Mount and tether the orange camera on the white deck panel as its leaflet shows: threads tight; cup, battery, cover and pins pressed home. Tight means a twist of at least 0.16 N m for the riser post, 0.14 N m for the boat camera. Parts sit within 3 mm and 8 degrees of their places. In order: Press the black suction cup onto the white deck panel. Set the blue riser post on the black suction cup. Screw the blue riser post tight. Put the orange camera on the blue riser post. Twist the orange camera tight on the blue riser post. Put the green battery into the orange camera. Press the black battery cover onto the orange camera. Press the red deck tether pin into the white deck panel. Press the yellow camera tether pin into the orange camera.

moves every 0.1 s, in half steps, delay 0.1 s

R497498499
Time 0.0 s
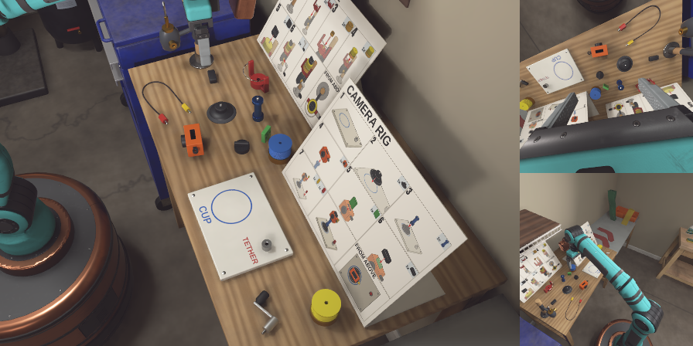C554 R471682471500600500475500597110

R499510506
R500526512500500500495
R503556527
R506586539500500500480
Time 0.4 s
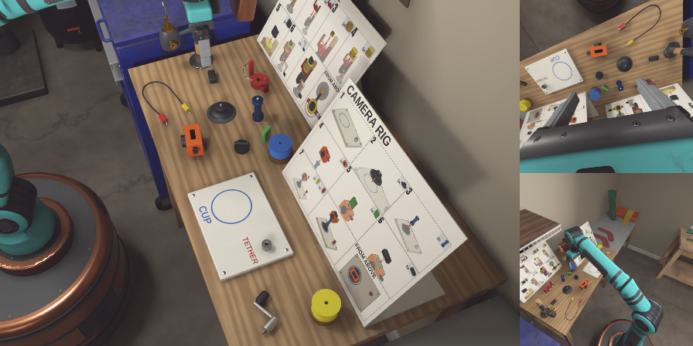C554 R471686472500600500475500597105

R509610549500496500500
R509620554500488500480
R509624554502472499500
R507624555502454499493
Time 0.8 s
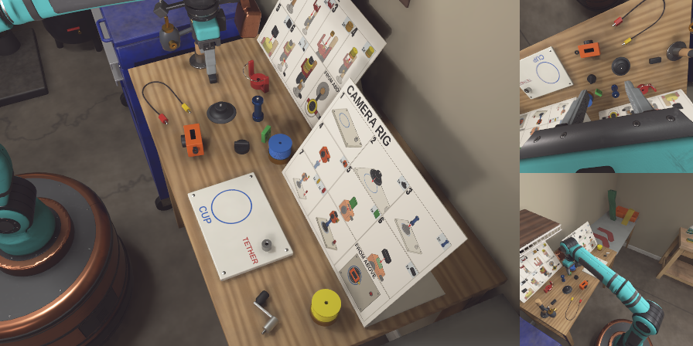C554 R473706481499600500469500595065

R508626552502440499500
R508626552500432500500
R509624547500434500500
R507622543502440499500
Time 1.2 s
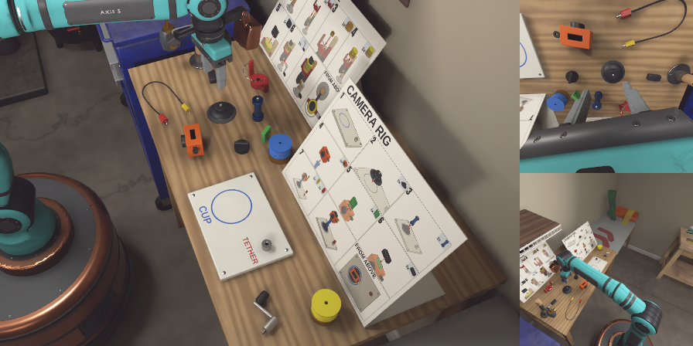C554 R474725489499600500441500581058

R504604531502456499500
R500582519502474499500
R500552507
R498528501
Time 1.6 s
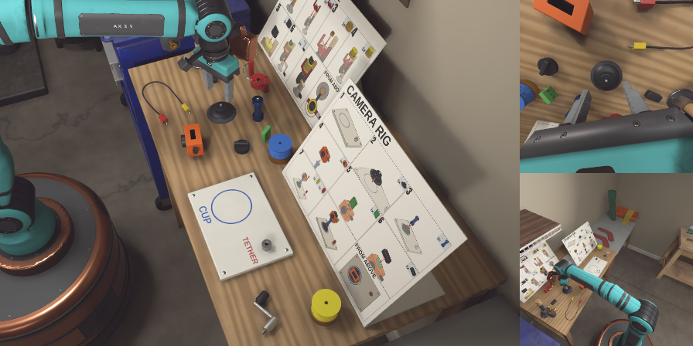C554 R475743494500600500423500564058

R497512499
hold
hold
R500498500
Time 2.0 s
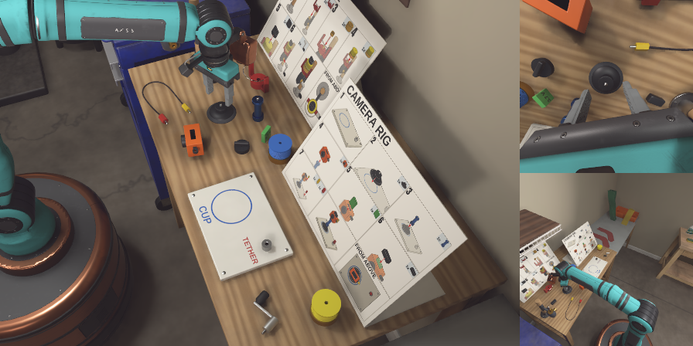C554 R475745494500600500423500564058

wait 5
R497496499
hold
R496494501
R497496499
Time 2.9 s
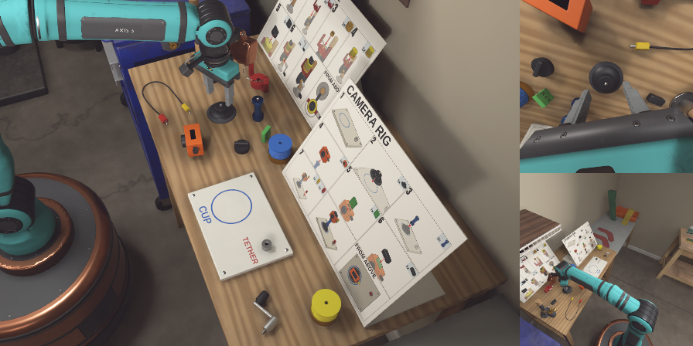C554 R475745494500600500423500564058

hold
hold
R497512499
R499524498
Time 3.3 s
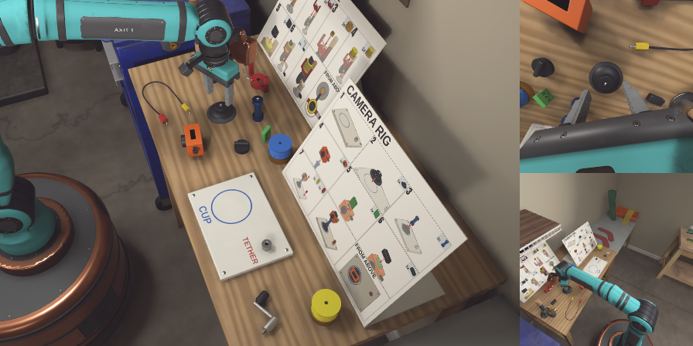C554 R475745494500600500423500564058

R500540500
R500546500
R498538501
R497526499
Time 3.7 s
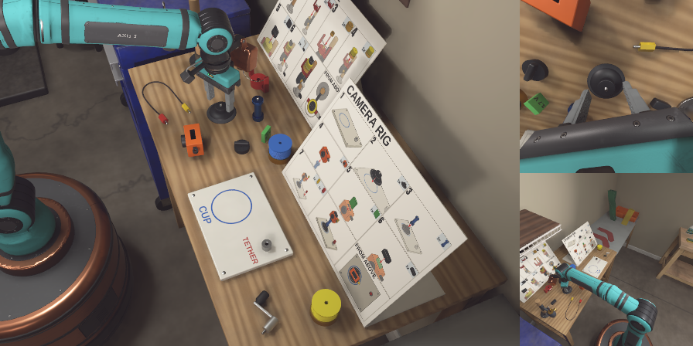C554 R475751494500600500423500564058

R497512499
R499506498
hold
hold
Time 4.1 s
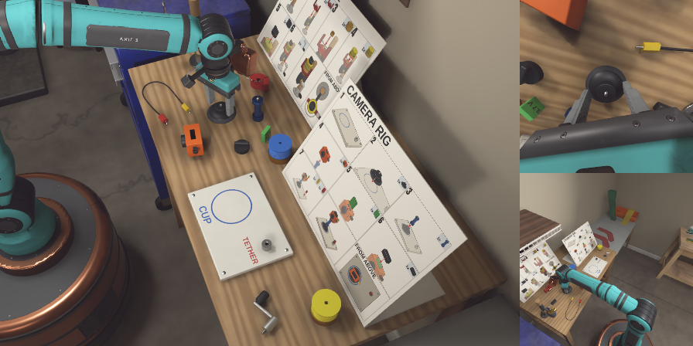C554 R475754494500600500423500564058

R497498499500500500460
R497496499500500500460
R497496499500500500460
R498496501499500498467
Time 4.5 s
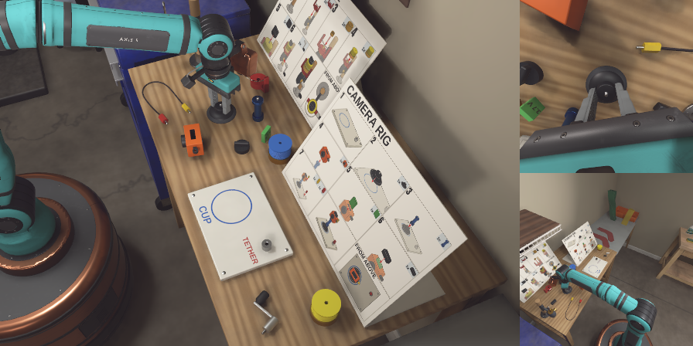C554 R475754494500600500423500564032

hold
hold
R499498498
hold
hold
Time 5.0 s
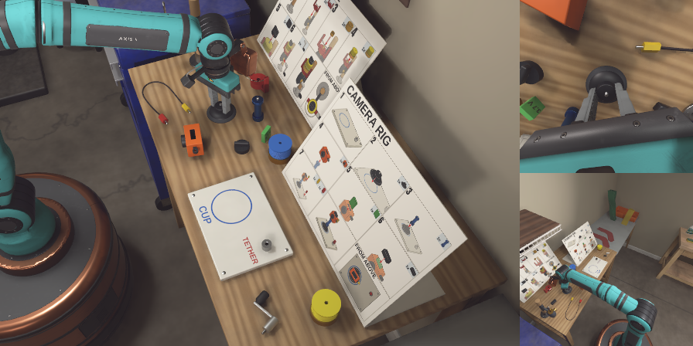C554 R475754494500600500423500564032

hold
R499478498
R498456494
R502432470
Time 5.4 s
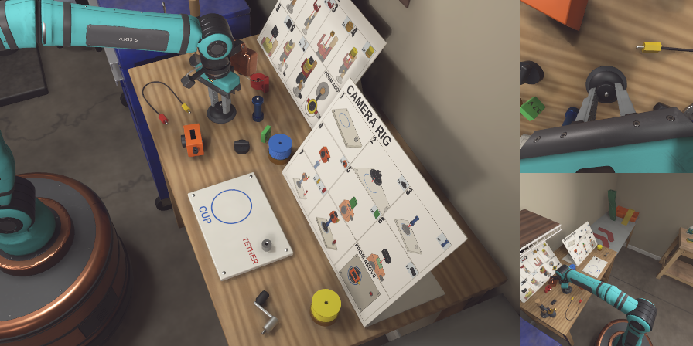C554 R475753494500600500423500564032

R502424441
R508430406
R510444384501498502500
R511462368500490500500
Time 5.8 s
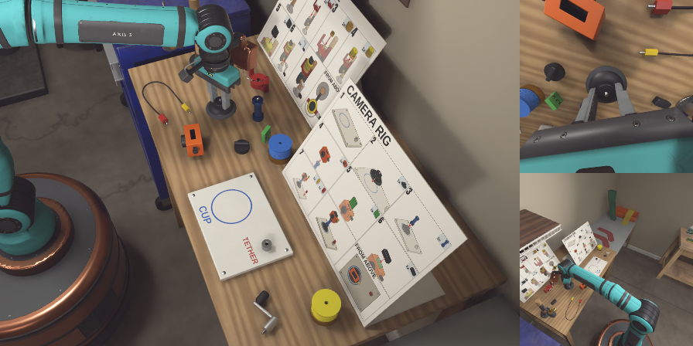C554 R476741484500600500423500564032

R513474363500480500500
R512486358497466499500
R512494358498454501500
R514502357498448501500
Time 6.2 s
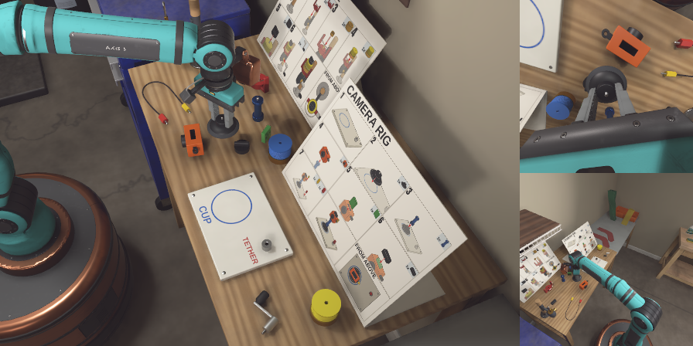C554 R479737461500600501416500554032

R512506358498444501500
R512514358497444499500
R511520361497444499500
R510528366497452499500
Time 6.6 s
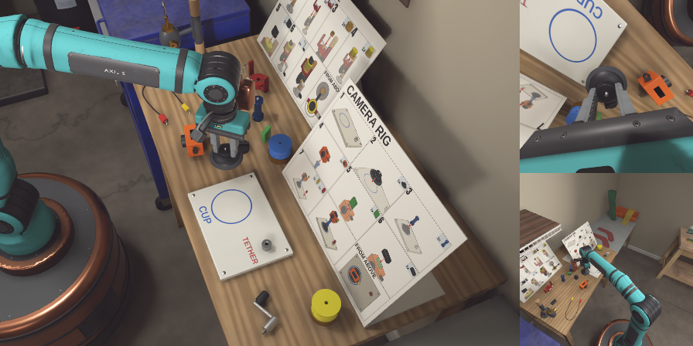C554 R482739437500600500403500524032

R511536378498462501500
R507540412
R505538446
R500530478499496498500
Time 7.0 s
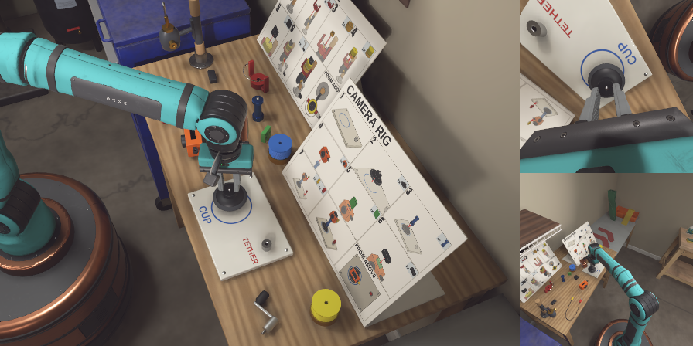C554 R484745418499600500400499504000

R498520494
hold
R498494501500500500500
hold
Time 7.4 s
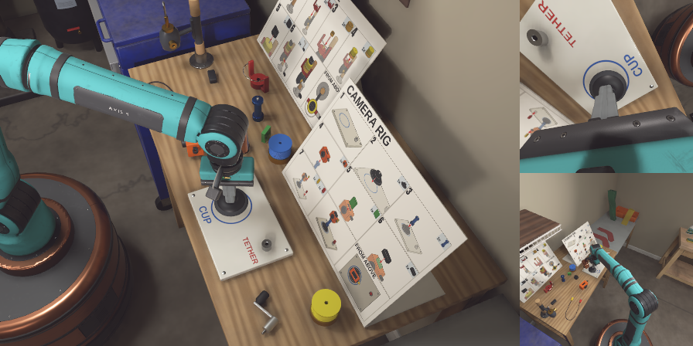C554 R485748417500600500400500503000

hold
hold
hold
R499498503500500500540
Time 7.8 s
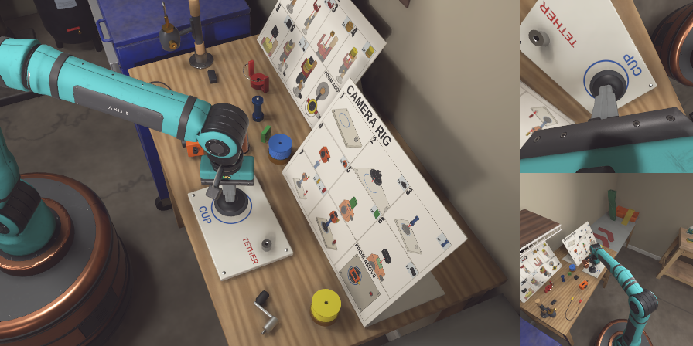C554 R485747417500600500400500503000

R498496501500500500540
R497496502500500500540
R497496502500500500537
hold
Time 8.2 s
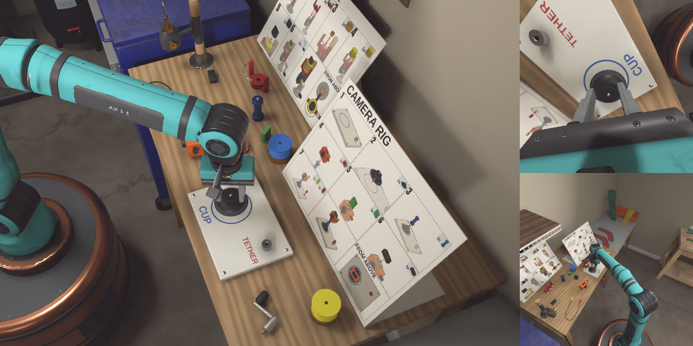C554 R485747417500600500400500503050

hold
R499500506
R498506516
R498512523
R497516521
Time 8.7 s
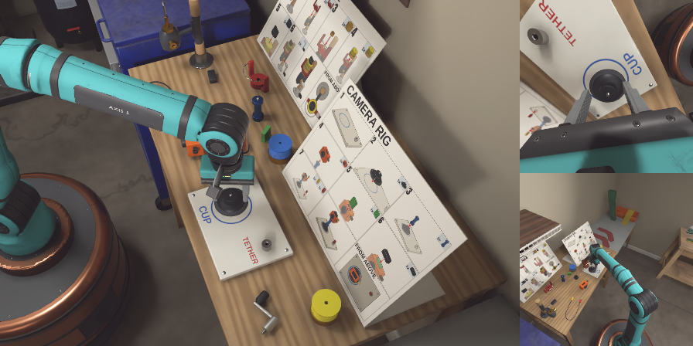C554 R485748417499600500400499503058

R497514514
R496510505
hold
R498500501
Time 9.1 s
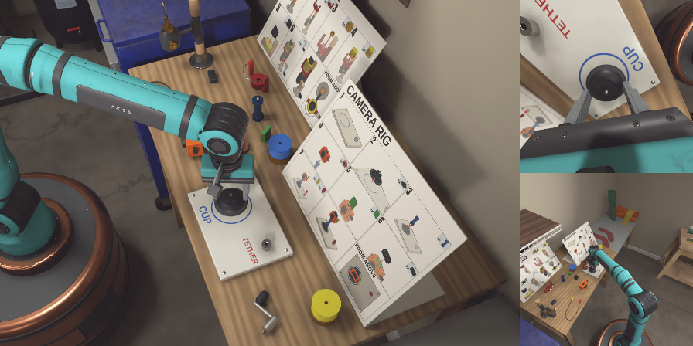C554 R484751420499600500400499503058

hold
R498498501499500498460
R498498501499500498460
R497498502499500498460
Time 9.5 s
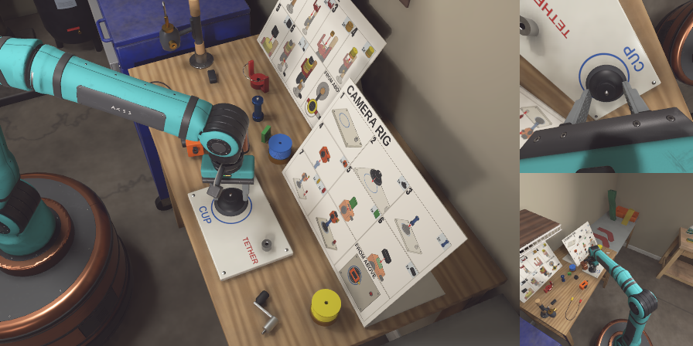C554 R485751420500600500400500503045

R498496501500500500465
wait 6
R498496504
hold
hold
R499488498
R498482494
R498480489
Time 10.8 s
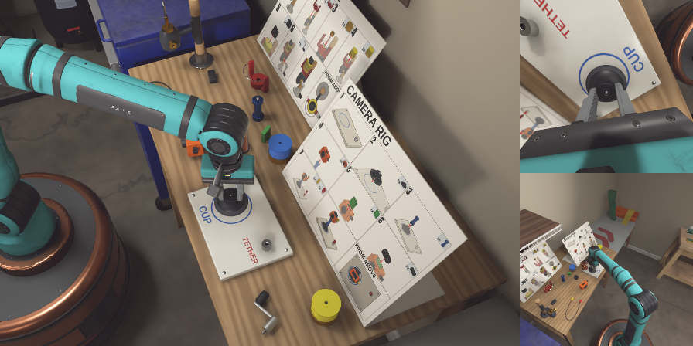C554 R484751420500600500400500503032

R500478486
R499478484
R499478484
hold
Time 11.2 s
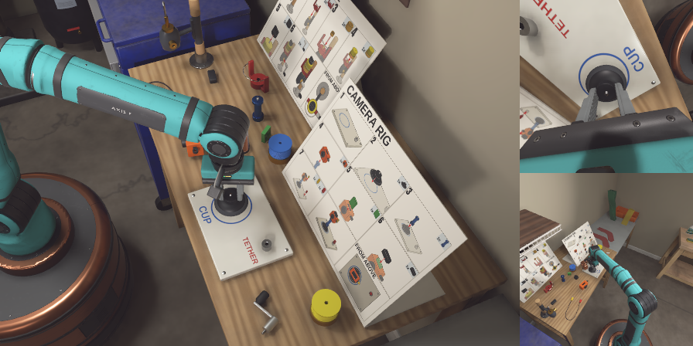C554 R485751420499600502400499503032

R500480486494502499500
hold
hold
hold
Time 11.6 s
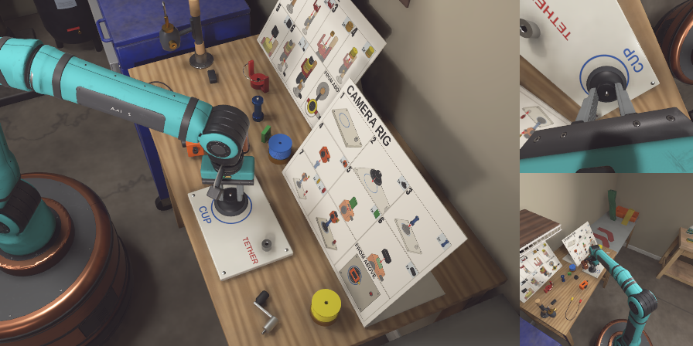C554 R484750419499600502400499503032

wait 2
R499486496
R498486501
R499484506
R498480508
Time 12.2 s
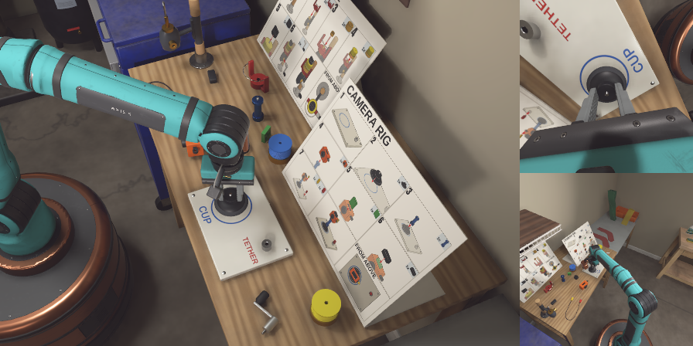C554 R484750419499600501400499504031

R498474508
R497466507
R497456507
R499454506
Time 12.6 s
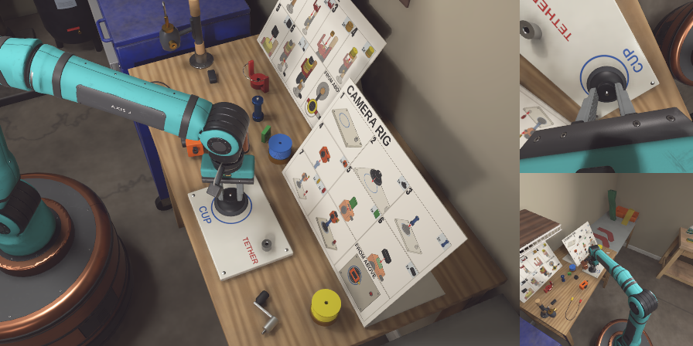C554 R484749419499600499400499504028

R499470503
hold
hold
hold
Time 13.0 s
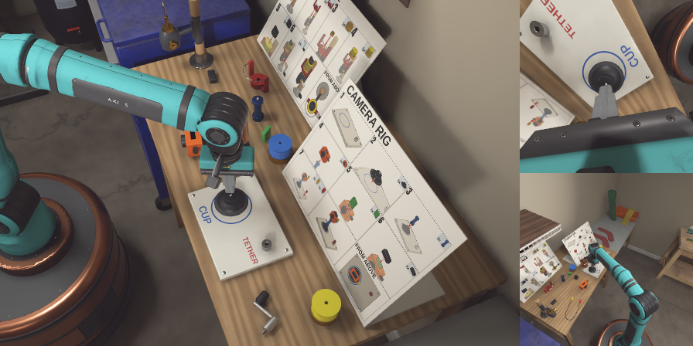C554 R485744420500600500400500504000

R498498501500510500523
R498498501500524500540
R498498501500544500540
R498496501500562500537
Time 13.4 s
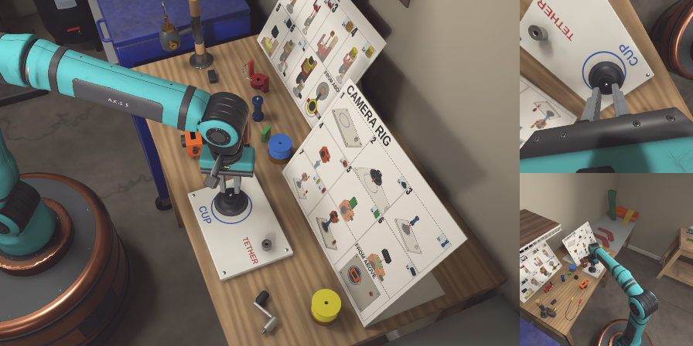C554 R485744420499600500401499512032

R497496499500574500500
R497496499499578498500
R497498499499580498500
R497500502499580498500
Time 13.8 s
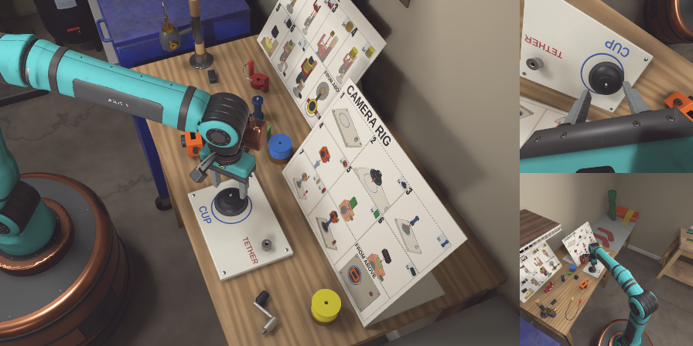C554 R485744420500600500417500556058

R497506502500580500500
R497510502500580500500
R497512499500580500500
R497514499500578500500
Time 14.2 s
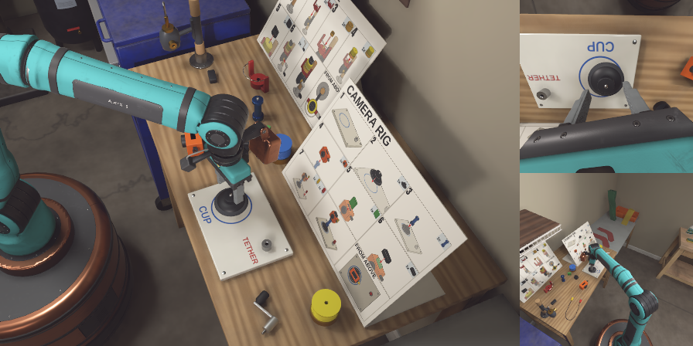C554 R485745420500600500446500584058

R497514499500572500500
R498516501500562500500
R498518501499542498500
R498520501499524498500
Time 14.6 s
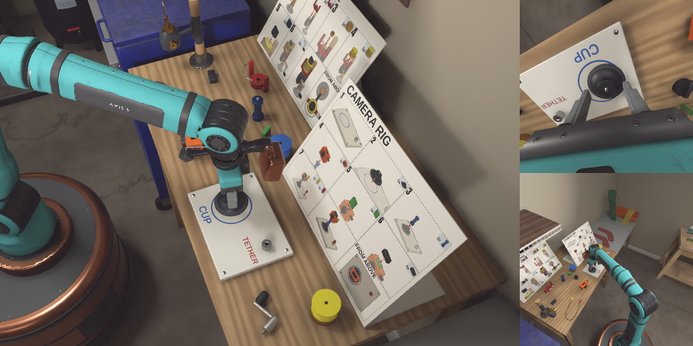C554 R485748420500600501485499599058

R497516502
R497508502500502500460
R498502501500500500460
R498498501500500500460
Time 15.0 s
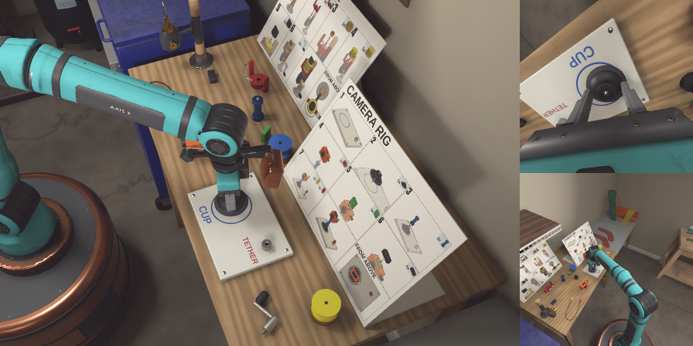C554 R484751420500600500491500600041

R498498501500500500467
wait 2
R499498496
R499496491
R500496486
R500494481
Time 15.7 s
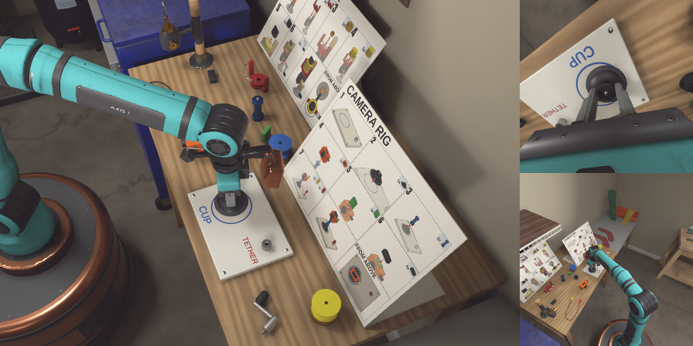C554 R484751420500600501491499600032

R500494478497500499500
R501494476
R501494476
hold
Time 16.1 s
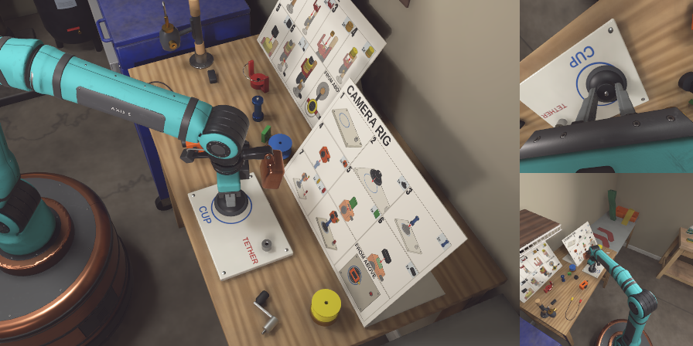C554 R484751420499600502491498600032

hold
hold
hold
R501492473494500499500
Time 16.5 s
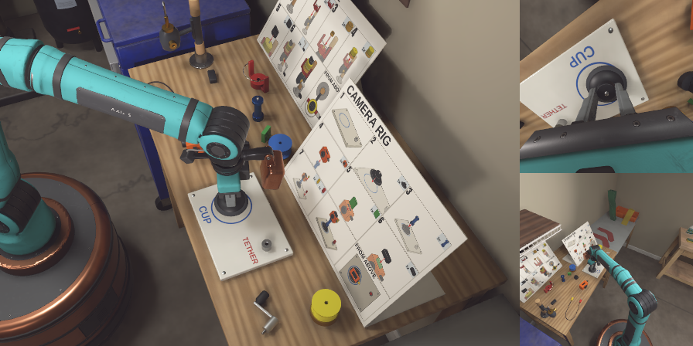C554 R484750420499600504491496600032

R501490468499500498500
R501488466502500499500
R502486463504500499500
R501484461502500499500
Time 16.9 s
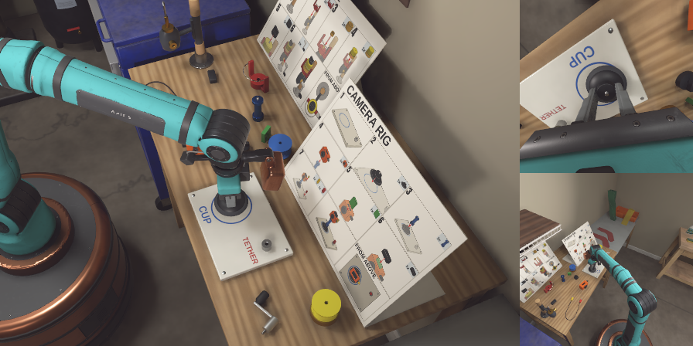C554 R484750420499600507491493599032

R501482458502500499500
hold
hold
R501486483
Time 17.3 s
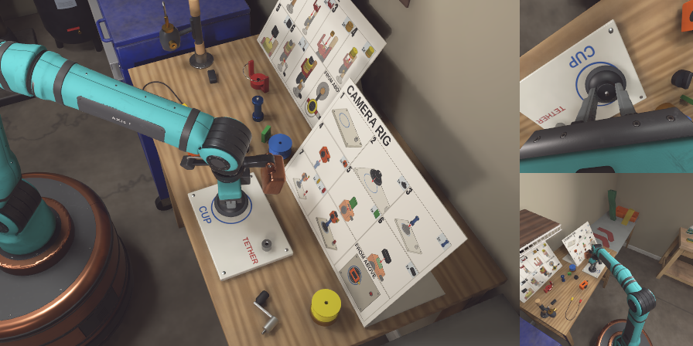C554 R485749414499599511491489599032

hold
hold
hold
hold
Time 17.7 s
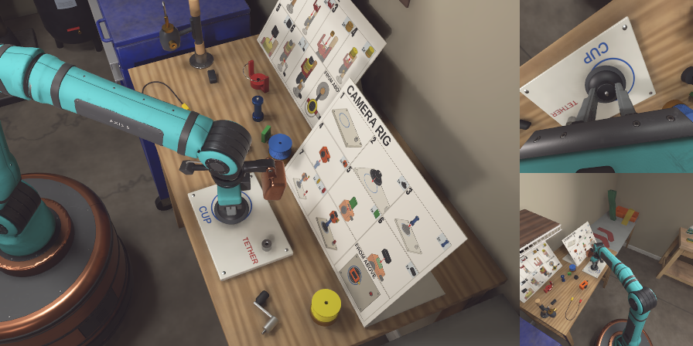C554 R485748413499599510491490599032

hold
hold
hold
R497500509497500499500
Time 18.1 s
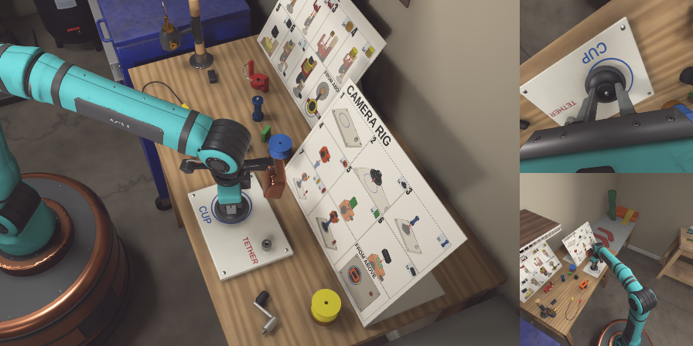C554 R485748414499599510491490599032

R495502518496500501500
R496502519494500499500
R497500517
R497498509497500499500
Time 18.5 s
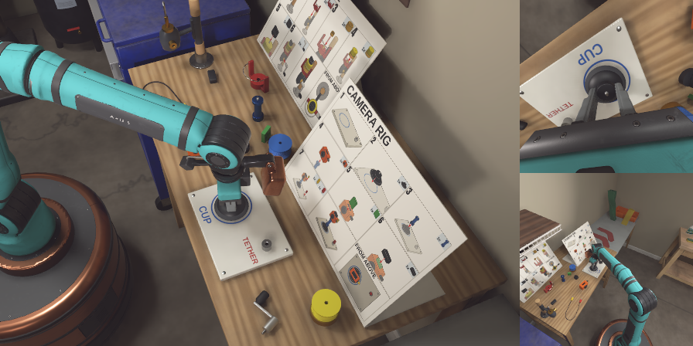C554 R485749416499600508491492599032

hold
hold
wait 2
R498504501
R498512501
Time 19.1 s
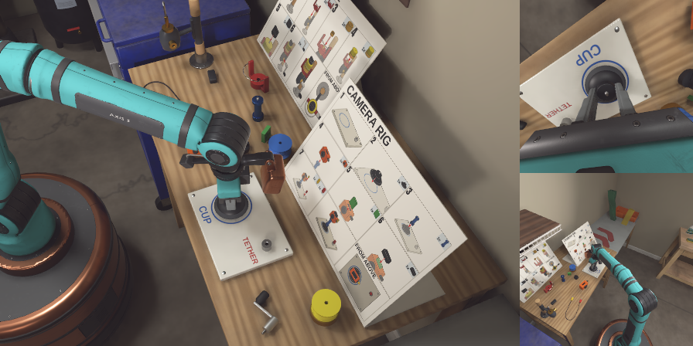C554 R485749417499600507491493599032

R498518501
R498518504
R498514504
R498518504
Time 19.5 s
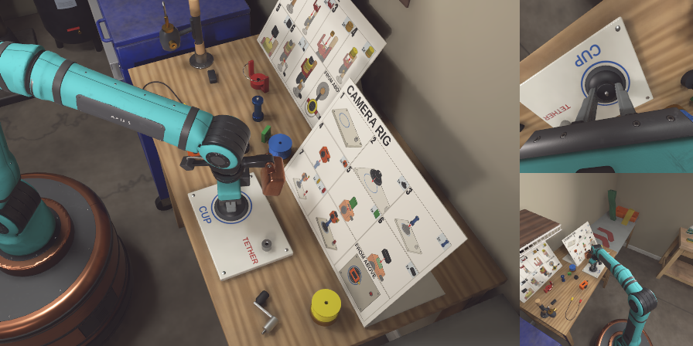C554 R485751417499600507491493599032

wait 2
R498510501
R498504501
R498498501
R498494501
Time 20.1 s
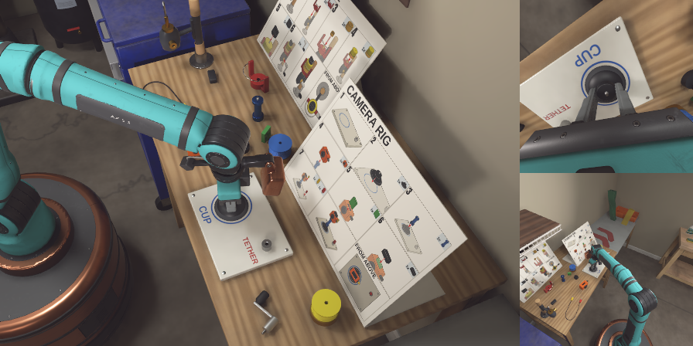C554 R485751417499600507491493599032

R498492501
hold
hold
R497492502500500500526
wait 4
R498496501
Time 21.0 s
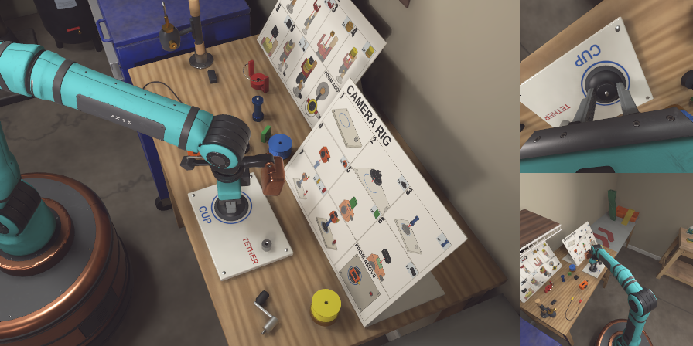C554 R485751417499600507491493599049

hold
hold
hold
R498478501
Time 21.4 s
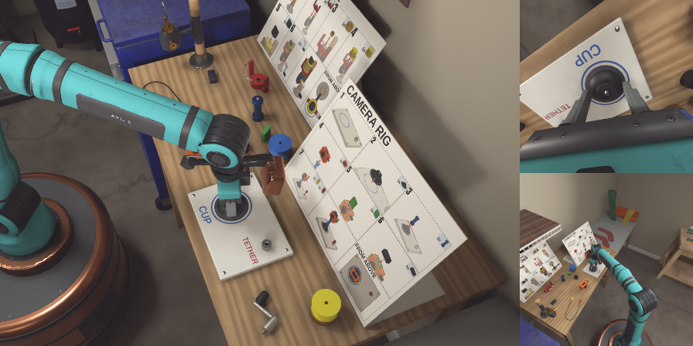C554 R485750417499600507491493599058

R500460507
R505440530
R512432559
R520436592499494498500
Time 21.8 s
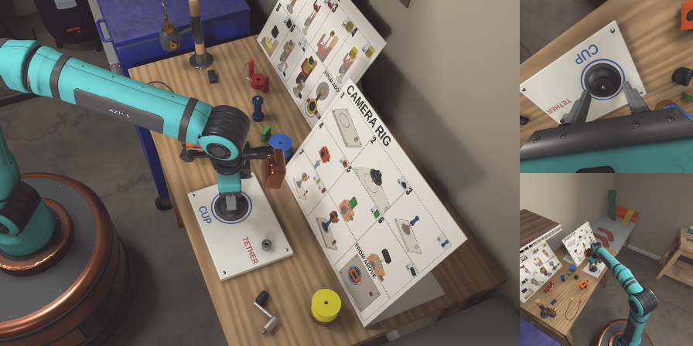C554 R486743421499600507491493599058

R524444613497490499497
R527456628497482499500
R527464633497478499500
R529470634497474499500
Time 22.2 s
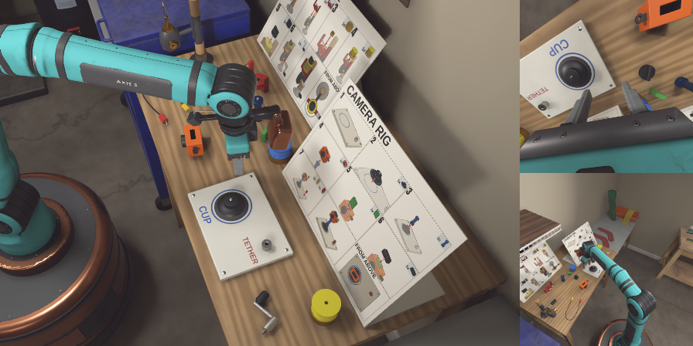C554 R489735438499600505485495599055

R529476634496474498497
R530478636496474498500
R529482639496474498500
R529486639496474498500
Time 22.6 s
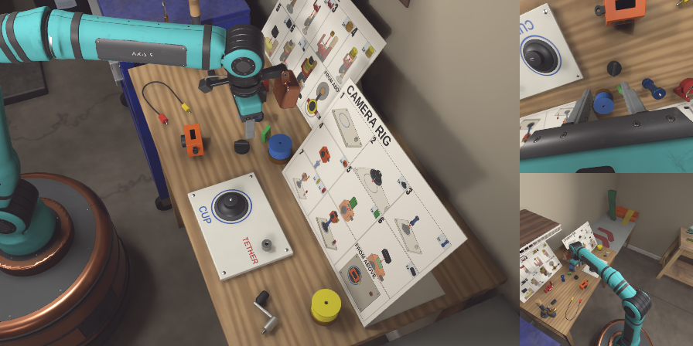C554 R494731463499600502468498595052

R530490636496476498500
R526496624499482498500
R522500606499488498500
R513512571
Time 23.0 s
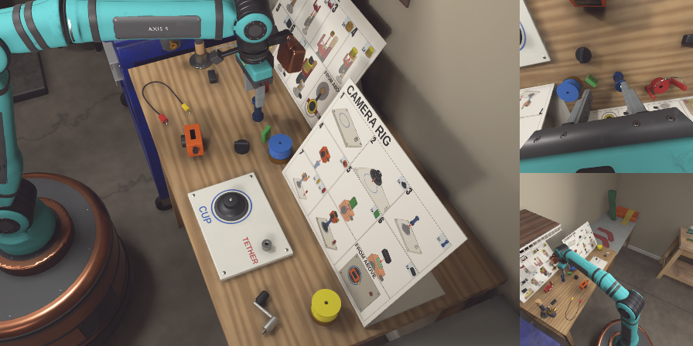C554 R499730484500600500457500590052

R506518539
R500518514
R499514503
hold
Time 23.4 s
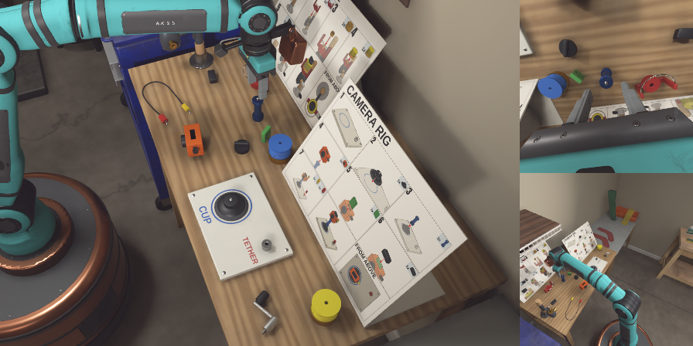C554 R500733489500600499456501590052

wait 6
R497498499
hold
hold
R498516497
R498536497
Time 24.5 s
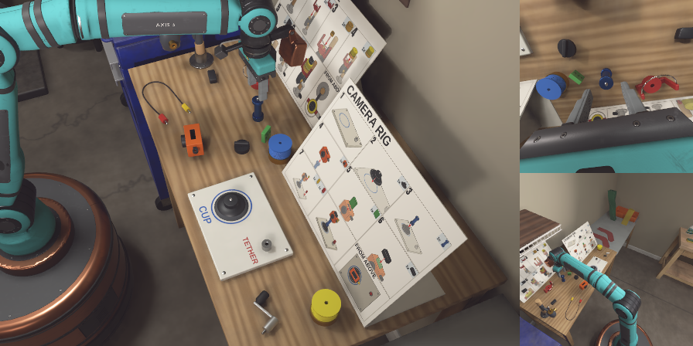C554 R500734489500600500456500590052

R499562498
R498576501
R498582501
R497580499
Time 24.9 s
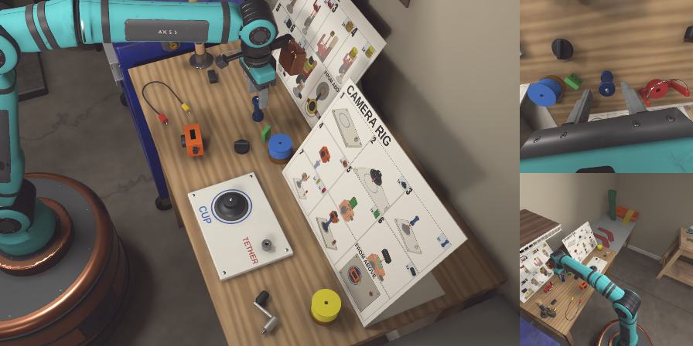C554 R500745489500600500456500590052

R497564499
R497546499
R497526499
R498512501
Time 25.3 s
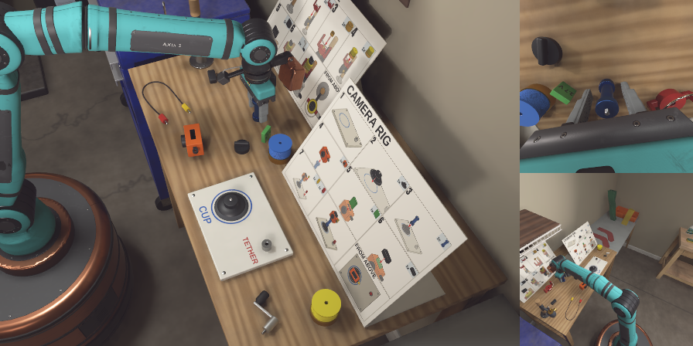C554 R500755489500600500456500590052

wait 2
R497498499
R497498499500500500460
R499498498500500500460
R499498498500500500460
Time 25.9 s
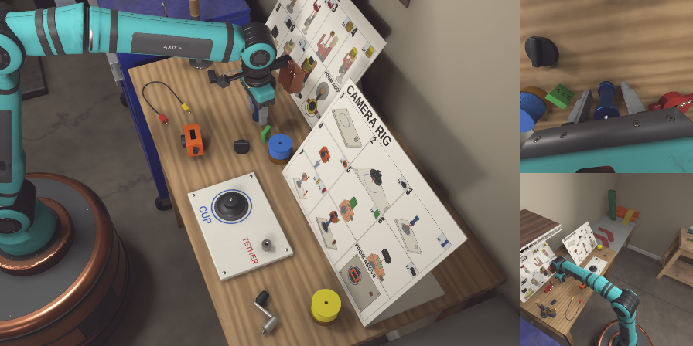C554 R500757489500600500456500590052

hold
hold
R498496501500500500460
R498496501500500500490
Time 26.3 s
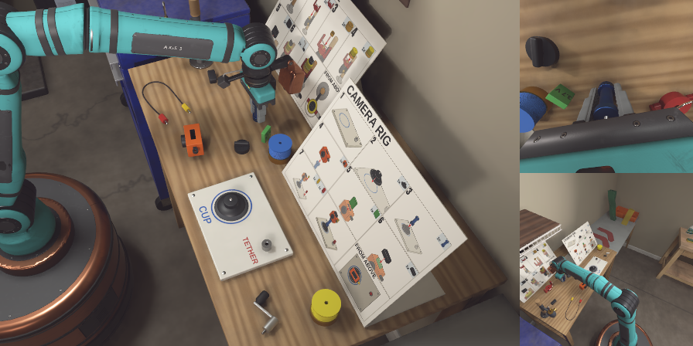C554 R500757489500600500456500590029

R498496501500500500490
R497498499500500500490
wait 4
R499478498
R497460492500496500500
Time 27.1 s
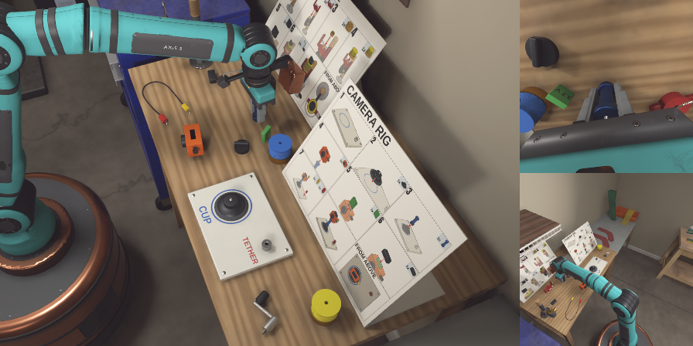C554 R500757489500600500456500590029

R491438468500484500500
R483428442500468500500
R479432421500448500500
R478442412500432500500
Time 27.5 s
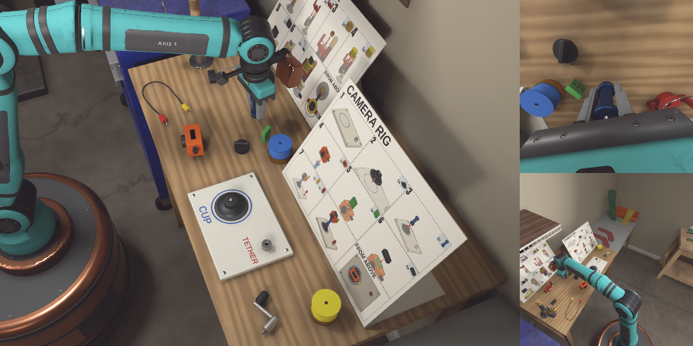C554 R498747483500600500446500584029

R478454409500422500500
R478462409500420500500
R477468410500418500500
R477470410500418500500
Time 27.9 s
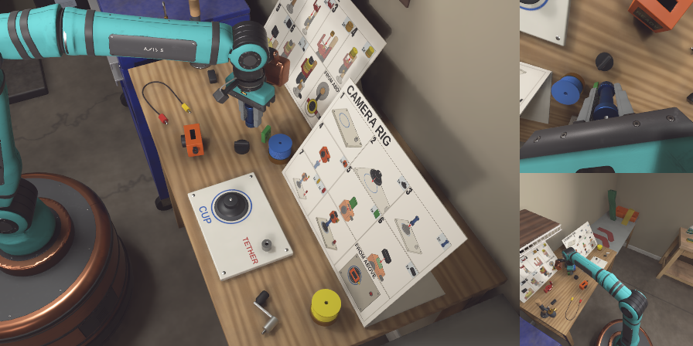C554 R495740468500600500415500553029

R478474409500418500500
R477478407498418501500
R477480407498418501500
R476482408497418499500
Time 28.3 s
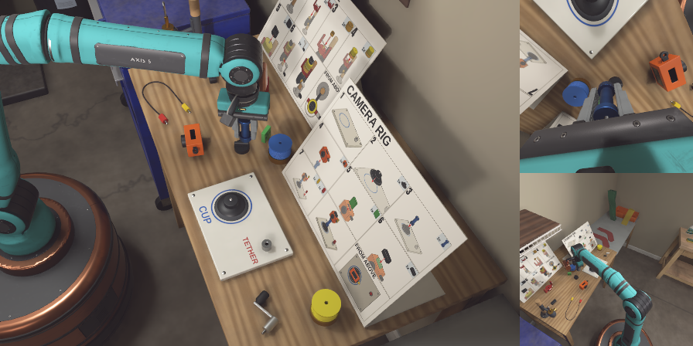C554 R492736452500600501400500508029

R476484408500420500500
R476490408500420500500
R475494404500420500500
R475502399497420499500
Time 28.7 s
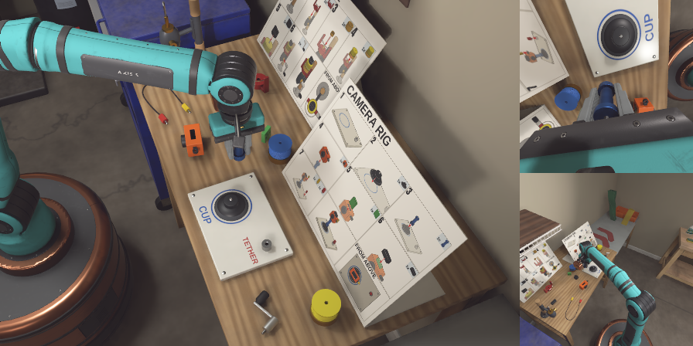C554 R489734437500600501408500462029

R473512398497434499500
R475526404497450499500
R483536430498472501500
R489538462498486501500
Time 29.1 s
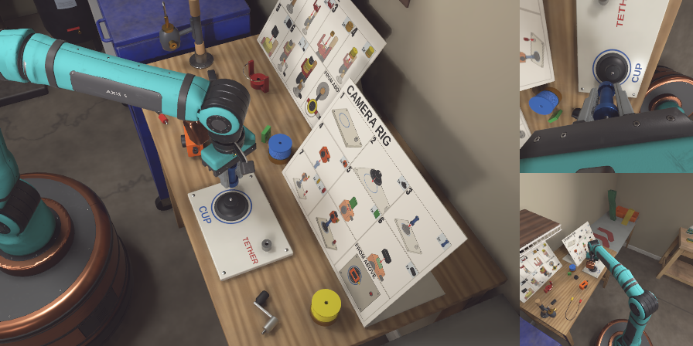C554 R485737420500600500428501431029

R496530486
R496518498
hold
hold
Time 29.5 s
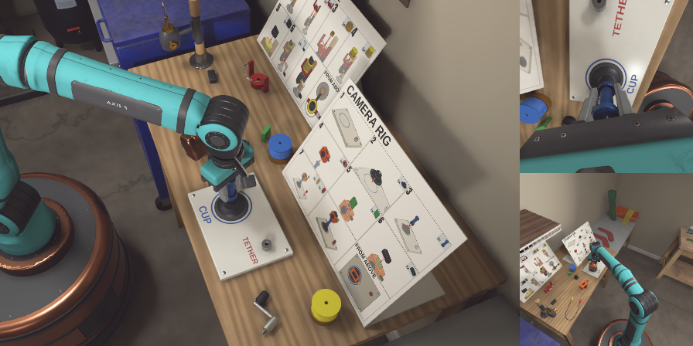C554 R485742416500600500430500428029

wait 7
R498496504
hold
hold
hold
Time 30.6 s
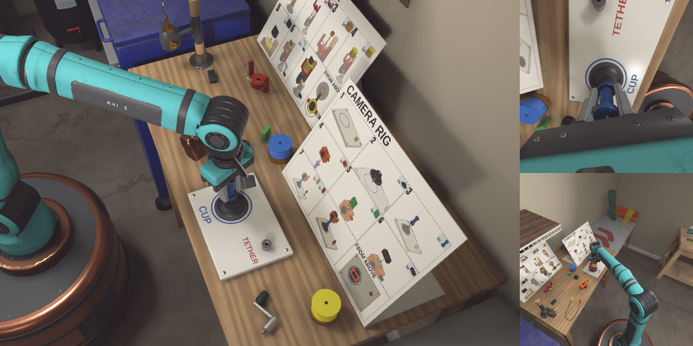C554 R485743417500600500430500428029

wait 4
R498504501
R498512501
R498518501
R498518501
R497510502
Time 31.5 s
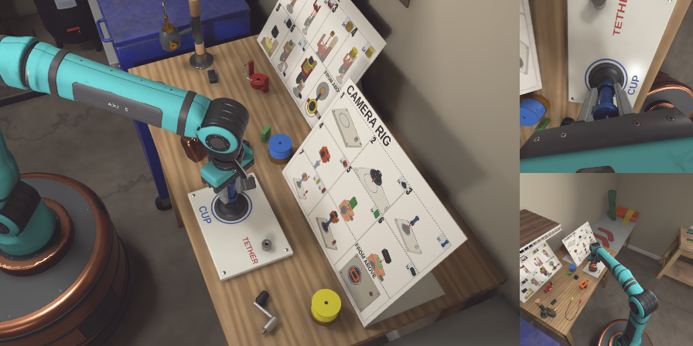C554 R485745417500600500430500428029

hold
R498502501500500500500
hold
hold
R498502501500544500500
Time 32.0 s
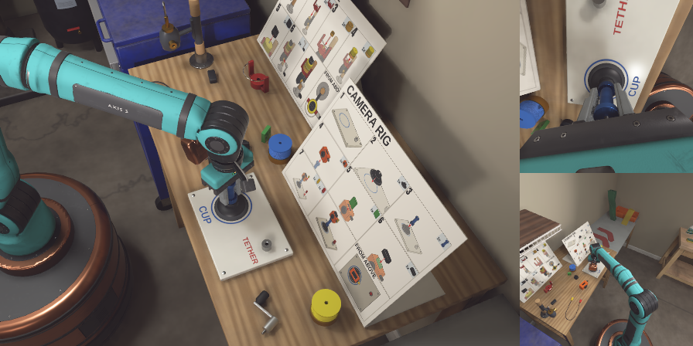C554 R485746417500600500430500428029

R498502501500588500500
R498502501500624500500
R498500501500634500500
R498500501500636500500
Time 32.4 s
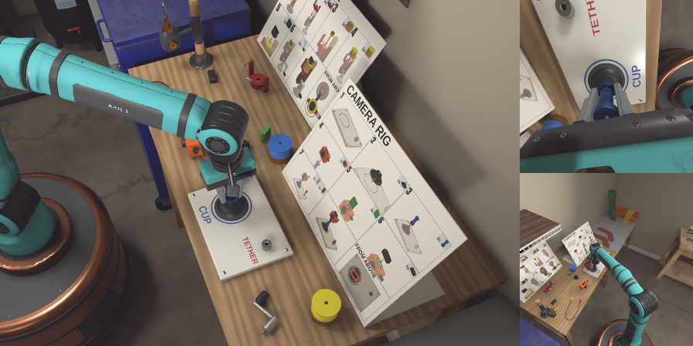C554 R485746417500600500405500468029

R498500501500636500500
R498500501500636500500
R498500501499636498500
R498500501499638498500
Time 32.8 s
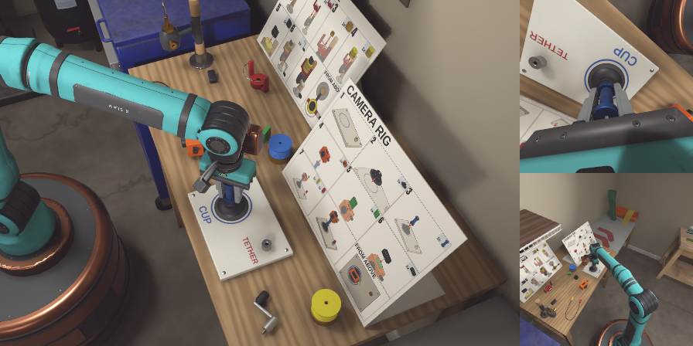C554 R485746417499600500415500553029

R498500501499638498500
R498500501500638500500
R498500501500636500500
R498500501500636500500
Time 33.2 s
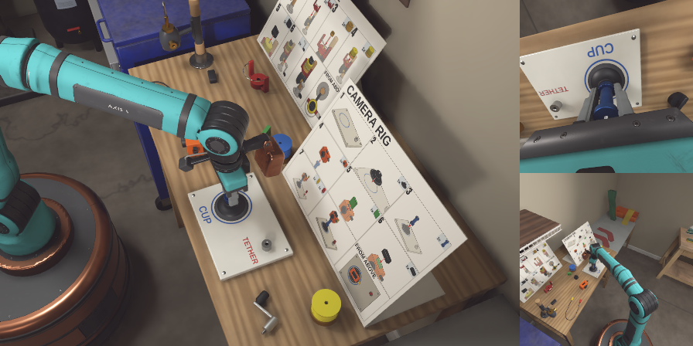C554 R485746417499600500469500595029

R498500501499636498500
R498500501499638498500
R498500501500638500500
R500500500500638500500
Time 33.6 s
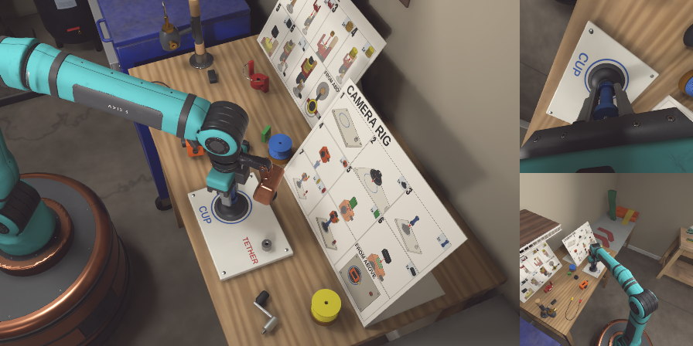C554 R485746417500600500546500589029

R500500500498636501500
R500500500498636501500
R500500500498636501500
R498500501498638501500
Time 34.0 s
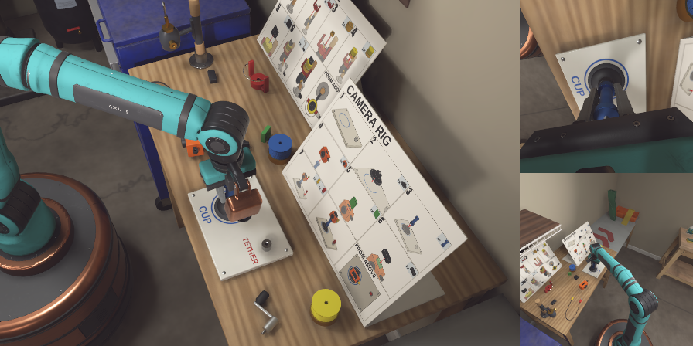C554 R485746417500600501595500530029

R498500501498638501500
R498498501499638498500
R497498499500636500500
R497498499500636500500
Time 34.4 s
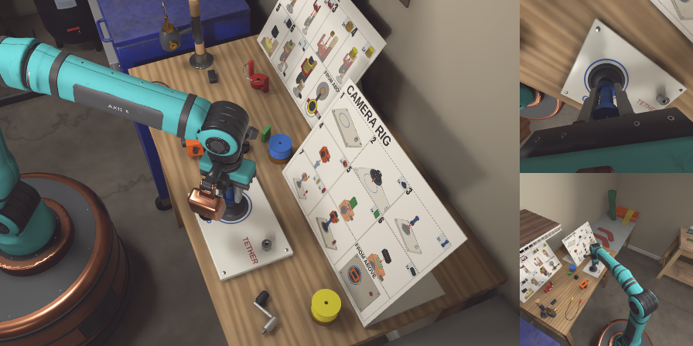C554 R485746417500600500583500445029

R497498499500636500500
R497498499500636500500
R498498501500630500500
R498498501500592500500
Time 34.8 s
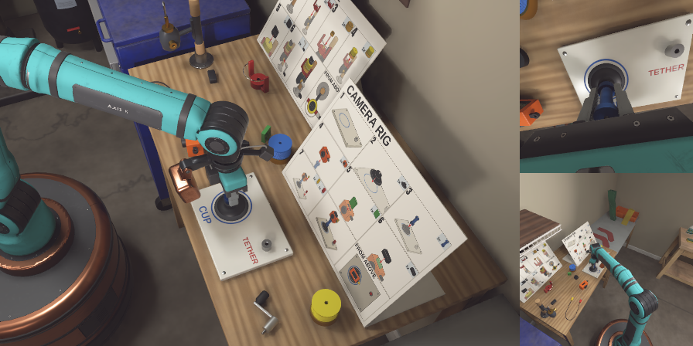C554 R485746417500600500520500402029

R498498501500550500500
hold
hold
hold
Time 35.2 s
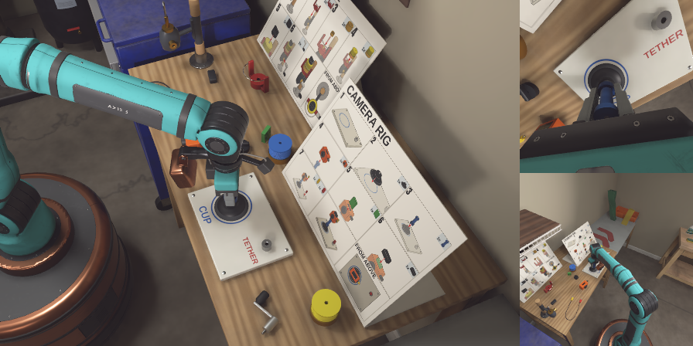C554 R485746417500600500498500400029

R498498501500500500511
hold
hold
hold
R497496502500492500500
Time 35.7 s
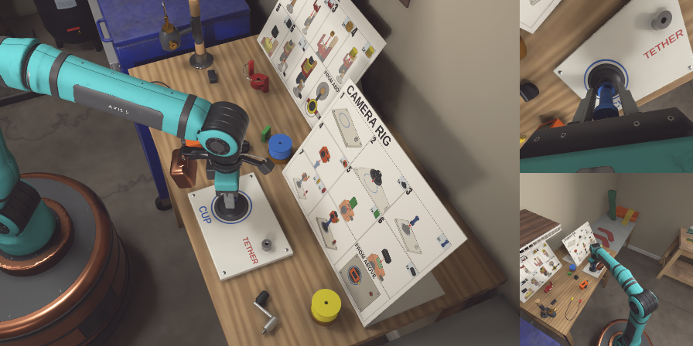C554 R485746417500600500498500400040

R497496502500454500500
R498498501500410500500
R498498501500378500500
R498498501499364498500
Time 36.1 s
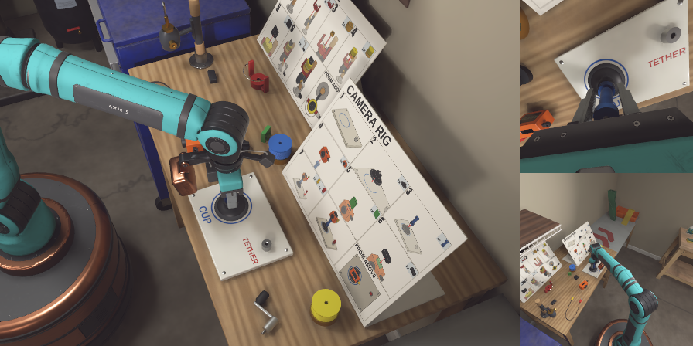C554 R485746417500600501537501407040

R497496502499360498500
R497496502499360498500
R498496501500360500500
R498498501500360500500
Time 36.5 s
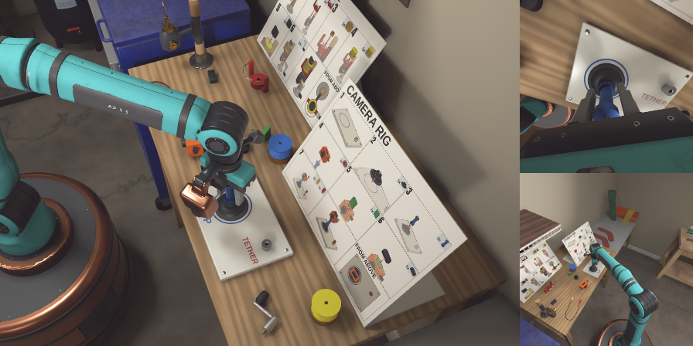C554 R485746417500600500589500454040

R498498501500360500500
R496498501499360498500
R497496502499360498500
R498496501499360498500
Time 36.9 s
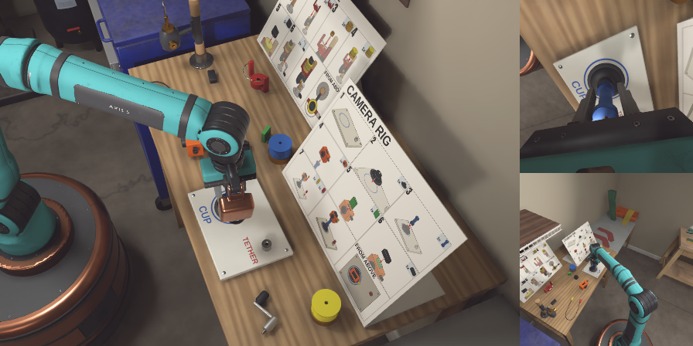C554 R485746417500600500594500533040

R498496501500360500500
R498498501500360500500
R497498499500360500500
R498498501502360499500
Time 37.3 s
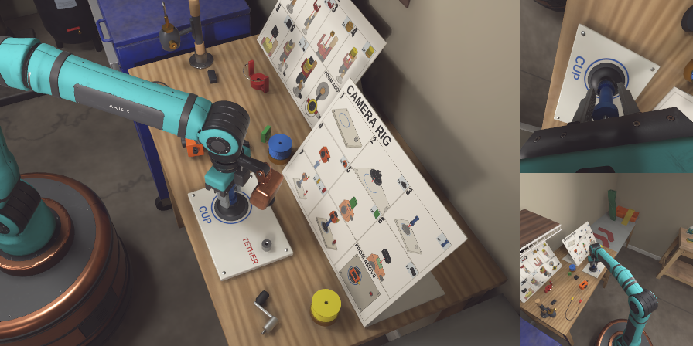C554 R485746417500600500531501595040

R498496501502360499500
R498496501502360499500
R497496502500360500500
R497498502500360500500
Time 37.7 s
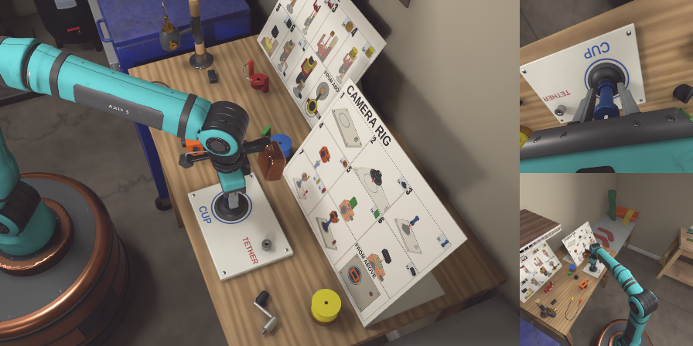C554 R485746417500600500461500592040

R498498501500360500500
R498498501500366500500
R498498501500394500500
R497498502500428500500
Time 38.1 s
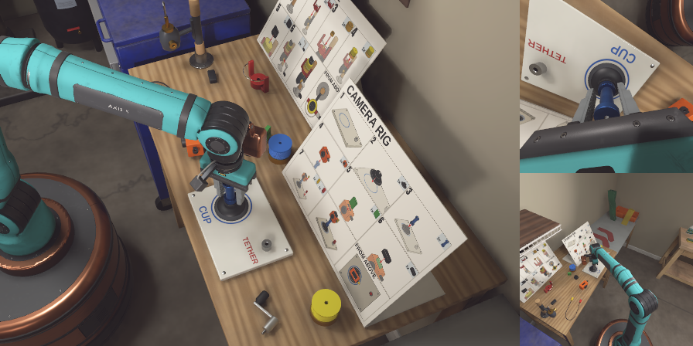C554 R485746417500600500407500536040

R497498502500464500500
hold
hold
R498496501500500500460
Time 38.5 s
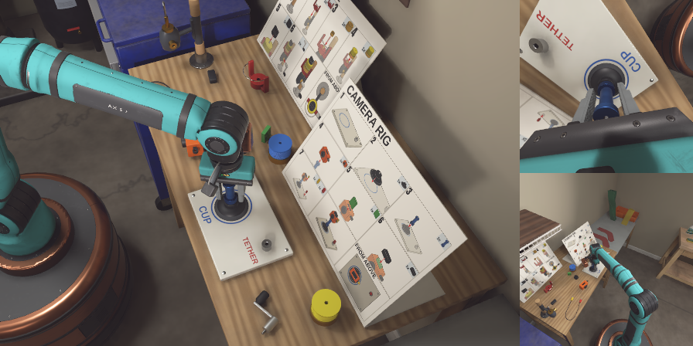C554 R485746417500600500401500514040

hold
hold
hold
R498496501500508500500
R498496501500546500500
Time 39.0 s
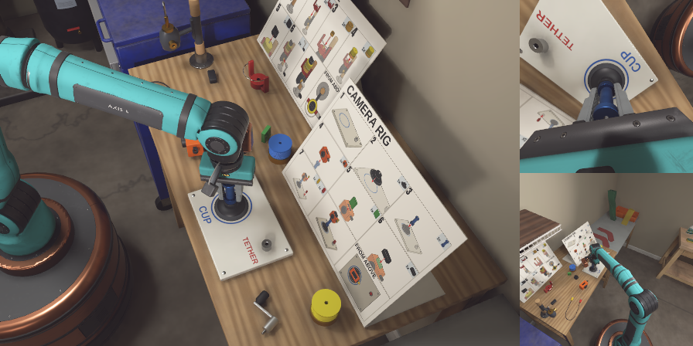C554 R485746417500600500401500514028

R498496501500590500500
R498496501500626500500
R498496501500640500500
R498496501499644498500
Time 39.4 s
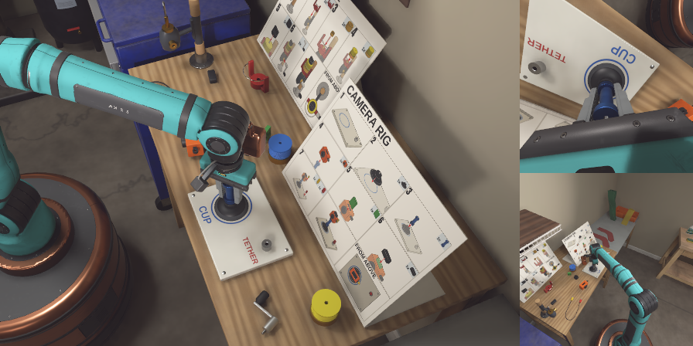C554 R485746417500600500414500552028

R497498502499644498500
R497496502499642498500
R497496502500642500500
R498496501500642500500
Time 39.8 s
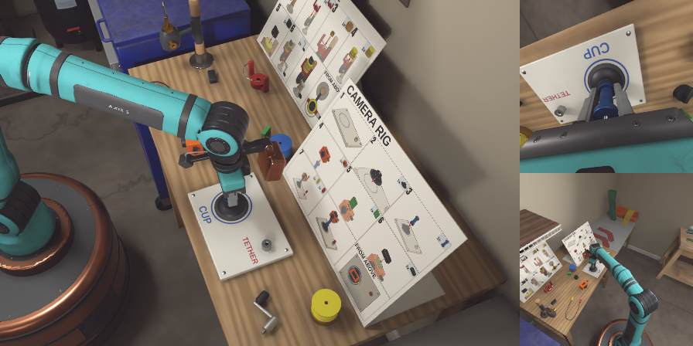C554 R485746417500600500491500600028

R498496501500644500500
R498496501500644500500
R498496501500644500500
R498496501498644501500
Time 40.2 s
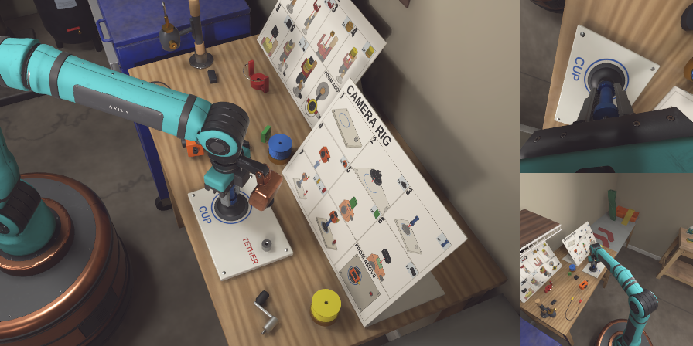C554 R485746417500600500560500580028

R498496501498644501500
R498496501498644501500
R498496501500642500500
R498496501500642500500
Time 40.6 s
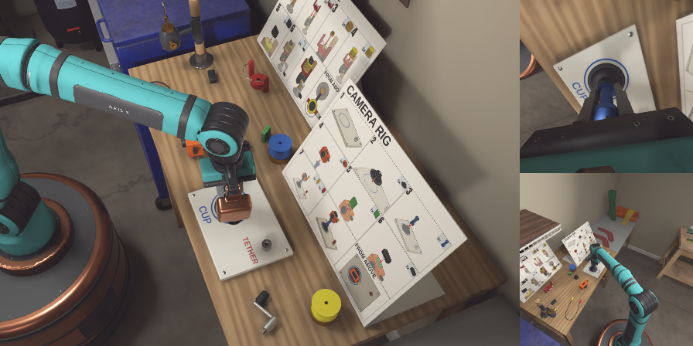C554 R485746417500600500600500509028

R498496501500642500500
R498496501500644500500
R498496501500644500500
R498496501500644500500
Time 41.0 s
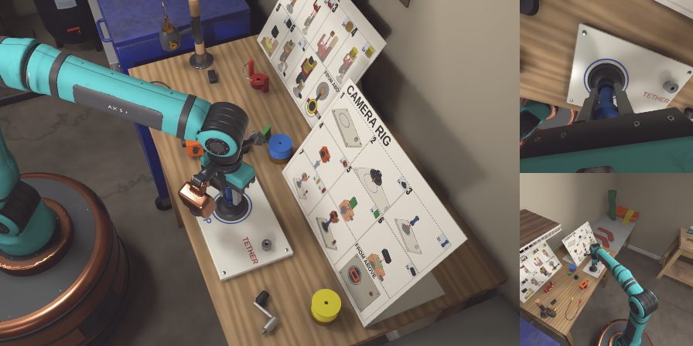C554 R485747417500600500574500433028

R498496501500636500500
R498496501500598500500
hold
hold
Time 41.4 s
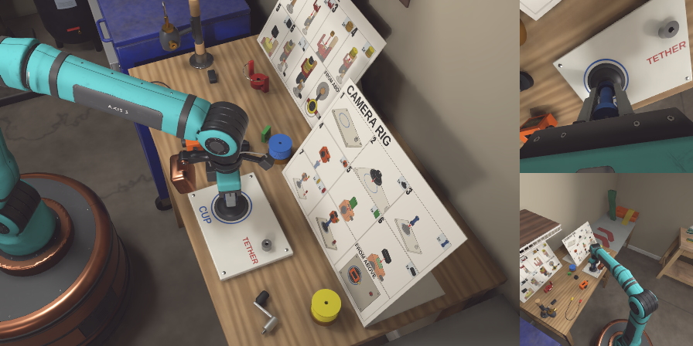C554 R485747417500600500506500400028

hold
hold
R498496501500500500512
hold
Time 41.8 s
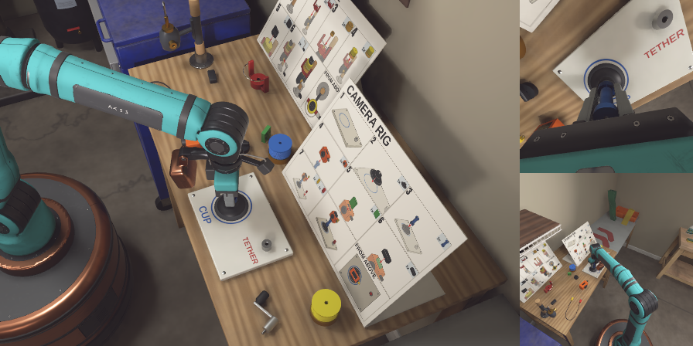C554 R485747417500600500499500400036

hold
hold
R497498502500492500500
R497498502500456500500
R498498501500412500500
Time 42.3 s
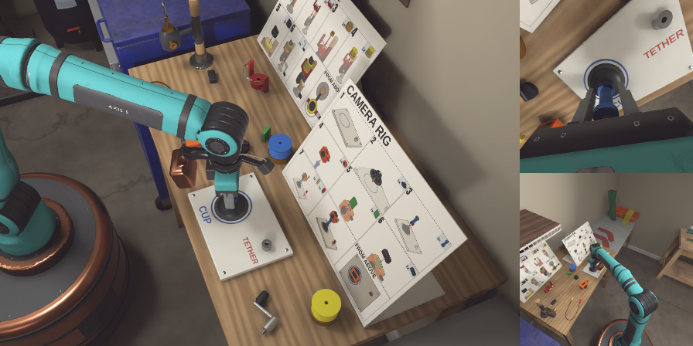C554 R485746417500600500499500400040

R498498501500378500500
R498498501500364500500
R497496502499360498500
R497496502499360498500
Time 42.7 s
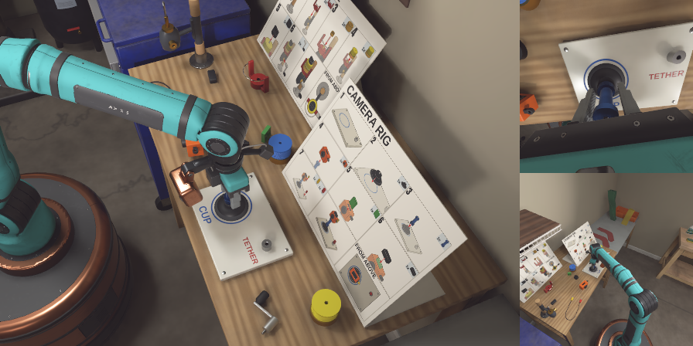C554 R485747417499600500563501422040

R497496502499360498500
R498498501500360500500
R498498501500360500500
R498498501500360500500
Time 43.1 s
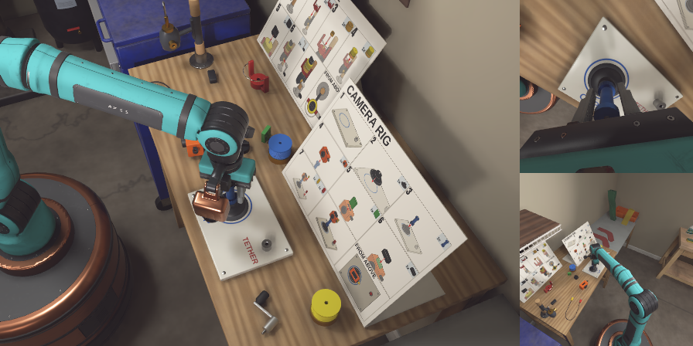C554 R485747417500600500600500493040

R498496501500360500500
R498496501500360500500
R498496501502360499500
R497496502502360499500
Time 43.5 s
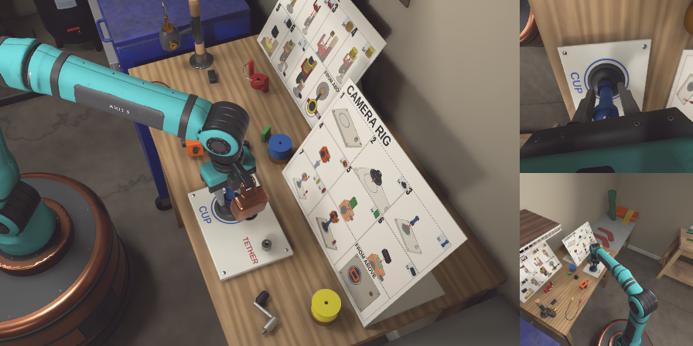C554 R485747417499600500574501568040

R497496502502360499500
R497498502501360497500
R498498501499360498500
R497498499500360500500
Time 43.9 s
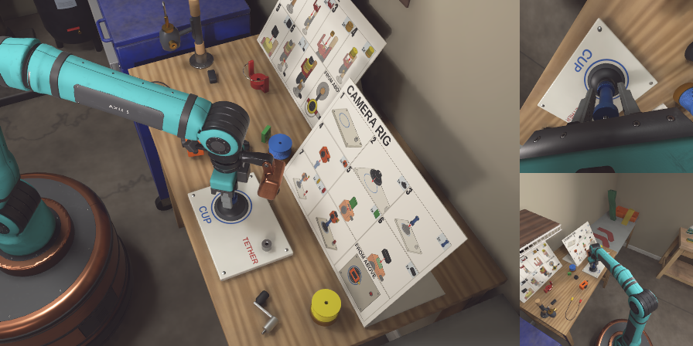C554 R485747417500600500501500600040

R498496501500360500500
R498498501500360500500
R498498501502360499500
R498498501500366500500
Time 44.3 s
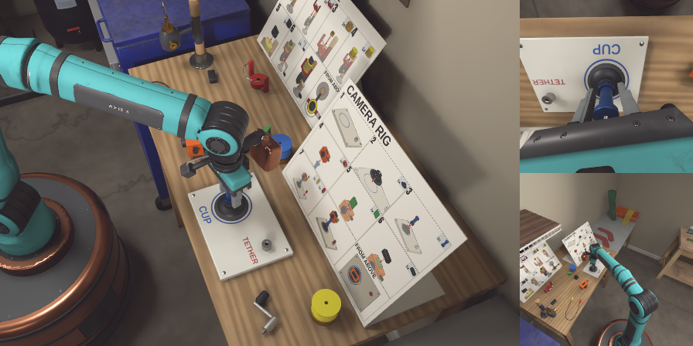C554 R485747417500600500428500569040

R498496501500394500500
R498496501500428500500
R498496501500462500500
hold
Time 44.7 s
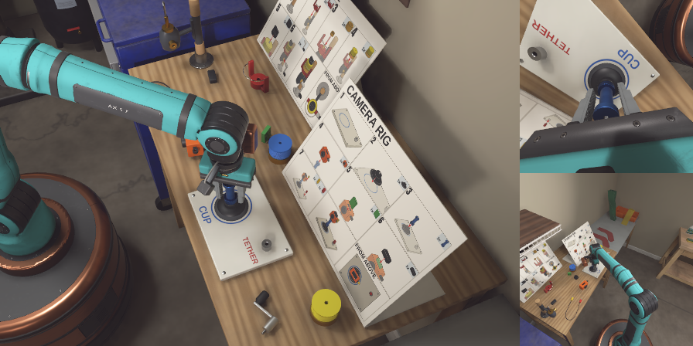C554 R485746417500600500402500520040

hold
R497498502500500500460
hold
hold
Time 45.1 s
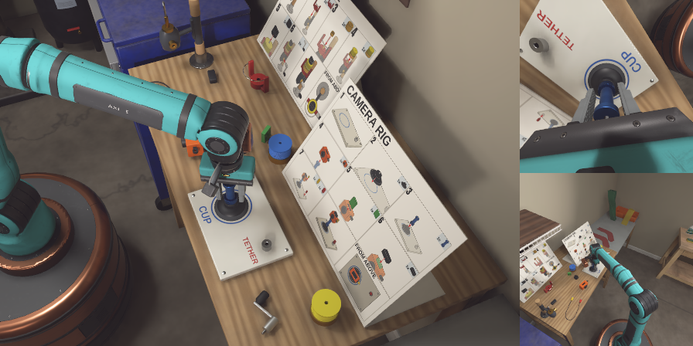C554 R485747417500600500401500513030

hold
R498496501500508500500
R498498501500548500500
R498498501500592500500
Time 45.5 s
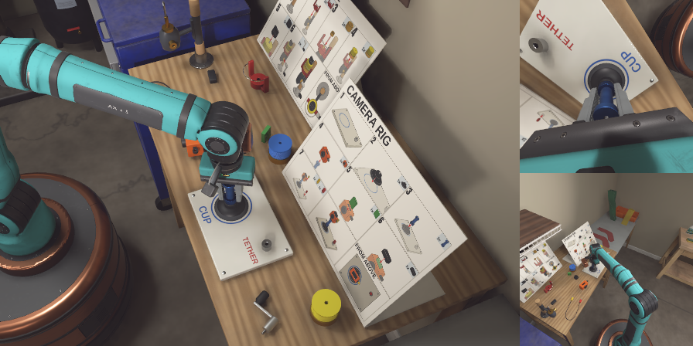C554 R485747417500600500401500515029

R498498501500626500500
R498498501500638500500
R498498501500642500500
R498498501500644500500
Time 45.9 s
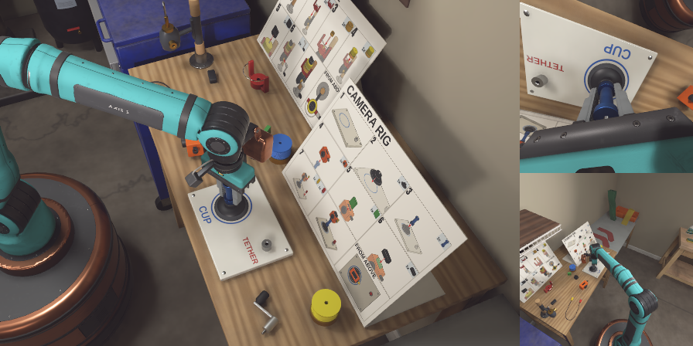C554 R485747417500600500434500575029

R498498501500644500500
R498498501499644498500
R497498502499644498500
R497498502499644498500
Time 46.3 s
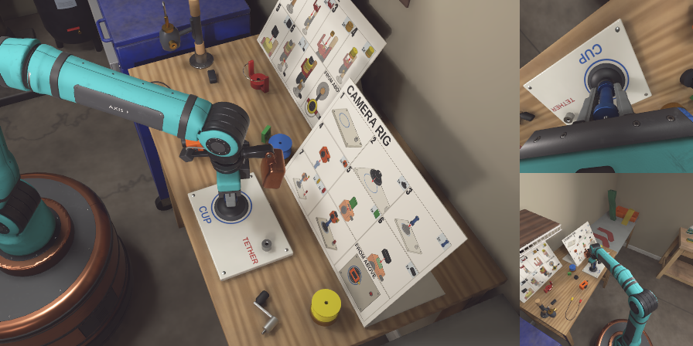C554 R485747417499600500501500600029

R498498501500644500500
R498498501500642500500
R498498501500642500500
R498498501498642501500
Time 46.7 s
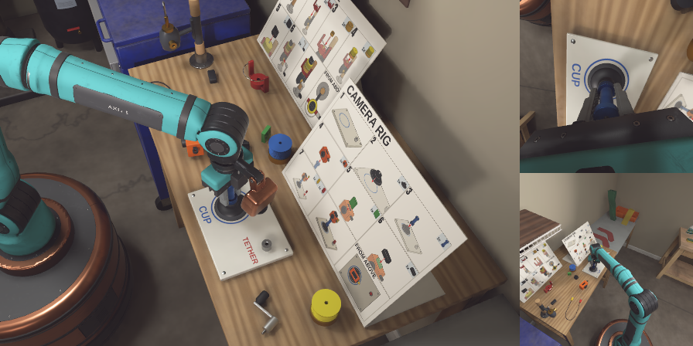C554 R485747417500600500582500558029

R498498501498644501500
R498498501500644500500
R498498501500644500500
R498498501500644500500
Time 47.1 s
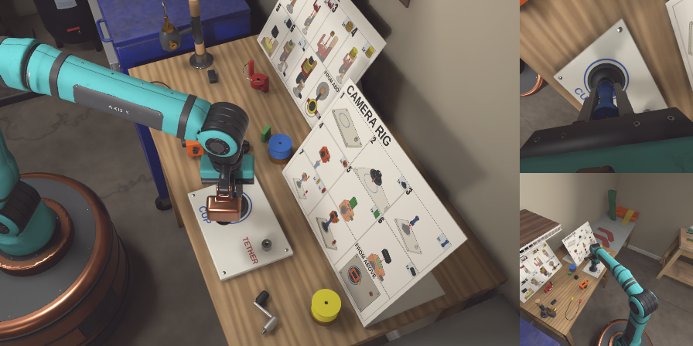C554 R485747417500600500599500489029

R498498501500644500500
R498498501500644500500
R498498501500642500500
R498498501500636500500
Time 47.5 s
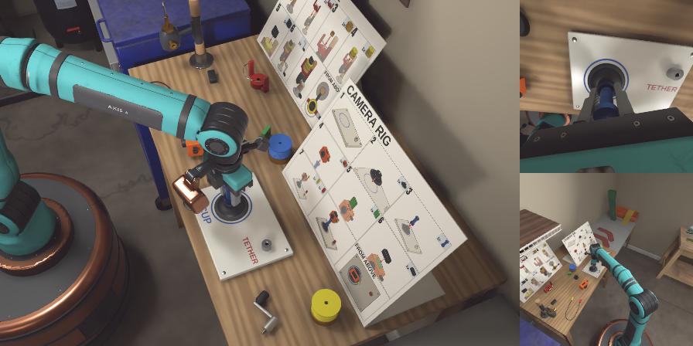C554 R485747417500600500558500419029

R498498501500596500500
R498496501500552500500
hold
hold
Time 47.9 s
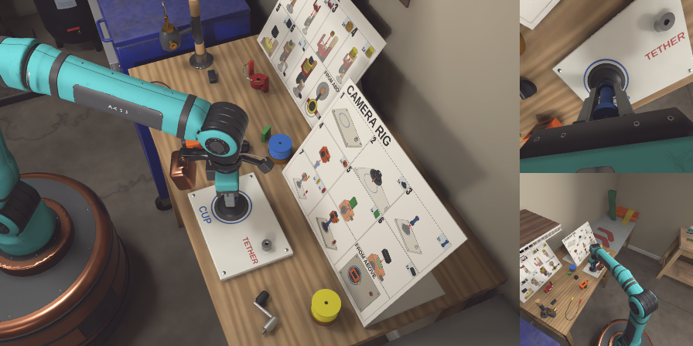C554 R485747417500600500499500400029

hold
R498496501500500500511
hold
hold
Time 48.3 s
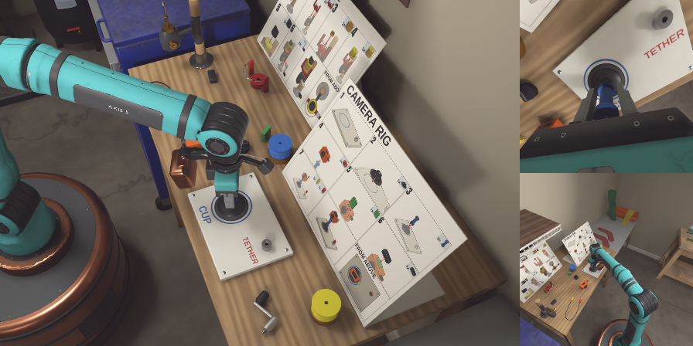C554 R485747417500600500498500400040

hold
R497498502500492500500
R497498502500456500500
R497498502500412500500
R498498501500378500500
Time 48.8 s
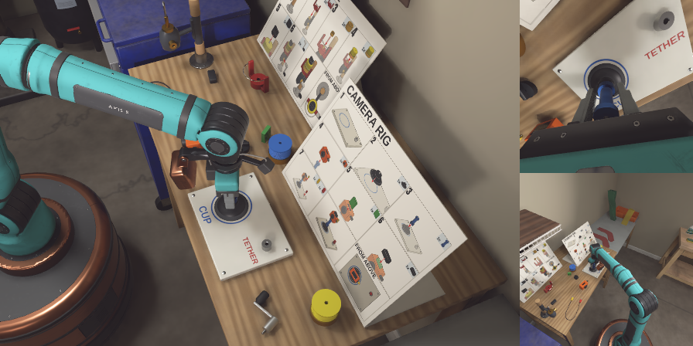C554 R485747417500600500511500401040

R498498501500366500500
R498498501500362500500
R498496501499362498500
R498496501499362498500
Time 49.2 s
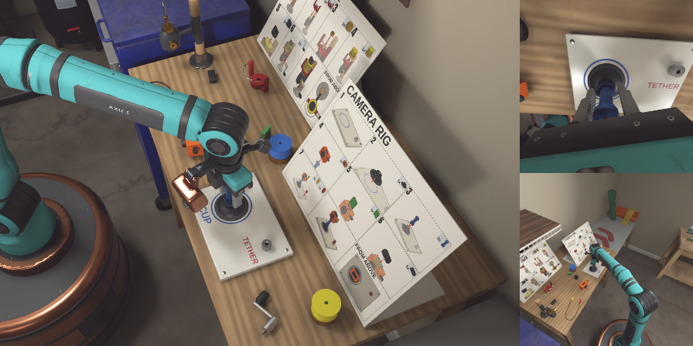C554 R485747417499600500577501436040

R497496502499362498500
R497498502500362500500
R497498502500362500500
R498496501500362500500
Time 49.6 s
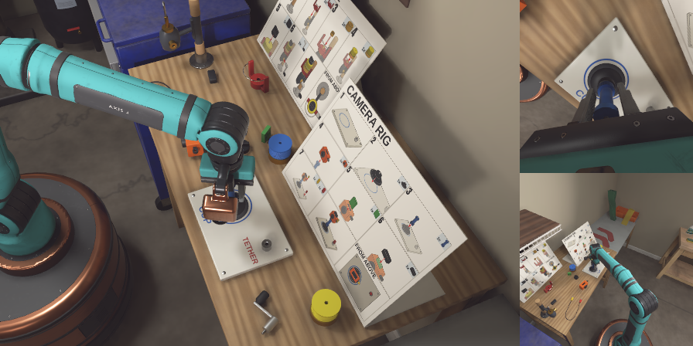C554 R485747417500600500600500501040

R498496501502362499500
R498496501502362499500
R497498499502362499500
R498498501499362498500
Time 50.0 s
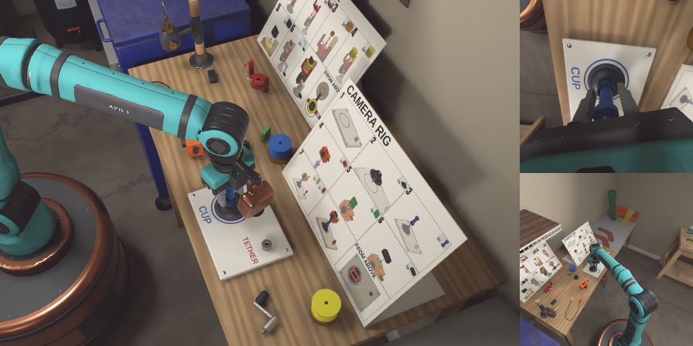C554 R485747417499600500561500579040

R498498501499362498500
R497496502500362500500
R497496502500362500500
R498496501500362500500
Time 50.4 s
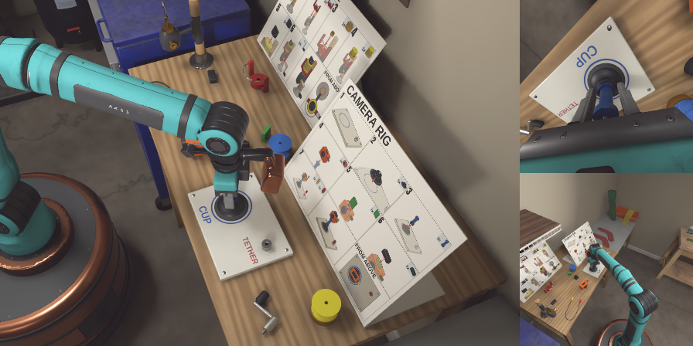C554 R485747417500600500495500600040

R498498501502362499500
R498498501500362500500
R497498499500362500500
R498496501500360500500
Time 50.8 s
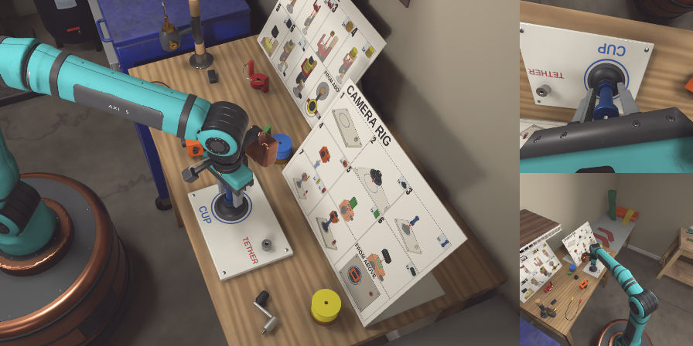C554 R485747417500600500425500566040

R498496501500360500500
R498498501500362500500
R498498501500368500500
R497498502500396500500
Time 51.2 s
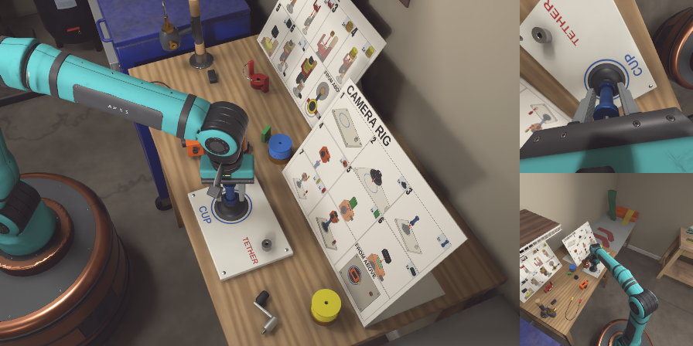C554 R485747417500600500400500490040

R497496502500428500500
R497496502500464500500
R498496501
hold
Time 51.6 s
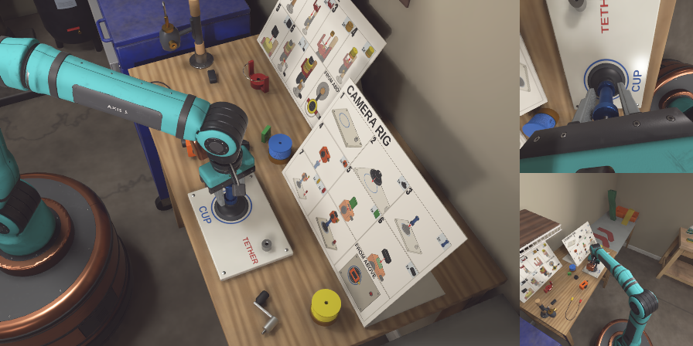C554 R485747417501600500418501443040

R498498501500500500460
hold
hold
hold
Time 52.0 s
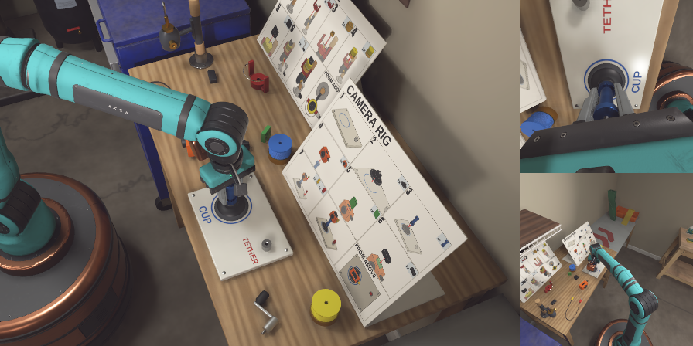C554 R485747417500600500418500442028

R498498501500508500500
R498498501500546500500
R498498501500590500500
R498498501500626500500
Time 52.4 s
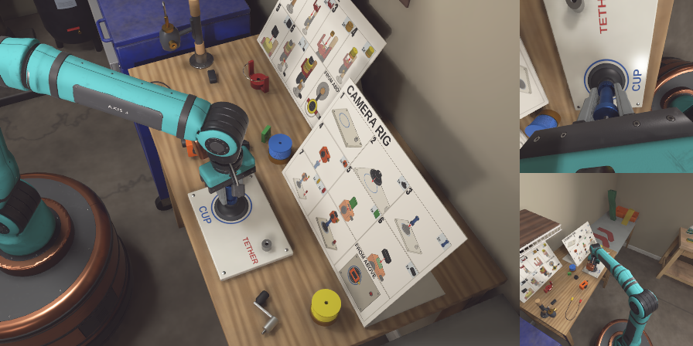C554 R485747417500600500408500461028

R498498501500640500500
R498498501500644500500
R498498501500644500500
R497498502500642500500
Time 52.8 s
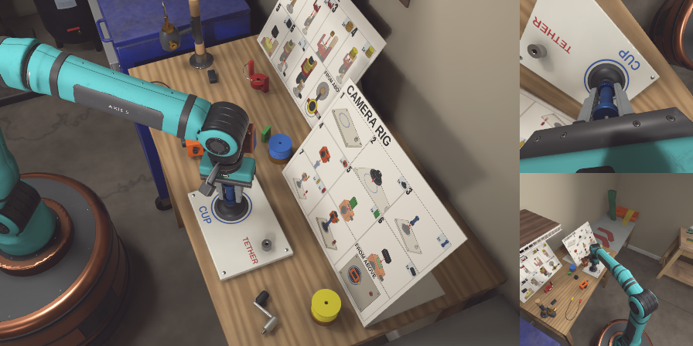C554 R485747417500600500405500531028

R497498502500642500500
R497498502500642500500
R498498501500644500500
R498498501500644500500
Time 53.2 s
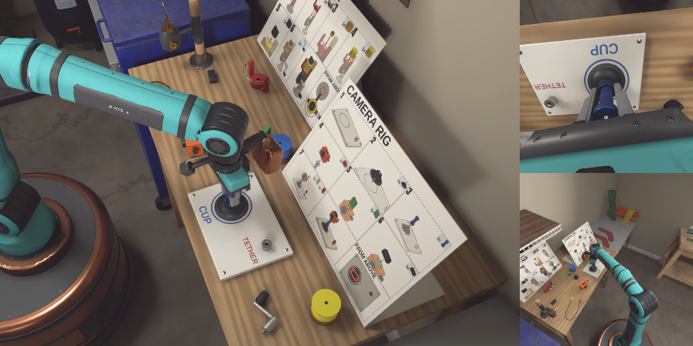C554 R485747417500600500459500591028

R498498501500644500500
R498498501500644500500
R498498501500644500500
R498498501500644500500
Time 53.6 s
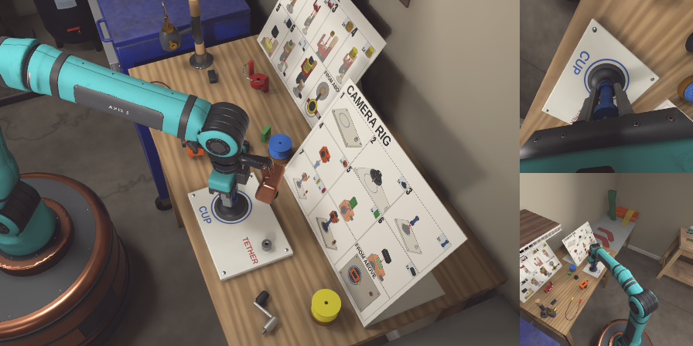C554 R485747417500600500540500592028

R498498501500642500500
R498498501500642500500
R498498501498642501500
R498498501498644501500
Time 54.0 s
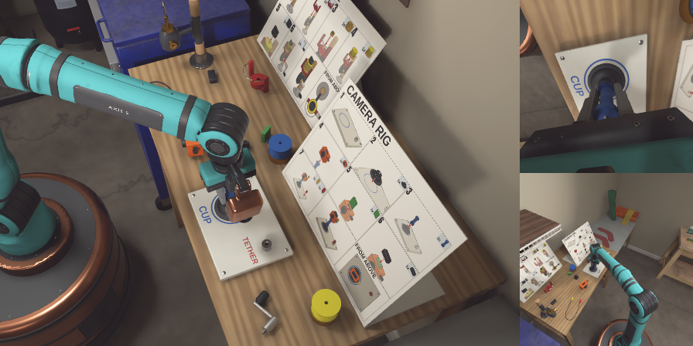C554 R485747417500600501595500532028

R498498501498644501500
R498498501500644500500
R498498501500636500500
R498498501500600500500
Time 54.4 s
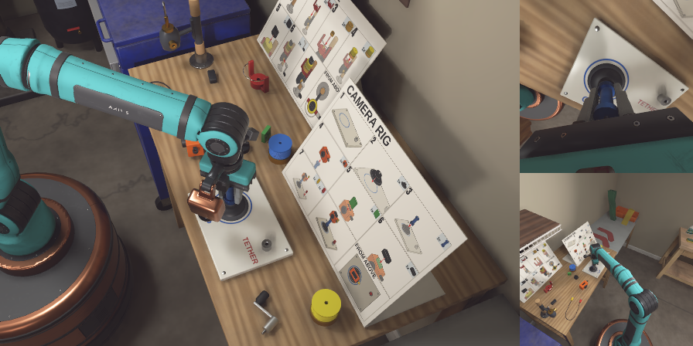C554 R485747417500600500583500444029

hold
hold
hold
hold
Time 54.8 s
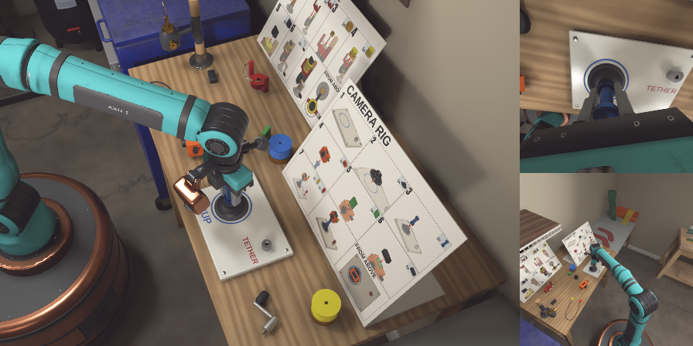C554 R485747417500600500568500427029

R498498501500504500523
hold
hold
hold
hold
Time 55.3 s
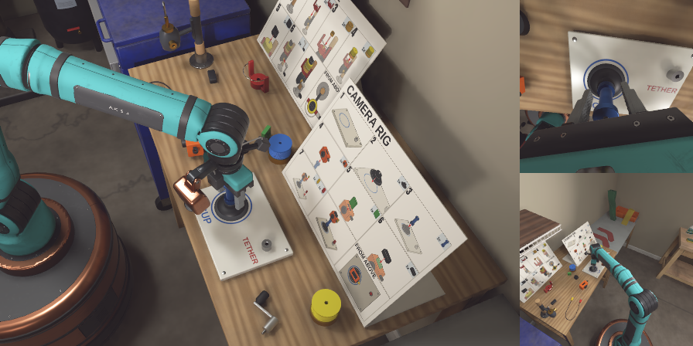C554 R485747417500600500567500426052

hold
R497476502
R497450502
R494412506500498500500
R492388513500492500505
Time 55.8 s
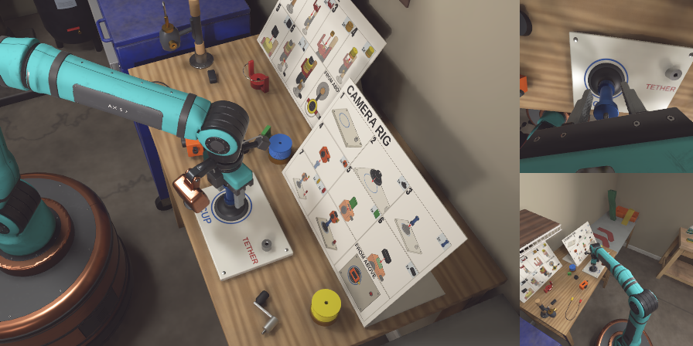C554 R485743417500600500567500426052

R481384536500476500500
R467396562500460500505
R452424591500440500500
R441454611500428500504
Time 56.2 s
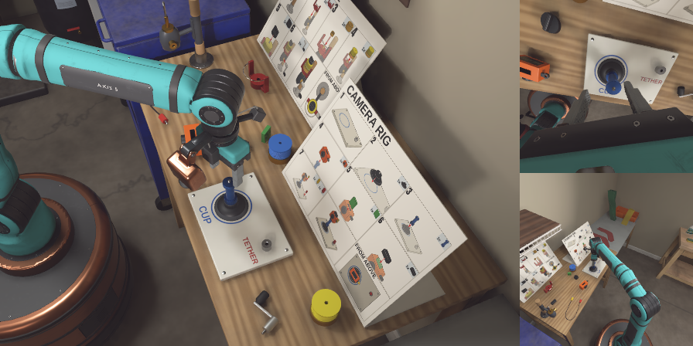C554 R482727421500600500575500433062

R436488621500420500500
R432512626500418500500
R434532625500418500500
R436544621502422499500
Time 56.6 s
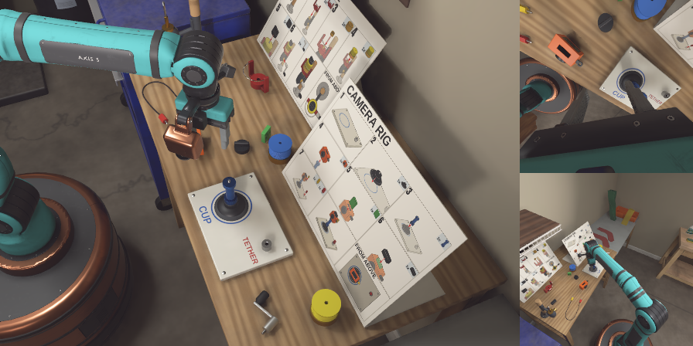C554 R472722440500600500596500471066

R442558612502432499500
R448568596502448499500
R465566566500468500500
R479558538500484500500
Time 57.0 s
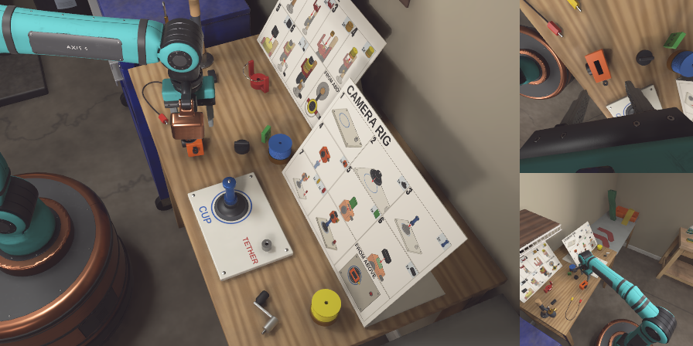C554 R461733461500600500599500515066

R493538514
R496522505
hold
hold
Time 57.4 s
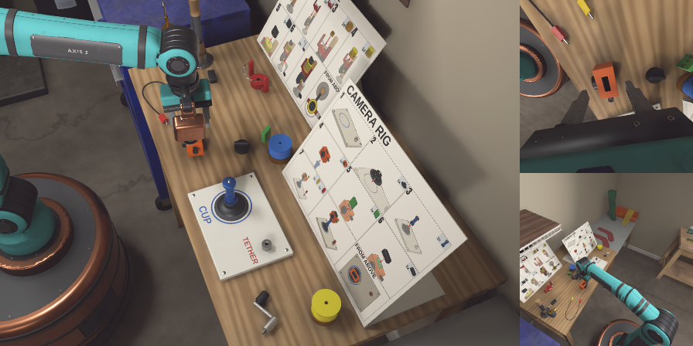C554 R460740464500600499598500519066

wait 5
R499498498
hold
hold
hold
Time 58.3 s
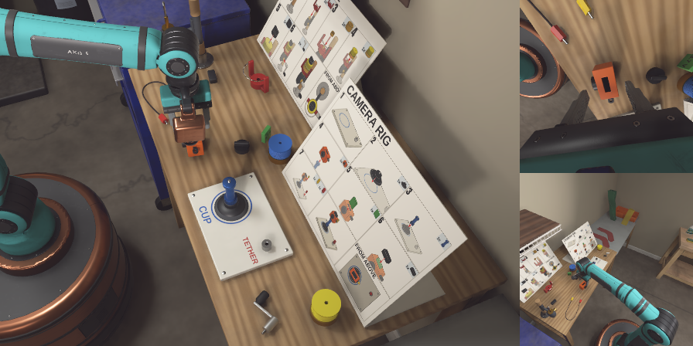C554 R460740463500600500598500519066

R497514499
R497530499
R497536499
R498528501
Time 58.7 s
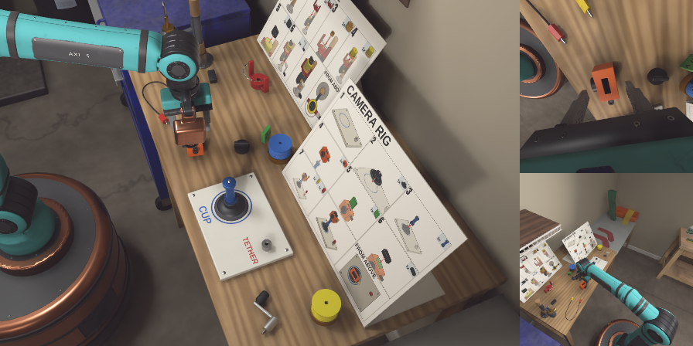C554 R460744463500600500598500519066

R498514501
R498506501
hold
R497500499500500500460
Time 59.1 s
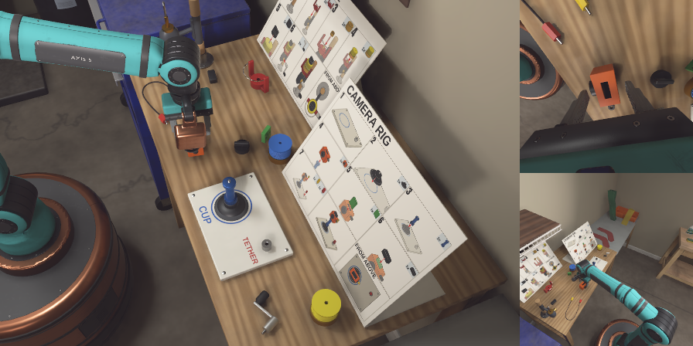C554 R460746463500600500598500519066

R497498499500500500460
R497498499500500500460
R498498501500500500461
hold
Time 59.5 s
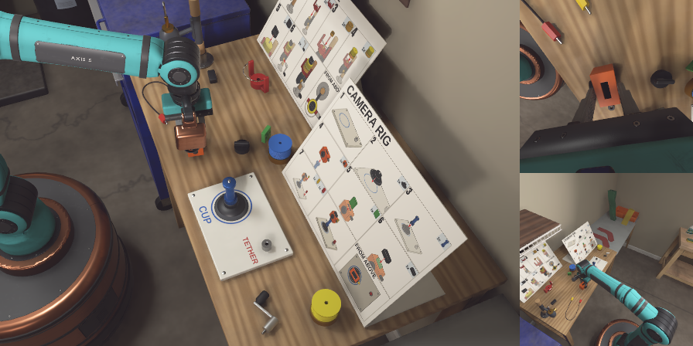C554 R460746463500600500598500519039

hold
R499480498
R501460494
R511430476
R521412455
R533406433
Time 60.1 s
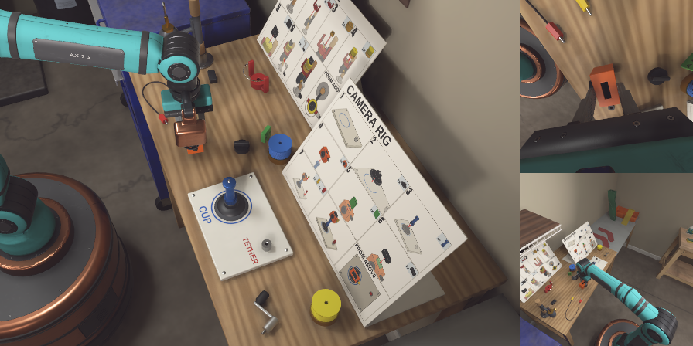C554 R460741462500600500598500519039

R539410417
R545418408500498500500
R548424402500496500500
R550430398500490500500
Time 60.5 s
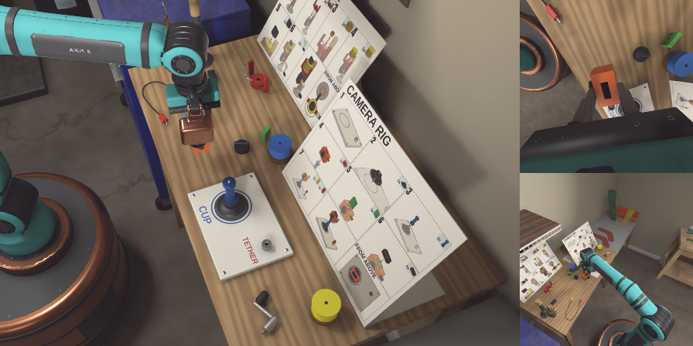C554 R467726450500600500598500519039

R551436395500484500500
R551442392500478500500
R551450392499476498500
R548464402499478498500
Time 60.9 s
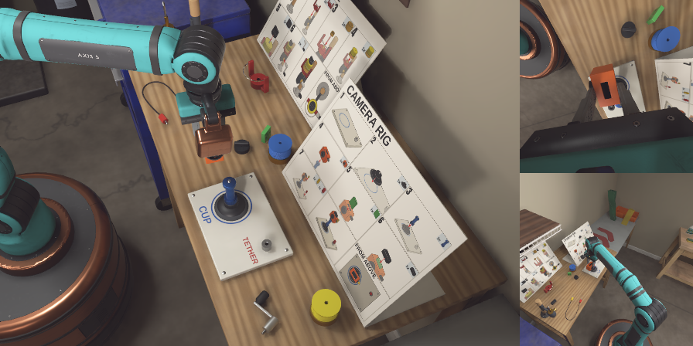C554 R477714431499600501596500529039

R540480416499484498500
R526500442
R514514467
R504516488
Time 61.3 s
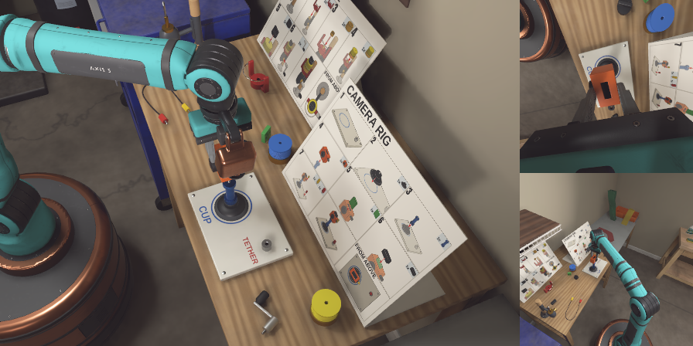C554 R484712417500600501593500537039

R499512498
hold
hold
hold
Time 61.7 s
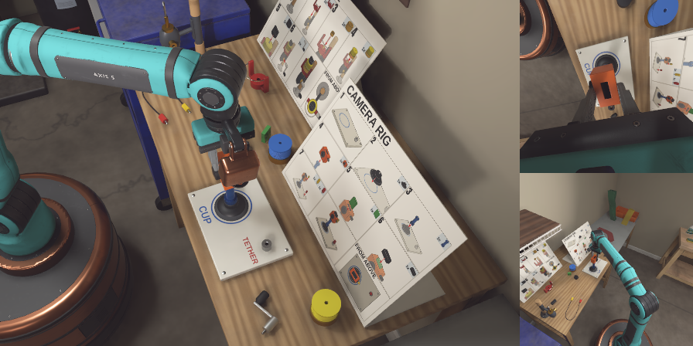C554 R485714416500600500593500537039

hold
hold
hold
hold
hold
hold
R498496504
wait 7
R497504502
R497512502
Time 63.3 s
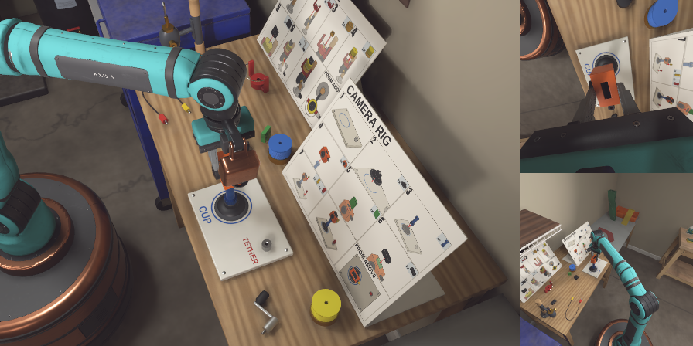C554 R485714416500600500593500537039

R497518502
R498518501
hold
hold
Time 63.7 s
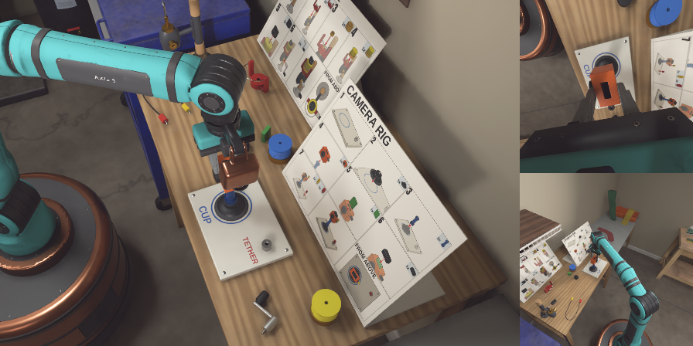C554 R485718417500600500593500537039

R497500502
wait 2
R498500501498542501500
R498500501500586500500
R498500501501624502500
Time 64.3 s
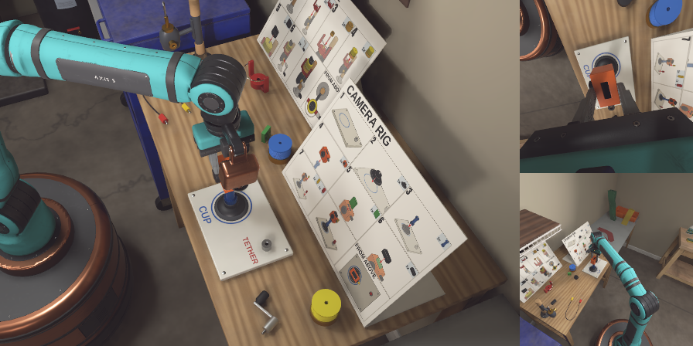C554 R485718417500600500596500527039

R498500501500634500500
R498500501500636500500
R497498502500636500500
R498498501500638500500
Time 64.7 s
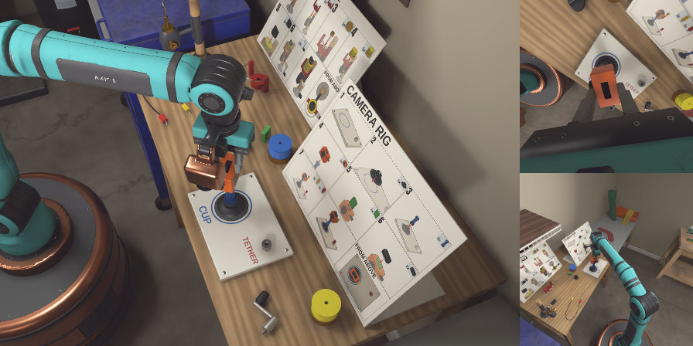C554 R485718417500600500588500453039

R498498501500638500500
R498498501500636500500
R498498501500628500500
R498498501500592500500
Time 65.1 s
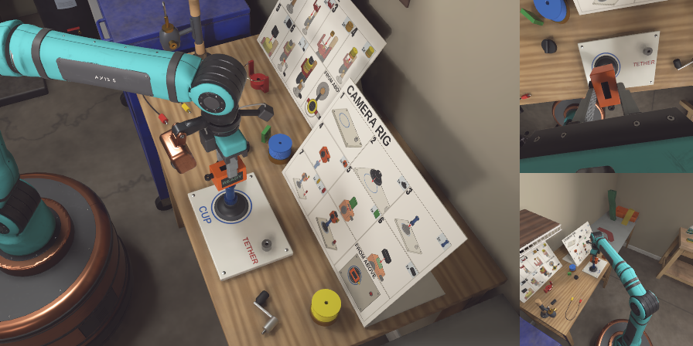C554 R485718417500600500537500407039

hold
hold
hold
hold
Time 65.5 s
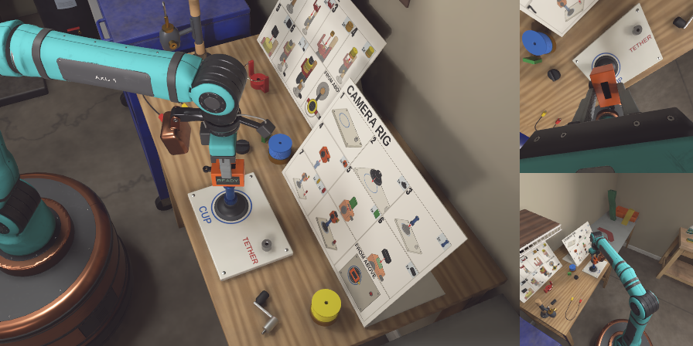C554 R485718417500600500498500400039

R498498501500500500540
R498498501500500500540
R498498501500500500540
R497496502499500498528
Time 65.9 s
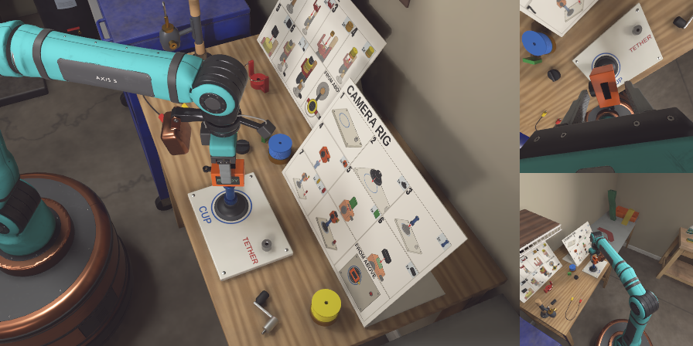C554 R485718417500600500498500400075

hold
hold
R497498502500492500500
R498498501500454500500
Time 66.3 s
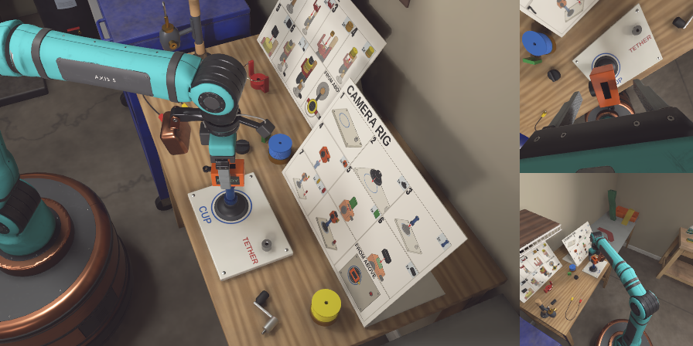C554 R485718417500600500498500400092

R498498501500410500500
R498496501500376500500
R497496502500364500500
R497496502500360500500
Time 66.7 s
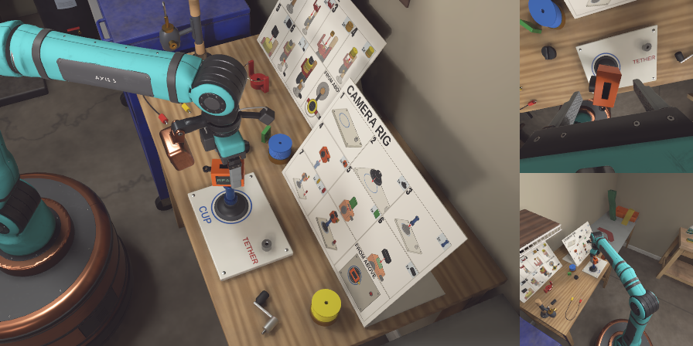C554 R485718417500600500546500411092

R497498502500360500500
R498498501500358500500
R498498501499358498500
R498496501499358498500
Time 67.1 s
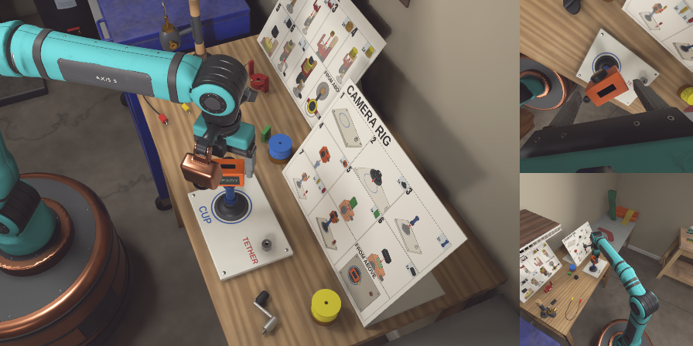C554 R485718417499600500596501473092

R497496502499360498500
R497496502500360500500
R497498502500360500500
R498498501500358500500
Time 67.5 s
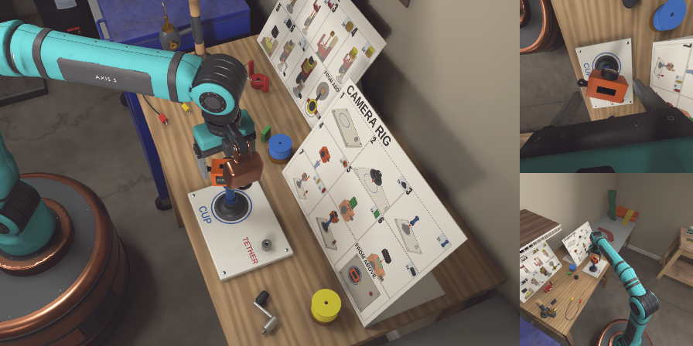C554 R485718417500600500585501553092

R498498501502358499500
R498496501502358499500
R496496501502360499500
R496496501500360500500
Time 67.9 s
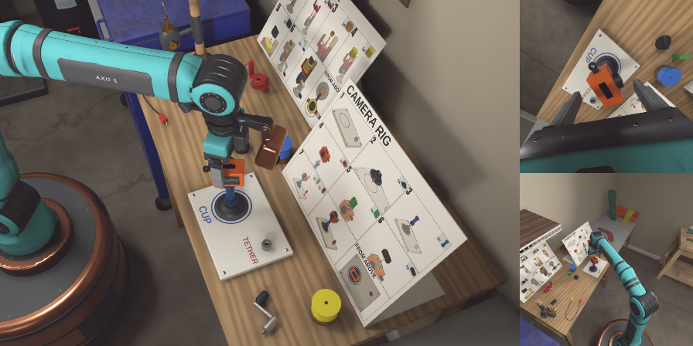C554 R485718417500600500519500598092

R497496502500360500500
R498498501500358500500
R498498501502358499500
R498498501502358499500
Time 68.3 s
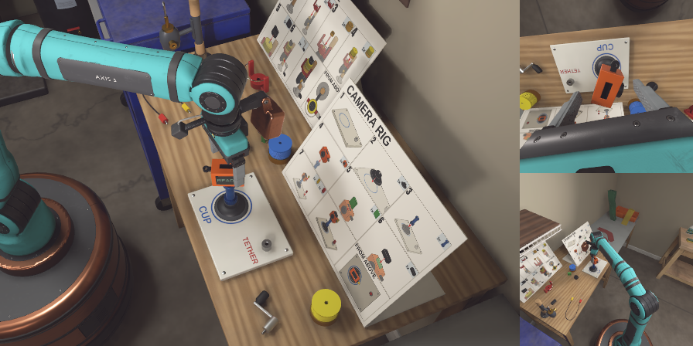C554 R485718417500600500441500581092

R497496502500360500500
R497496502500360500500
R498496501500360500500
R498498501500360500500
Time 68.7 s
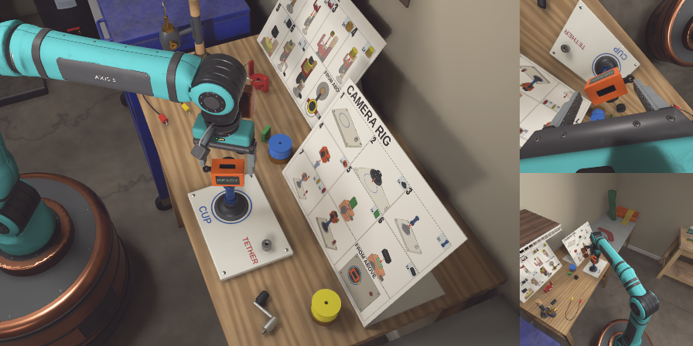C554 R485718417500600500400500502092

R498498501500358500500
R497498502500358500500
R497496502500364500500
R497496502500394500500
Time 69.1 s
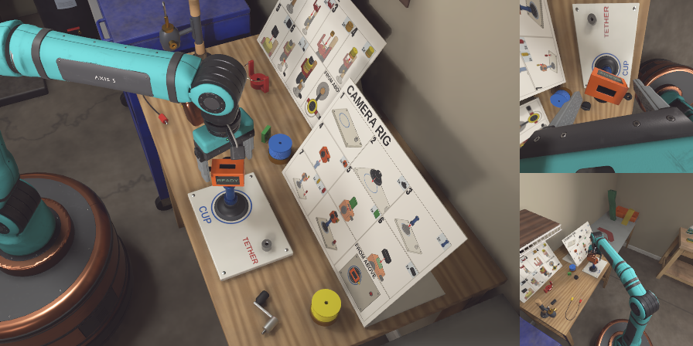C554 R485718417500600500424500435092

R499498503500428500500
R499498503500464500500
hold
hold
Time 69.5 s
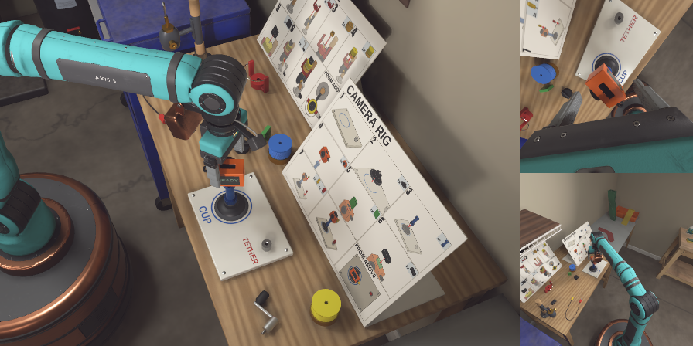C554 R485718417500600500457500410092

R496496501500500500460
R496496501500500500460
R497498502500500500460
hold
R498498501
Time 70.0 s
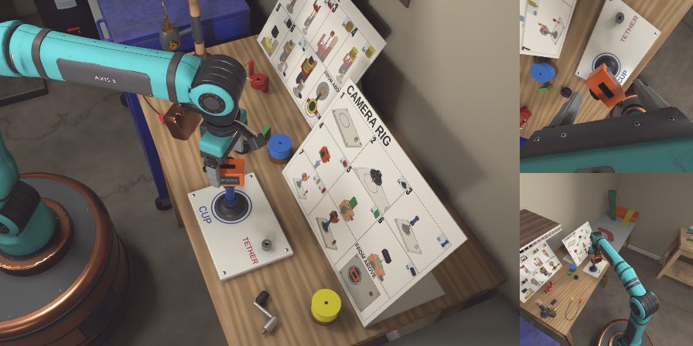C554 R485718417500600501457501410087

R498496501500500500460
R498496501500500500460
R498496501500500500490
R497496502499508498490
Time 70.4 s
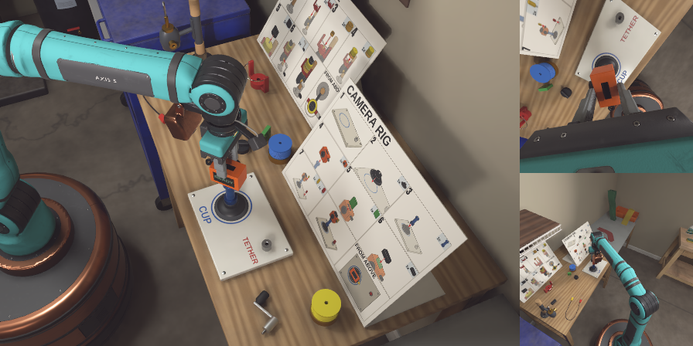C554 R485718417500600500457500410039

R497496502499544498490
R497498502499586498500
R498496501500618500500
R498496501500630500500
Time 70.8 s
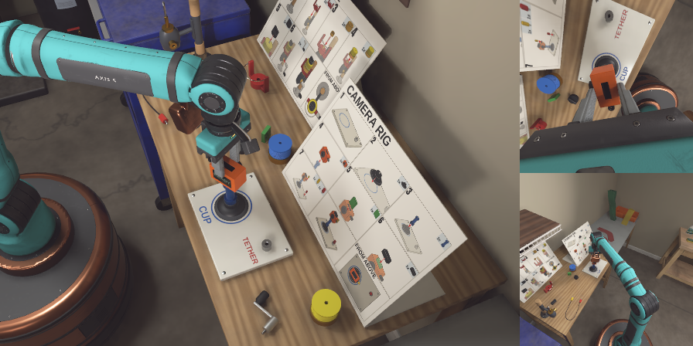C554 R485718417500600500426500432039

R498498501500632500500
R498496501500634500500
R497496502500634500500
R497496502500634500500
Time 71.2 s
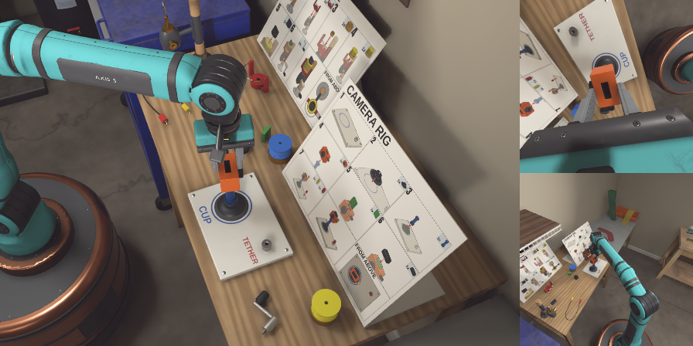C554 R485718417500600500400500493039

R497496502500634500500
R497498502500634500500
R497496502500634500500
R497496502500634500500
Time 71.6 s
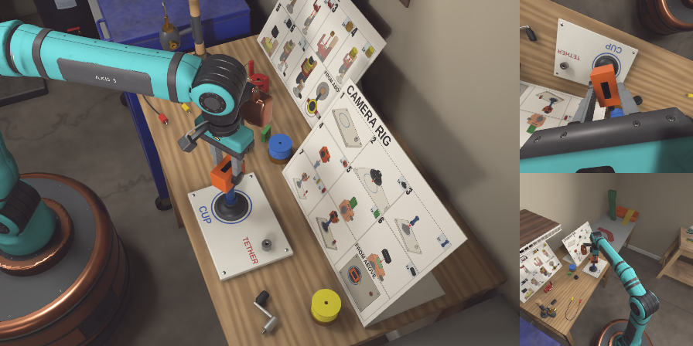C554 R485718417500600500425500566039

R497498502500634500500
R497498502500634500500
R497498502500634500500
R498498501500634500500
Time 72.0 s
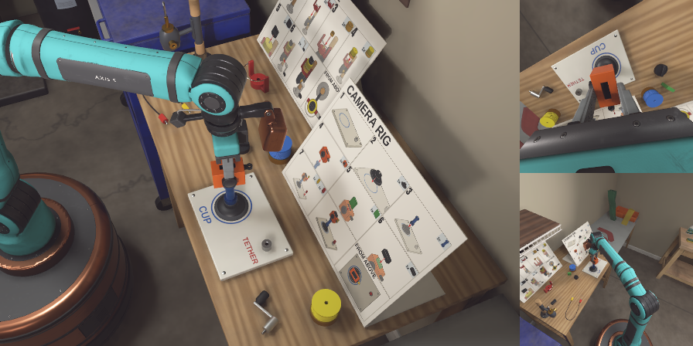C554 R485718417500600500493500600039

R498498501500634500500
R498498501500634500500
R497498502500634500500
R497496502500634500500
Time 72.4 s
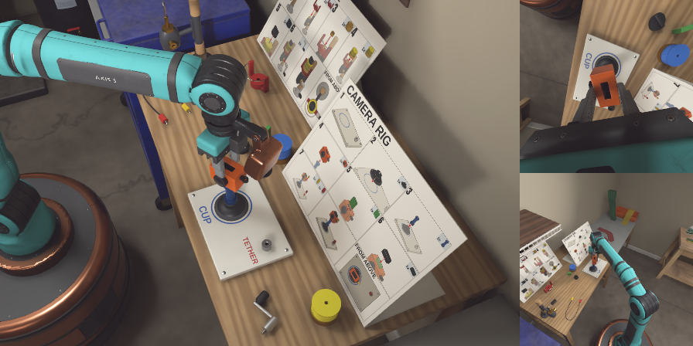C554 R485718417500600500572500569039

R497496502500634500500
R498498501500634500500
R498498501500634500500
R498498501500634500500
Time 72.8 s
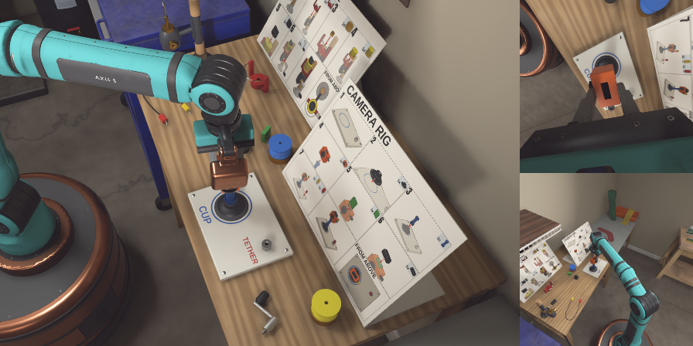C554 R485718417500600500600500508039

R498498501500634500500
R498498501500634500500
R498498501500634500500
R498498501500634500500
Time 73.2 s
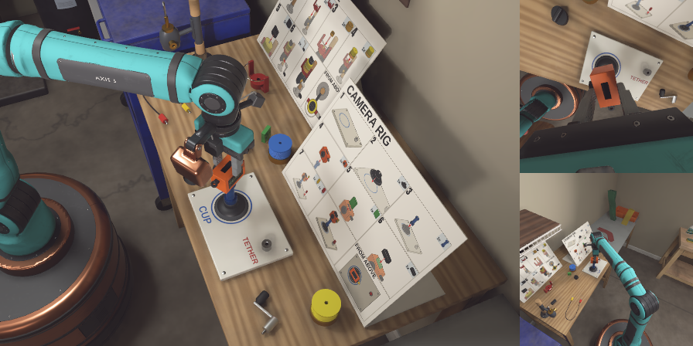C554 R485718417500600500569500428039

R498498501500634500500
R498498501500626500500
R498498501500590500500
R497498502499548498500
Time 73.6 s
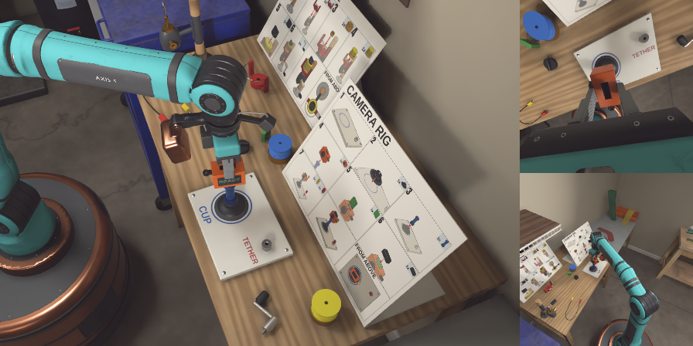C554 R485718417500600500511500401039

hold
hold
R498496501
R498496501500500500500
hold
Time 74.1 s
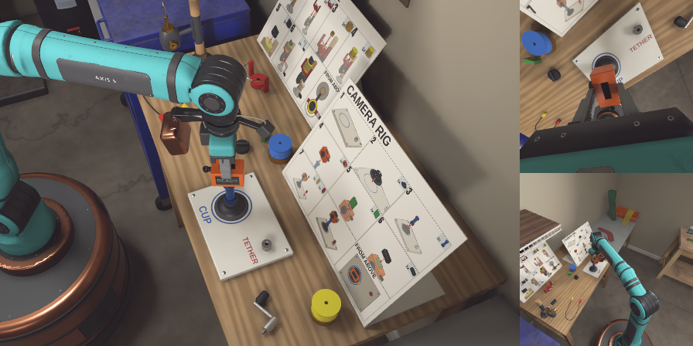C554 R485718417500600500498500400039

hold
R498496501499500498540
R498496501500500500540
R498498501500500500540
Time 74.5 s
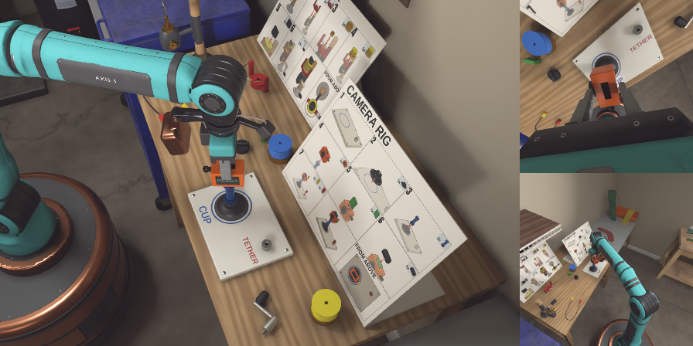C554 R485718417500600500498500400067

R497498502500500500525
hold
hold
R498496501500476500500
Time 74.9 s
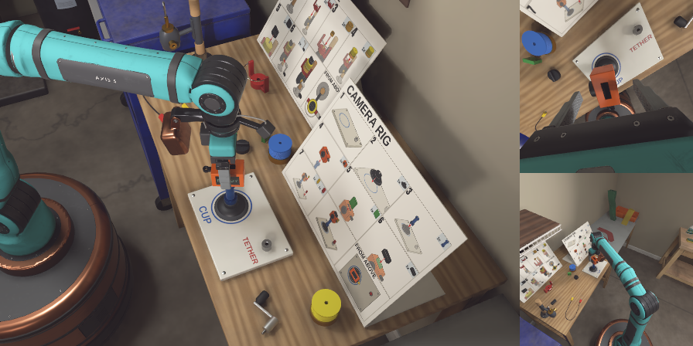C554 R485718417500600500498500400092

R498498501500432500500
R498498501500390500500
R497498502500366500500
R497496502499360498500
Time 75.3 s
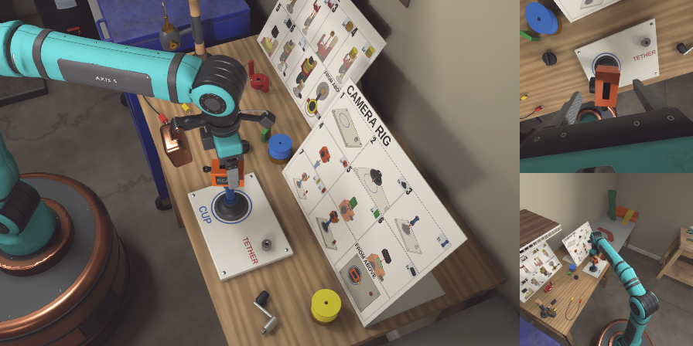C554 R485718417500600500537500407092

R497496502499360498500
R498496501499360498500
R498498501500358500500
R498498501500358500500
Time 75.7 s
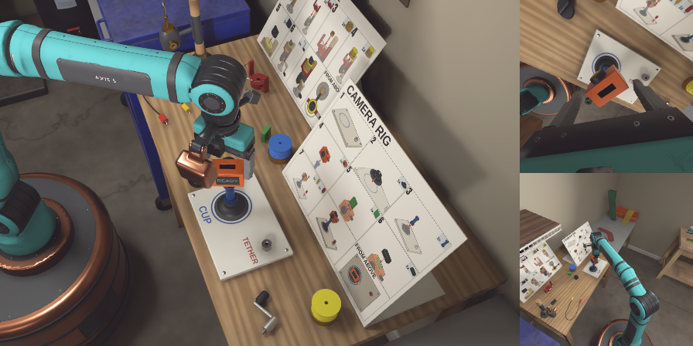C554 R485718417500600500596500473092

R497498502500358500500
R497496502500360500500
R497496502500360500500
R498496501502360499500
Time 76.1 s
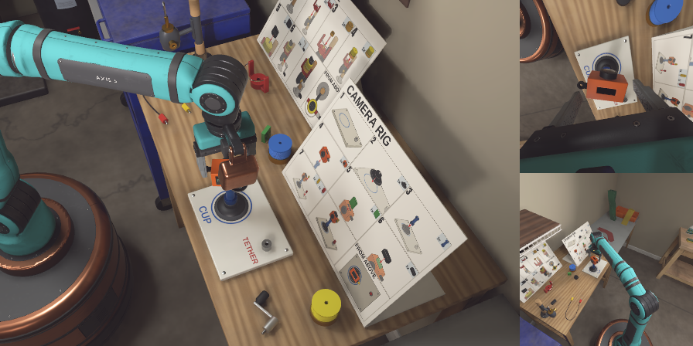C554 R485718417499600500590501544092

R498498501501358497500
R498498501501358497500
R497498502499358498500
R497496502500360500500
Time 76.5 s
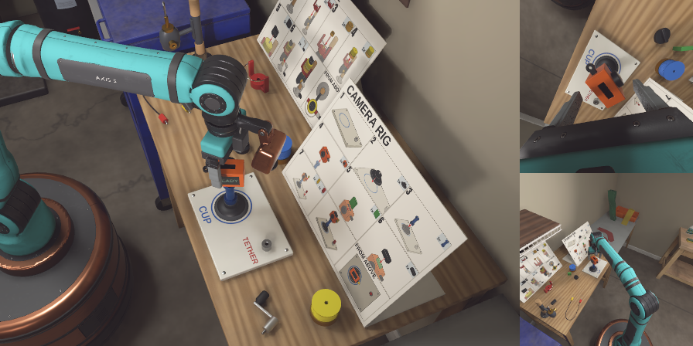C554 R485718417500600500529500596092

R497496502500360500500
R497496499500360500500
R497498499500358500500
R498498501500358500500
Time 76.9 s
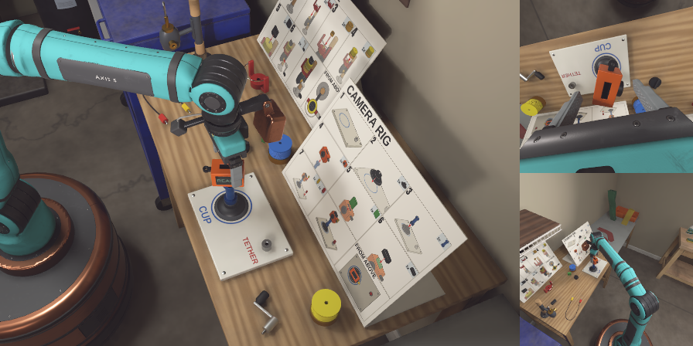C554 R485718417500600499441500581092

R498498501500358500500
R497496502500360500500
R497496502500360500500
R497496502501360502500
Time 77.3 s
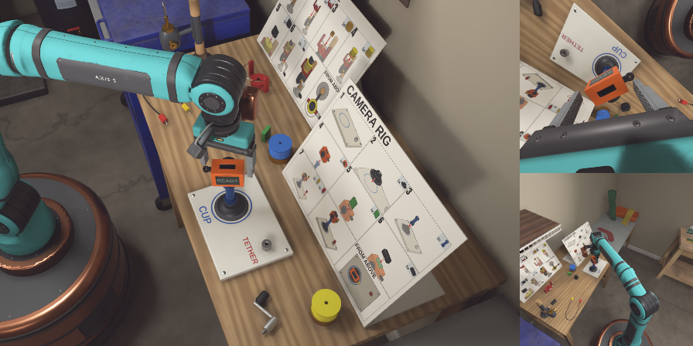C554 R485718417500600500401500512092

R498498501501360502500
R498498501500358500500
R498498501500358500500
R497496502500376500500
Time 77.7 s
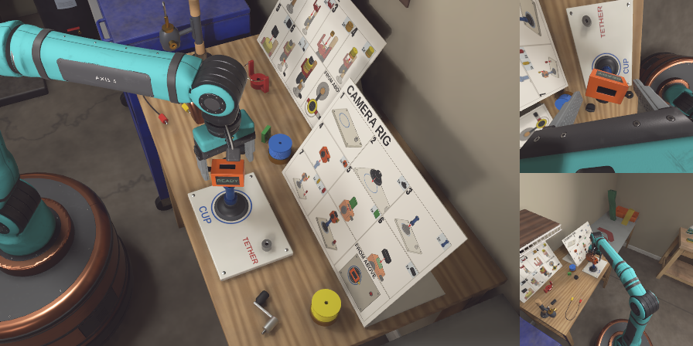C554 R485718417500600500418500443092

R498496501500410500500
R498498501500448500500
hold
hold
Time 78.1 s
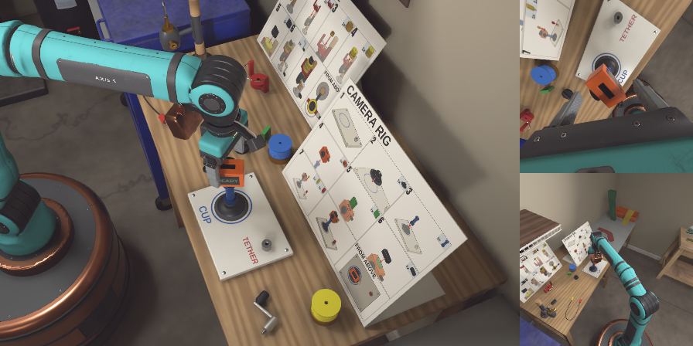C554 R485718417500600500456500410092

hold
R497496502500500500460
R497496502500500500460
R497496502500500500460
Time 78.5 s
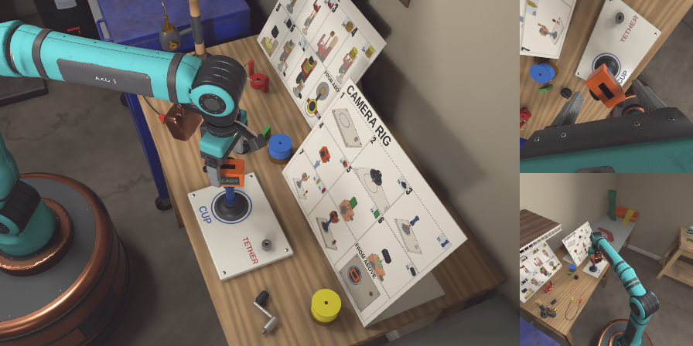C554 R485718417500600500457500410077

R498496501500500500460
R498498501500500500490
R498498501499500498490
R498498501499524498490
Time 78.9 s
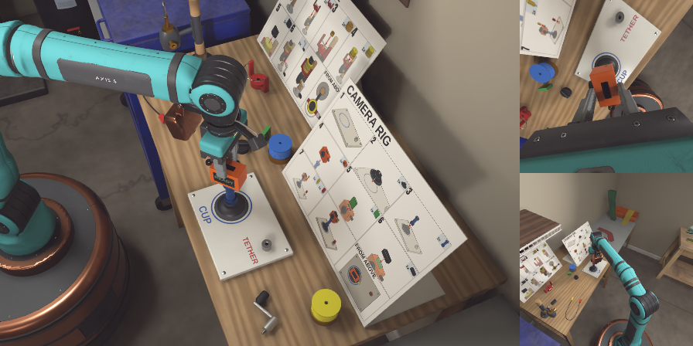C554 R485718417500600501457500410040

R498498501499564498490
R498498501500604500500
R498498501500626500500
R498498501500632500500
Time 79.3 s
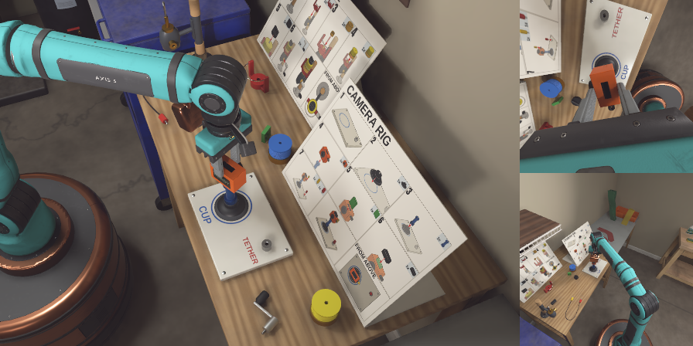C554 R485718417500600500420500439039

R498498501500634500500
R498498501498634501500
R497498499498634501500
R496498501498634501500
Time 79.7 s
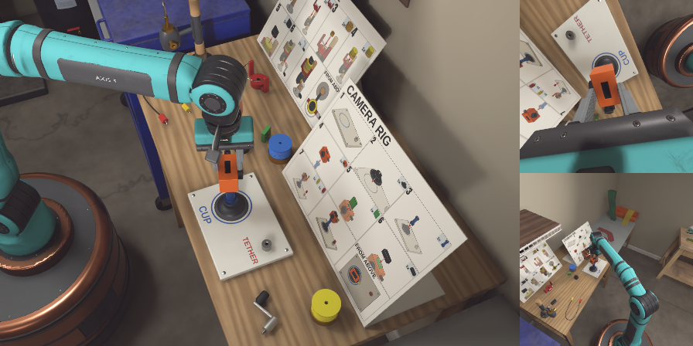C554 R485718417500600500401500513039

R496498501500634500500
R496498501498634501500
R497498502498634501500
R497498502498634501500
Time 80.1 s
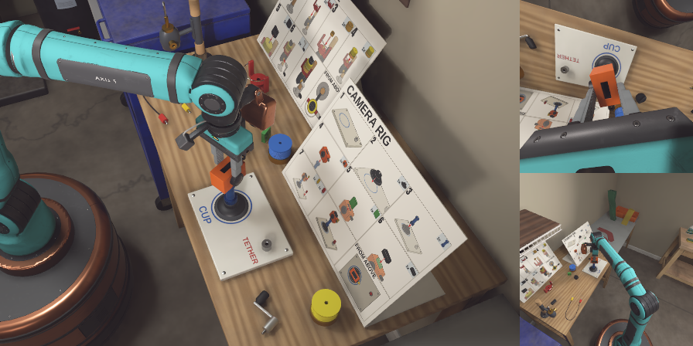C554 R485718417500600500439500579039

R497498502500634500500
R497498502500634500500
R497498502500634500500
R497498502500634500500
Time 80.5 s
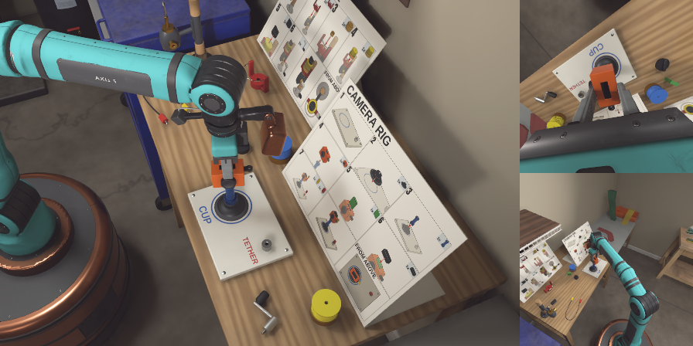C554 R485718417500600500503500600039

R497498502500634500500
R497498502500634500500
R497498502500634500500
R497498502500634500500
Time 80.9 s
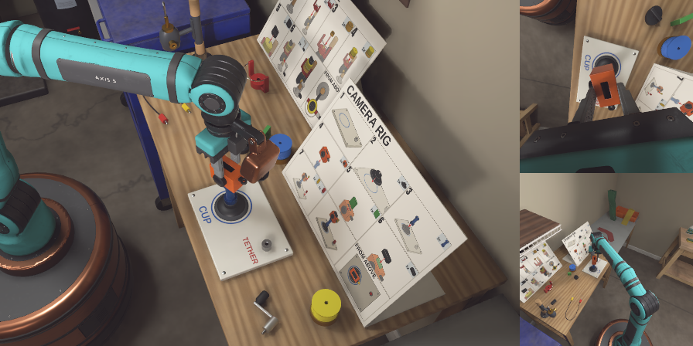C554 R485718417500600500572500569039

R497498502500634500500
R498498501500634500500
R499498503500634500500
R499498503500634500500
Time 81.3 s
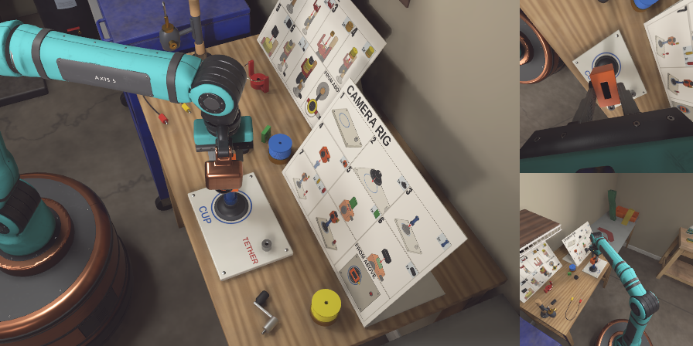C554 R485718417500600500600500498039

R499498503500634500500
R498498501502634499500
R498498501502634499500
R498498501502634499500
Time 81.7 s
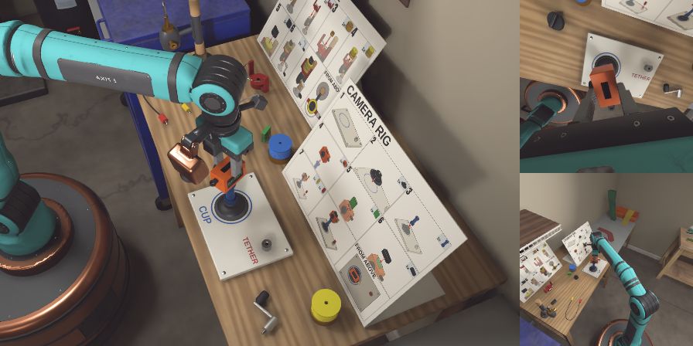C554 R485718417500600500570500428039

R498498501500634500500
R498498501500610500500
R498498501500568500500
hold
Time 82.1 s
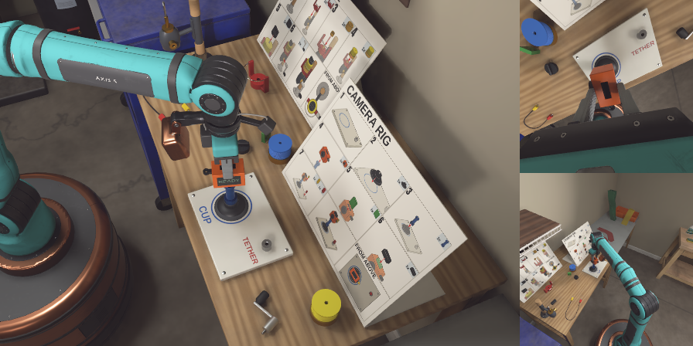C554 R485718417500600500505500400039

R498498501499508498500
hold
hold
R498498501499500498540
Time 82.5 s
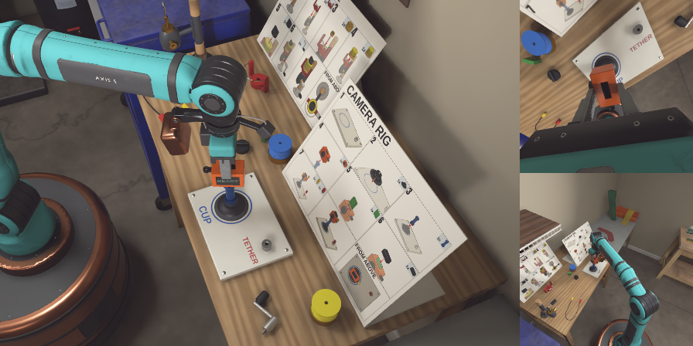C554 R485718417500600500498500400039

R498498501499500498540
R498498501500500500540
R497496502500500500525
hold
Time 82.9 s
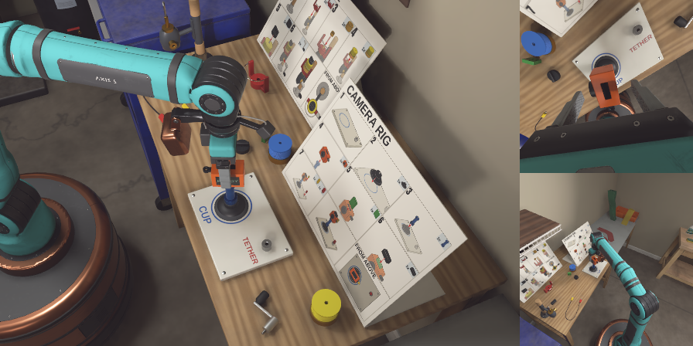C554 R485718417500600500498500400092

hold
R497496502500492500500
R498496501500454500500
R498498501500410500500
R498498501499376498500
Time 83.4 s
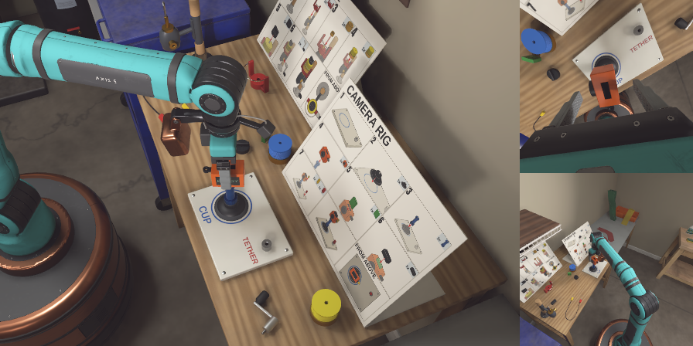C554 R485718417500600500504500400092

R497498502499362498500
R497496502500360500500
R497496502500358500500
R498498501500358500500
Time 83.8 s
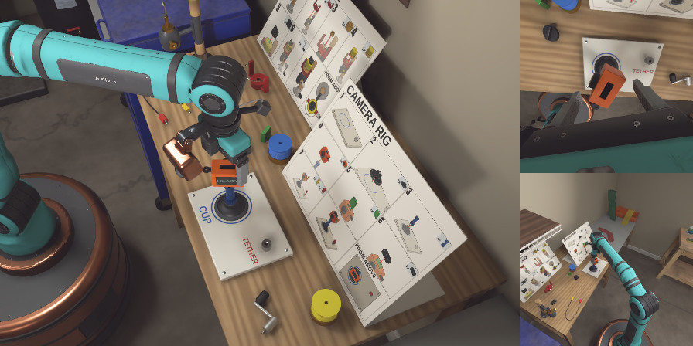C554 R485718417500600500571500429092

R498498501500358500500
R497496502499360498500
R497496502499360498500
R497496502502360499500
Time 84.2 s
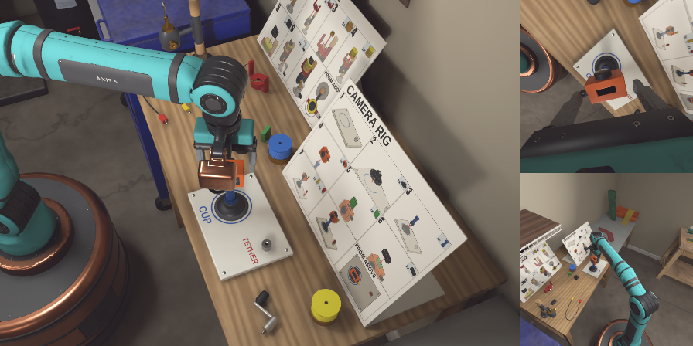C554 R485718417499600500599501514092

R498498501500358500500
R498498501500358500500
R498498501500358500500
R497496502502360499500
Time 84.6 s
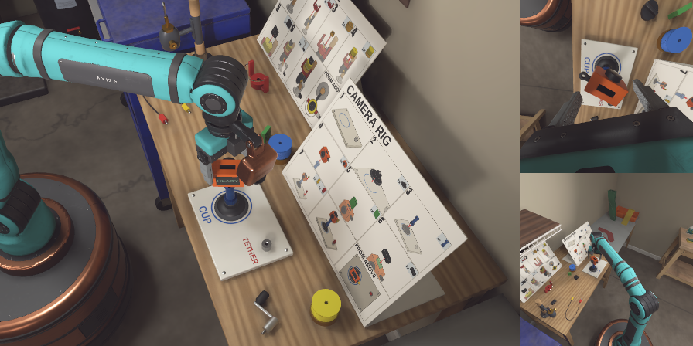C554 R485719417499600500557501582092

R498496501502360499500
R498496501502360499500
R497496502500358500500
R497498502500358500500
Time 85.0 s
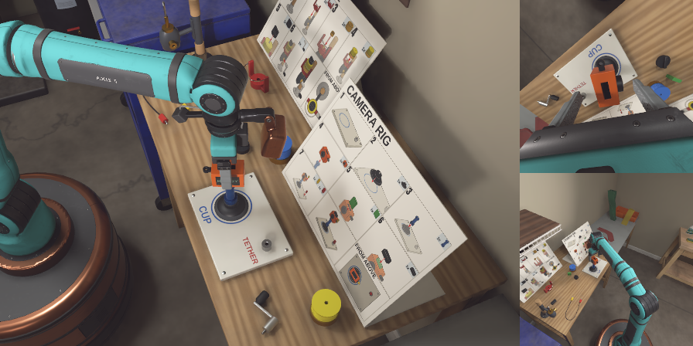C554 R485718417500600500489500599092

R497498502500358500500
R497498499502360499500
R497496499502360499500
R497496499500360500500
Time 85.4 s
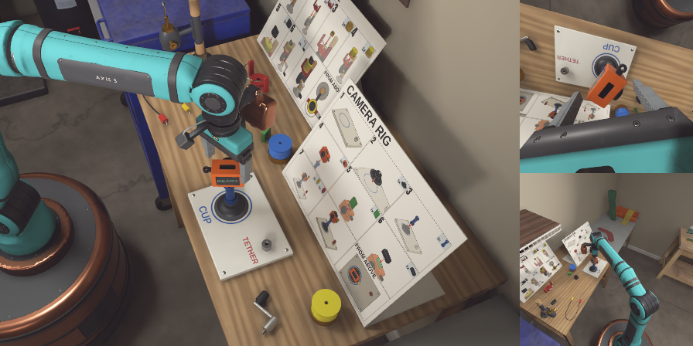C554 R485718417500600500419500559092

R498496501500360500500
R499498503500358500500
R498498501500358500500
R497498502500358500500
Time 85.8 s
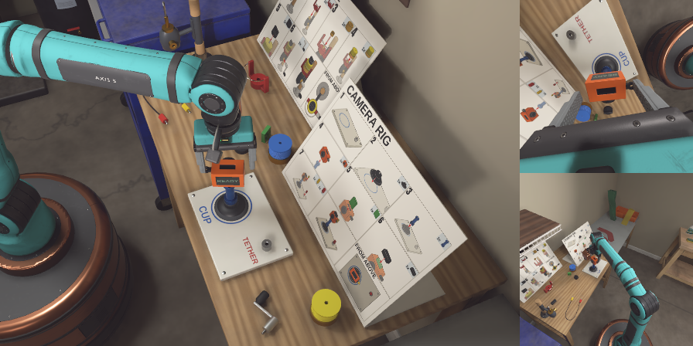C554 R485718417500600500404500471092

R497496502500366500500
R497496502500394500500
R498498501500428500500
R498498501500464500500
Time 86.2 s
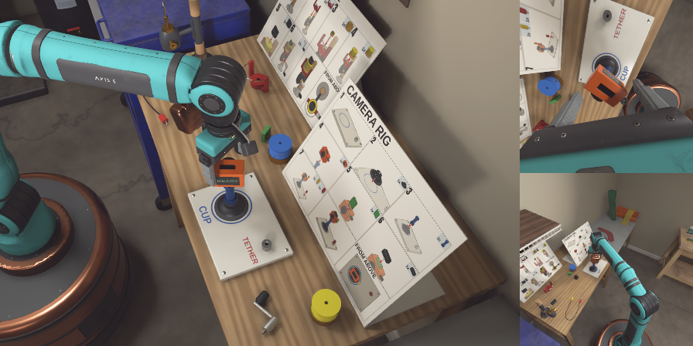C554 R485718417500600500448500415092

hold
hold
R497496502498500501460
R497496502498500501460
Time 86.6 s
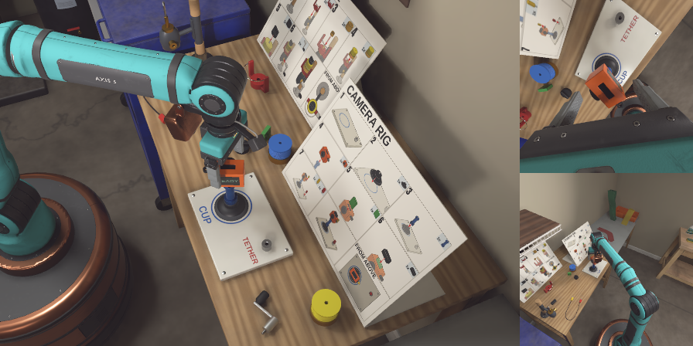C554 R485718417500600501457501410092

R497498502500500500460
R498498501500500500460
R498498501499500498460
R498498501500500500460
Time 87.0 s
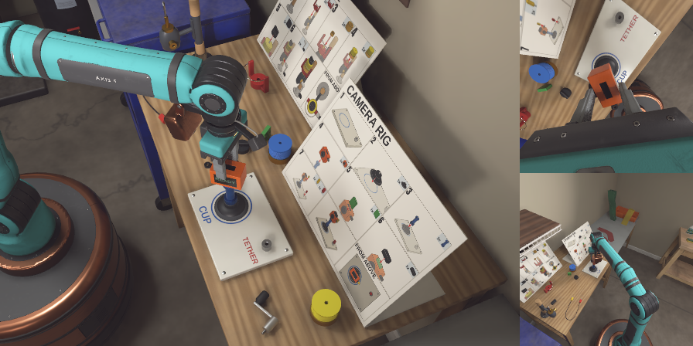C554 R485718417500600500457500410039

R498498501499506498500
R498498501500542500500
R498498501499584498500
R498498501500616500500
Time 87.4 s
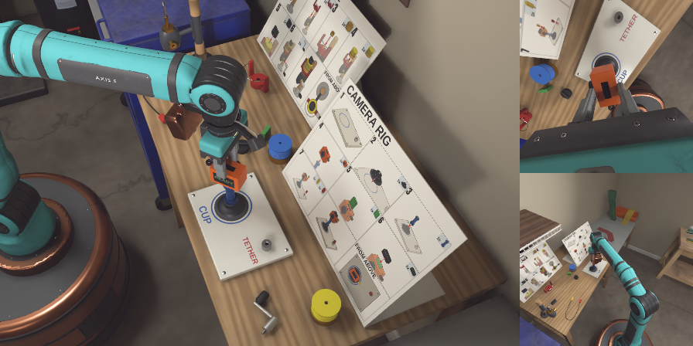C554 R485718417500600500452500412039

R498498501499628498500
R498498501499630498500
R498498501499630498500
R497498499500630500500
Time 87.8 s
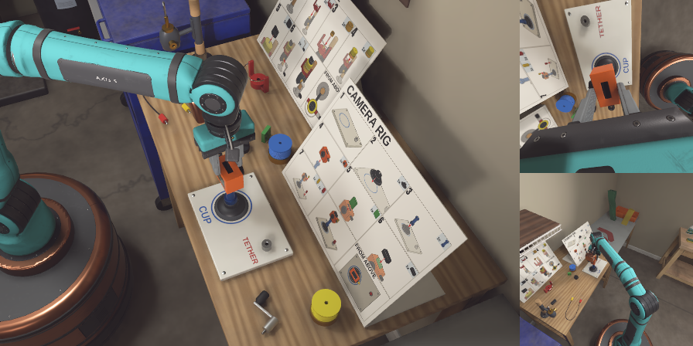C554 R485718417500600500404500472039

R497498499500630500500
R497498499500630500500
R497498502498630501500
R497498502498632501500
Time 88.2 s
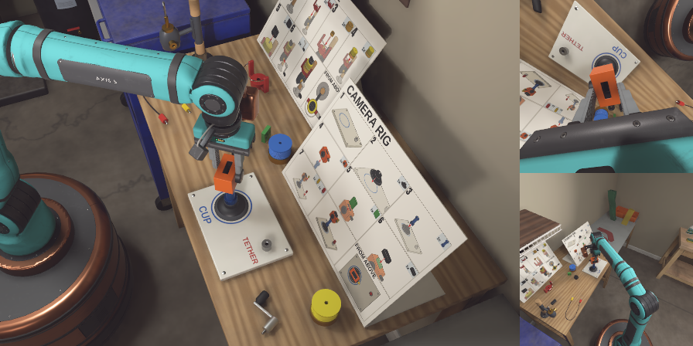C554 R485718417500600501411500546039

R497498502498632501500
R497498502498632501500
R497498502500630500500
R497498502500630500500
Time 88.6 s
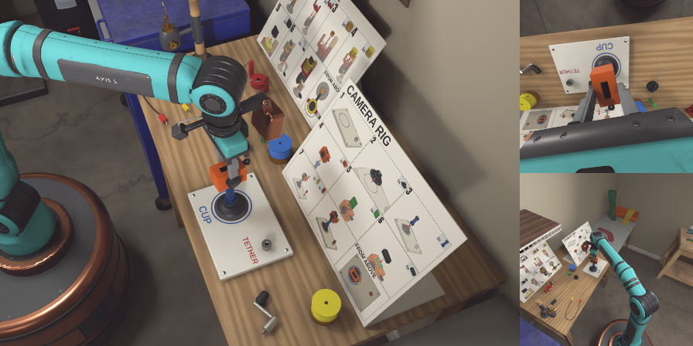C554 R485718417500600500468500595039

R497498502500630500500
R497498502500630500500
R497498502500630500500
R497498502500630500500
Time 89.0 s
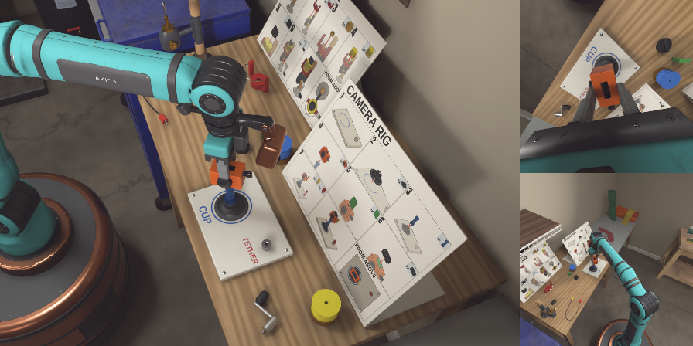C554 R485718417500600500533500594039

R497498502501626502500
R497498502501600502500
R497498502501570502500
R497498502500538500500
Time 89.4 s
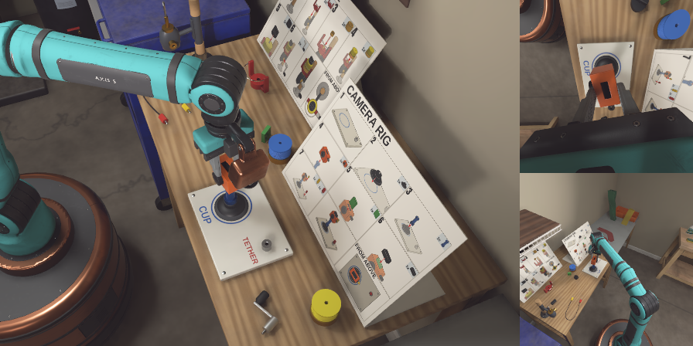C554 R485718417500600500589500545039

hold
hold
hold
hold
R498498501501504502527
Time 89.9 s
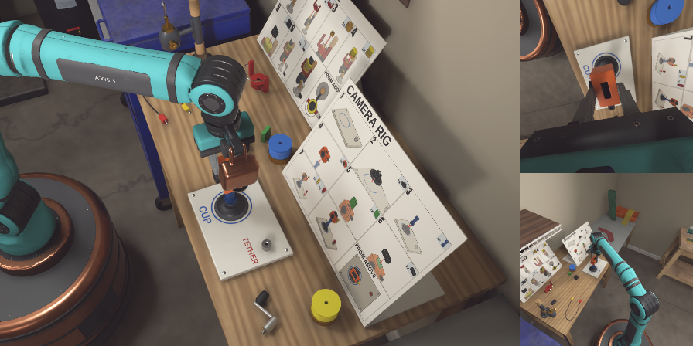C554 R485718417500600500593500536039

hold
hold
hold
hold
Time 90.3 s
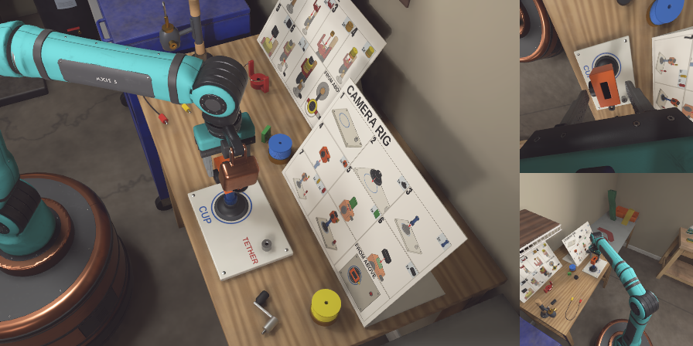C554 R485719417499600500594500535066

hold
R498478504
R499462510
R507452529
R518460553499498498497
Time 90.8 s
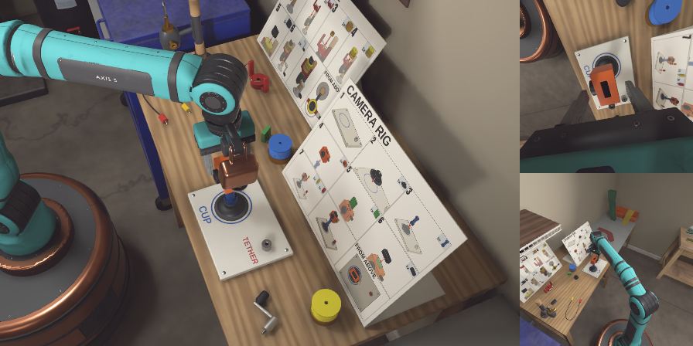C554 R485715417500600500594500534066

R532482585499490498500
R541504610496480498496
R545526623496460498500
R547538627492442496496
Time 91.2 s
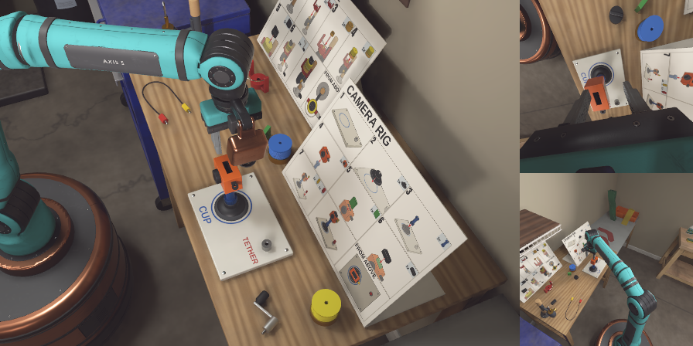C554 R489712429500600499592500539059

R547550622491428494500
R546558621492426491500
R544568617495430492500
R543574613496440493500
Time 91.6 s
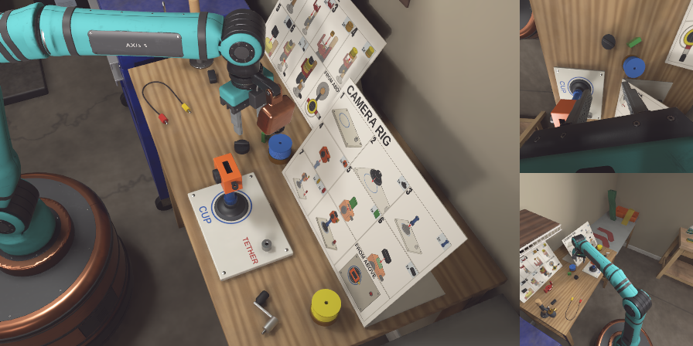C554 R498722452505600495569501573055

R538586602497460495500
R533592586499478496500
R520584559
R508568531
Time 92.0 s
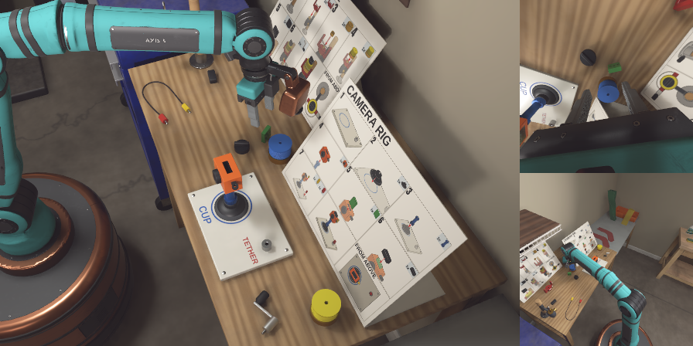C554 R504734467508599494551501586055

R502542511
R498522501
hold
hold
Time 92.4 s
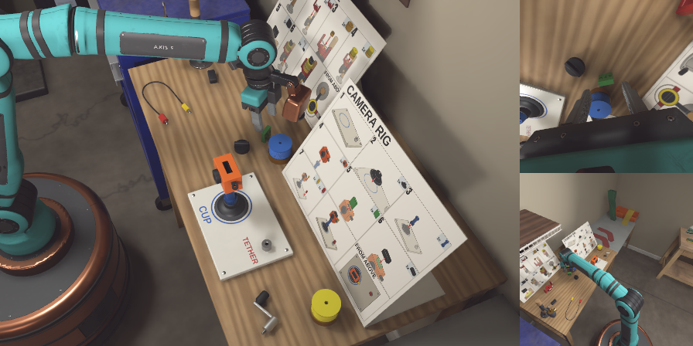C554 R505744471509599495550500587055

hold
R498498501
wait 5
R499496498
hold
hold
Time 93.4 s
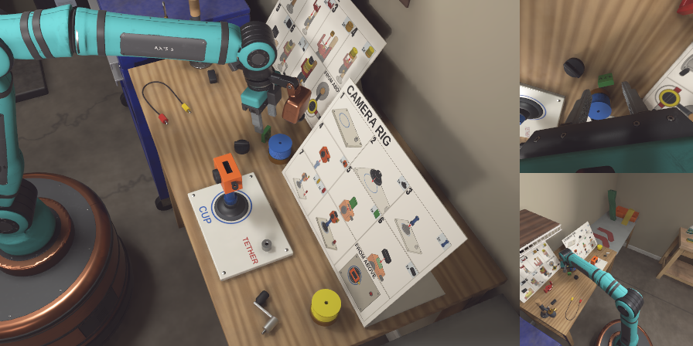C554 R505744471509599495550500587055

R497498499
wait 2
R498514501
R498530501
R498538501
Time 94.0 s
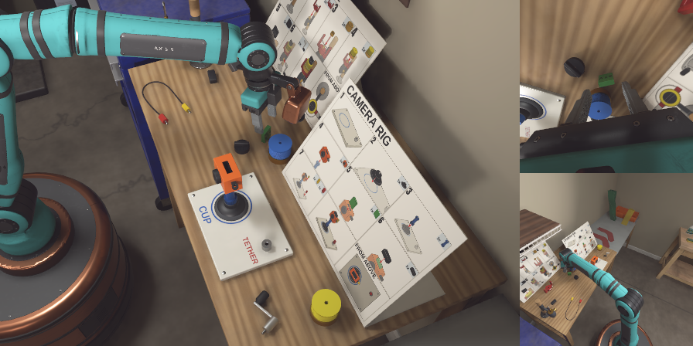C554 R505744471509599495550500587055

R498532501
R497520499
R497512499
hold
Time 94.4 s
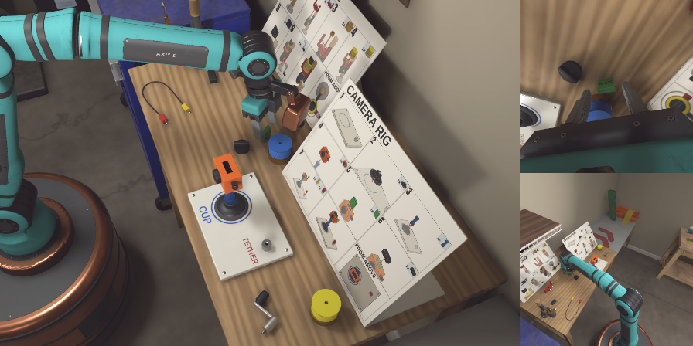C554 R505751471509599495550500587055

R498500501
hold
R498498501500500500460
R498498501500500500460
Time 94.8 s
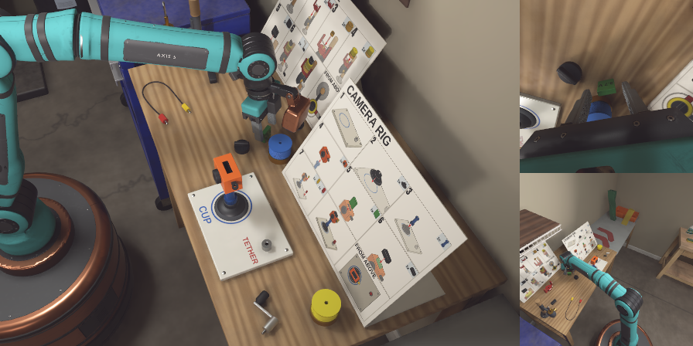C554 R505751471509599495550500587054

R498496501500500500460
R498496501500500500468
hold
hold
hold
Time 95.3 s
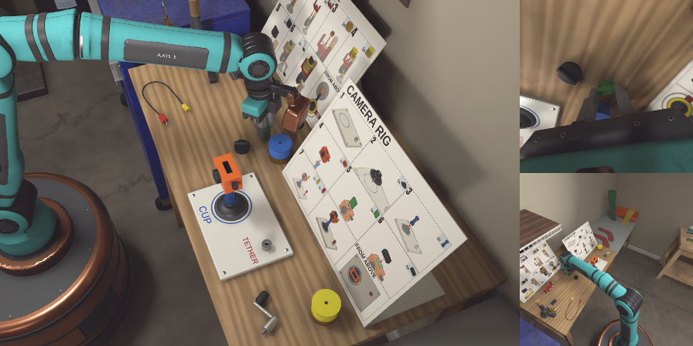C554 R505751471509599495550500587031

hold
R497478499
R496456498500498500500
R492422488500486500500
R487398477500470500500
R481384457500452500500
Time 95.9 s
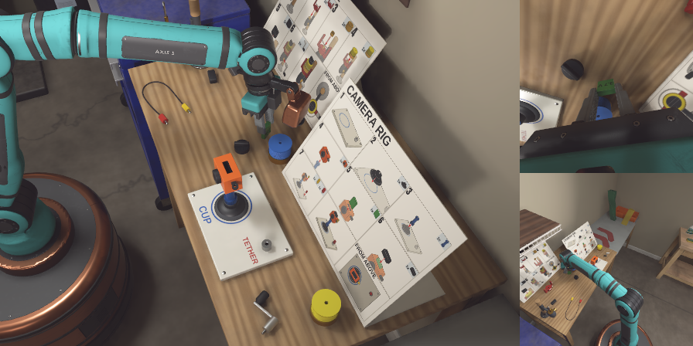C554 R505746471509599495549500587031

R476382442500440500500
R469390427500432500500
R464400416499430498500
R458410408499428498500
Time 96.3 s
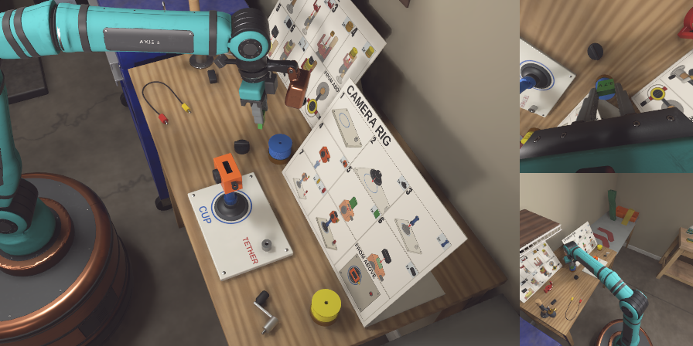C554 R502727462510599498519500598031

R457418399499430498500
R454426394498436501500
R454434389498446501500
R451444386498464501500
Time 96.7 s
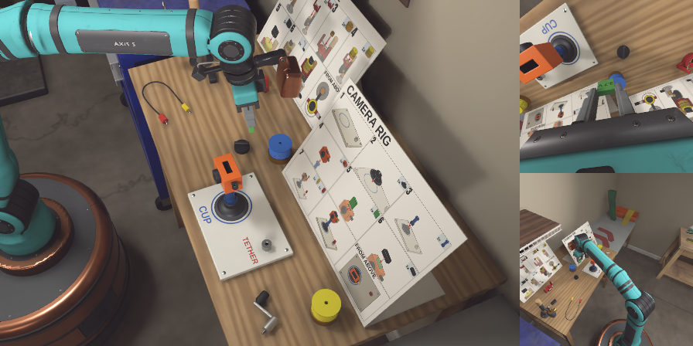C554 R495713445511599502479500598031

R450454384
R452468390
R457484402
R469504432
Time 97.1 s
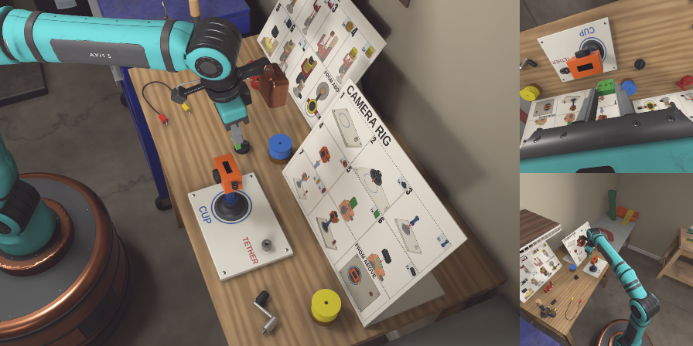C554 R487705424510599504463500593031

R482518462
R491520487
R496514498
hold
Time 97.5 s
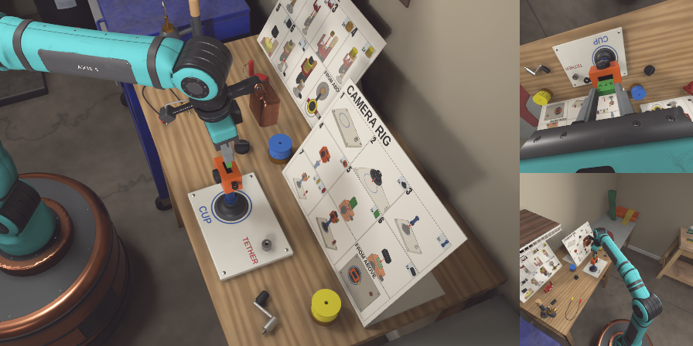C554 R485707417510599503464500593031

hold
R497498502
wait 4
R498502501
R498508501
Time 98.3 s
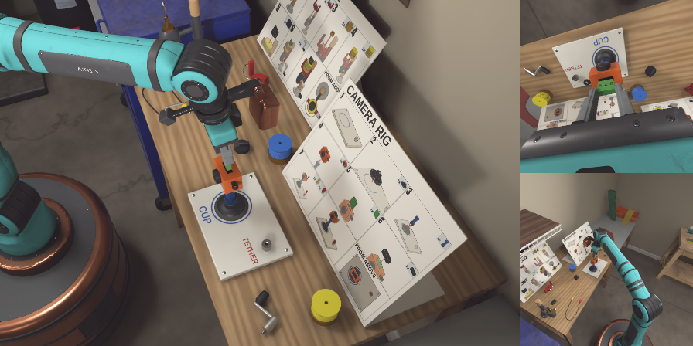C554 R484708417510599503464501593031

R498512501
R497514502
R497512502
R497512502
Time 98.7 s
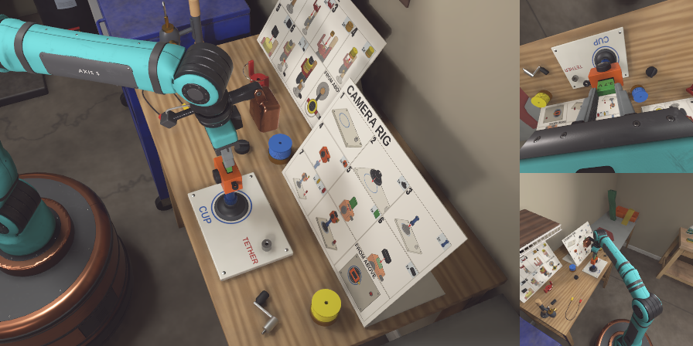C554 R485710417510599503464501593031

hold
hold
hold
hold
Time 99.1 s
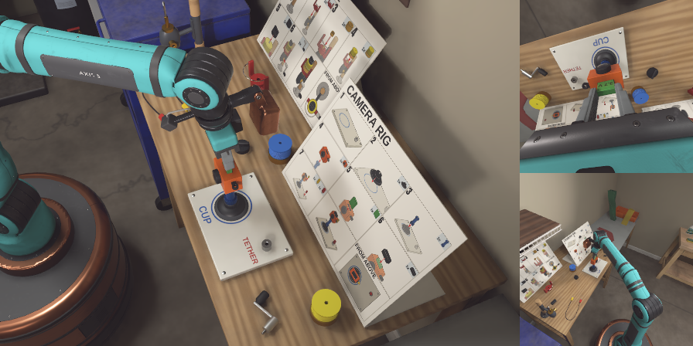C554 R485712417510599503464501593031

R497508502
R497516502
R497526502
R498530501
R498528501
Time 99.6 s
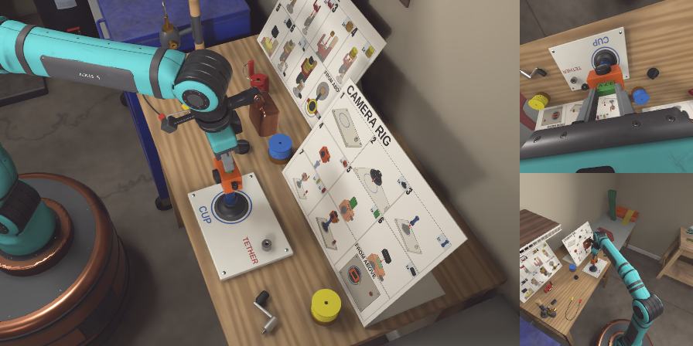C554 R484714417510599503464501593031

R498524501
hold
hold
R498506501
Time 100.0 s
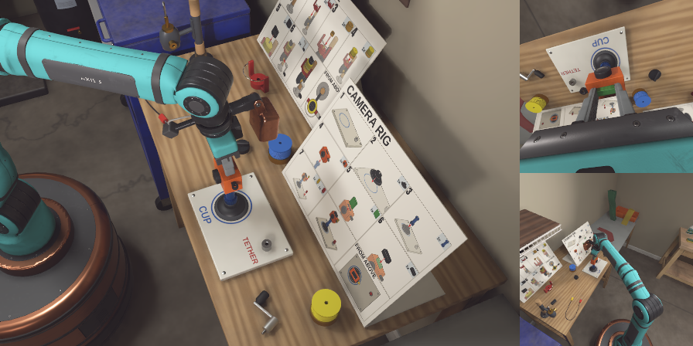C554 R484717417510599503464501593031

R498502501
R498498501
R498496501
hold
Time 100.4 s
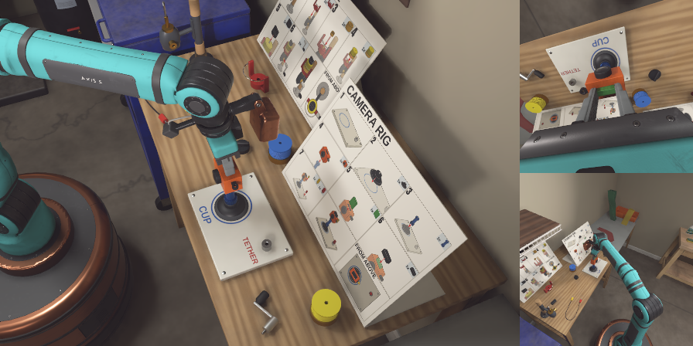C554 R485717417510599503464500593031

hold
R496496501500498500523
hold
hold
hold
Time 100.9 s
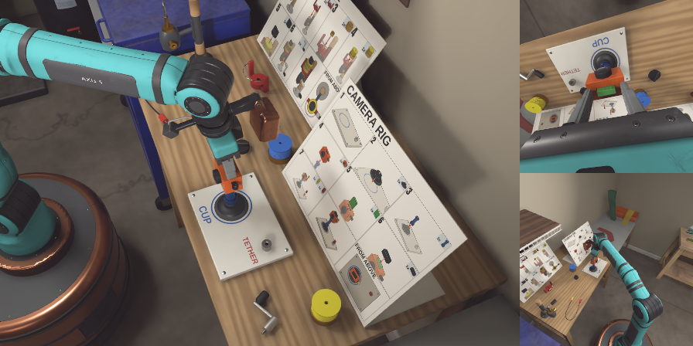C554 R484717417509599504463500593054

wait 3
R497480502
R494464509499502498500
R489456534500504500500
R483460566498510501500
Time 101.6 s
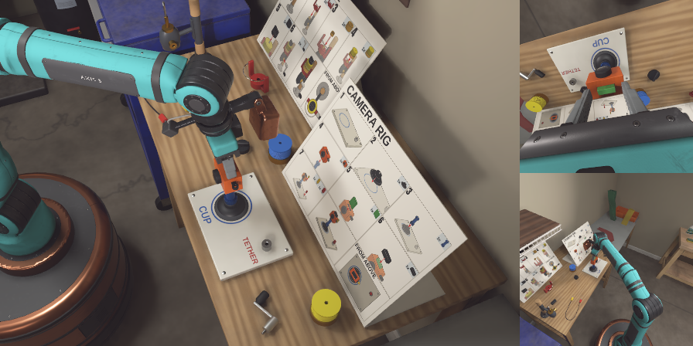C554 R484714417510599503463500593054

R480478601498522504500
R480494626499536506497
R476510638499552510500
R476516642500564512500
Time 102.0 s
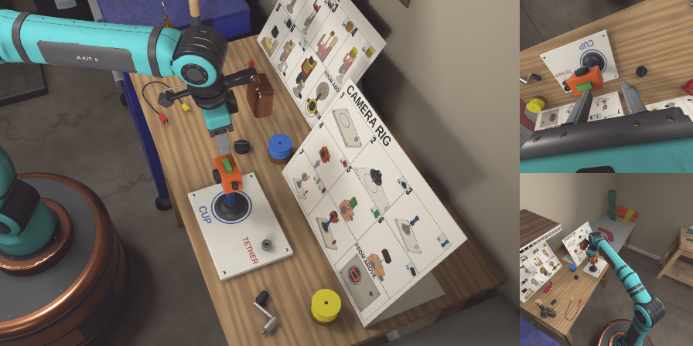C554 R481710431508600501473501596051

R476524642502572513500
R476528642502574513497
R476532642504576514500
R476534642504576514500
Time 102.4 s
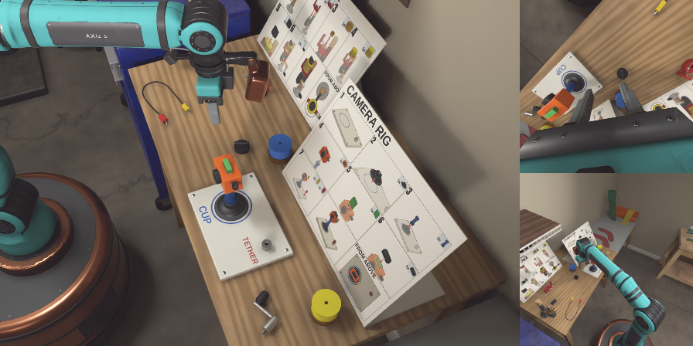C554 R477715457500600499517501598048

R478538641506576513500
R481540642508576512496
R481542642509574511500
R481544642512576511500
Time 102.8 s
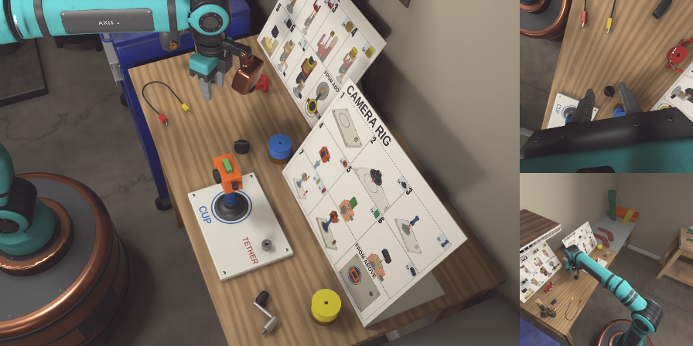C554 R473721478494600502553501585044

R481546639513574508500
R483550638514574507500
R485554637513568506500
R485560634512562504500
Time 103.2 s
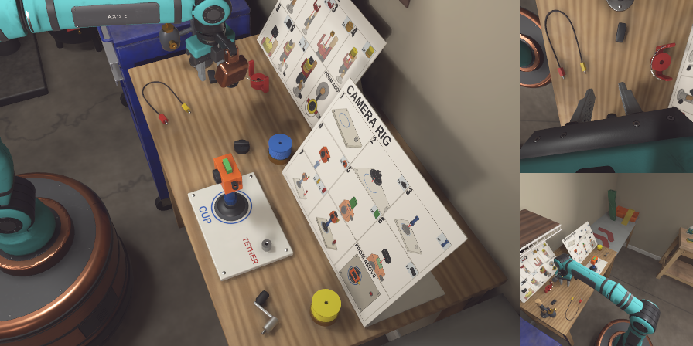C554 R470729501492599511584501554044

R488568623509546503500
R488572606508532502500
R492570575
R496558541
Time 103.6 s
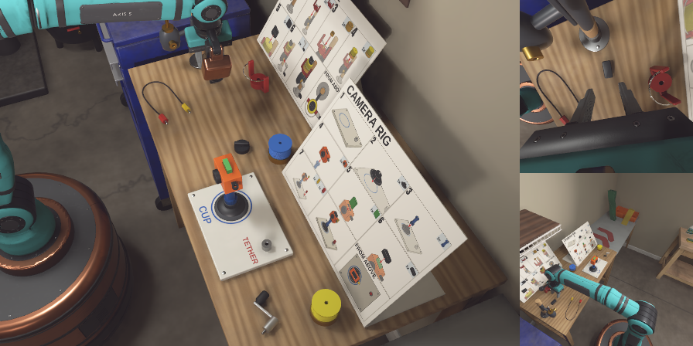C554 R467740522494598518596501527044

R497540514
R498522501
hold
hold
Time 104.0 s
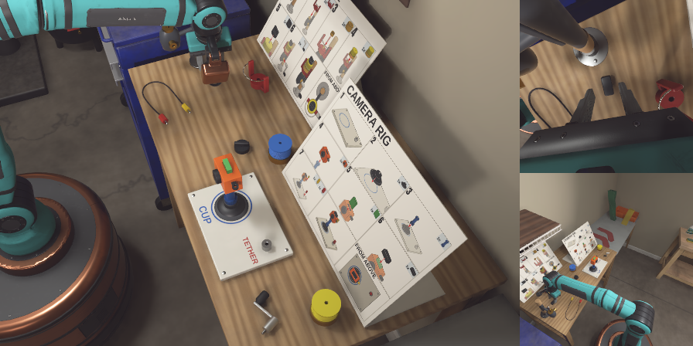C554 R467748527495598520597500524044

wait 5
R499498498
hold
hold
R501516497
R501534497500502500500
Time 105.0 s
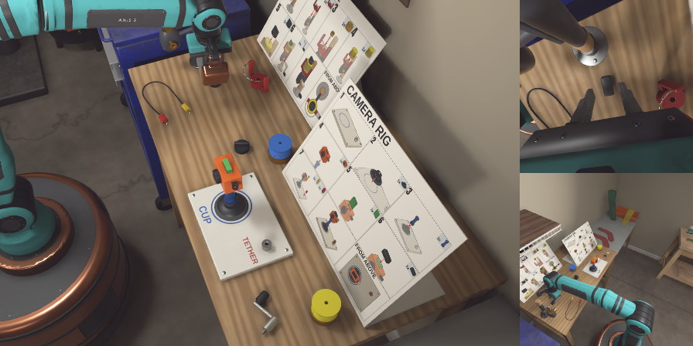C554 R467749527495598520597500524044

R501544497
R500540500
R497526499
R498514501
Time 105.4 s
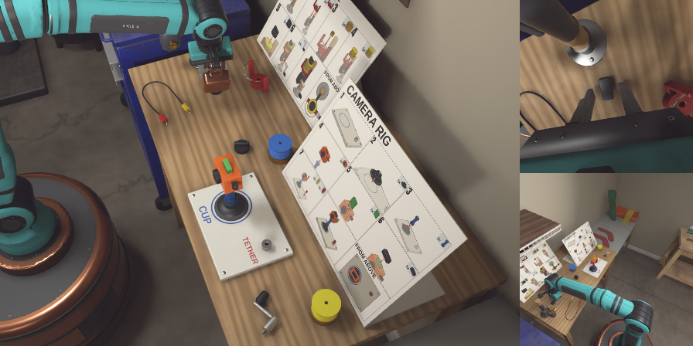C554 R467756527495598520597500523044

hold
R499500498
R499498498500500500460
R499498498500500500460
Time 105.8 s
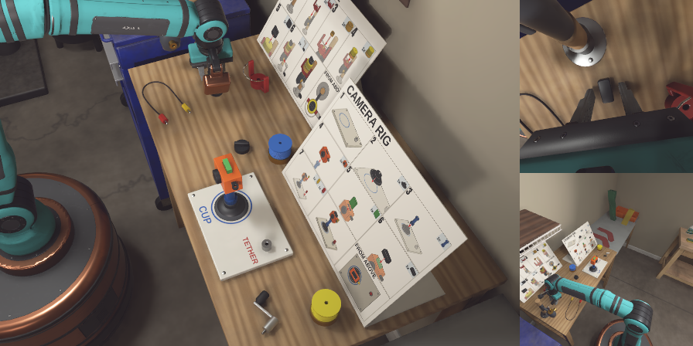C554 R467757527495598520597500524044

R499498498500500500462
hold
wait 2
R498482497
R500464488
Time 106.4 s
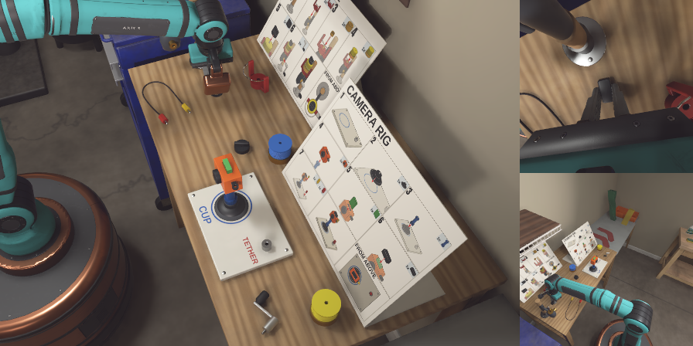C554 R467757527495598520597500523020

R502444460
R508432428
R512428399
R516428382
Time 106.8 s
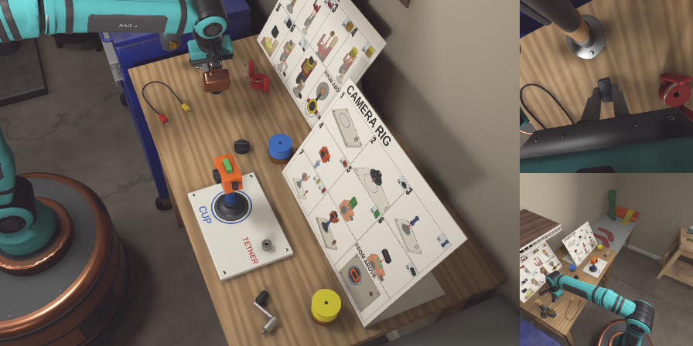C554 R468749520495598520597500523020

R516430375
R515434370
R516436368
R517438366
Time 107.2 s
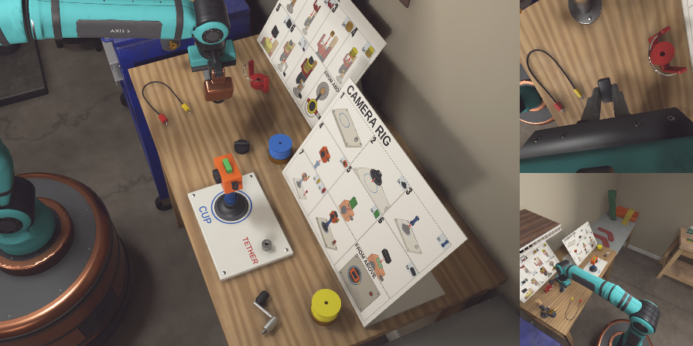C554 R471739502495598521597500523020

R517440366
R517440366499498498500
R515442366499496498500
R515442366497492499500
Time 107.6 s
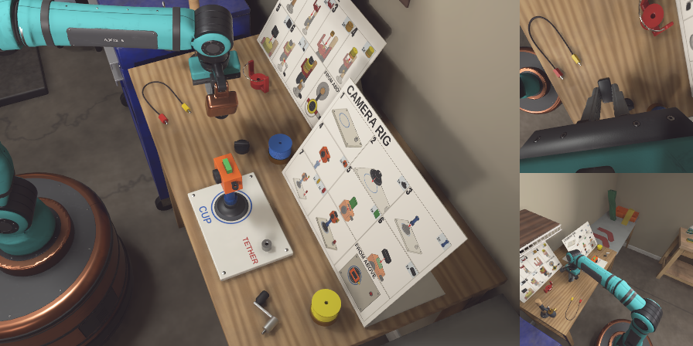C554 R475727477495598521597500524020

R516444365498490501500
R516446365498490501500
R517448362500490500500
R517450362500488500500
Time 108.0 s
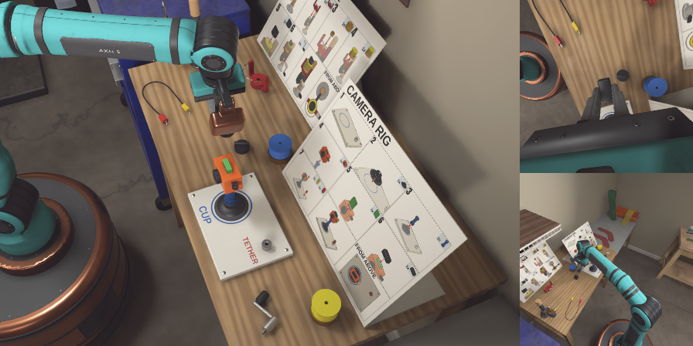C554 R478719458494598521596500528020

R517452362497488499500
R517456362498488501500
R516464368
R514472379500494500500
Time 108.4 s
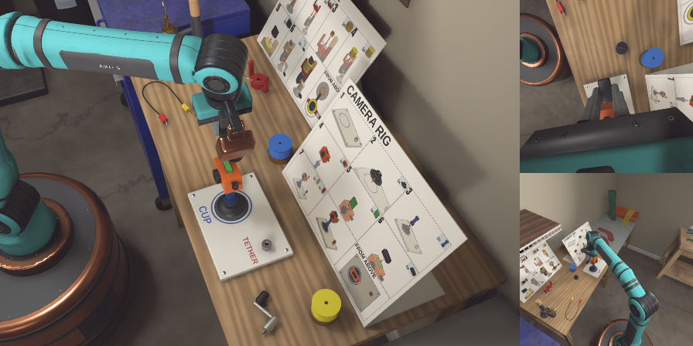C554 R482711435493598520594500534020

R510490410
R504506445
R501514476
R499512491
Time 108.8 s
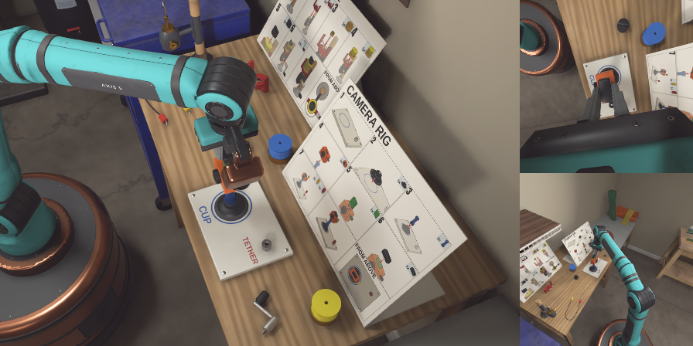C554 R485709418492598520593500537020

R499506498
R498502501
hold
hold
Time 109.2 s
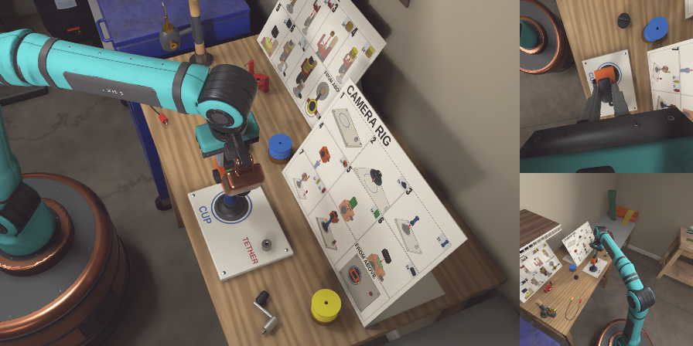C554 R485711416492598520593500537020

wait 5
R496496505
hold
hold
hold
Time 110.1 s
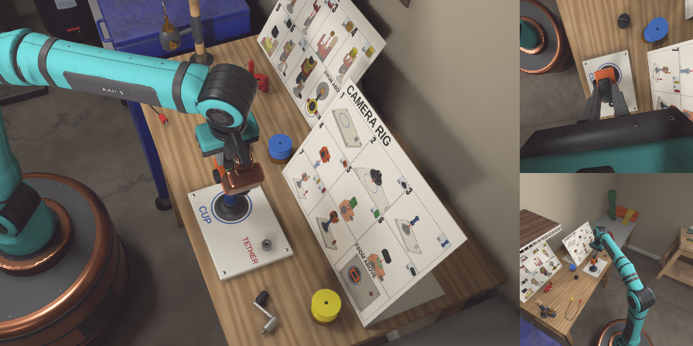C554 R485711417492598520593500537020

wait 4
R498506501
R498512501498500501500
R498518501
R498518501
hold
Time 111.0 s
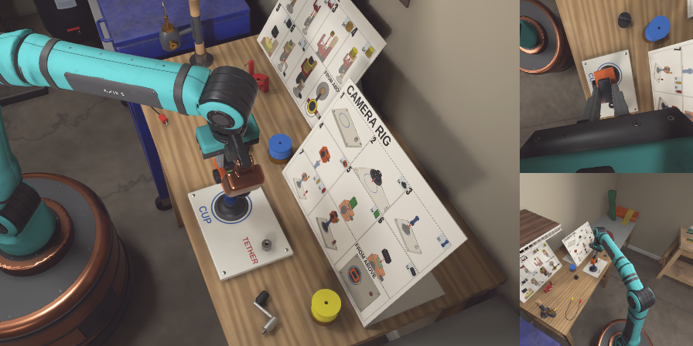C554 R485713417491598519593501537020

hold
hold
R497498502
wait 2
R497506502
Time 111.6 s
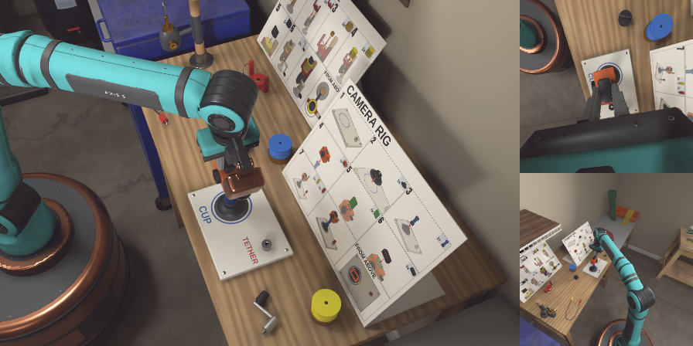C554 R485715417491598519593501537020

R497514502
R498520504
R498518504
hold
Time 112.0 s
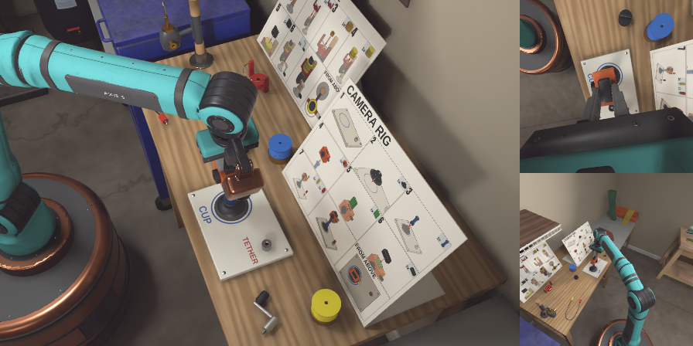C554 R485716417492598519593500537020

hold
R498510501
R498504501
R498500501
R498496501
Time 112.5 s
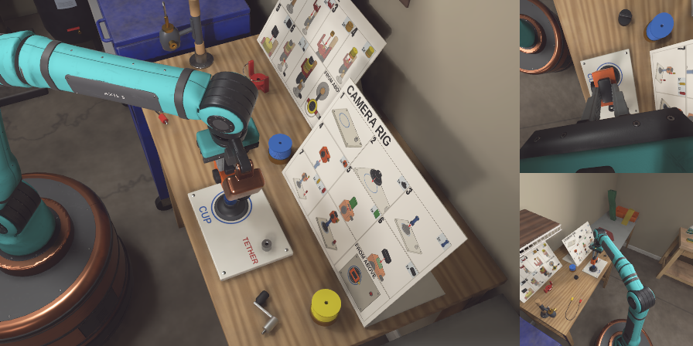C554 R485716417492598519593500537020

hold
hold
hold
R497494502500500500524
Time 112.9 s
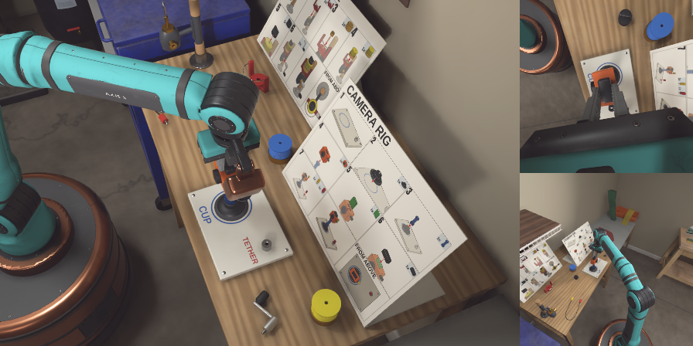C554 R485716417491598519593501537020

hold
hold
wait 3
R497482499
R496466501
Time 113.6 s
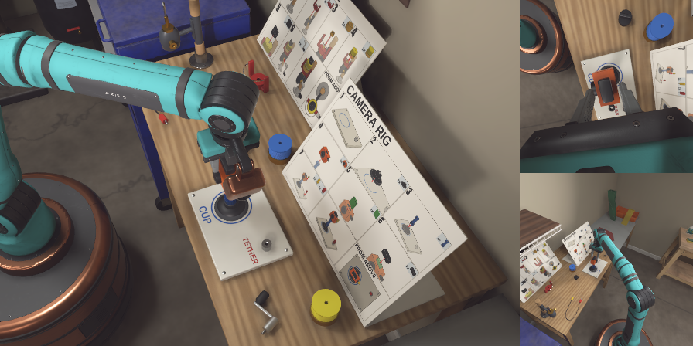C554 R485716417491598519593501537044

R485458517
R470464541
R448482575499498498500
R434500596493498497497
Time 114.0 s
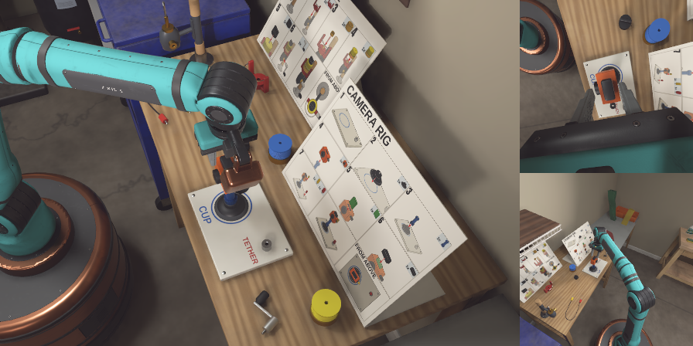C554 R483711419491598519593501537044

R426516609483494492500
R426526609471492488500
R426534606459488481500
R428538602451486477497
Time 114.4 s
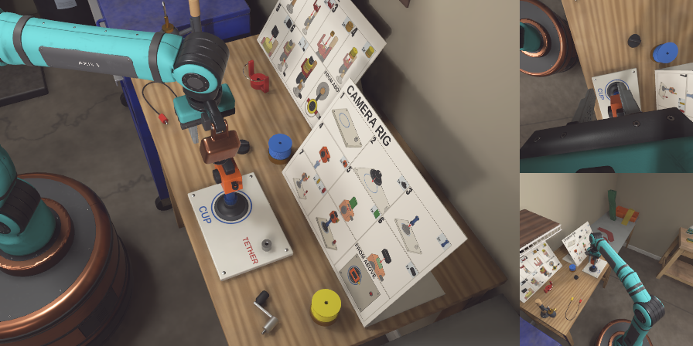C554 R472712435494599511592501539041

R430540601447484475500
R432540600445484471500
R436542599445482471500
R436544599447482470500
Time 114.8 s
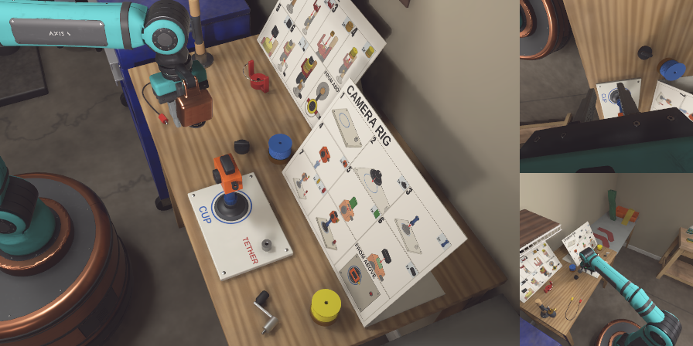C554 R460719452509598482588501547038

R439546597449482469500
R440550594450484468500
R440554594453484469500
R442558593456484469500
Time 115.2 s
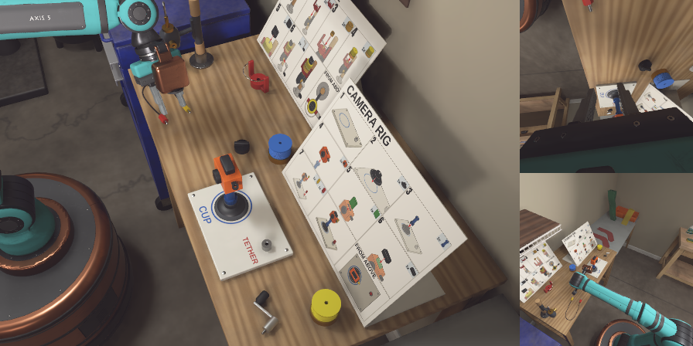C554 R449727468529585455583501555038

R444566590466486474500
R449572579475490480500
R462570556
R479562530495498496500
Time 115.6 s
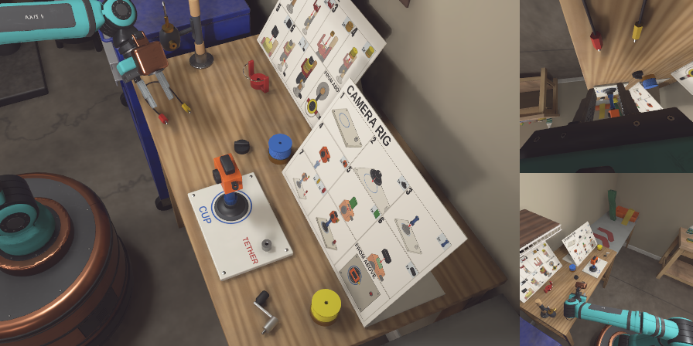C554 R440738483546567441579500562038

R490542511
R496526501
hold
hold
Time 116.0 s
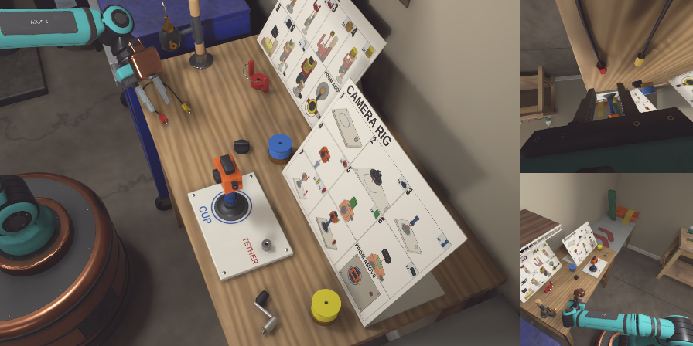C554 R437747487548564440578500563038

hold
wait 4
R501500497
hold
hold
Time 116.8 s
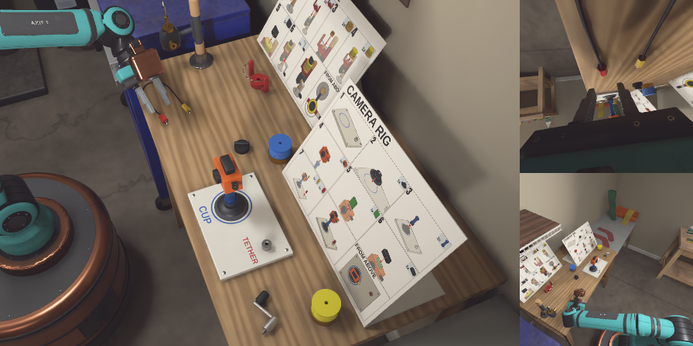C554 R437747487548565440578500562038

hold
R498518497
R498536497
R498548497
R497542499
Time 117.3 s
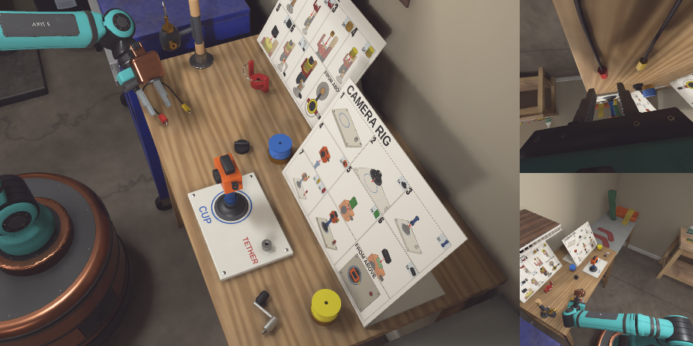C554 R437751486548565440578500562038

R497528499
R497516499
hold
hold
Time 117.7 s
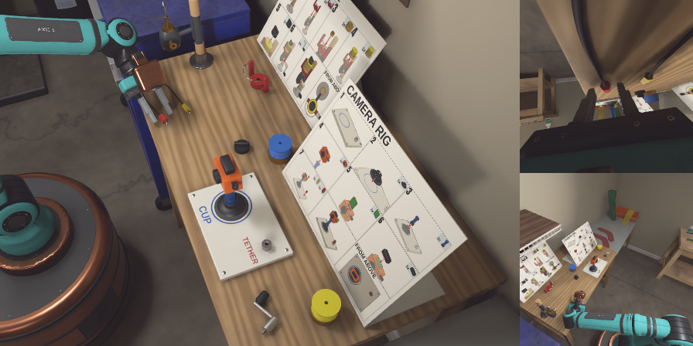C554 R437756486548564440578500562038

hold
R500498500500500500462
hold
hold
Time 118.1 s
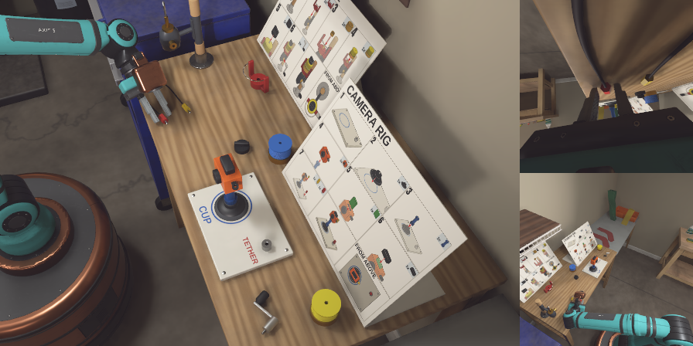C554 R437756486548565440578500562018

R497498499
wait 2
R500490500
R503480501
R506466501
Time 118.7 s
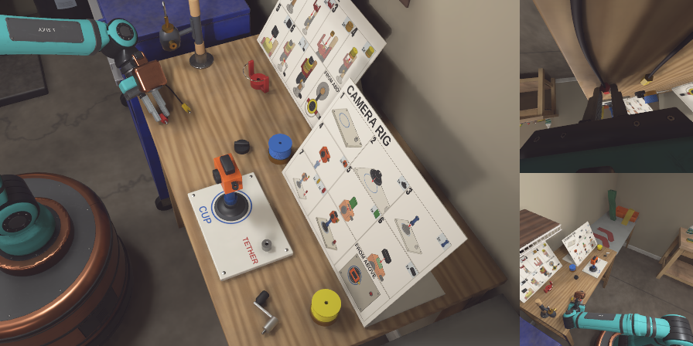C554 R437756487548565440578500562016

R507456503
R509444503504504502500
R511434505508510504500
R512422504517522511500
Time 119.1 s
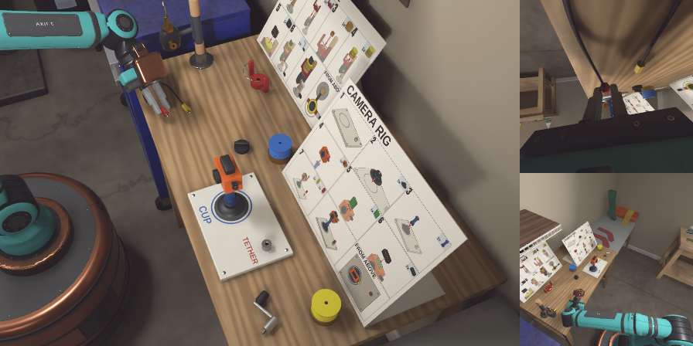C554 R439747487546566441579500561016

R512412504527532516500
R515400505540542521500
R516390506549550523500
R518380510555556521500
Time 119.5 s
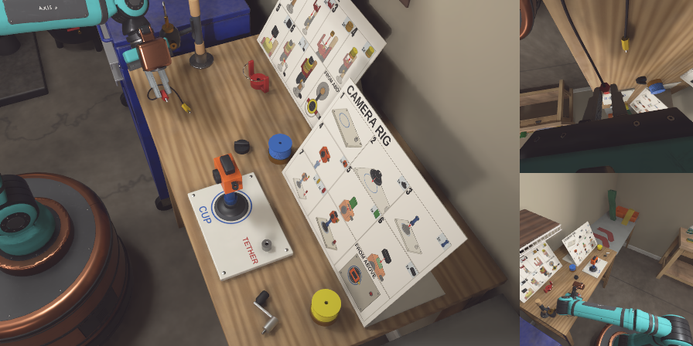C554 R441732488525581448591499542016

R518372512557558518500
R519368514559558514500
R519368514560558508500
R519374514562558503500
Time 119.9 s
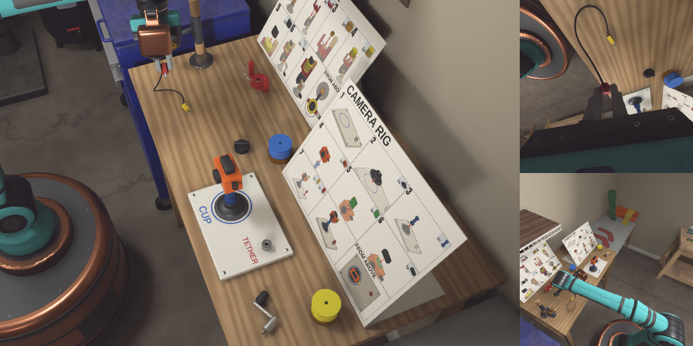C554 R444713491505595469599499514016

R516384513561558498500
R514398515561558491500
R512408514561558487500
R512420514559558480500
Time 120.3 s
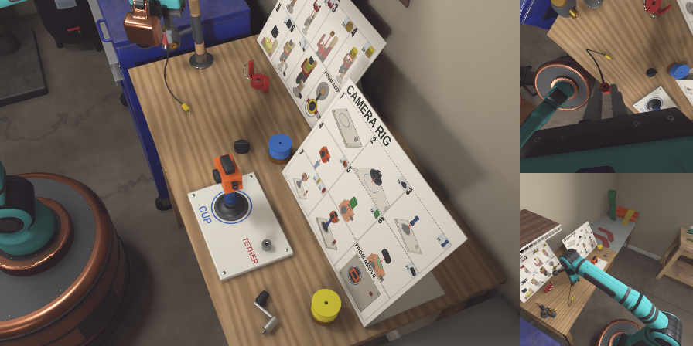C554 R447695493501600504598500480016

R512428514557558477500
R510434512555558471500
R509436511552558466500
R511440502545552466500
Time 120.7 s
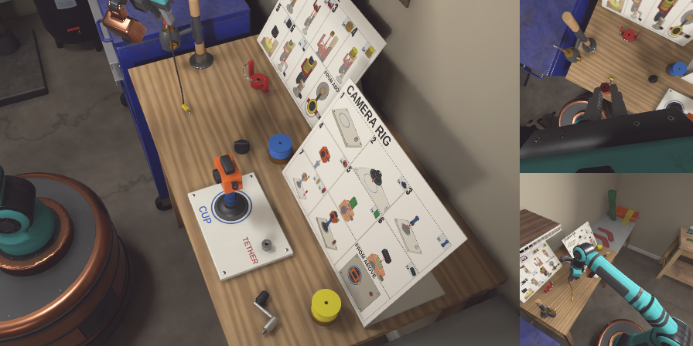C554 R450683496520592533585500448016

R514444496537546469500
R522450483527534475500
R526454474517524482500
R533458459
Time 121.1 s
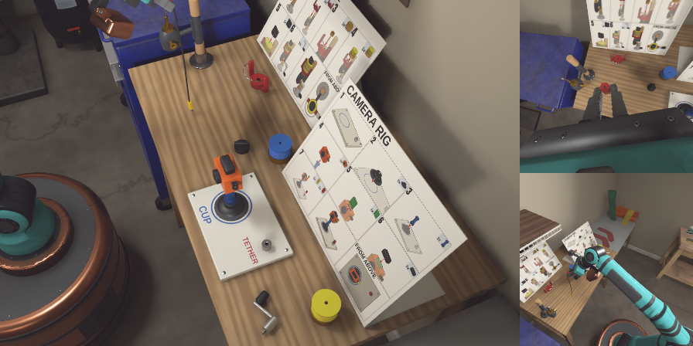C554 R453673494545578543569501427016

R539458450
R549458439501502497500
R556458429
R563460421
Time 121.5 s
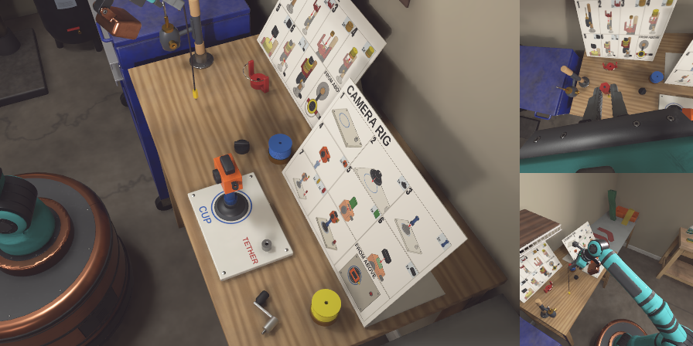C554 R460667486548577543567500426016

R569464412
R578472403
R585480396
R587488392
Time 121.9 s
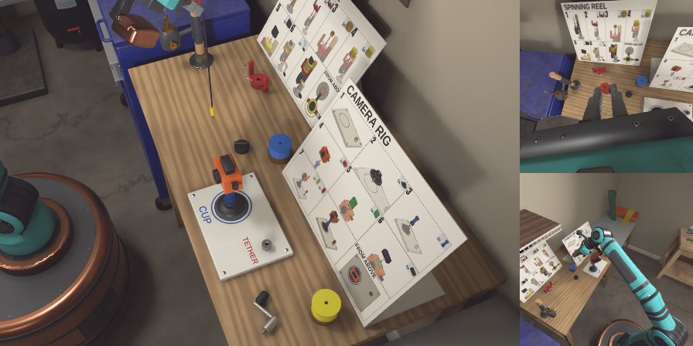C554 R474661470548577543567500426016

R588492390
R588494390
R587498388
R584500387
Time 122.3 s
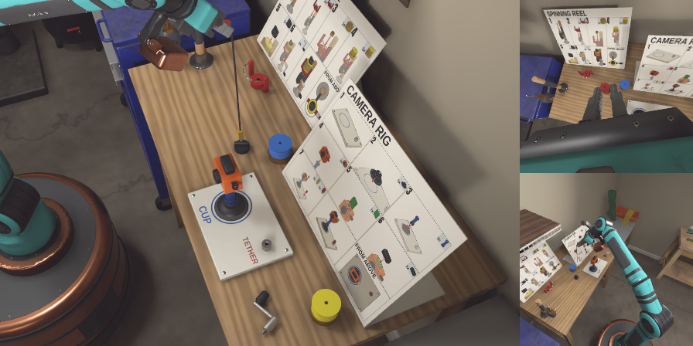C554 R490660451548577543567500426016

R580502385
R575502384
R571504382
R567506379
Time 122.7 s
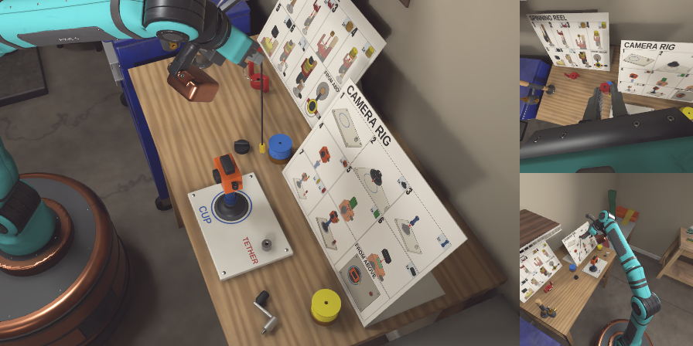C554 R502661435548577543567500426016

R563506377
R557508376
R553508374
R548510377
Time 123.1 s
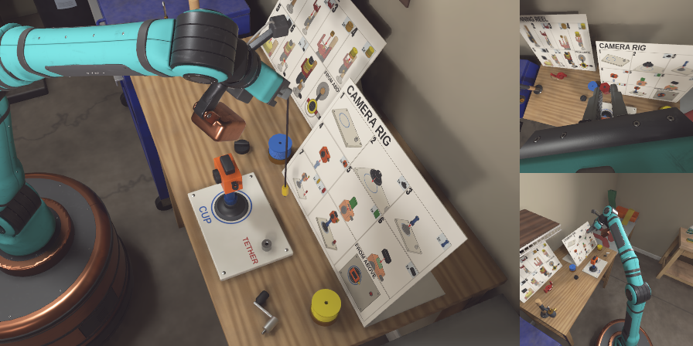C554 R513662414548577543567500426016

R543510383
R534512391
R528512400
R517518410
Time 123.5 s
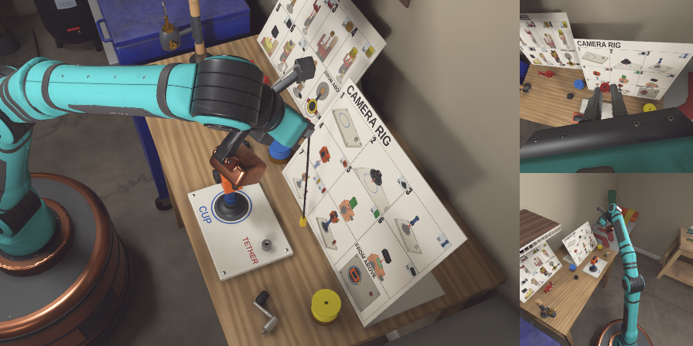C554 R521664394548577543567500426016

R510524417
R497532426
R487540432
R475548440
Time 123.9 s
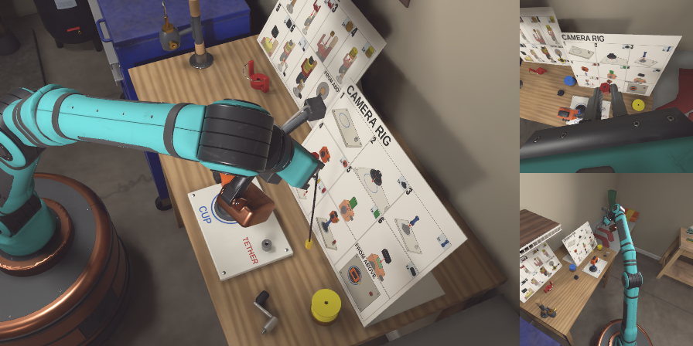C554 R523670379548576543567500426016

R467556445
R459566455
R453576464
R449586474
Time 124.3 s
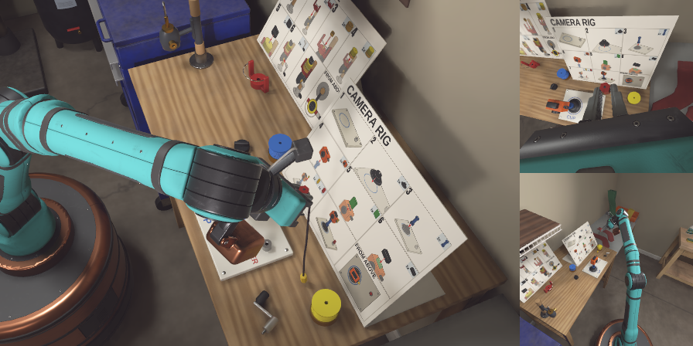C554 R519679371548576544567500426016

R448594479
R450604485
R454612492
R460616505
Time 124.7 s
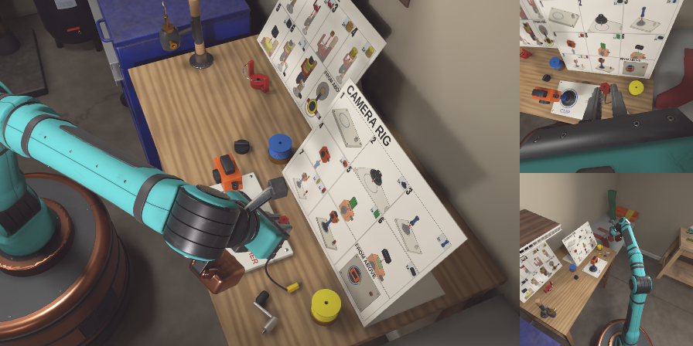C554 R511696367548576543567500426016

R465616516
R472614530
R479610540
R487604549
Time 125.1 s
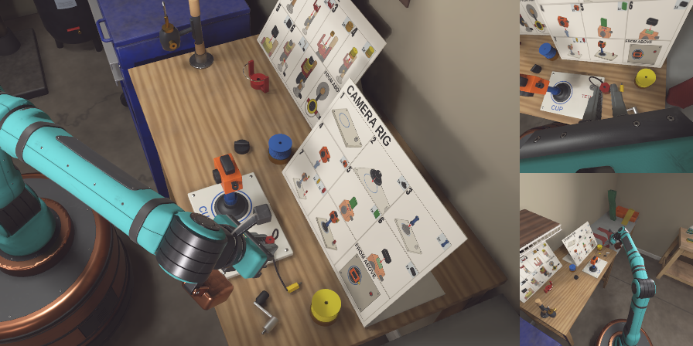C554 R506716369548576543567500426016

R492596553
R497584557
R499576556
R499564553
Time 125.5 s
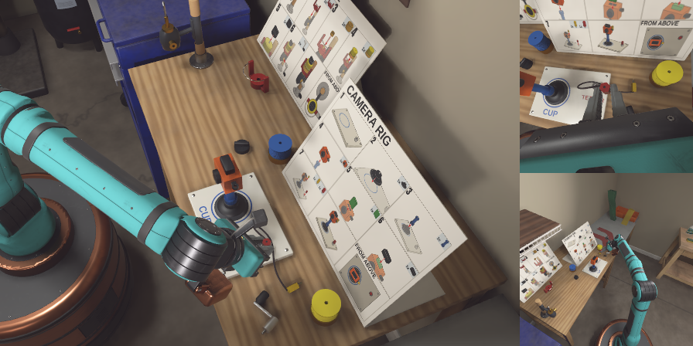C554 R505732378548576543567500426016

R499552549
R498540544
R498530537
R500520529
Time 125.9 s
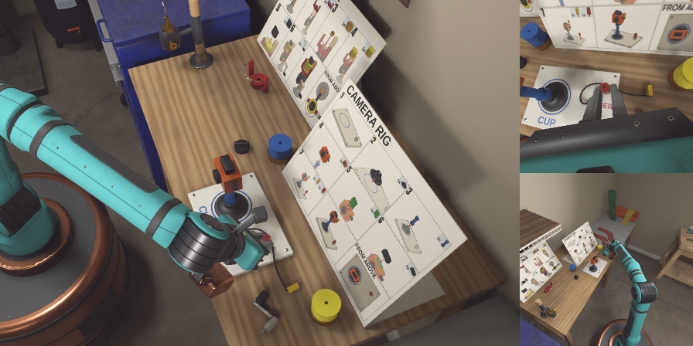C554 R505742387548576543567500425016

R500514522
R499506513
hold
hold
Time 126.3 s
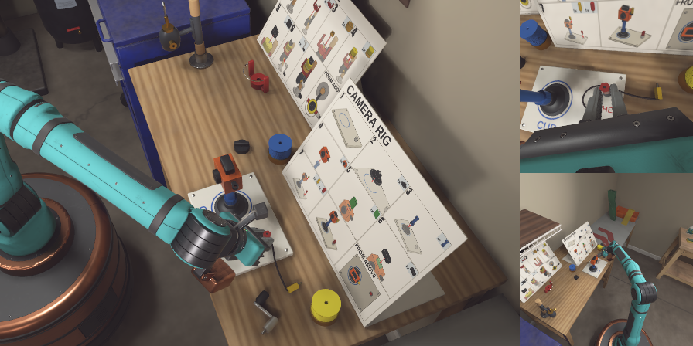C554 R505744389548576543567500426016

hold
hold
hold
hold
R497496502
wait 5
R499504503
R498510504
R498516504499500498500
R497516502
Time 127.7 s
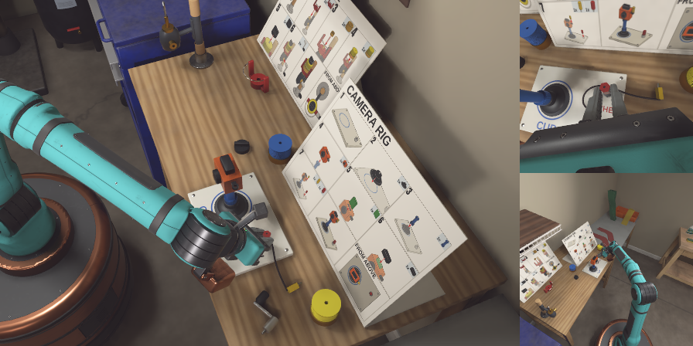C554 R505745390548576543567500426016

hold
R498504501
hold
R498500501
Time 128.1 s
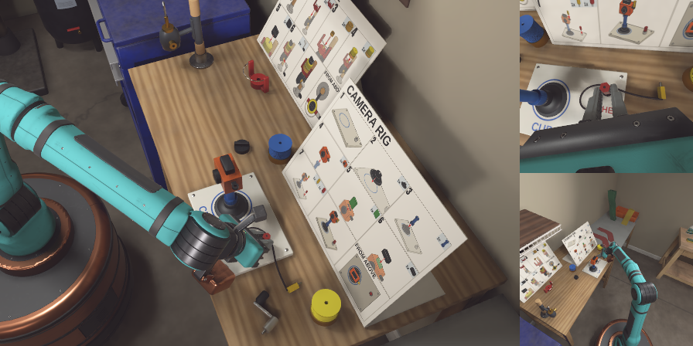C554 R505747390549576543567499426016

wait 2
R498506501
R499514503
R499518503
R501518504
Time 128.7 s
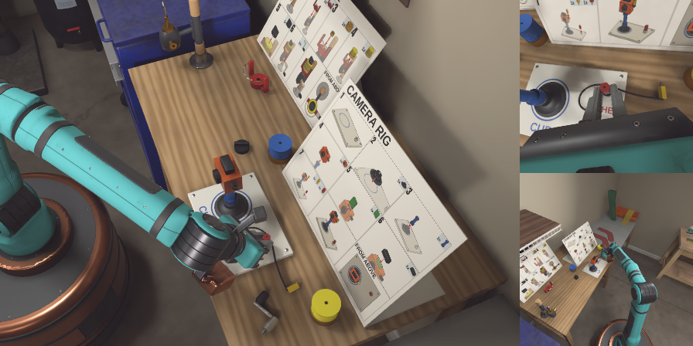C554 R505748390549576543567499426016

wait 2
R499504503
R498500501
R498496501
R498494501
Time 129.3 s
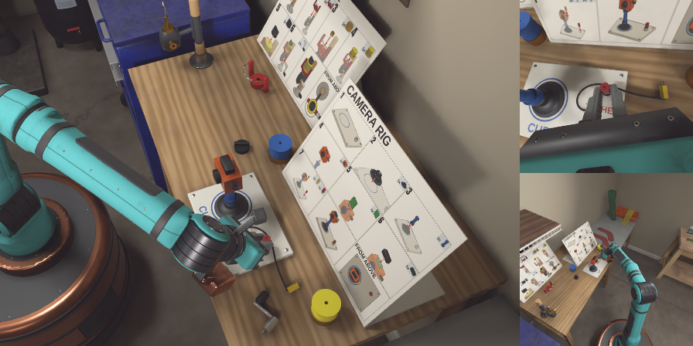C554 R505750390549576543567499426016

R498494501500500500500
hold
hold
R498494501500500500520
hold
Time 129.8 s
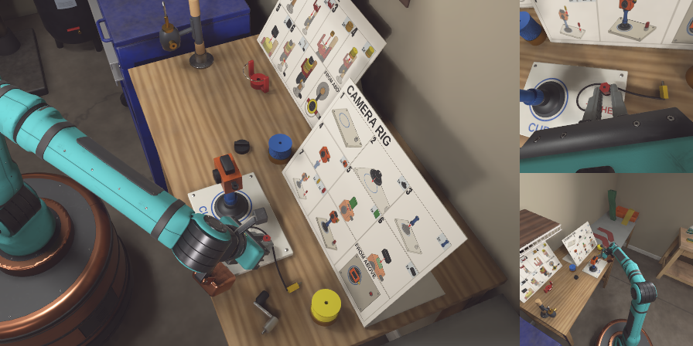C554 R505750390548576543567500426016

hold
hold
hold
R497496502
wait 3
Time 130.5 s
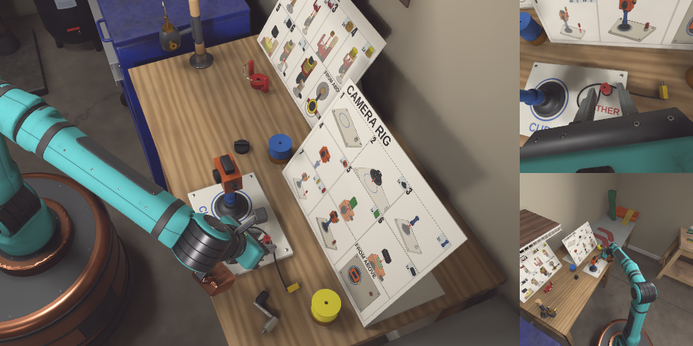C554 R505749390548576543567500426036

R492488496498496501500
R486480490495488503500
R485476484489472509500
R488480479482456517500
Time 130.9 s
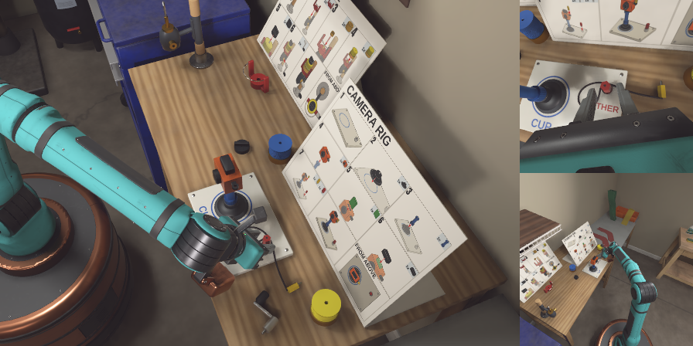C554 R504747389546578543570499428036

R495488477474442519500
R497492478468434521500
R496492479464430519500
R498492479463428517500
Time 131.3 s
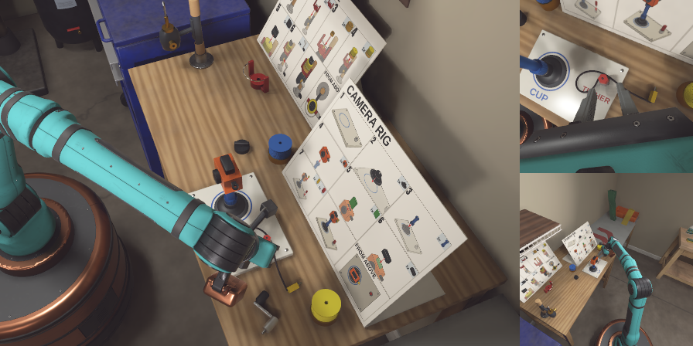C554 R503746385523588542589499454036

R500492478463428513500
R502494474461428509500
R502494474459428503500
R505494475460430500497
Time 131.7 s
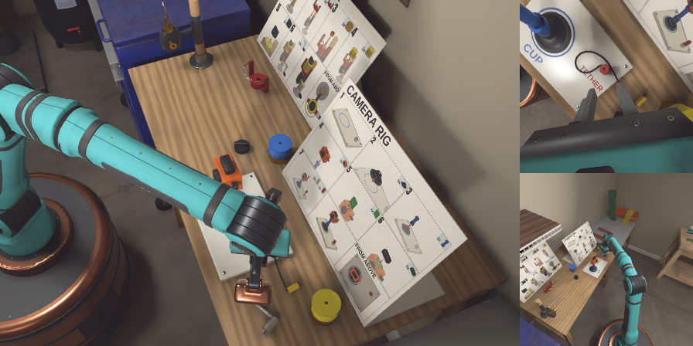C554 R503745380501597524600499500036

R507494474461430495500
R511494473460430490500
R513492472461430485500
R515492476462430482500
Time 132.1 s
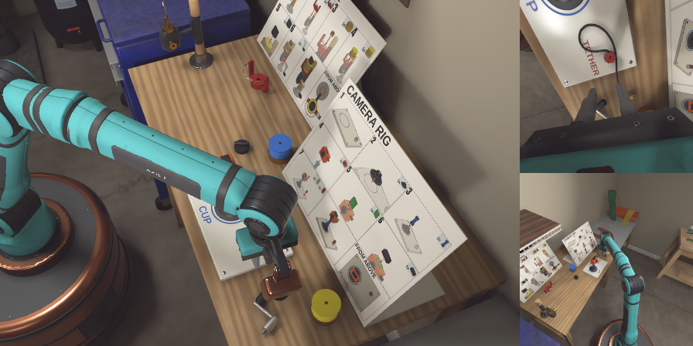C554 R505745376499600504593499535033

R518492476464430478500
R519494478467428476500
R519492478470428472500
R520492480472430468500
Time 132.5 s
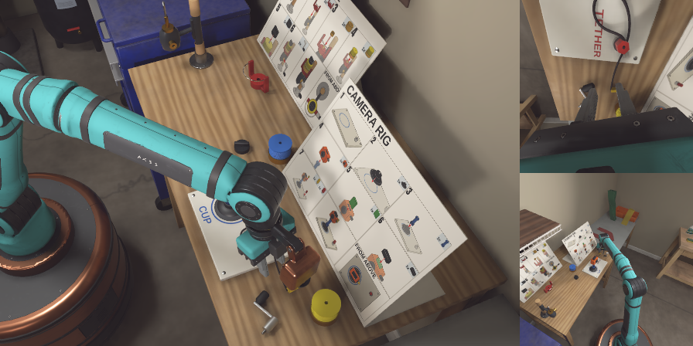C554 R509744371516598486567500574033

R521492481477430465500
R521492484480430463500
R522494486485430462500
R521494488488432460500
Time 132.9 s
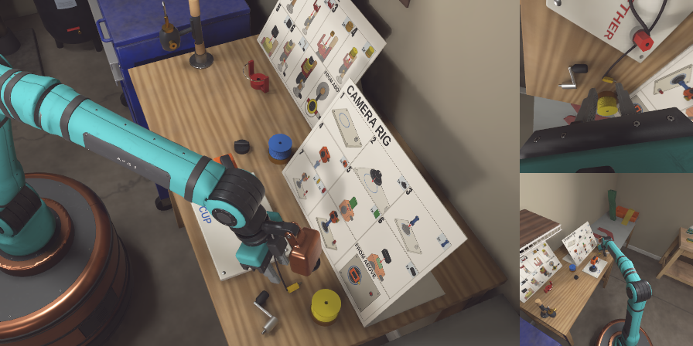C554 R513743369538591486536500593033

R521496491494436461500
R517496493496438462500
R516496495500440464500
R514498496504440462500
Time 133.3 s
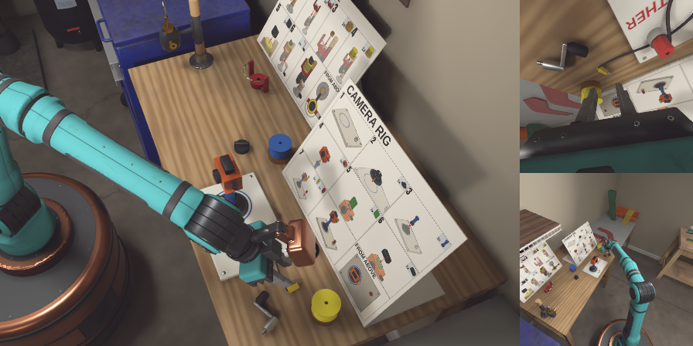C554 R516743368559581501499500600033

R514502496508438461500
R512508497509440463500
R509518499510452472500
R504522502508468480500
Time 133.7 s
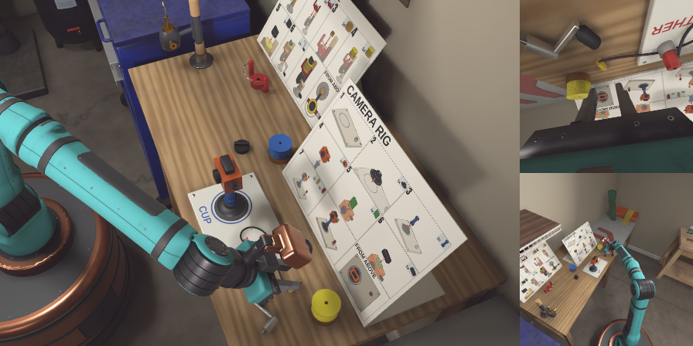C554 R519745367569567526464500593033

R499520503505482489500
R498512504
hold
R498502501
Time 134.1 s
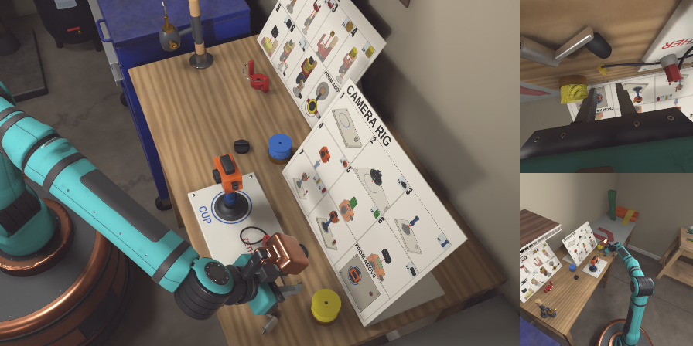C554 R519748367570562536454501589033

hold
R498498501
hold
hold
hold
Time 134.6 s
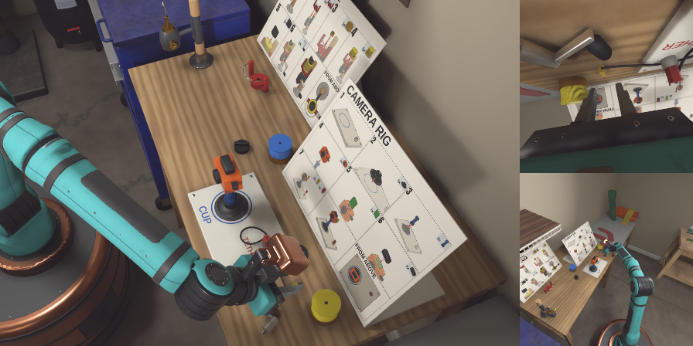C554 R519748367570562536454500589033

R498514501
R498532501
R497542502
R497536502
R497522502
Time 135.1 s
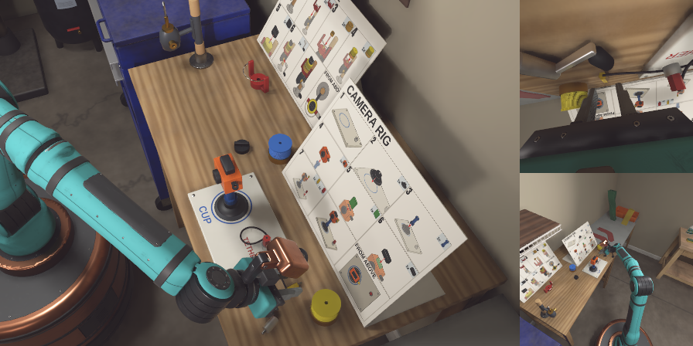C554 R519753367570562536454500589033

R498510501
R498504501
hold
R498498501500500500467
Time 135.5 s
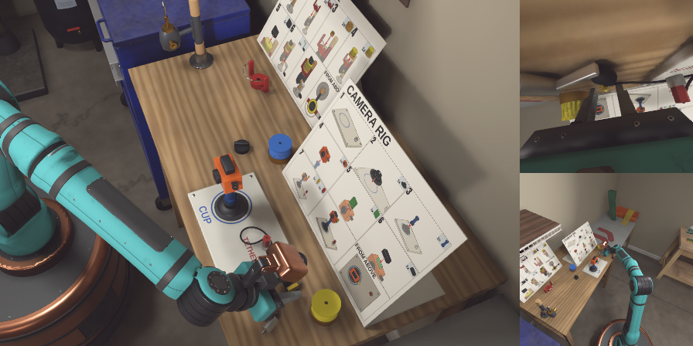C554 R519756367570562536454500589033

hold
hold
hold
hold
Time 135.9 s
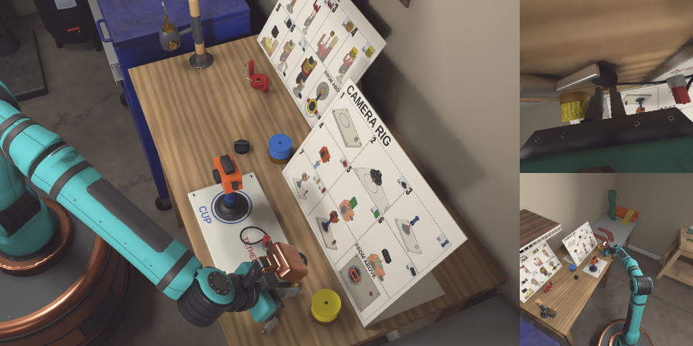C554 R519756367570562536454500589013

hold
R498476504500502500500
R498454508499506503500
R500432519495520515500
R501426531490534525500
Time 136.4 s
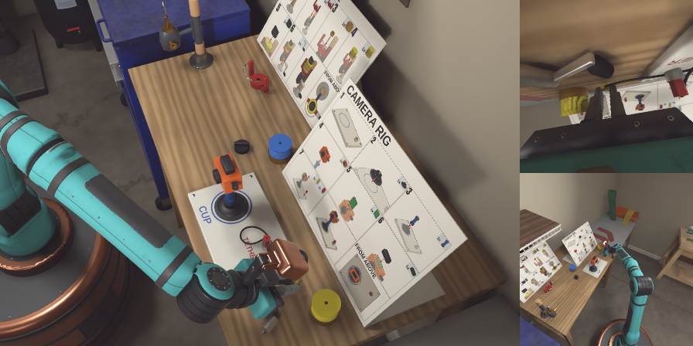C554 R519752368570563535456500590013

R501434535488546537500
R499444534488552539500
R498454530490556543500
R495458529494558545500
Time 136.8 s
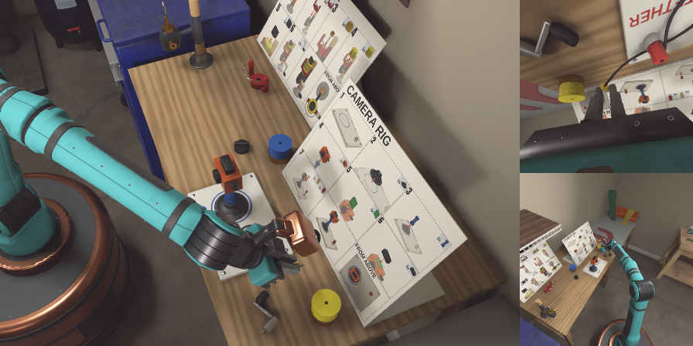C554 R520743373562578514480499598013

R491458534499562549500
R486456538502564551500
R483454543508566552500
R478454546512568552500
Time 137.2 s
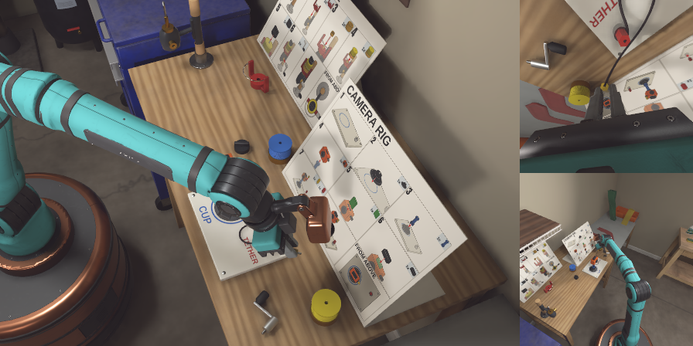C554 R518735379535593493520499598013

R474452548520568552500
R468452550525568548500
R466452551531566547500
R462452551534566545500
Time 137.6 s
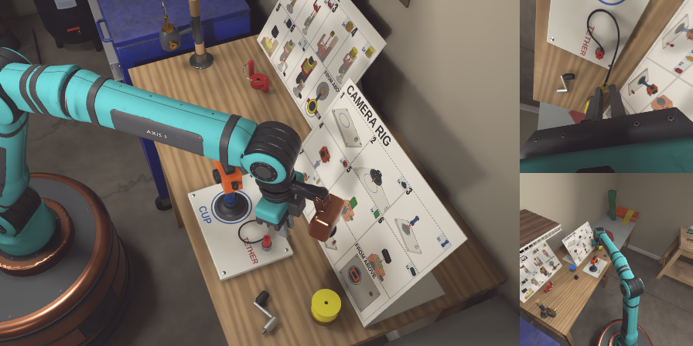C554 R514728386509599495552499585013

R460450552539566541500
R458450552544566538500
R454450550548566533500
R451452546549566527500
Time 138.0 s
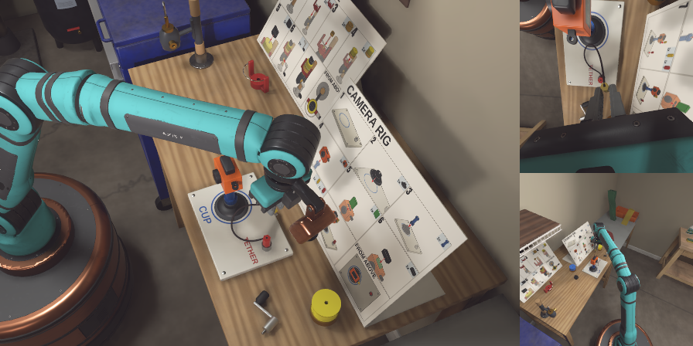C554 R508721394488598517581500559013

R450454545550562522500
R450456540547558517500
R449458536544550512500
R449462529536544507500
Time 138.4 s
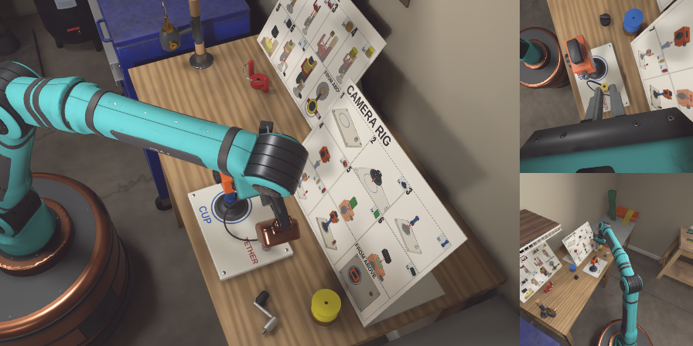C554 R500714401488588546597500526013

R450470523528532503500
R453478519518522502500
R461488514512512500500
R469500511
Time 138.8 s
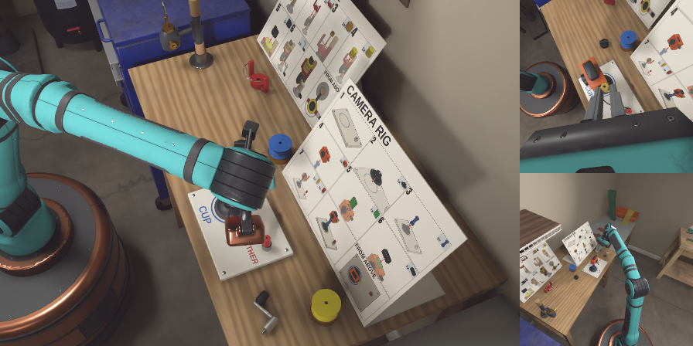C554 R492709405495579561600500508013

R479506504
R488512503
R494512502
R497510502
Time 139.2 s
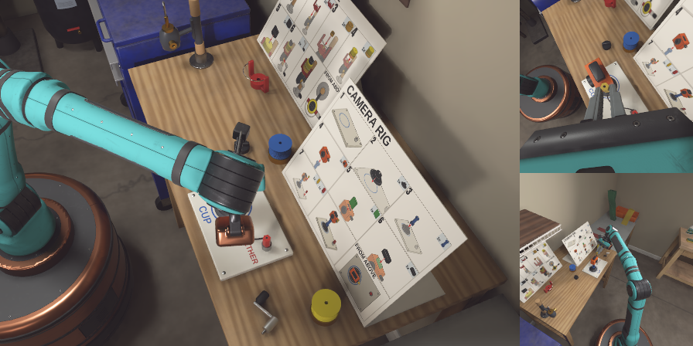C554 R489711405496578562600500506013

hold
hold
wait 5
R497504499499500503500
R497512499501500504500
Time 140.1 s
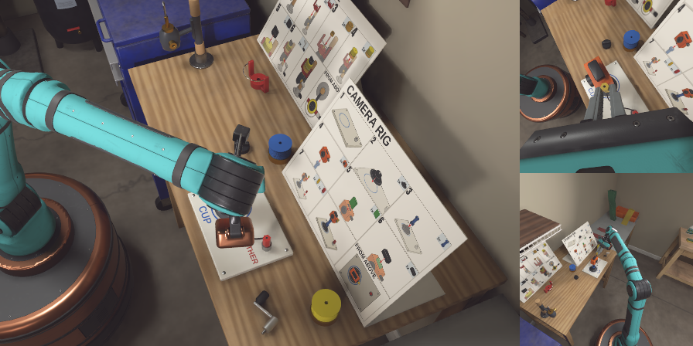C554 R489712405496578562600500506013

R497518499
R498518501
R497512502
hold
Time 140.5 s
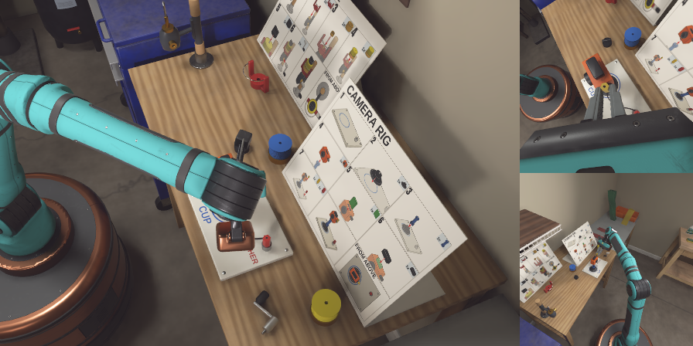C554 R489715405494578562600502506013

hold
hold
R498508501
R498516504
R498520504
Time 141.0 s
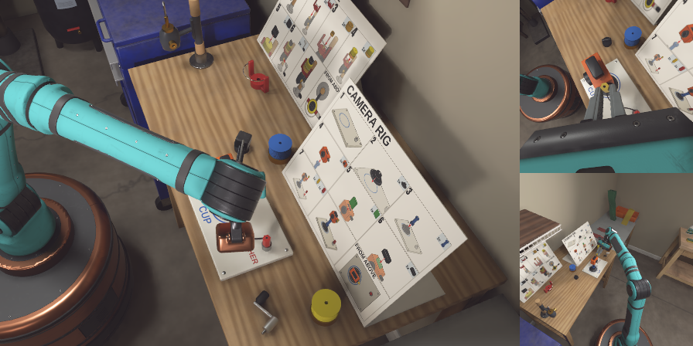C554 R489716405495578562600502506013

R497518507
hold
hold
R498504504
R498500501
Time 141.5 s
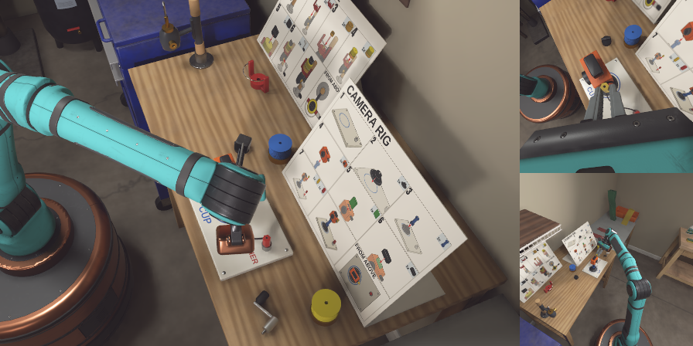C554 R489717405495578562600502506013

R498496501
R497494502
R497494502
hold
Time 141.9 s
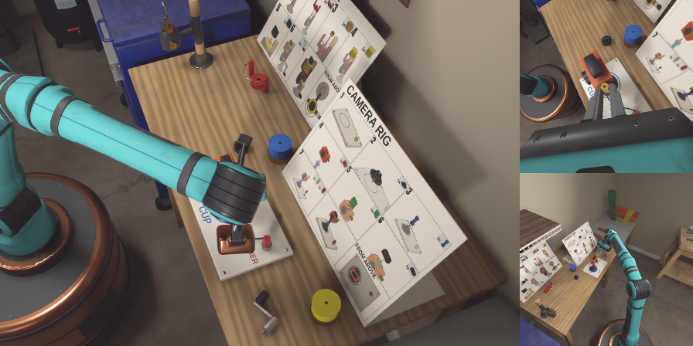C554 R489717405494578562600502506013

hold
R498494501500500500510
R498494501500500500509
hold
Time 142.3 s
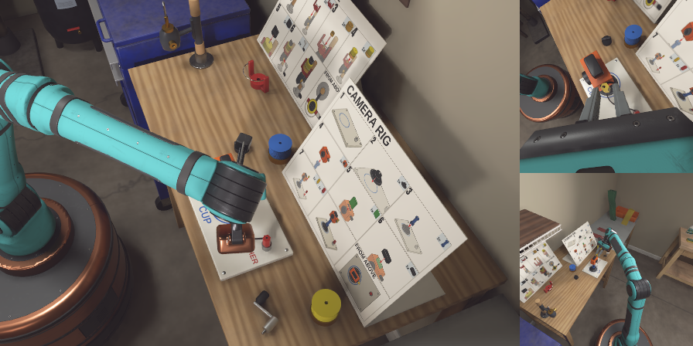C554 R489717405494578562600502506023

hold
R497496499
R498484489
R497468478500500500537
R499448462
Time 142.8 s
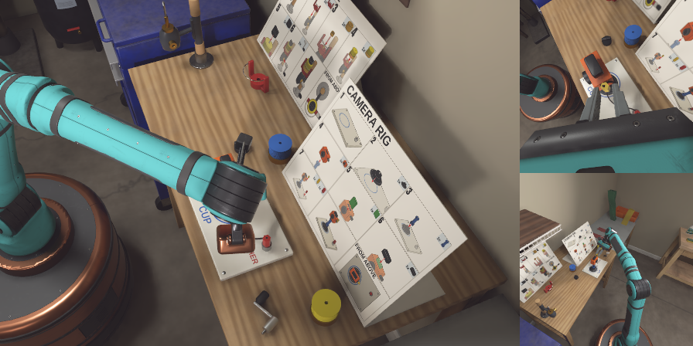C554 R489716404494578562600502506023

R501438454500500500526
R500442460
R500458471
R498476487
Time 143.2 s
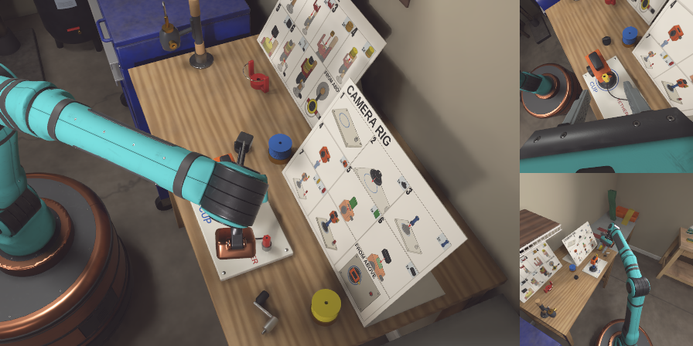C554 R490706397494578562600502506060

hold
hold
hold
hold
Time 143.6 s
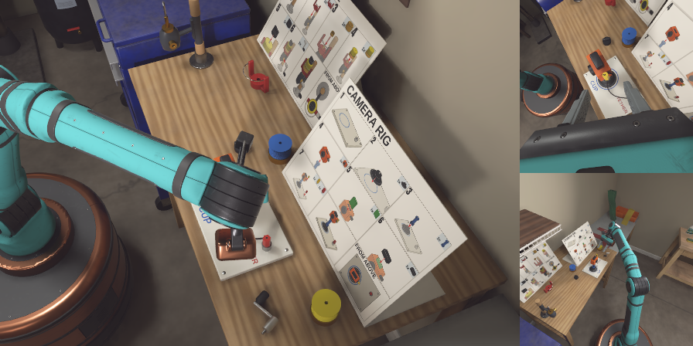C554 R490705396494578562600502506060

hold
hold
hold
hold
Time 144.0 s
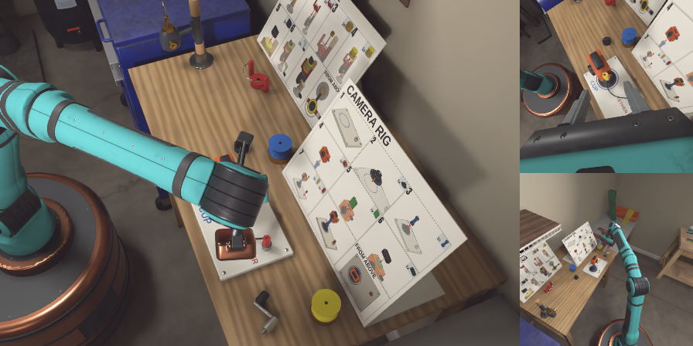C554 R490705396494578562600502506060

hold
hold
hold
hold
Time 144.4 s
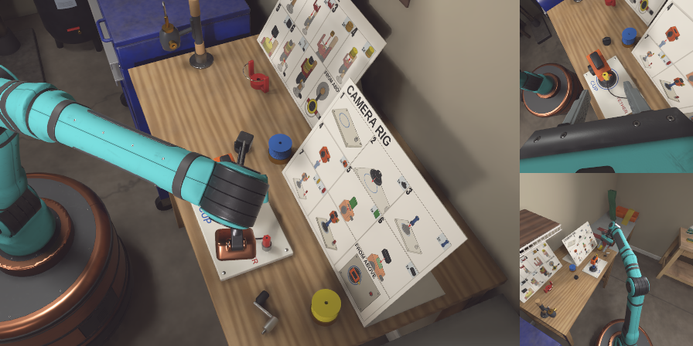C554 R490705396494578562600502506060

done
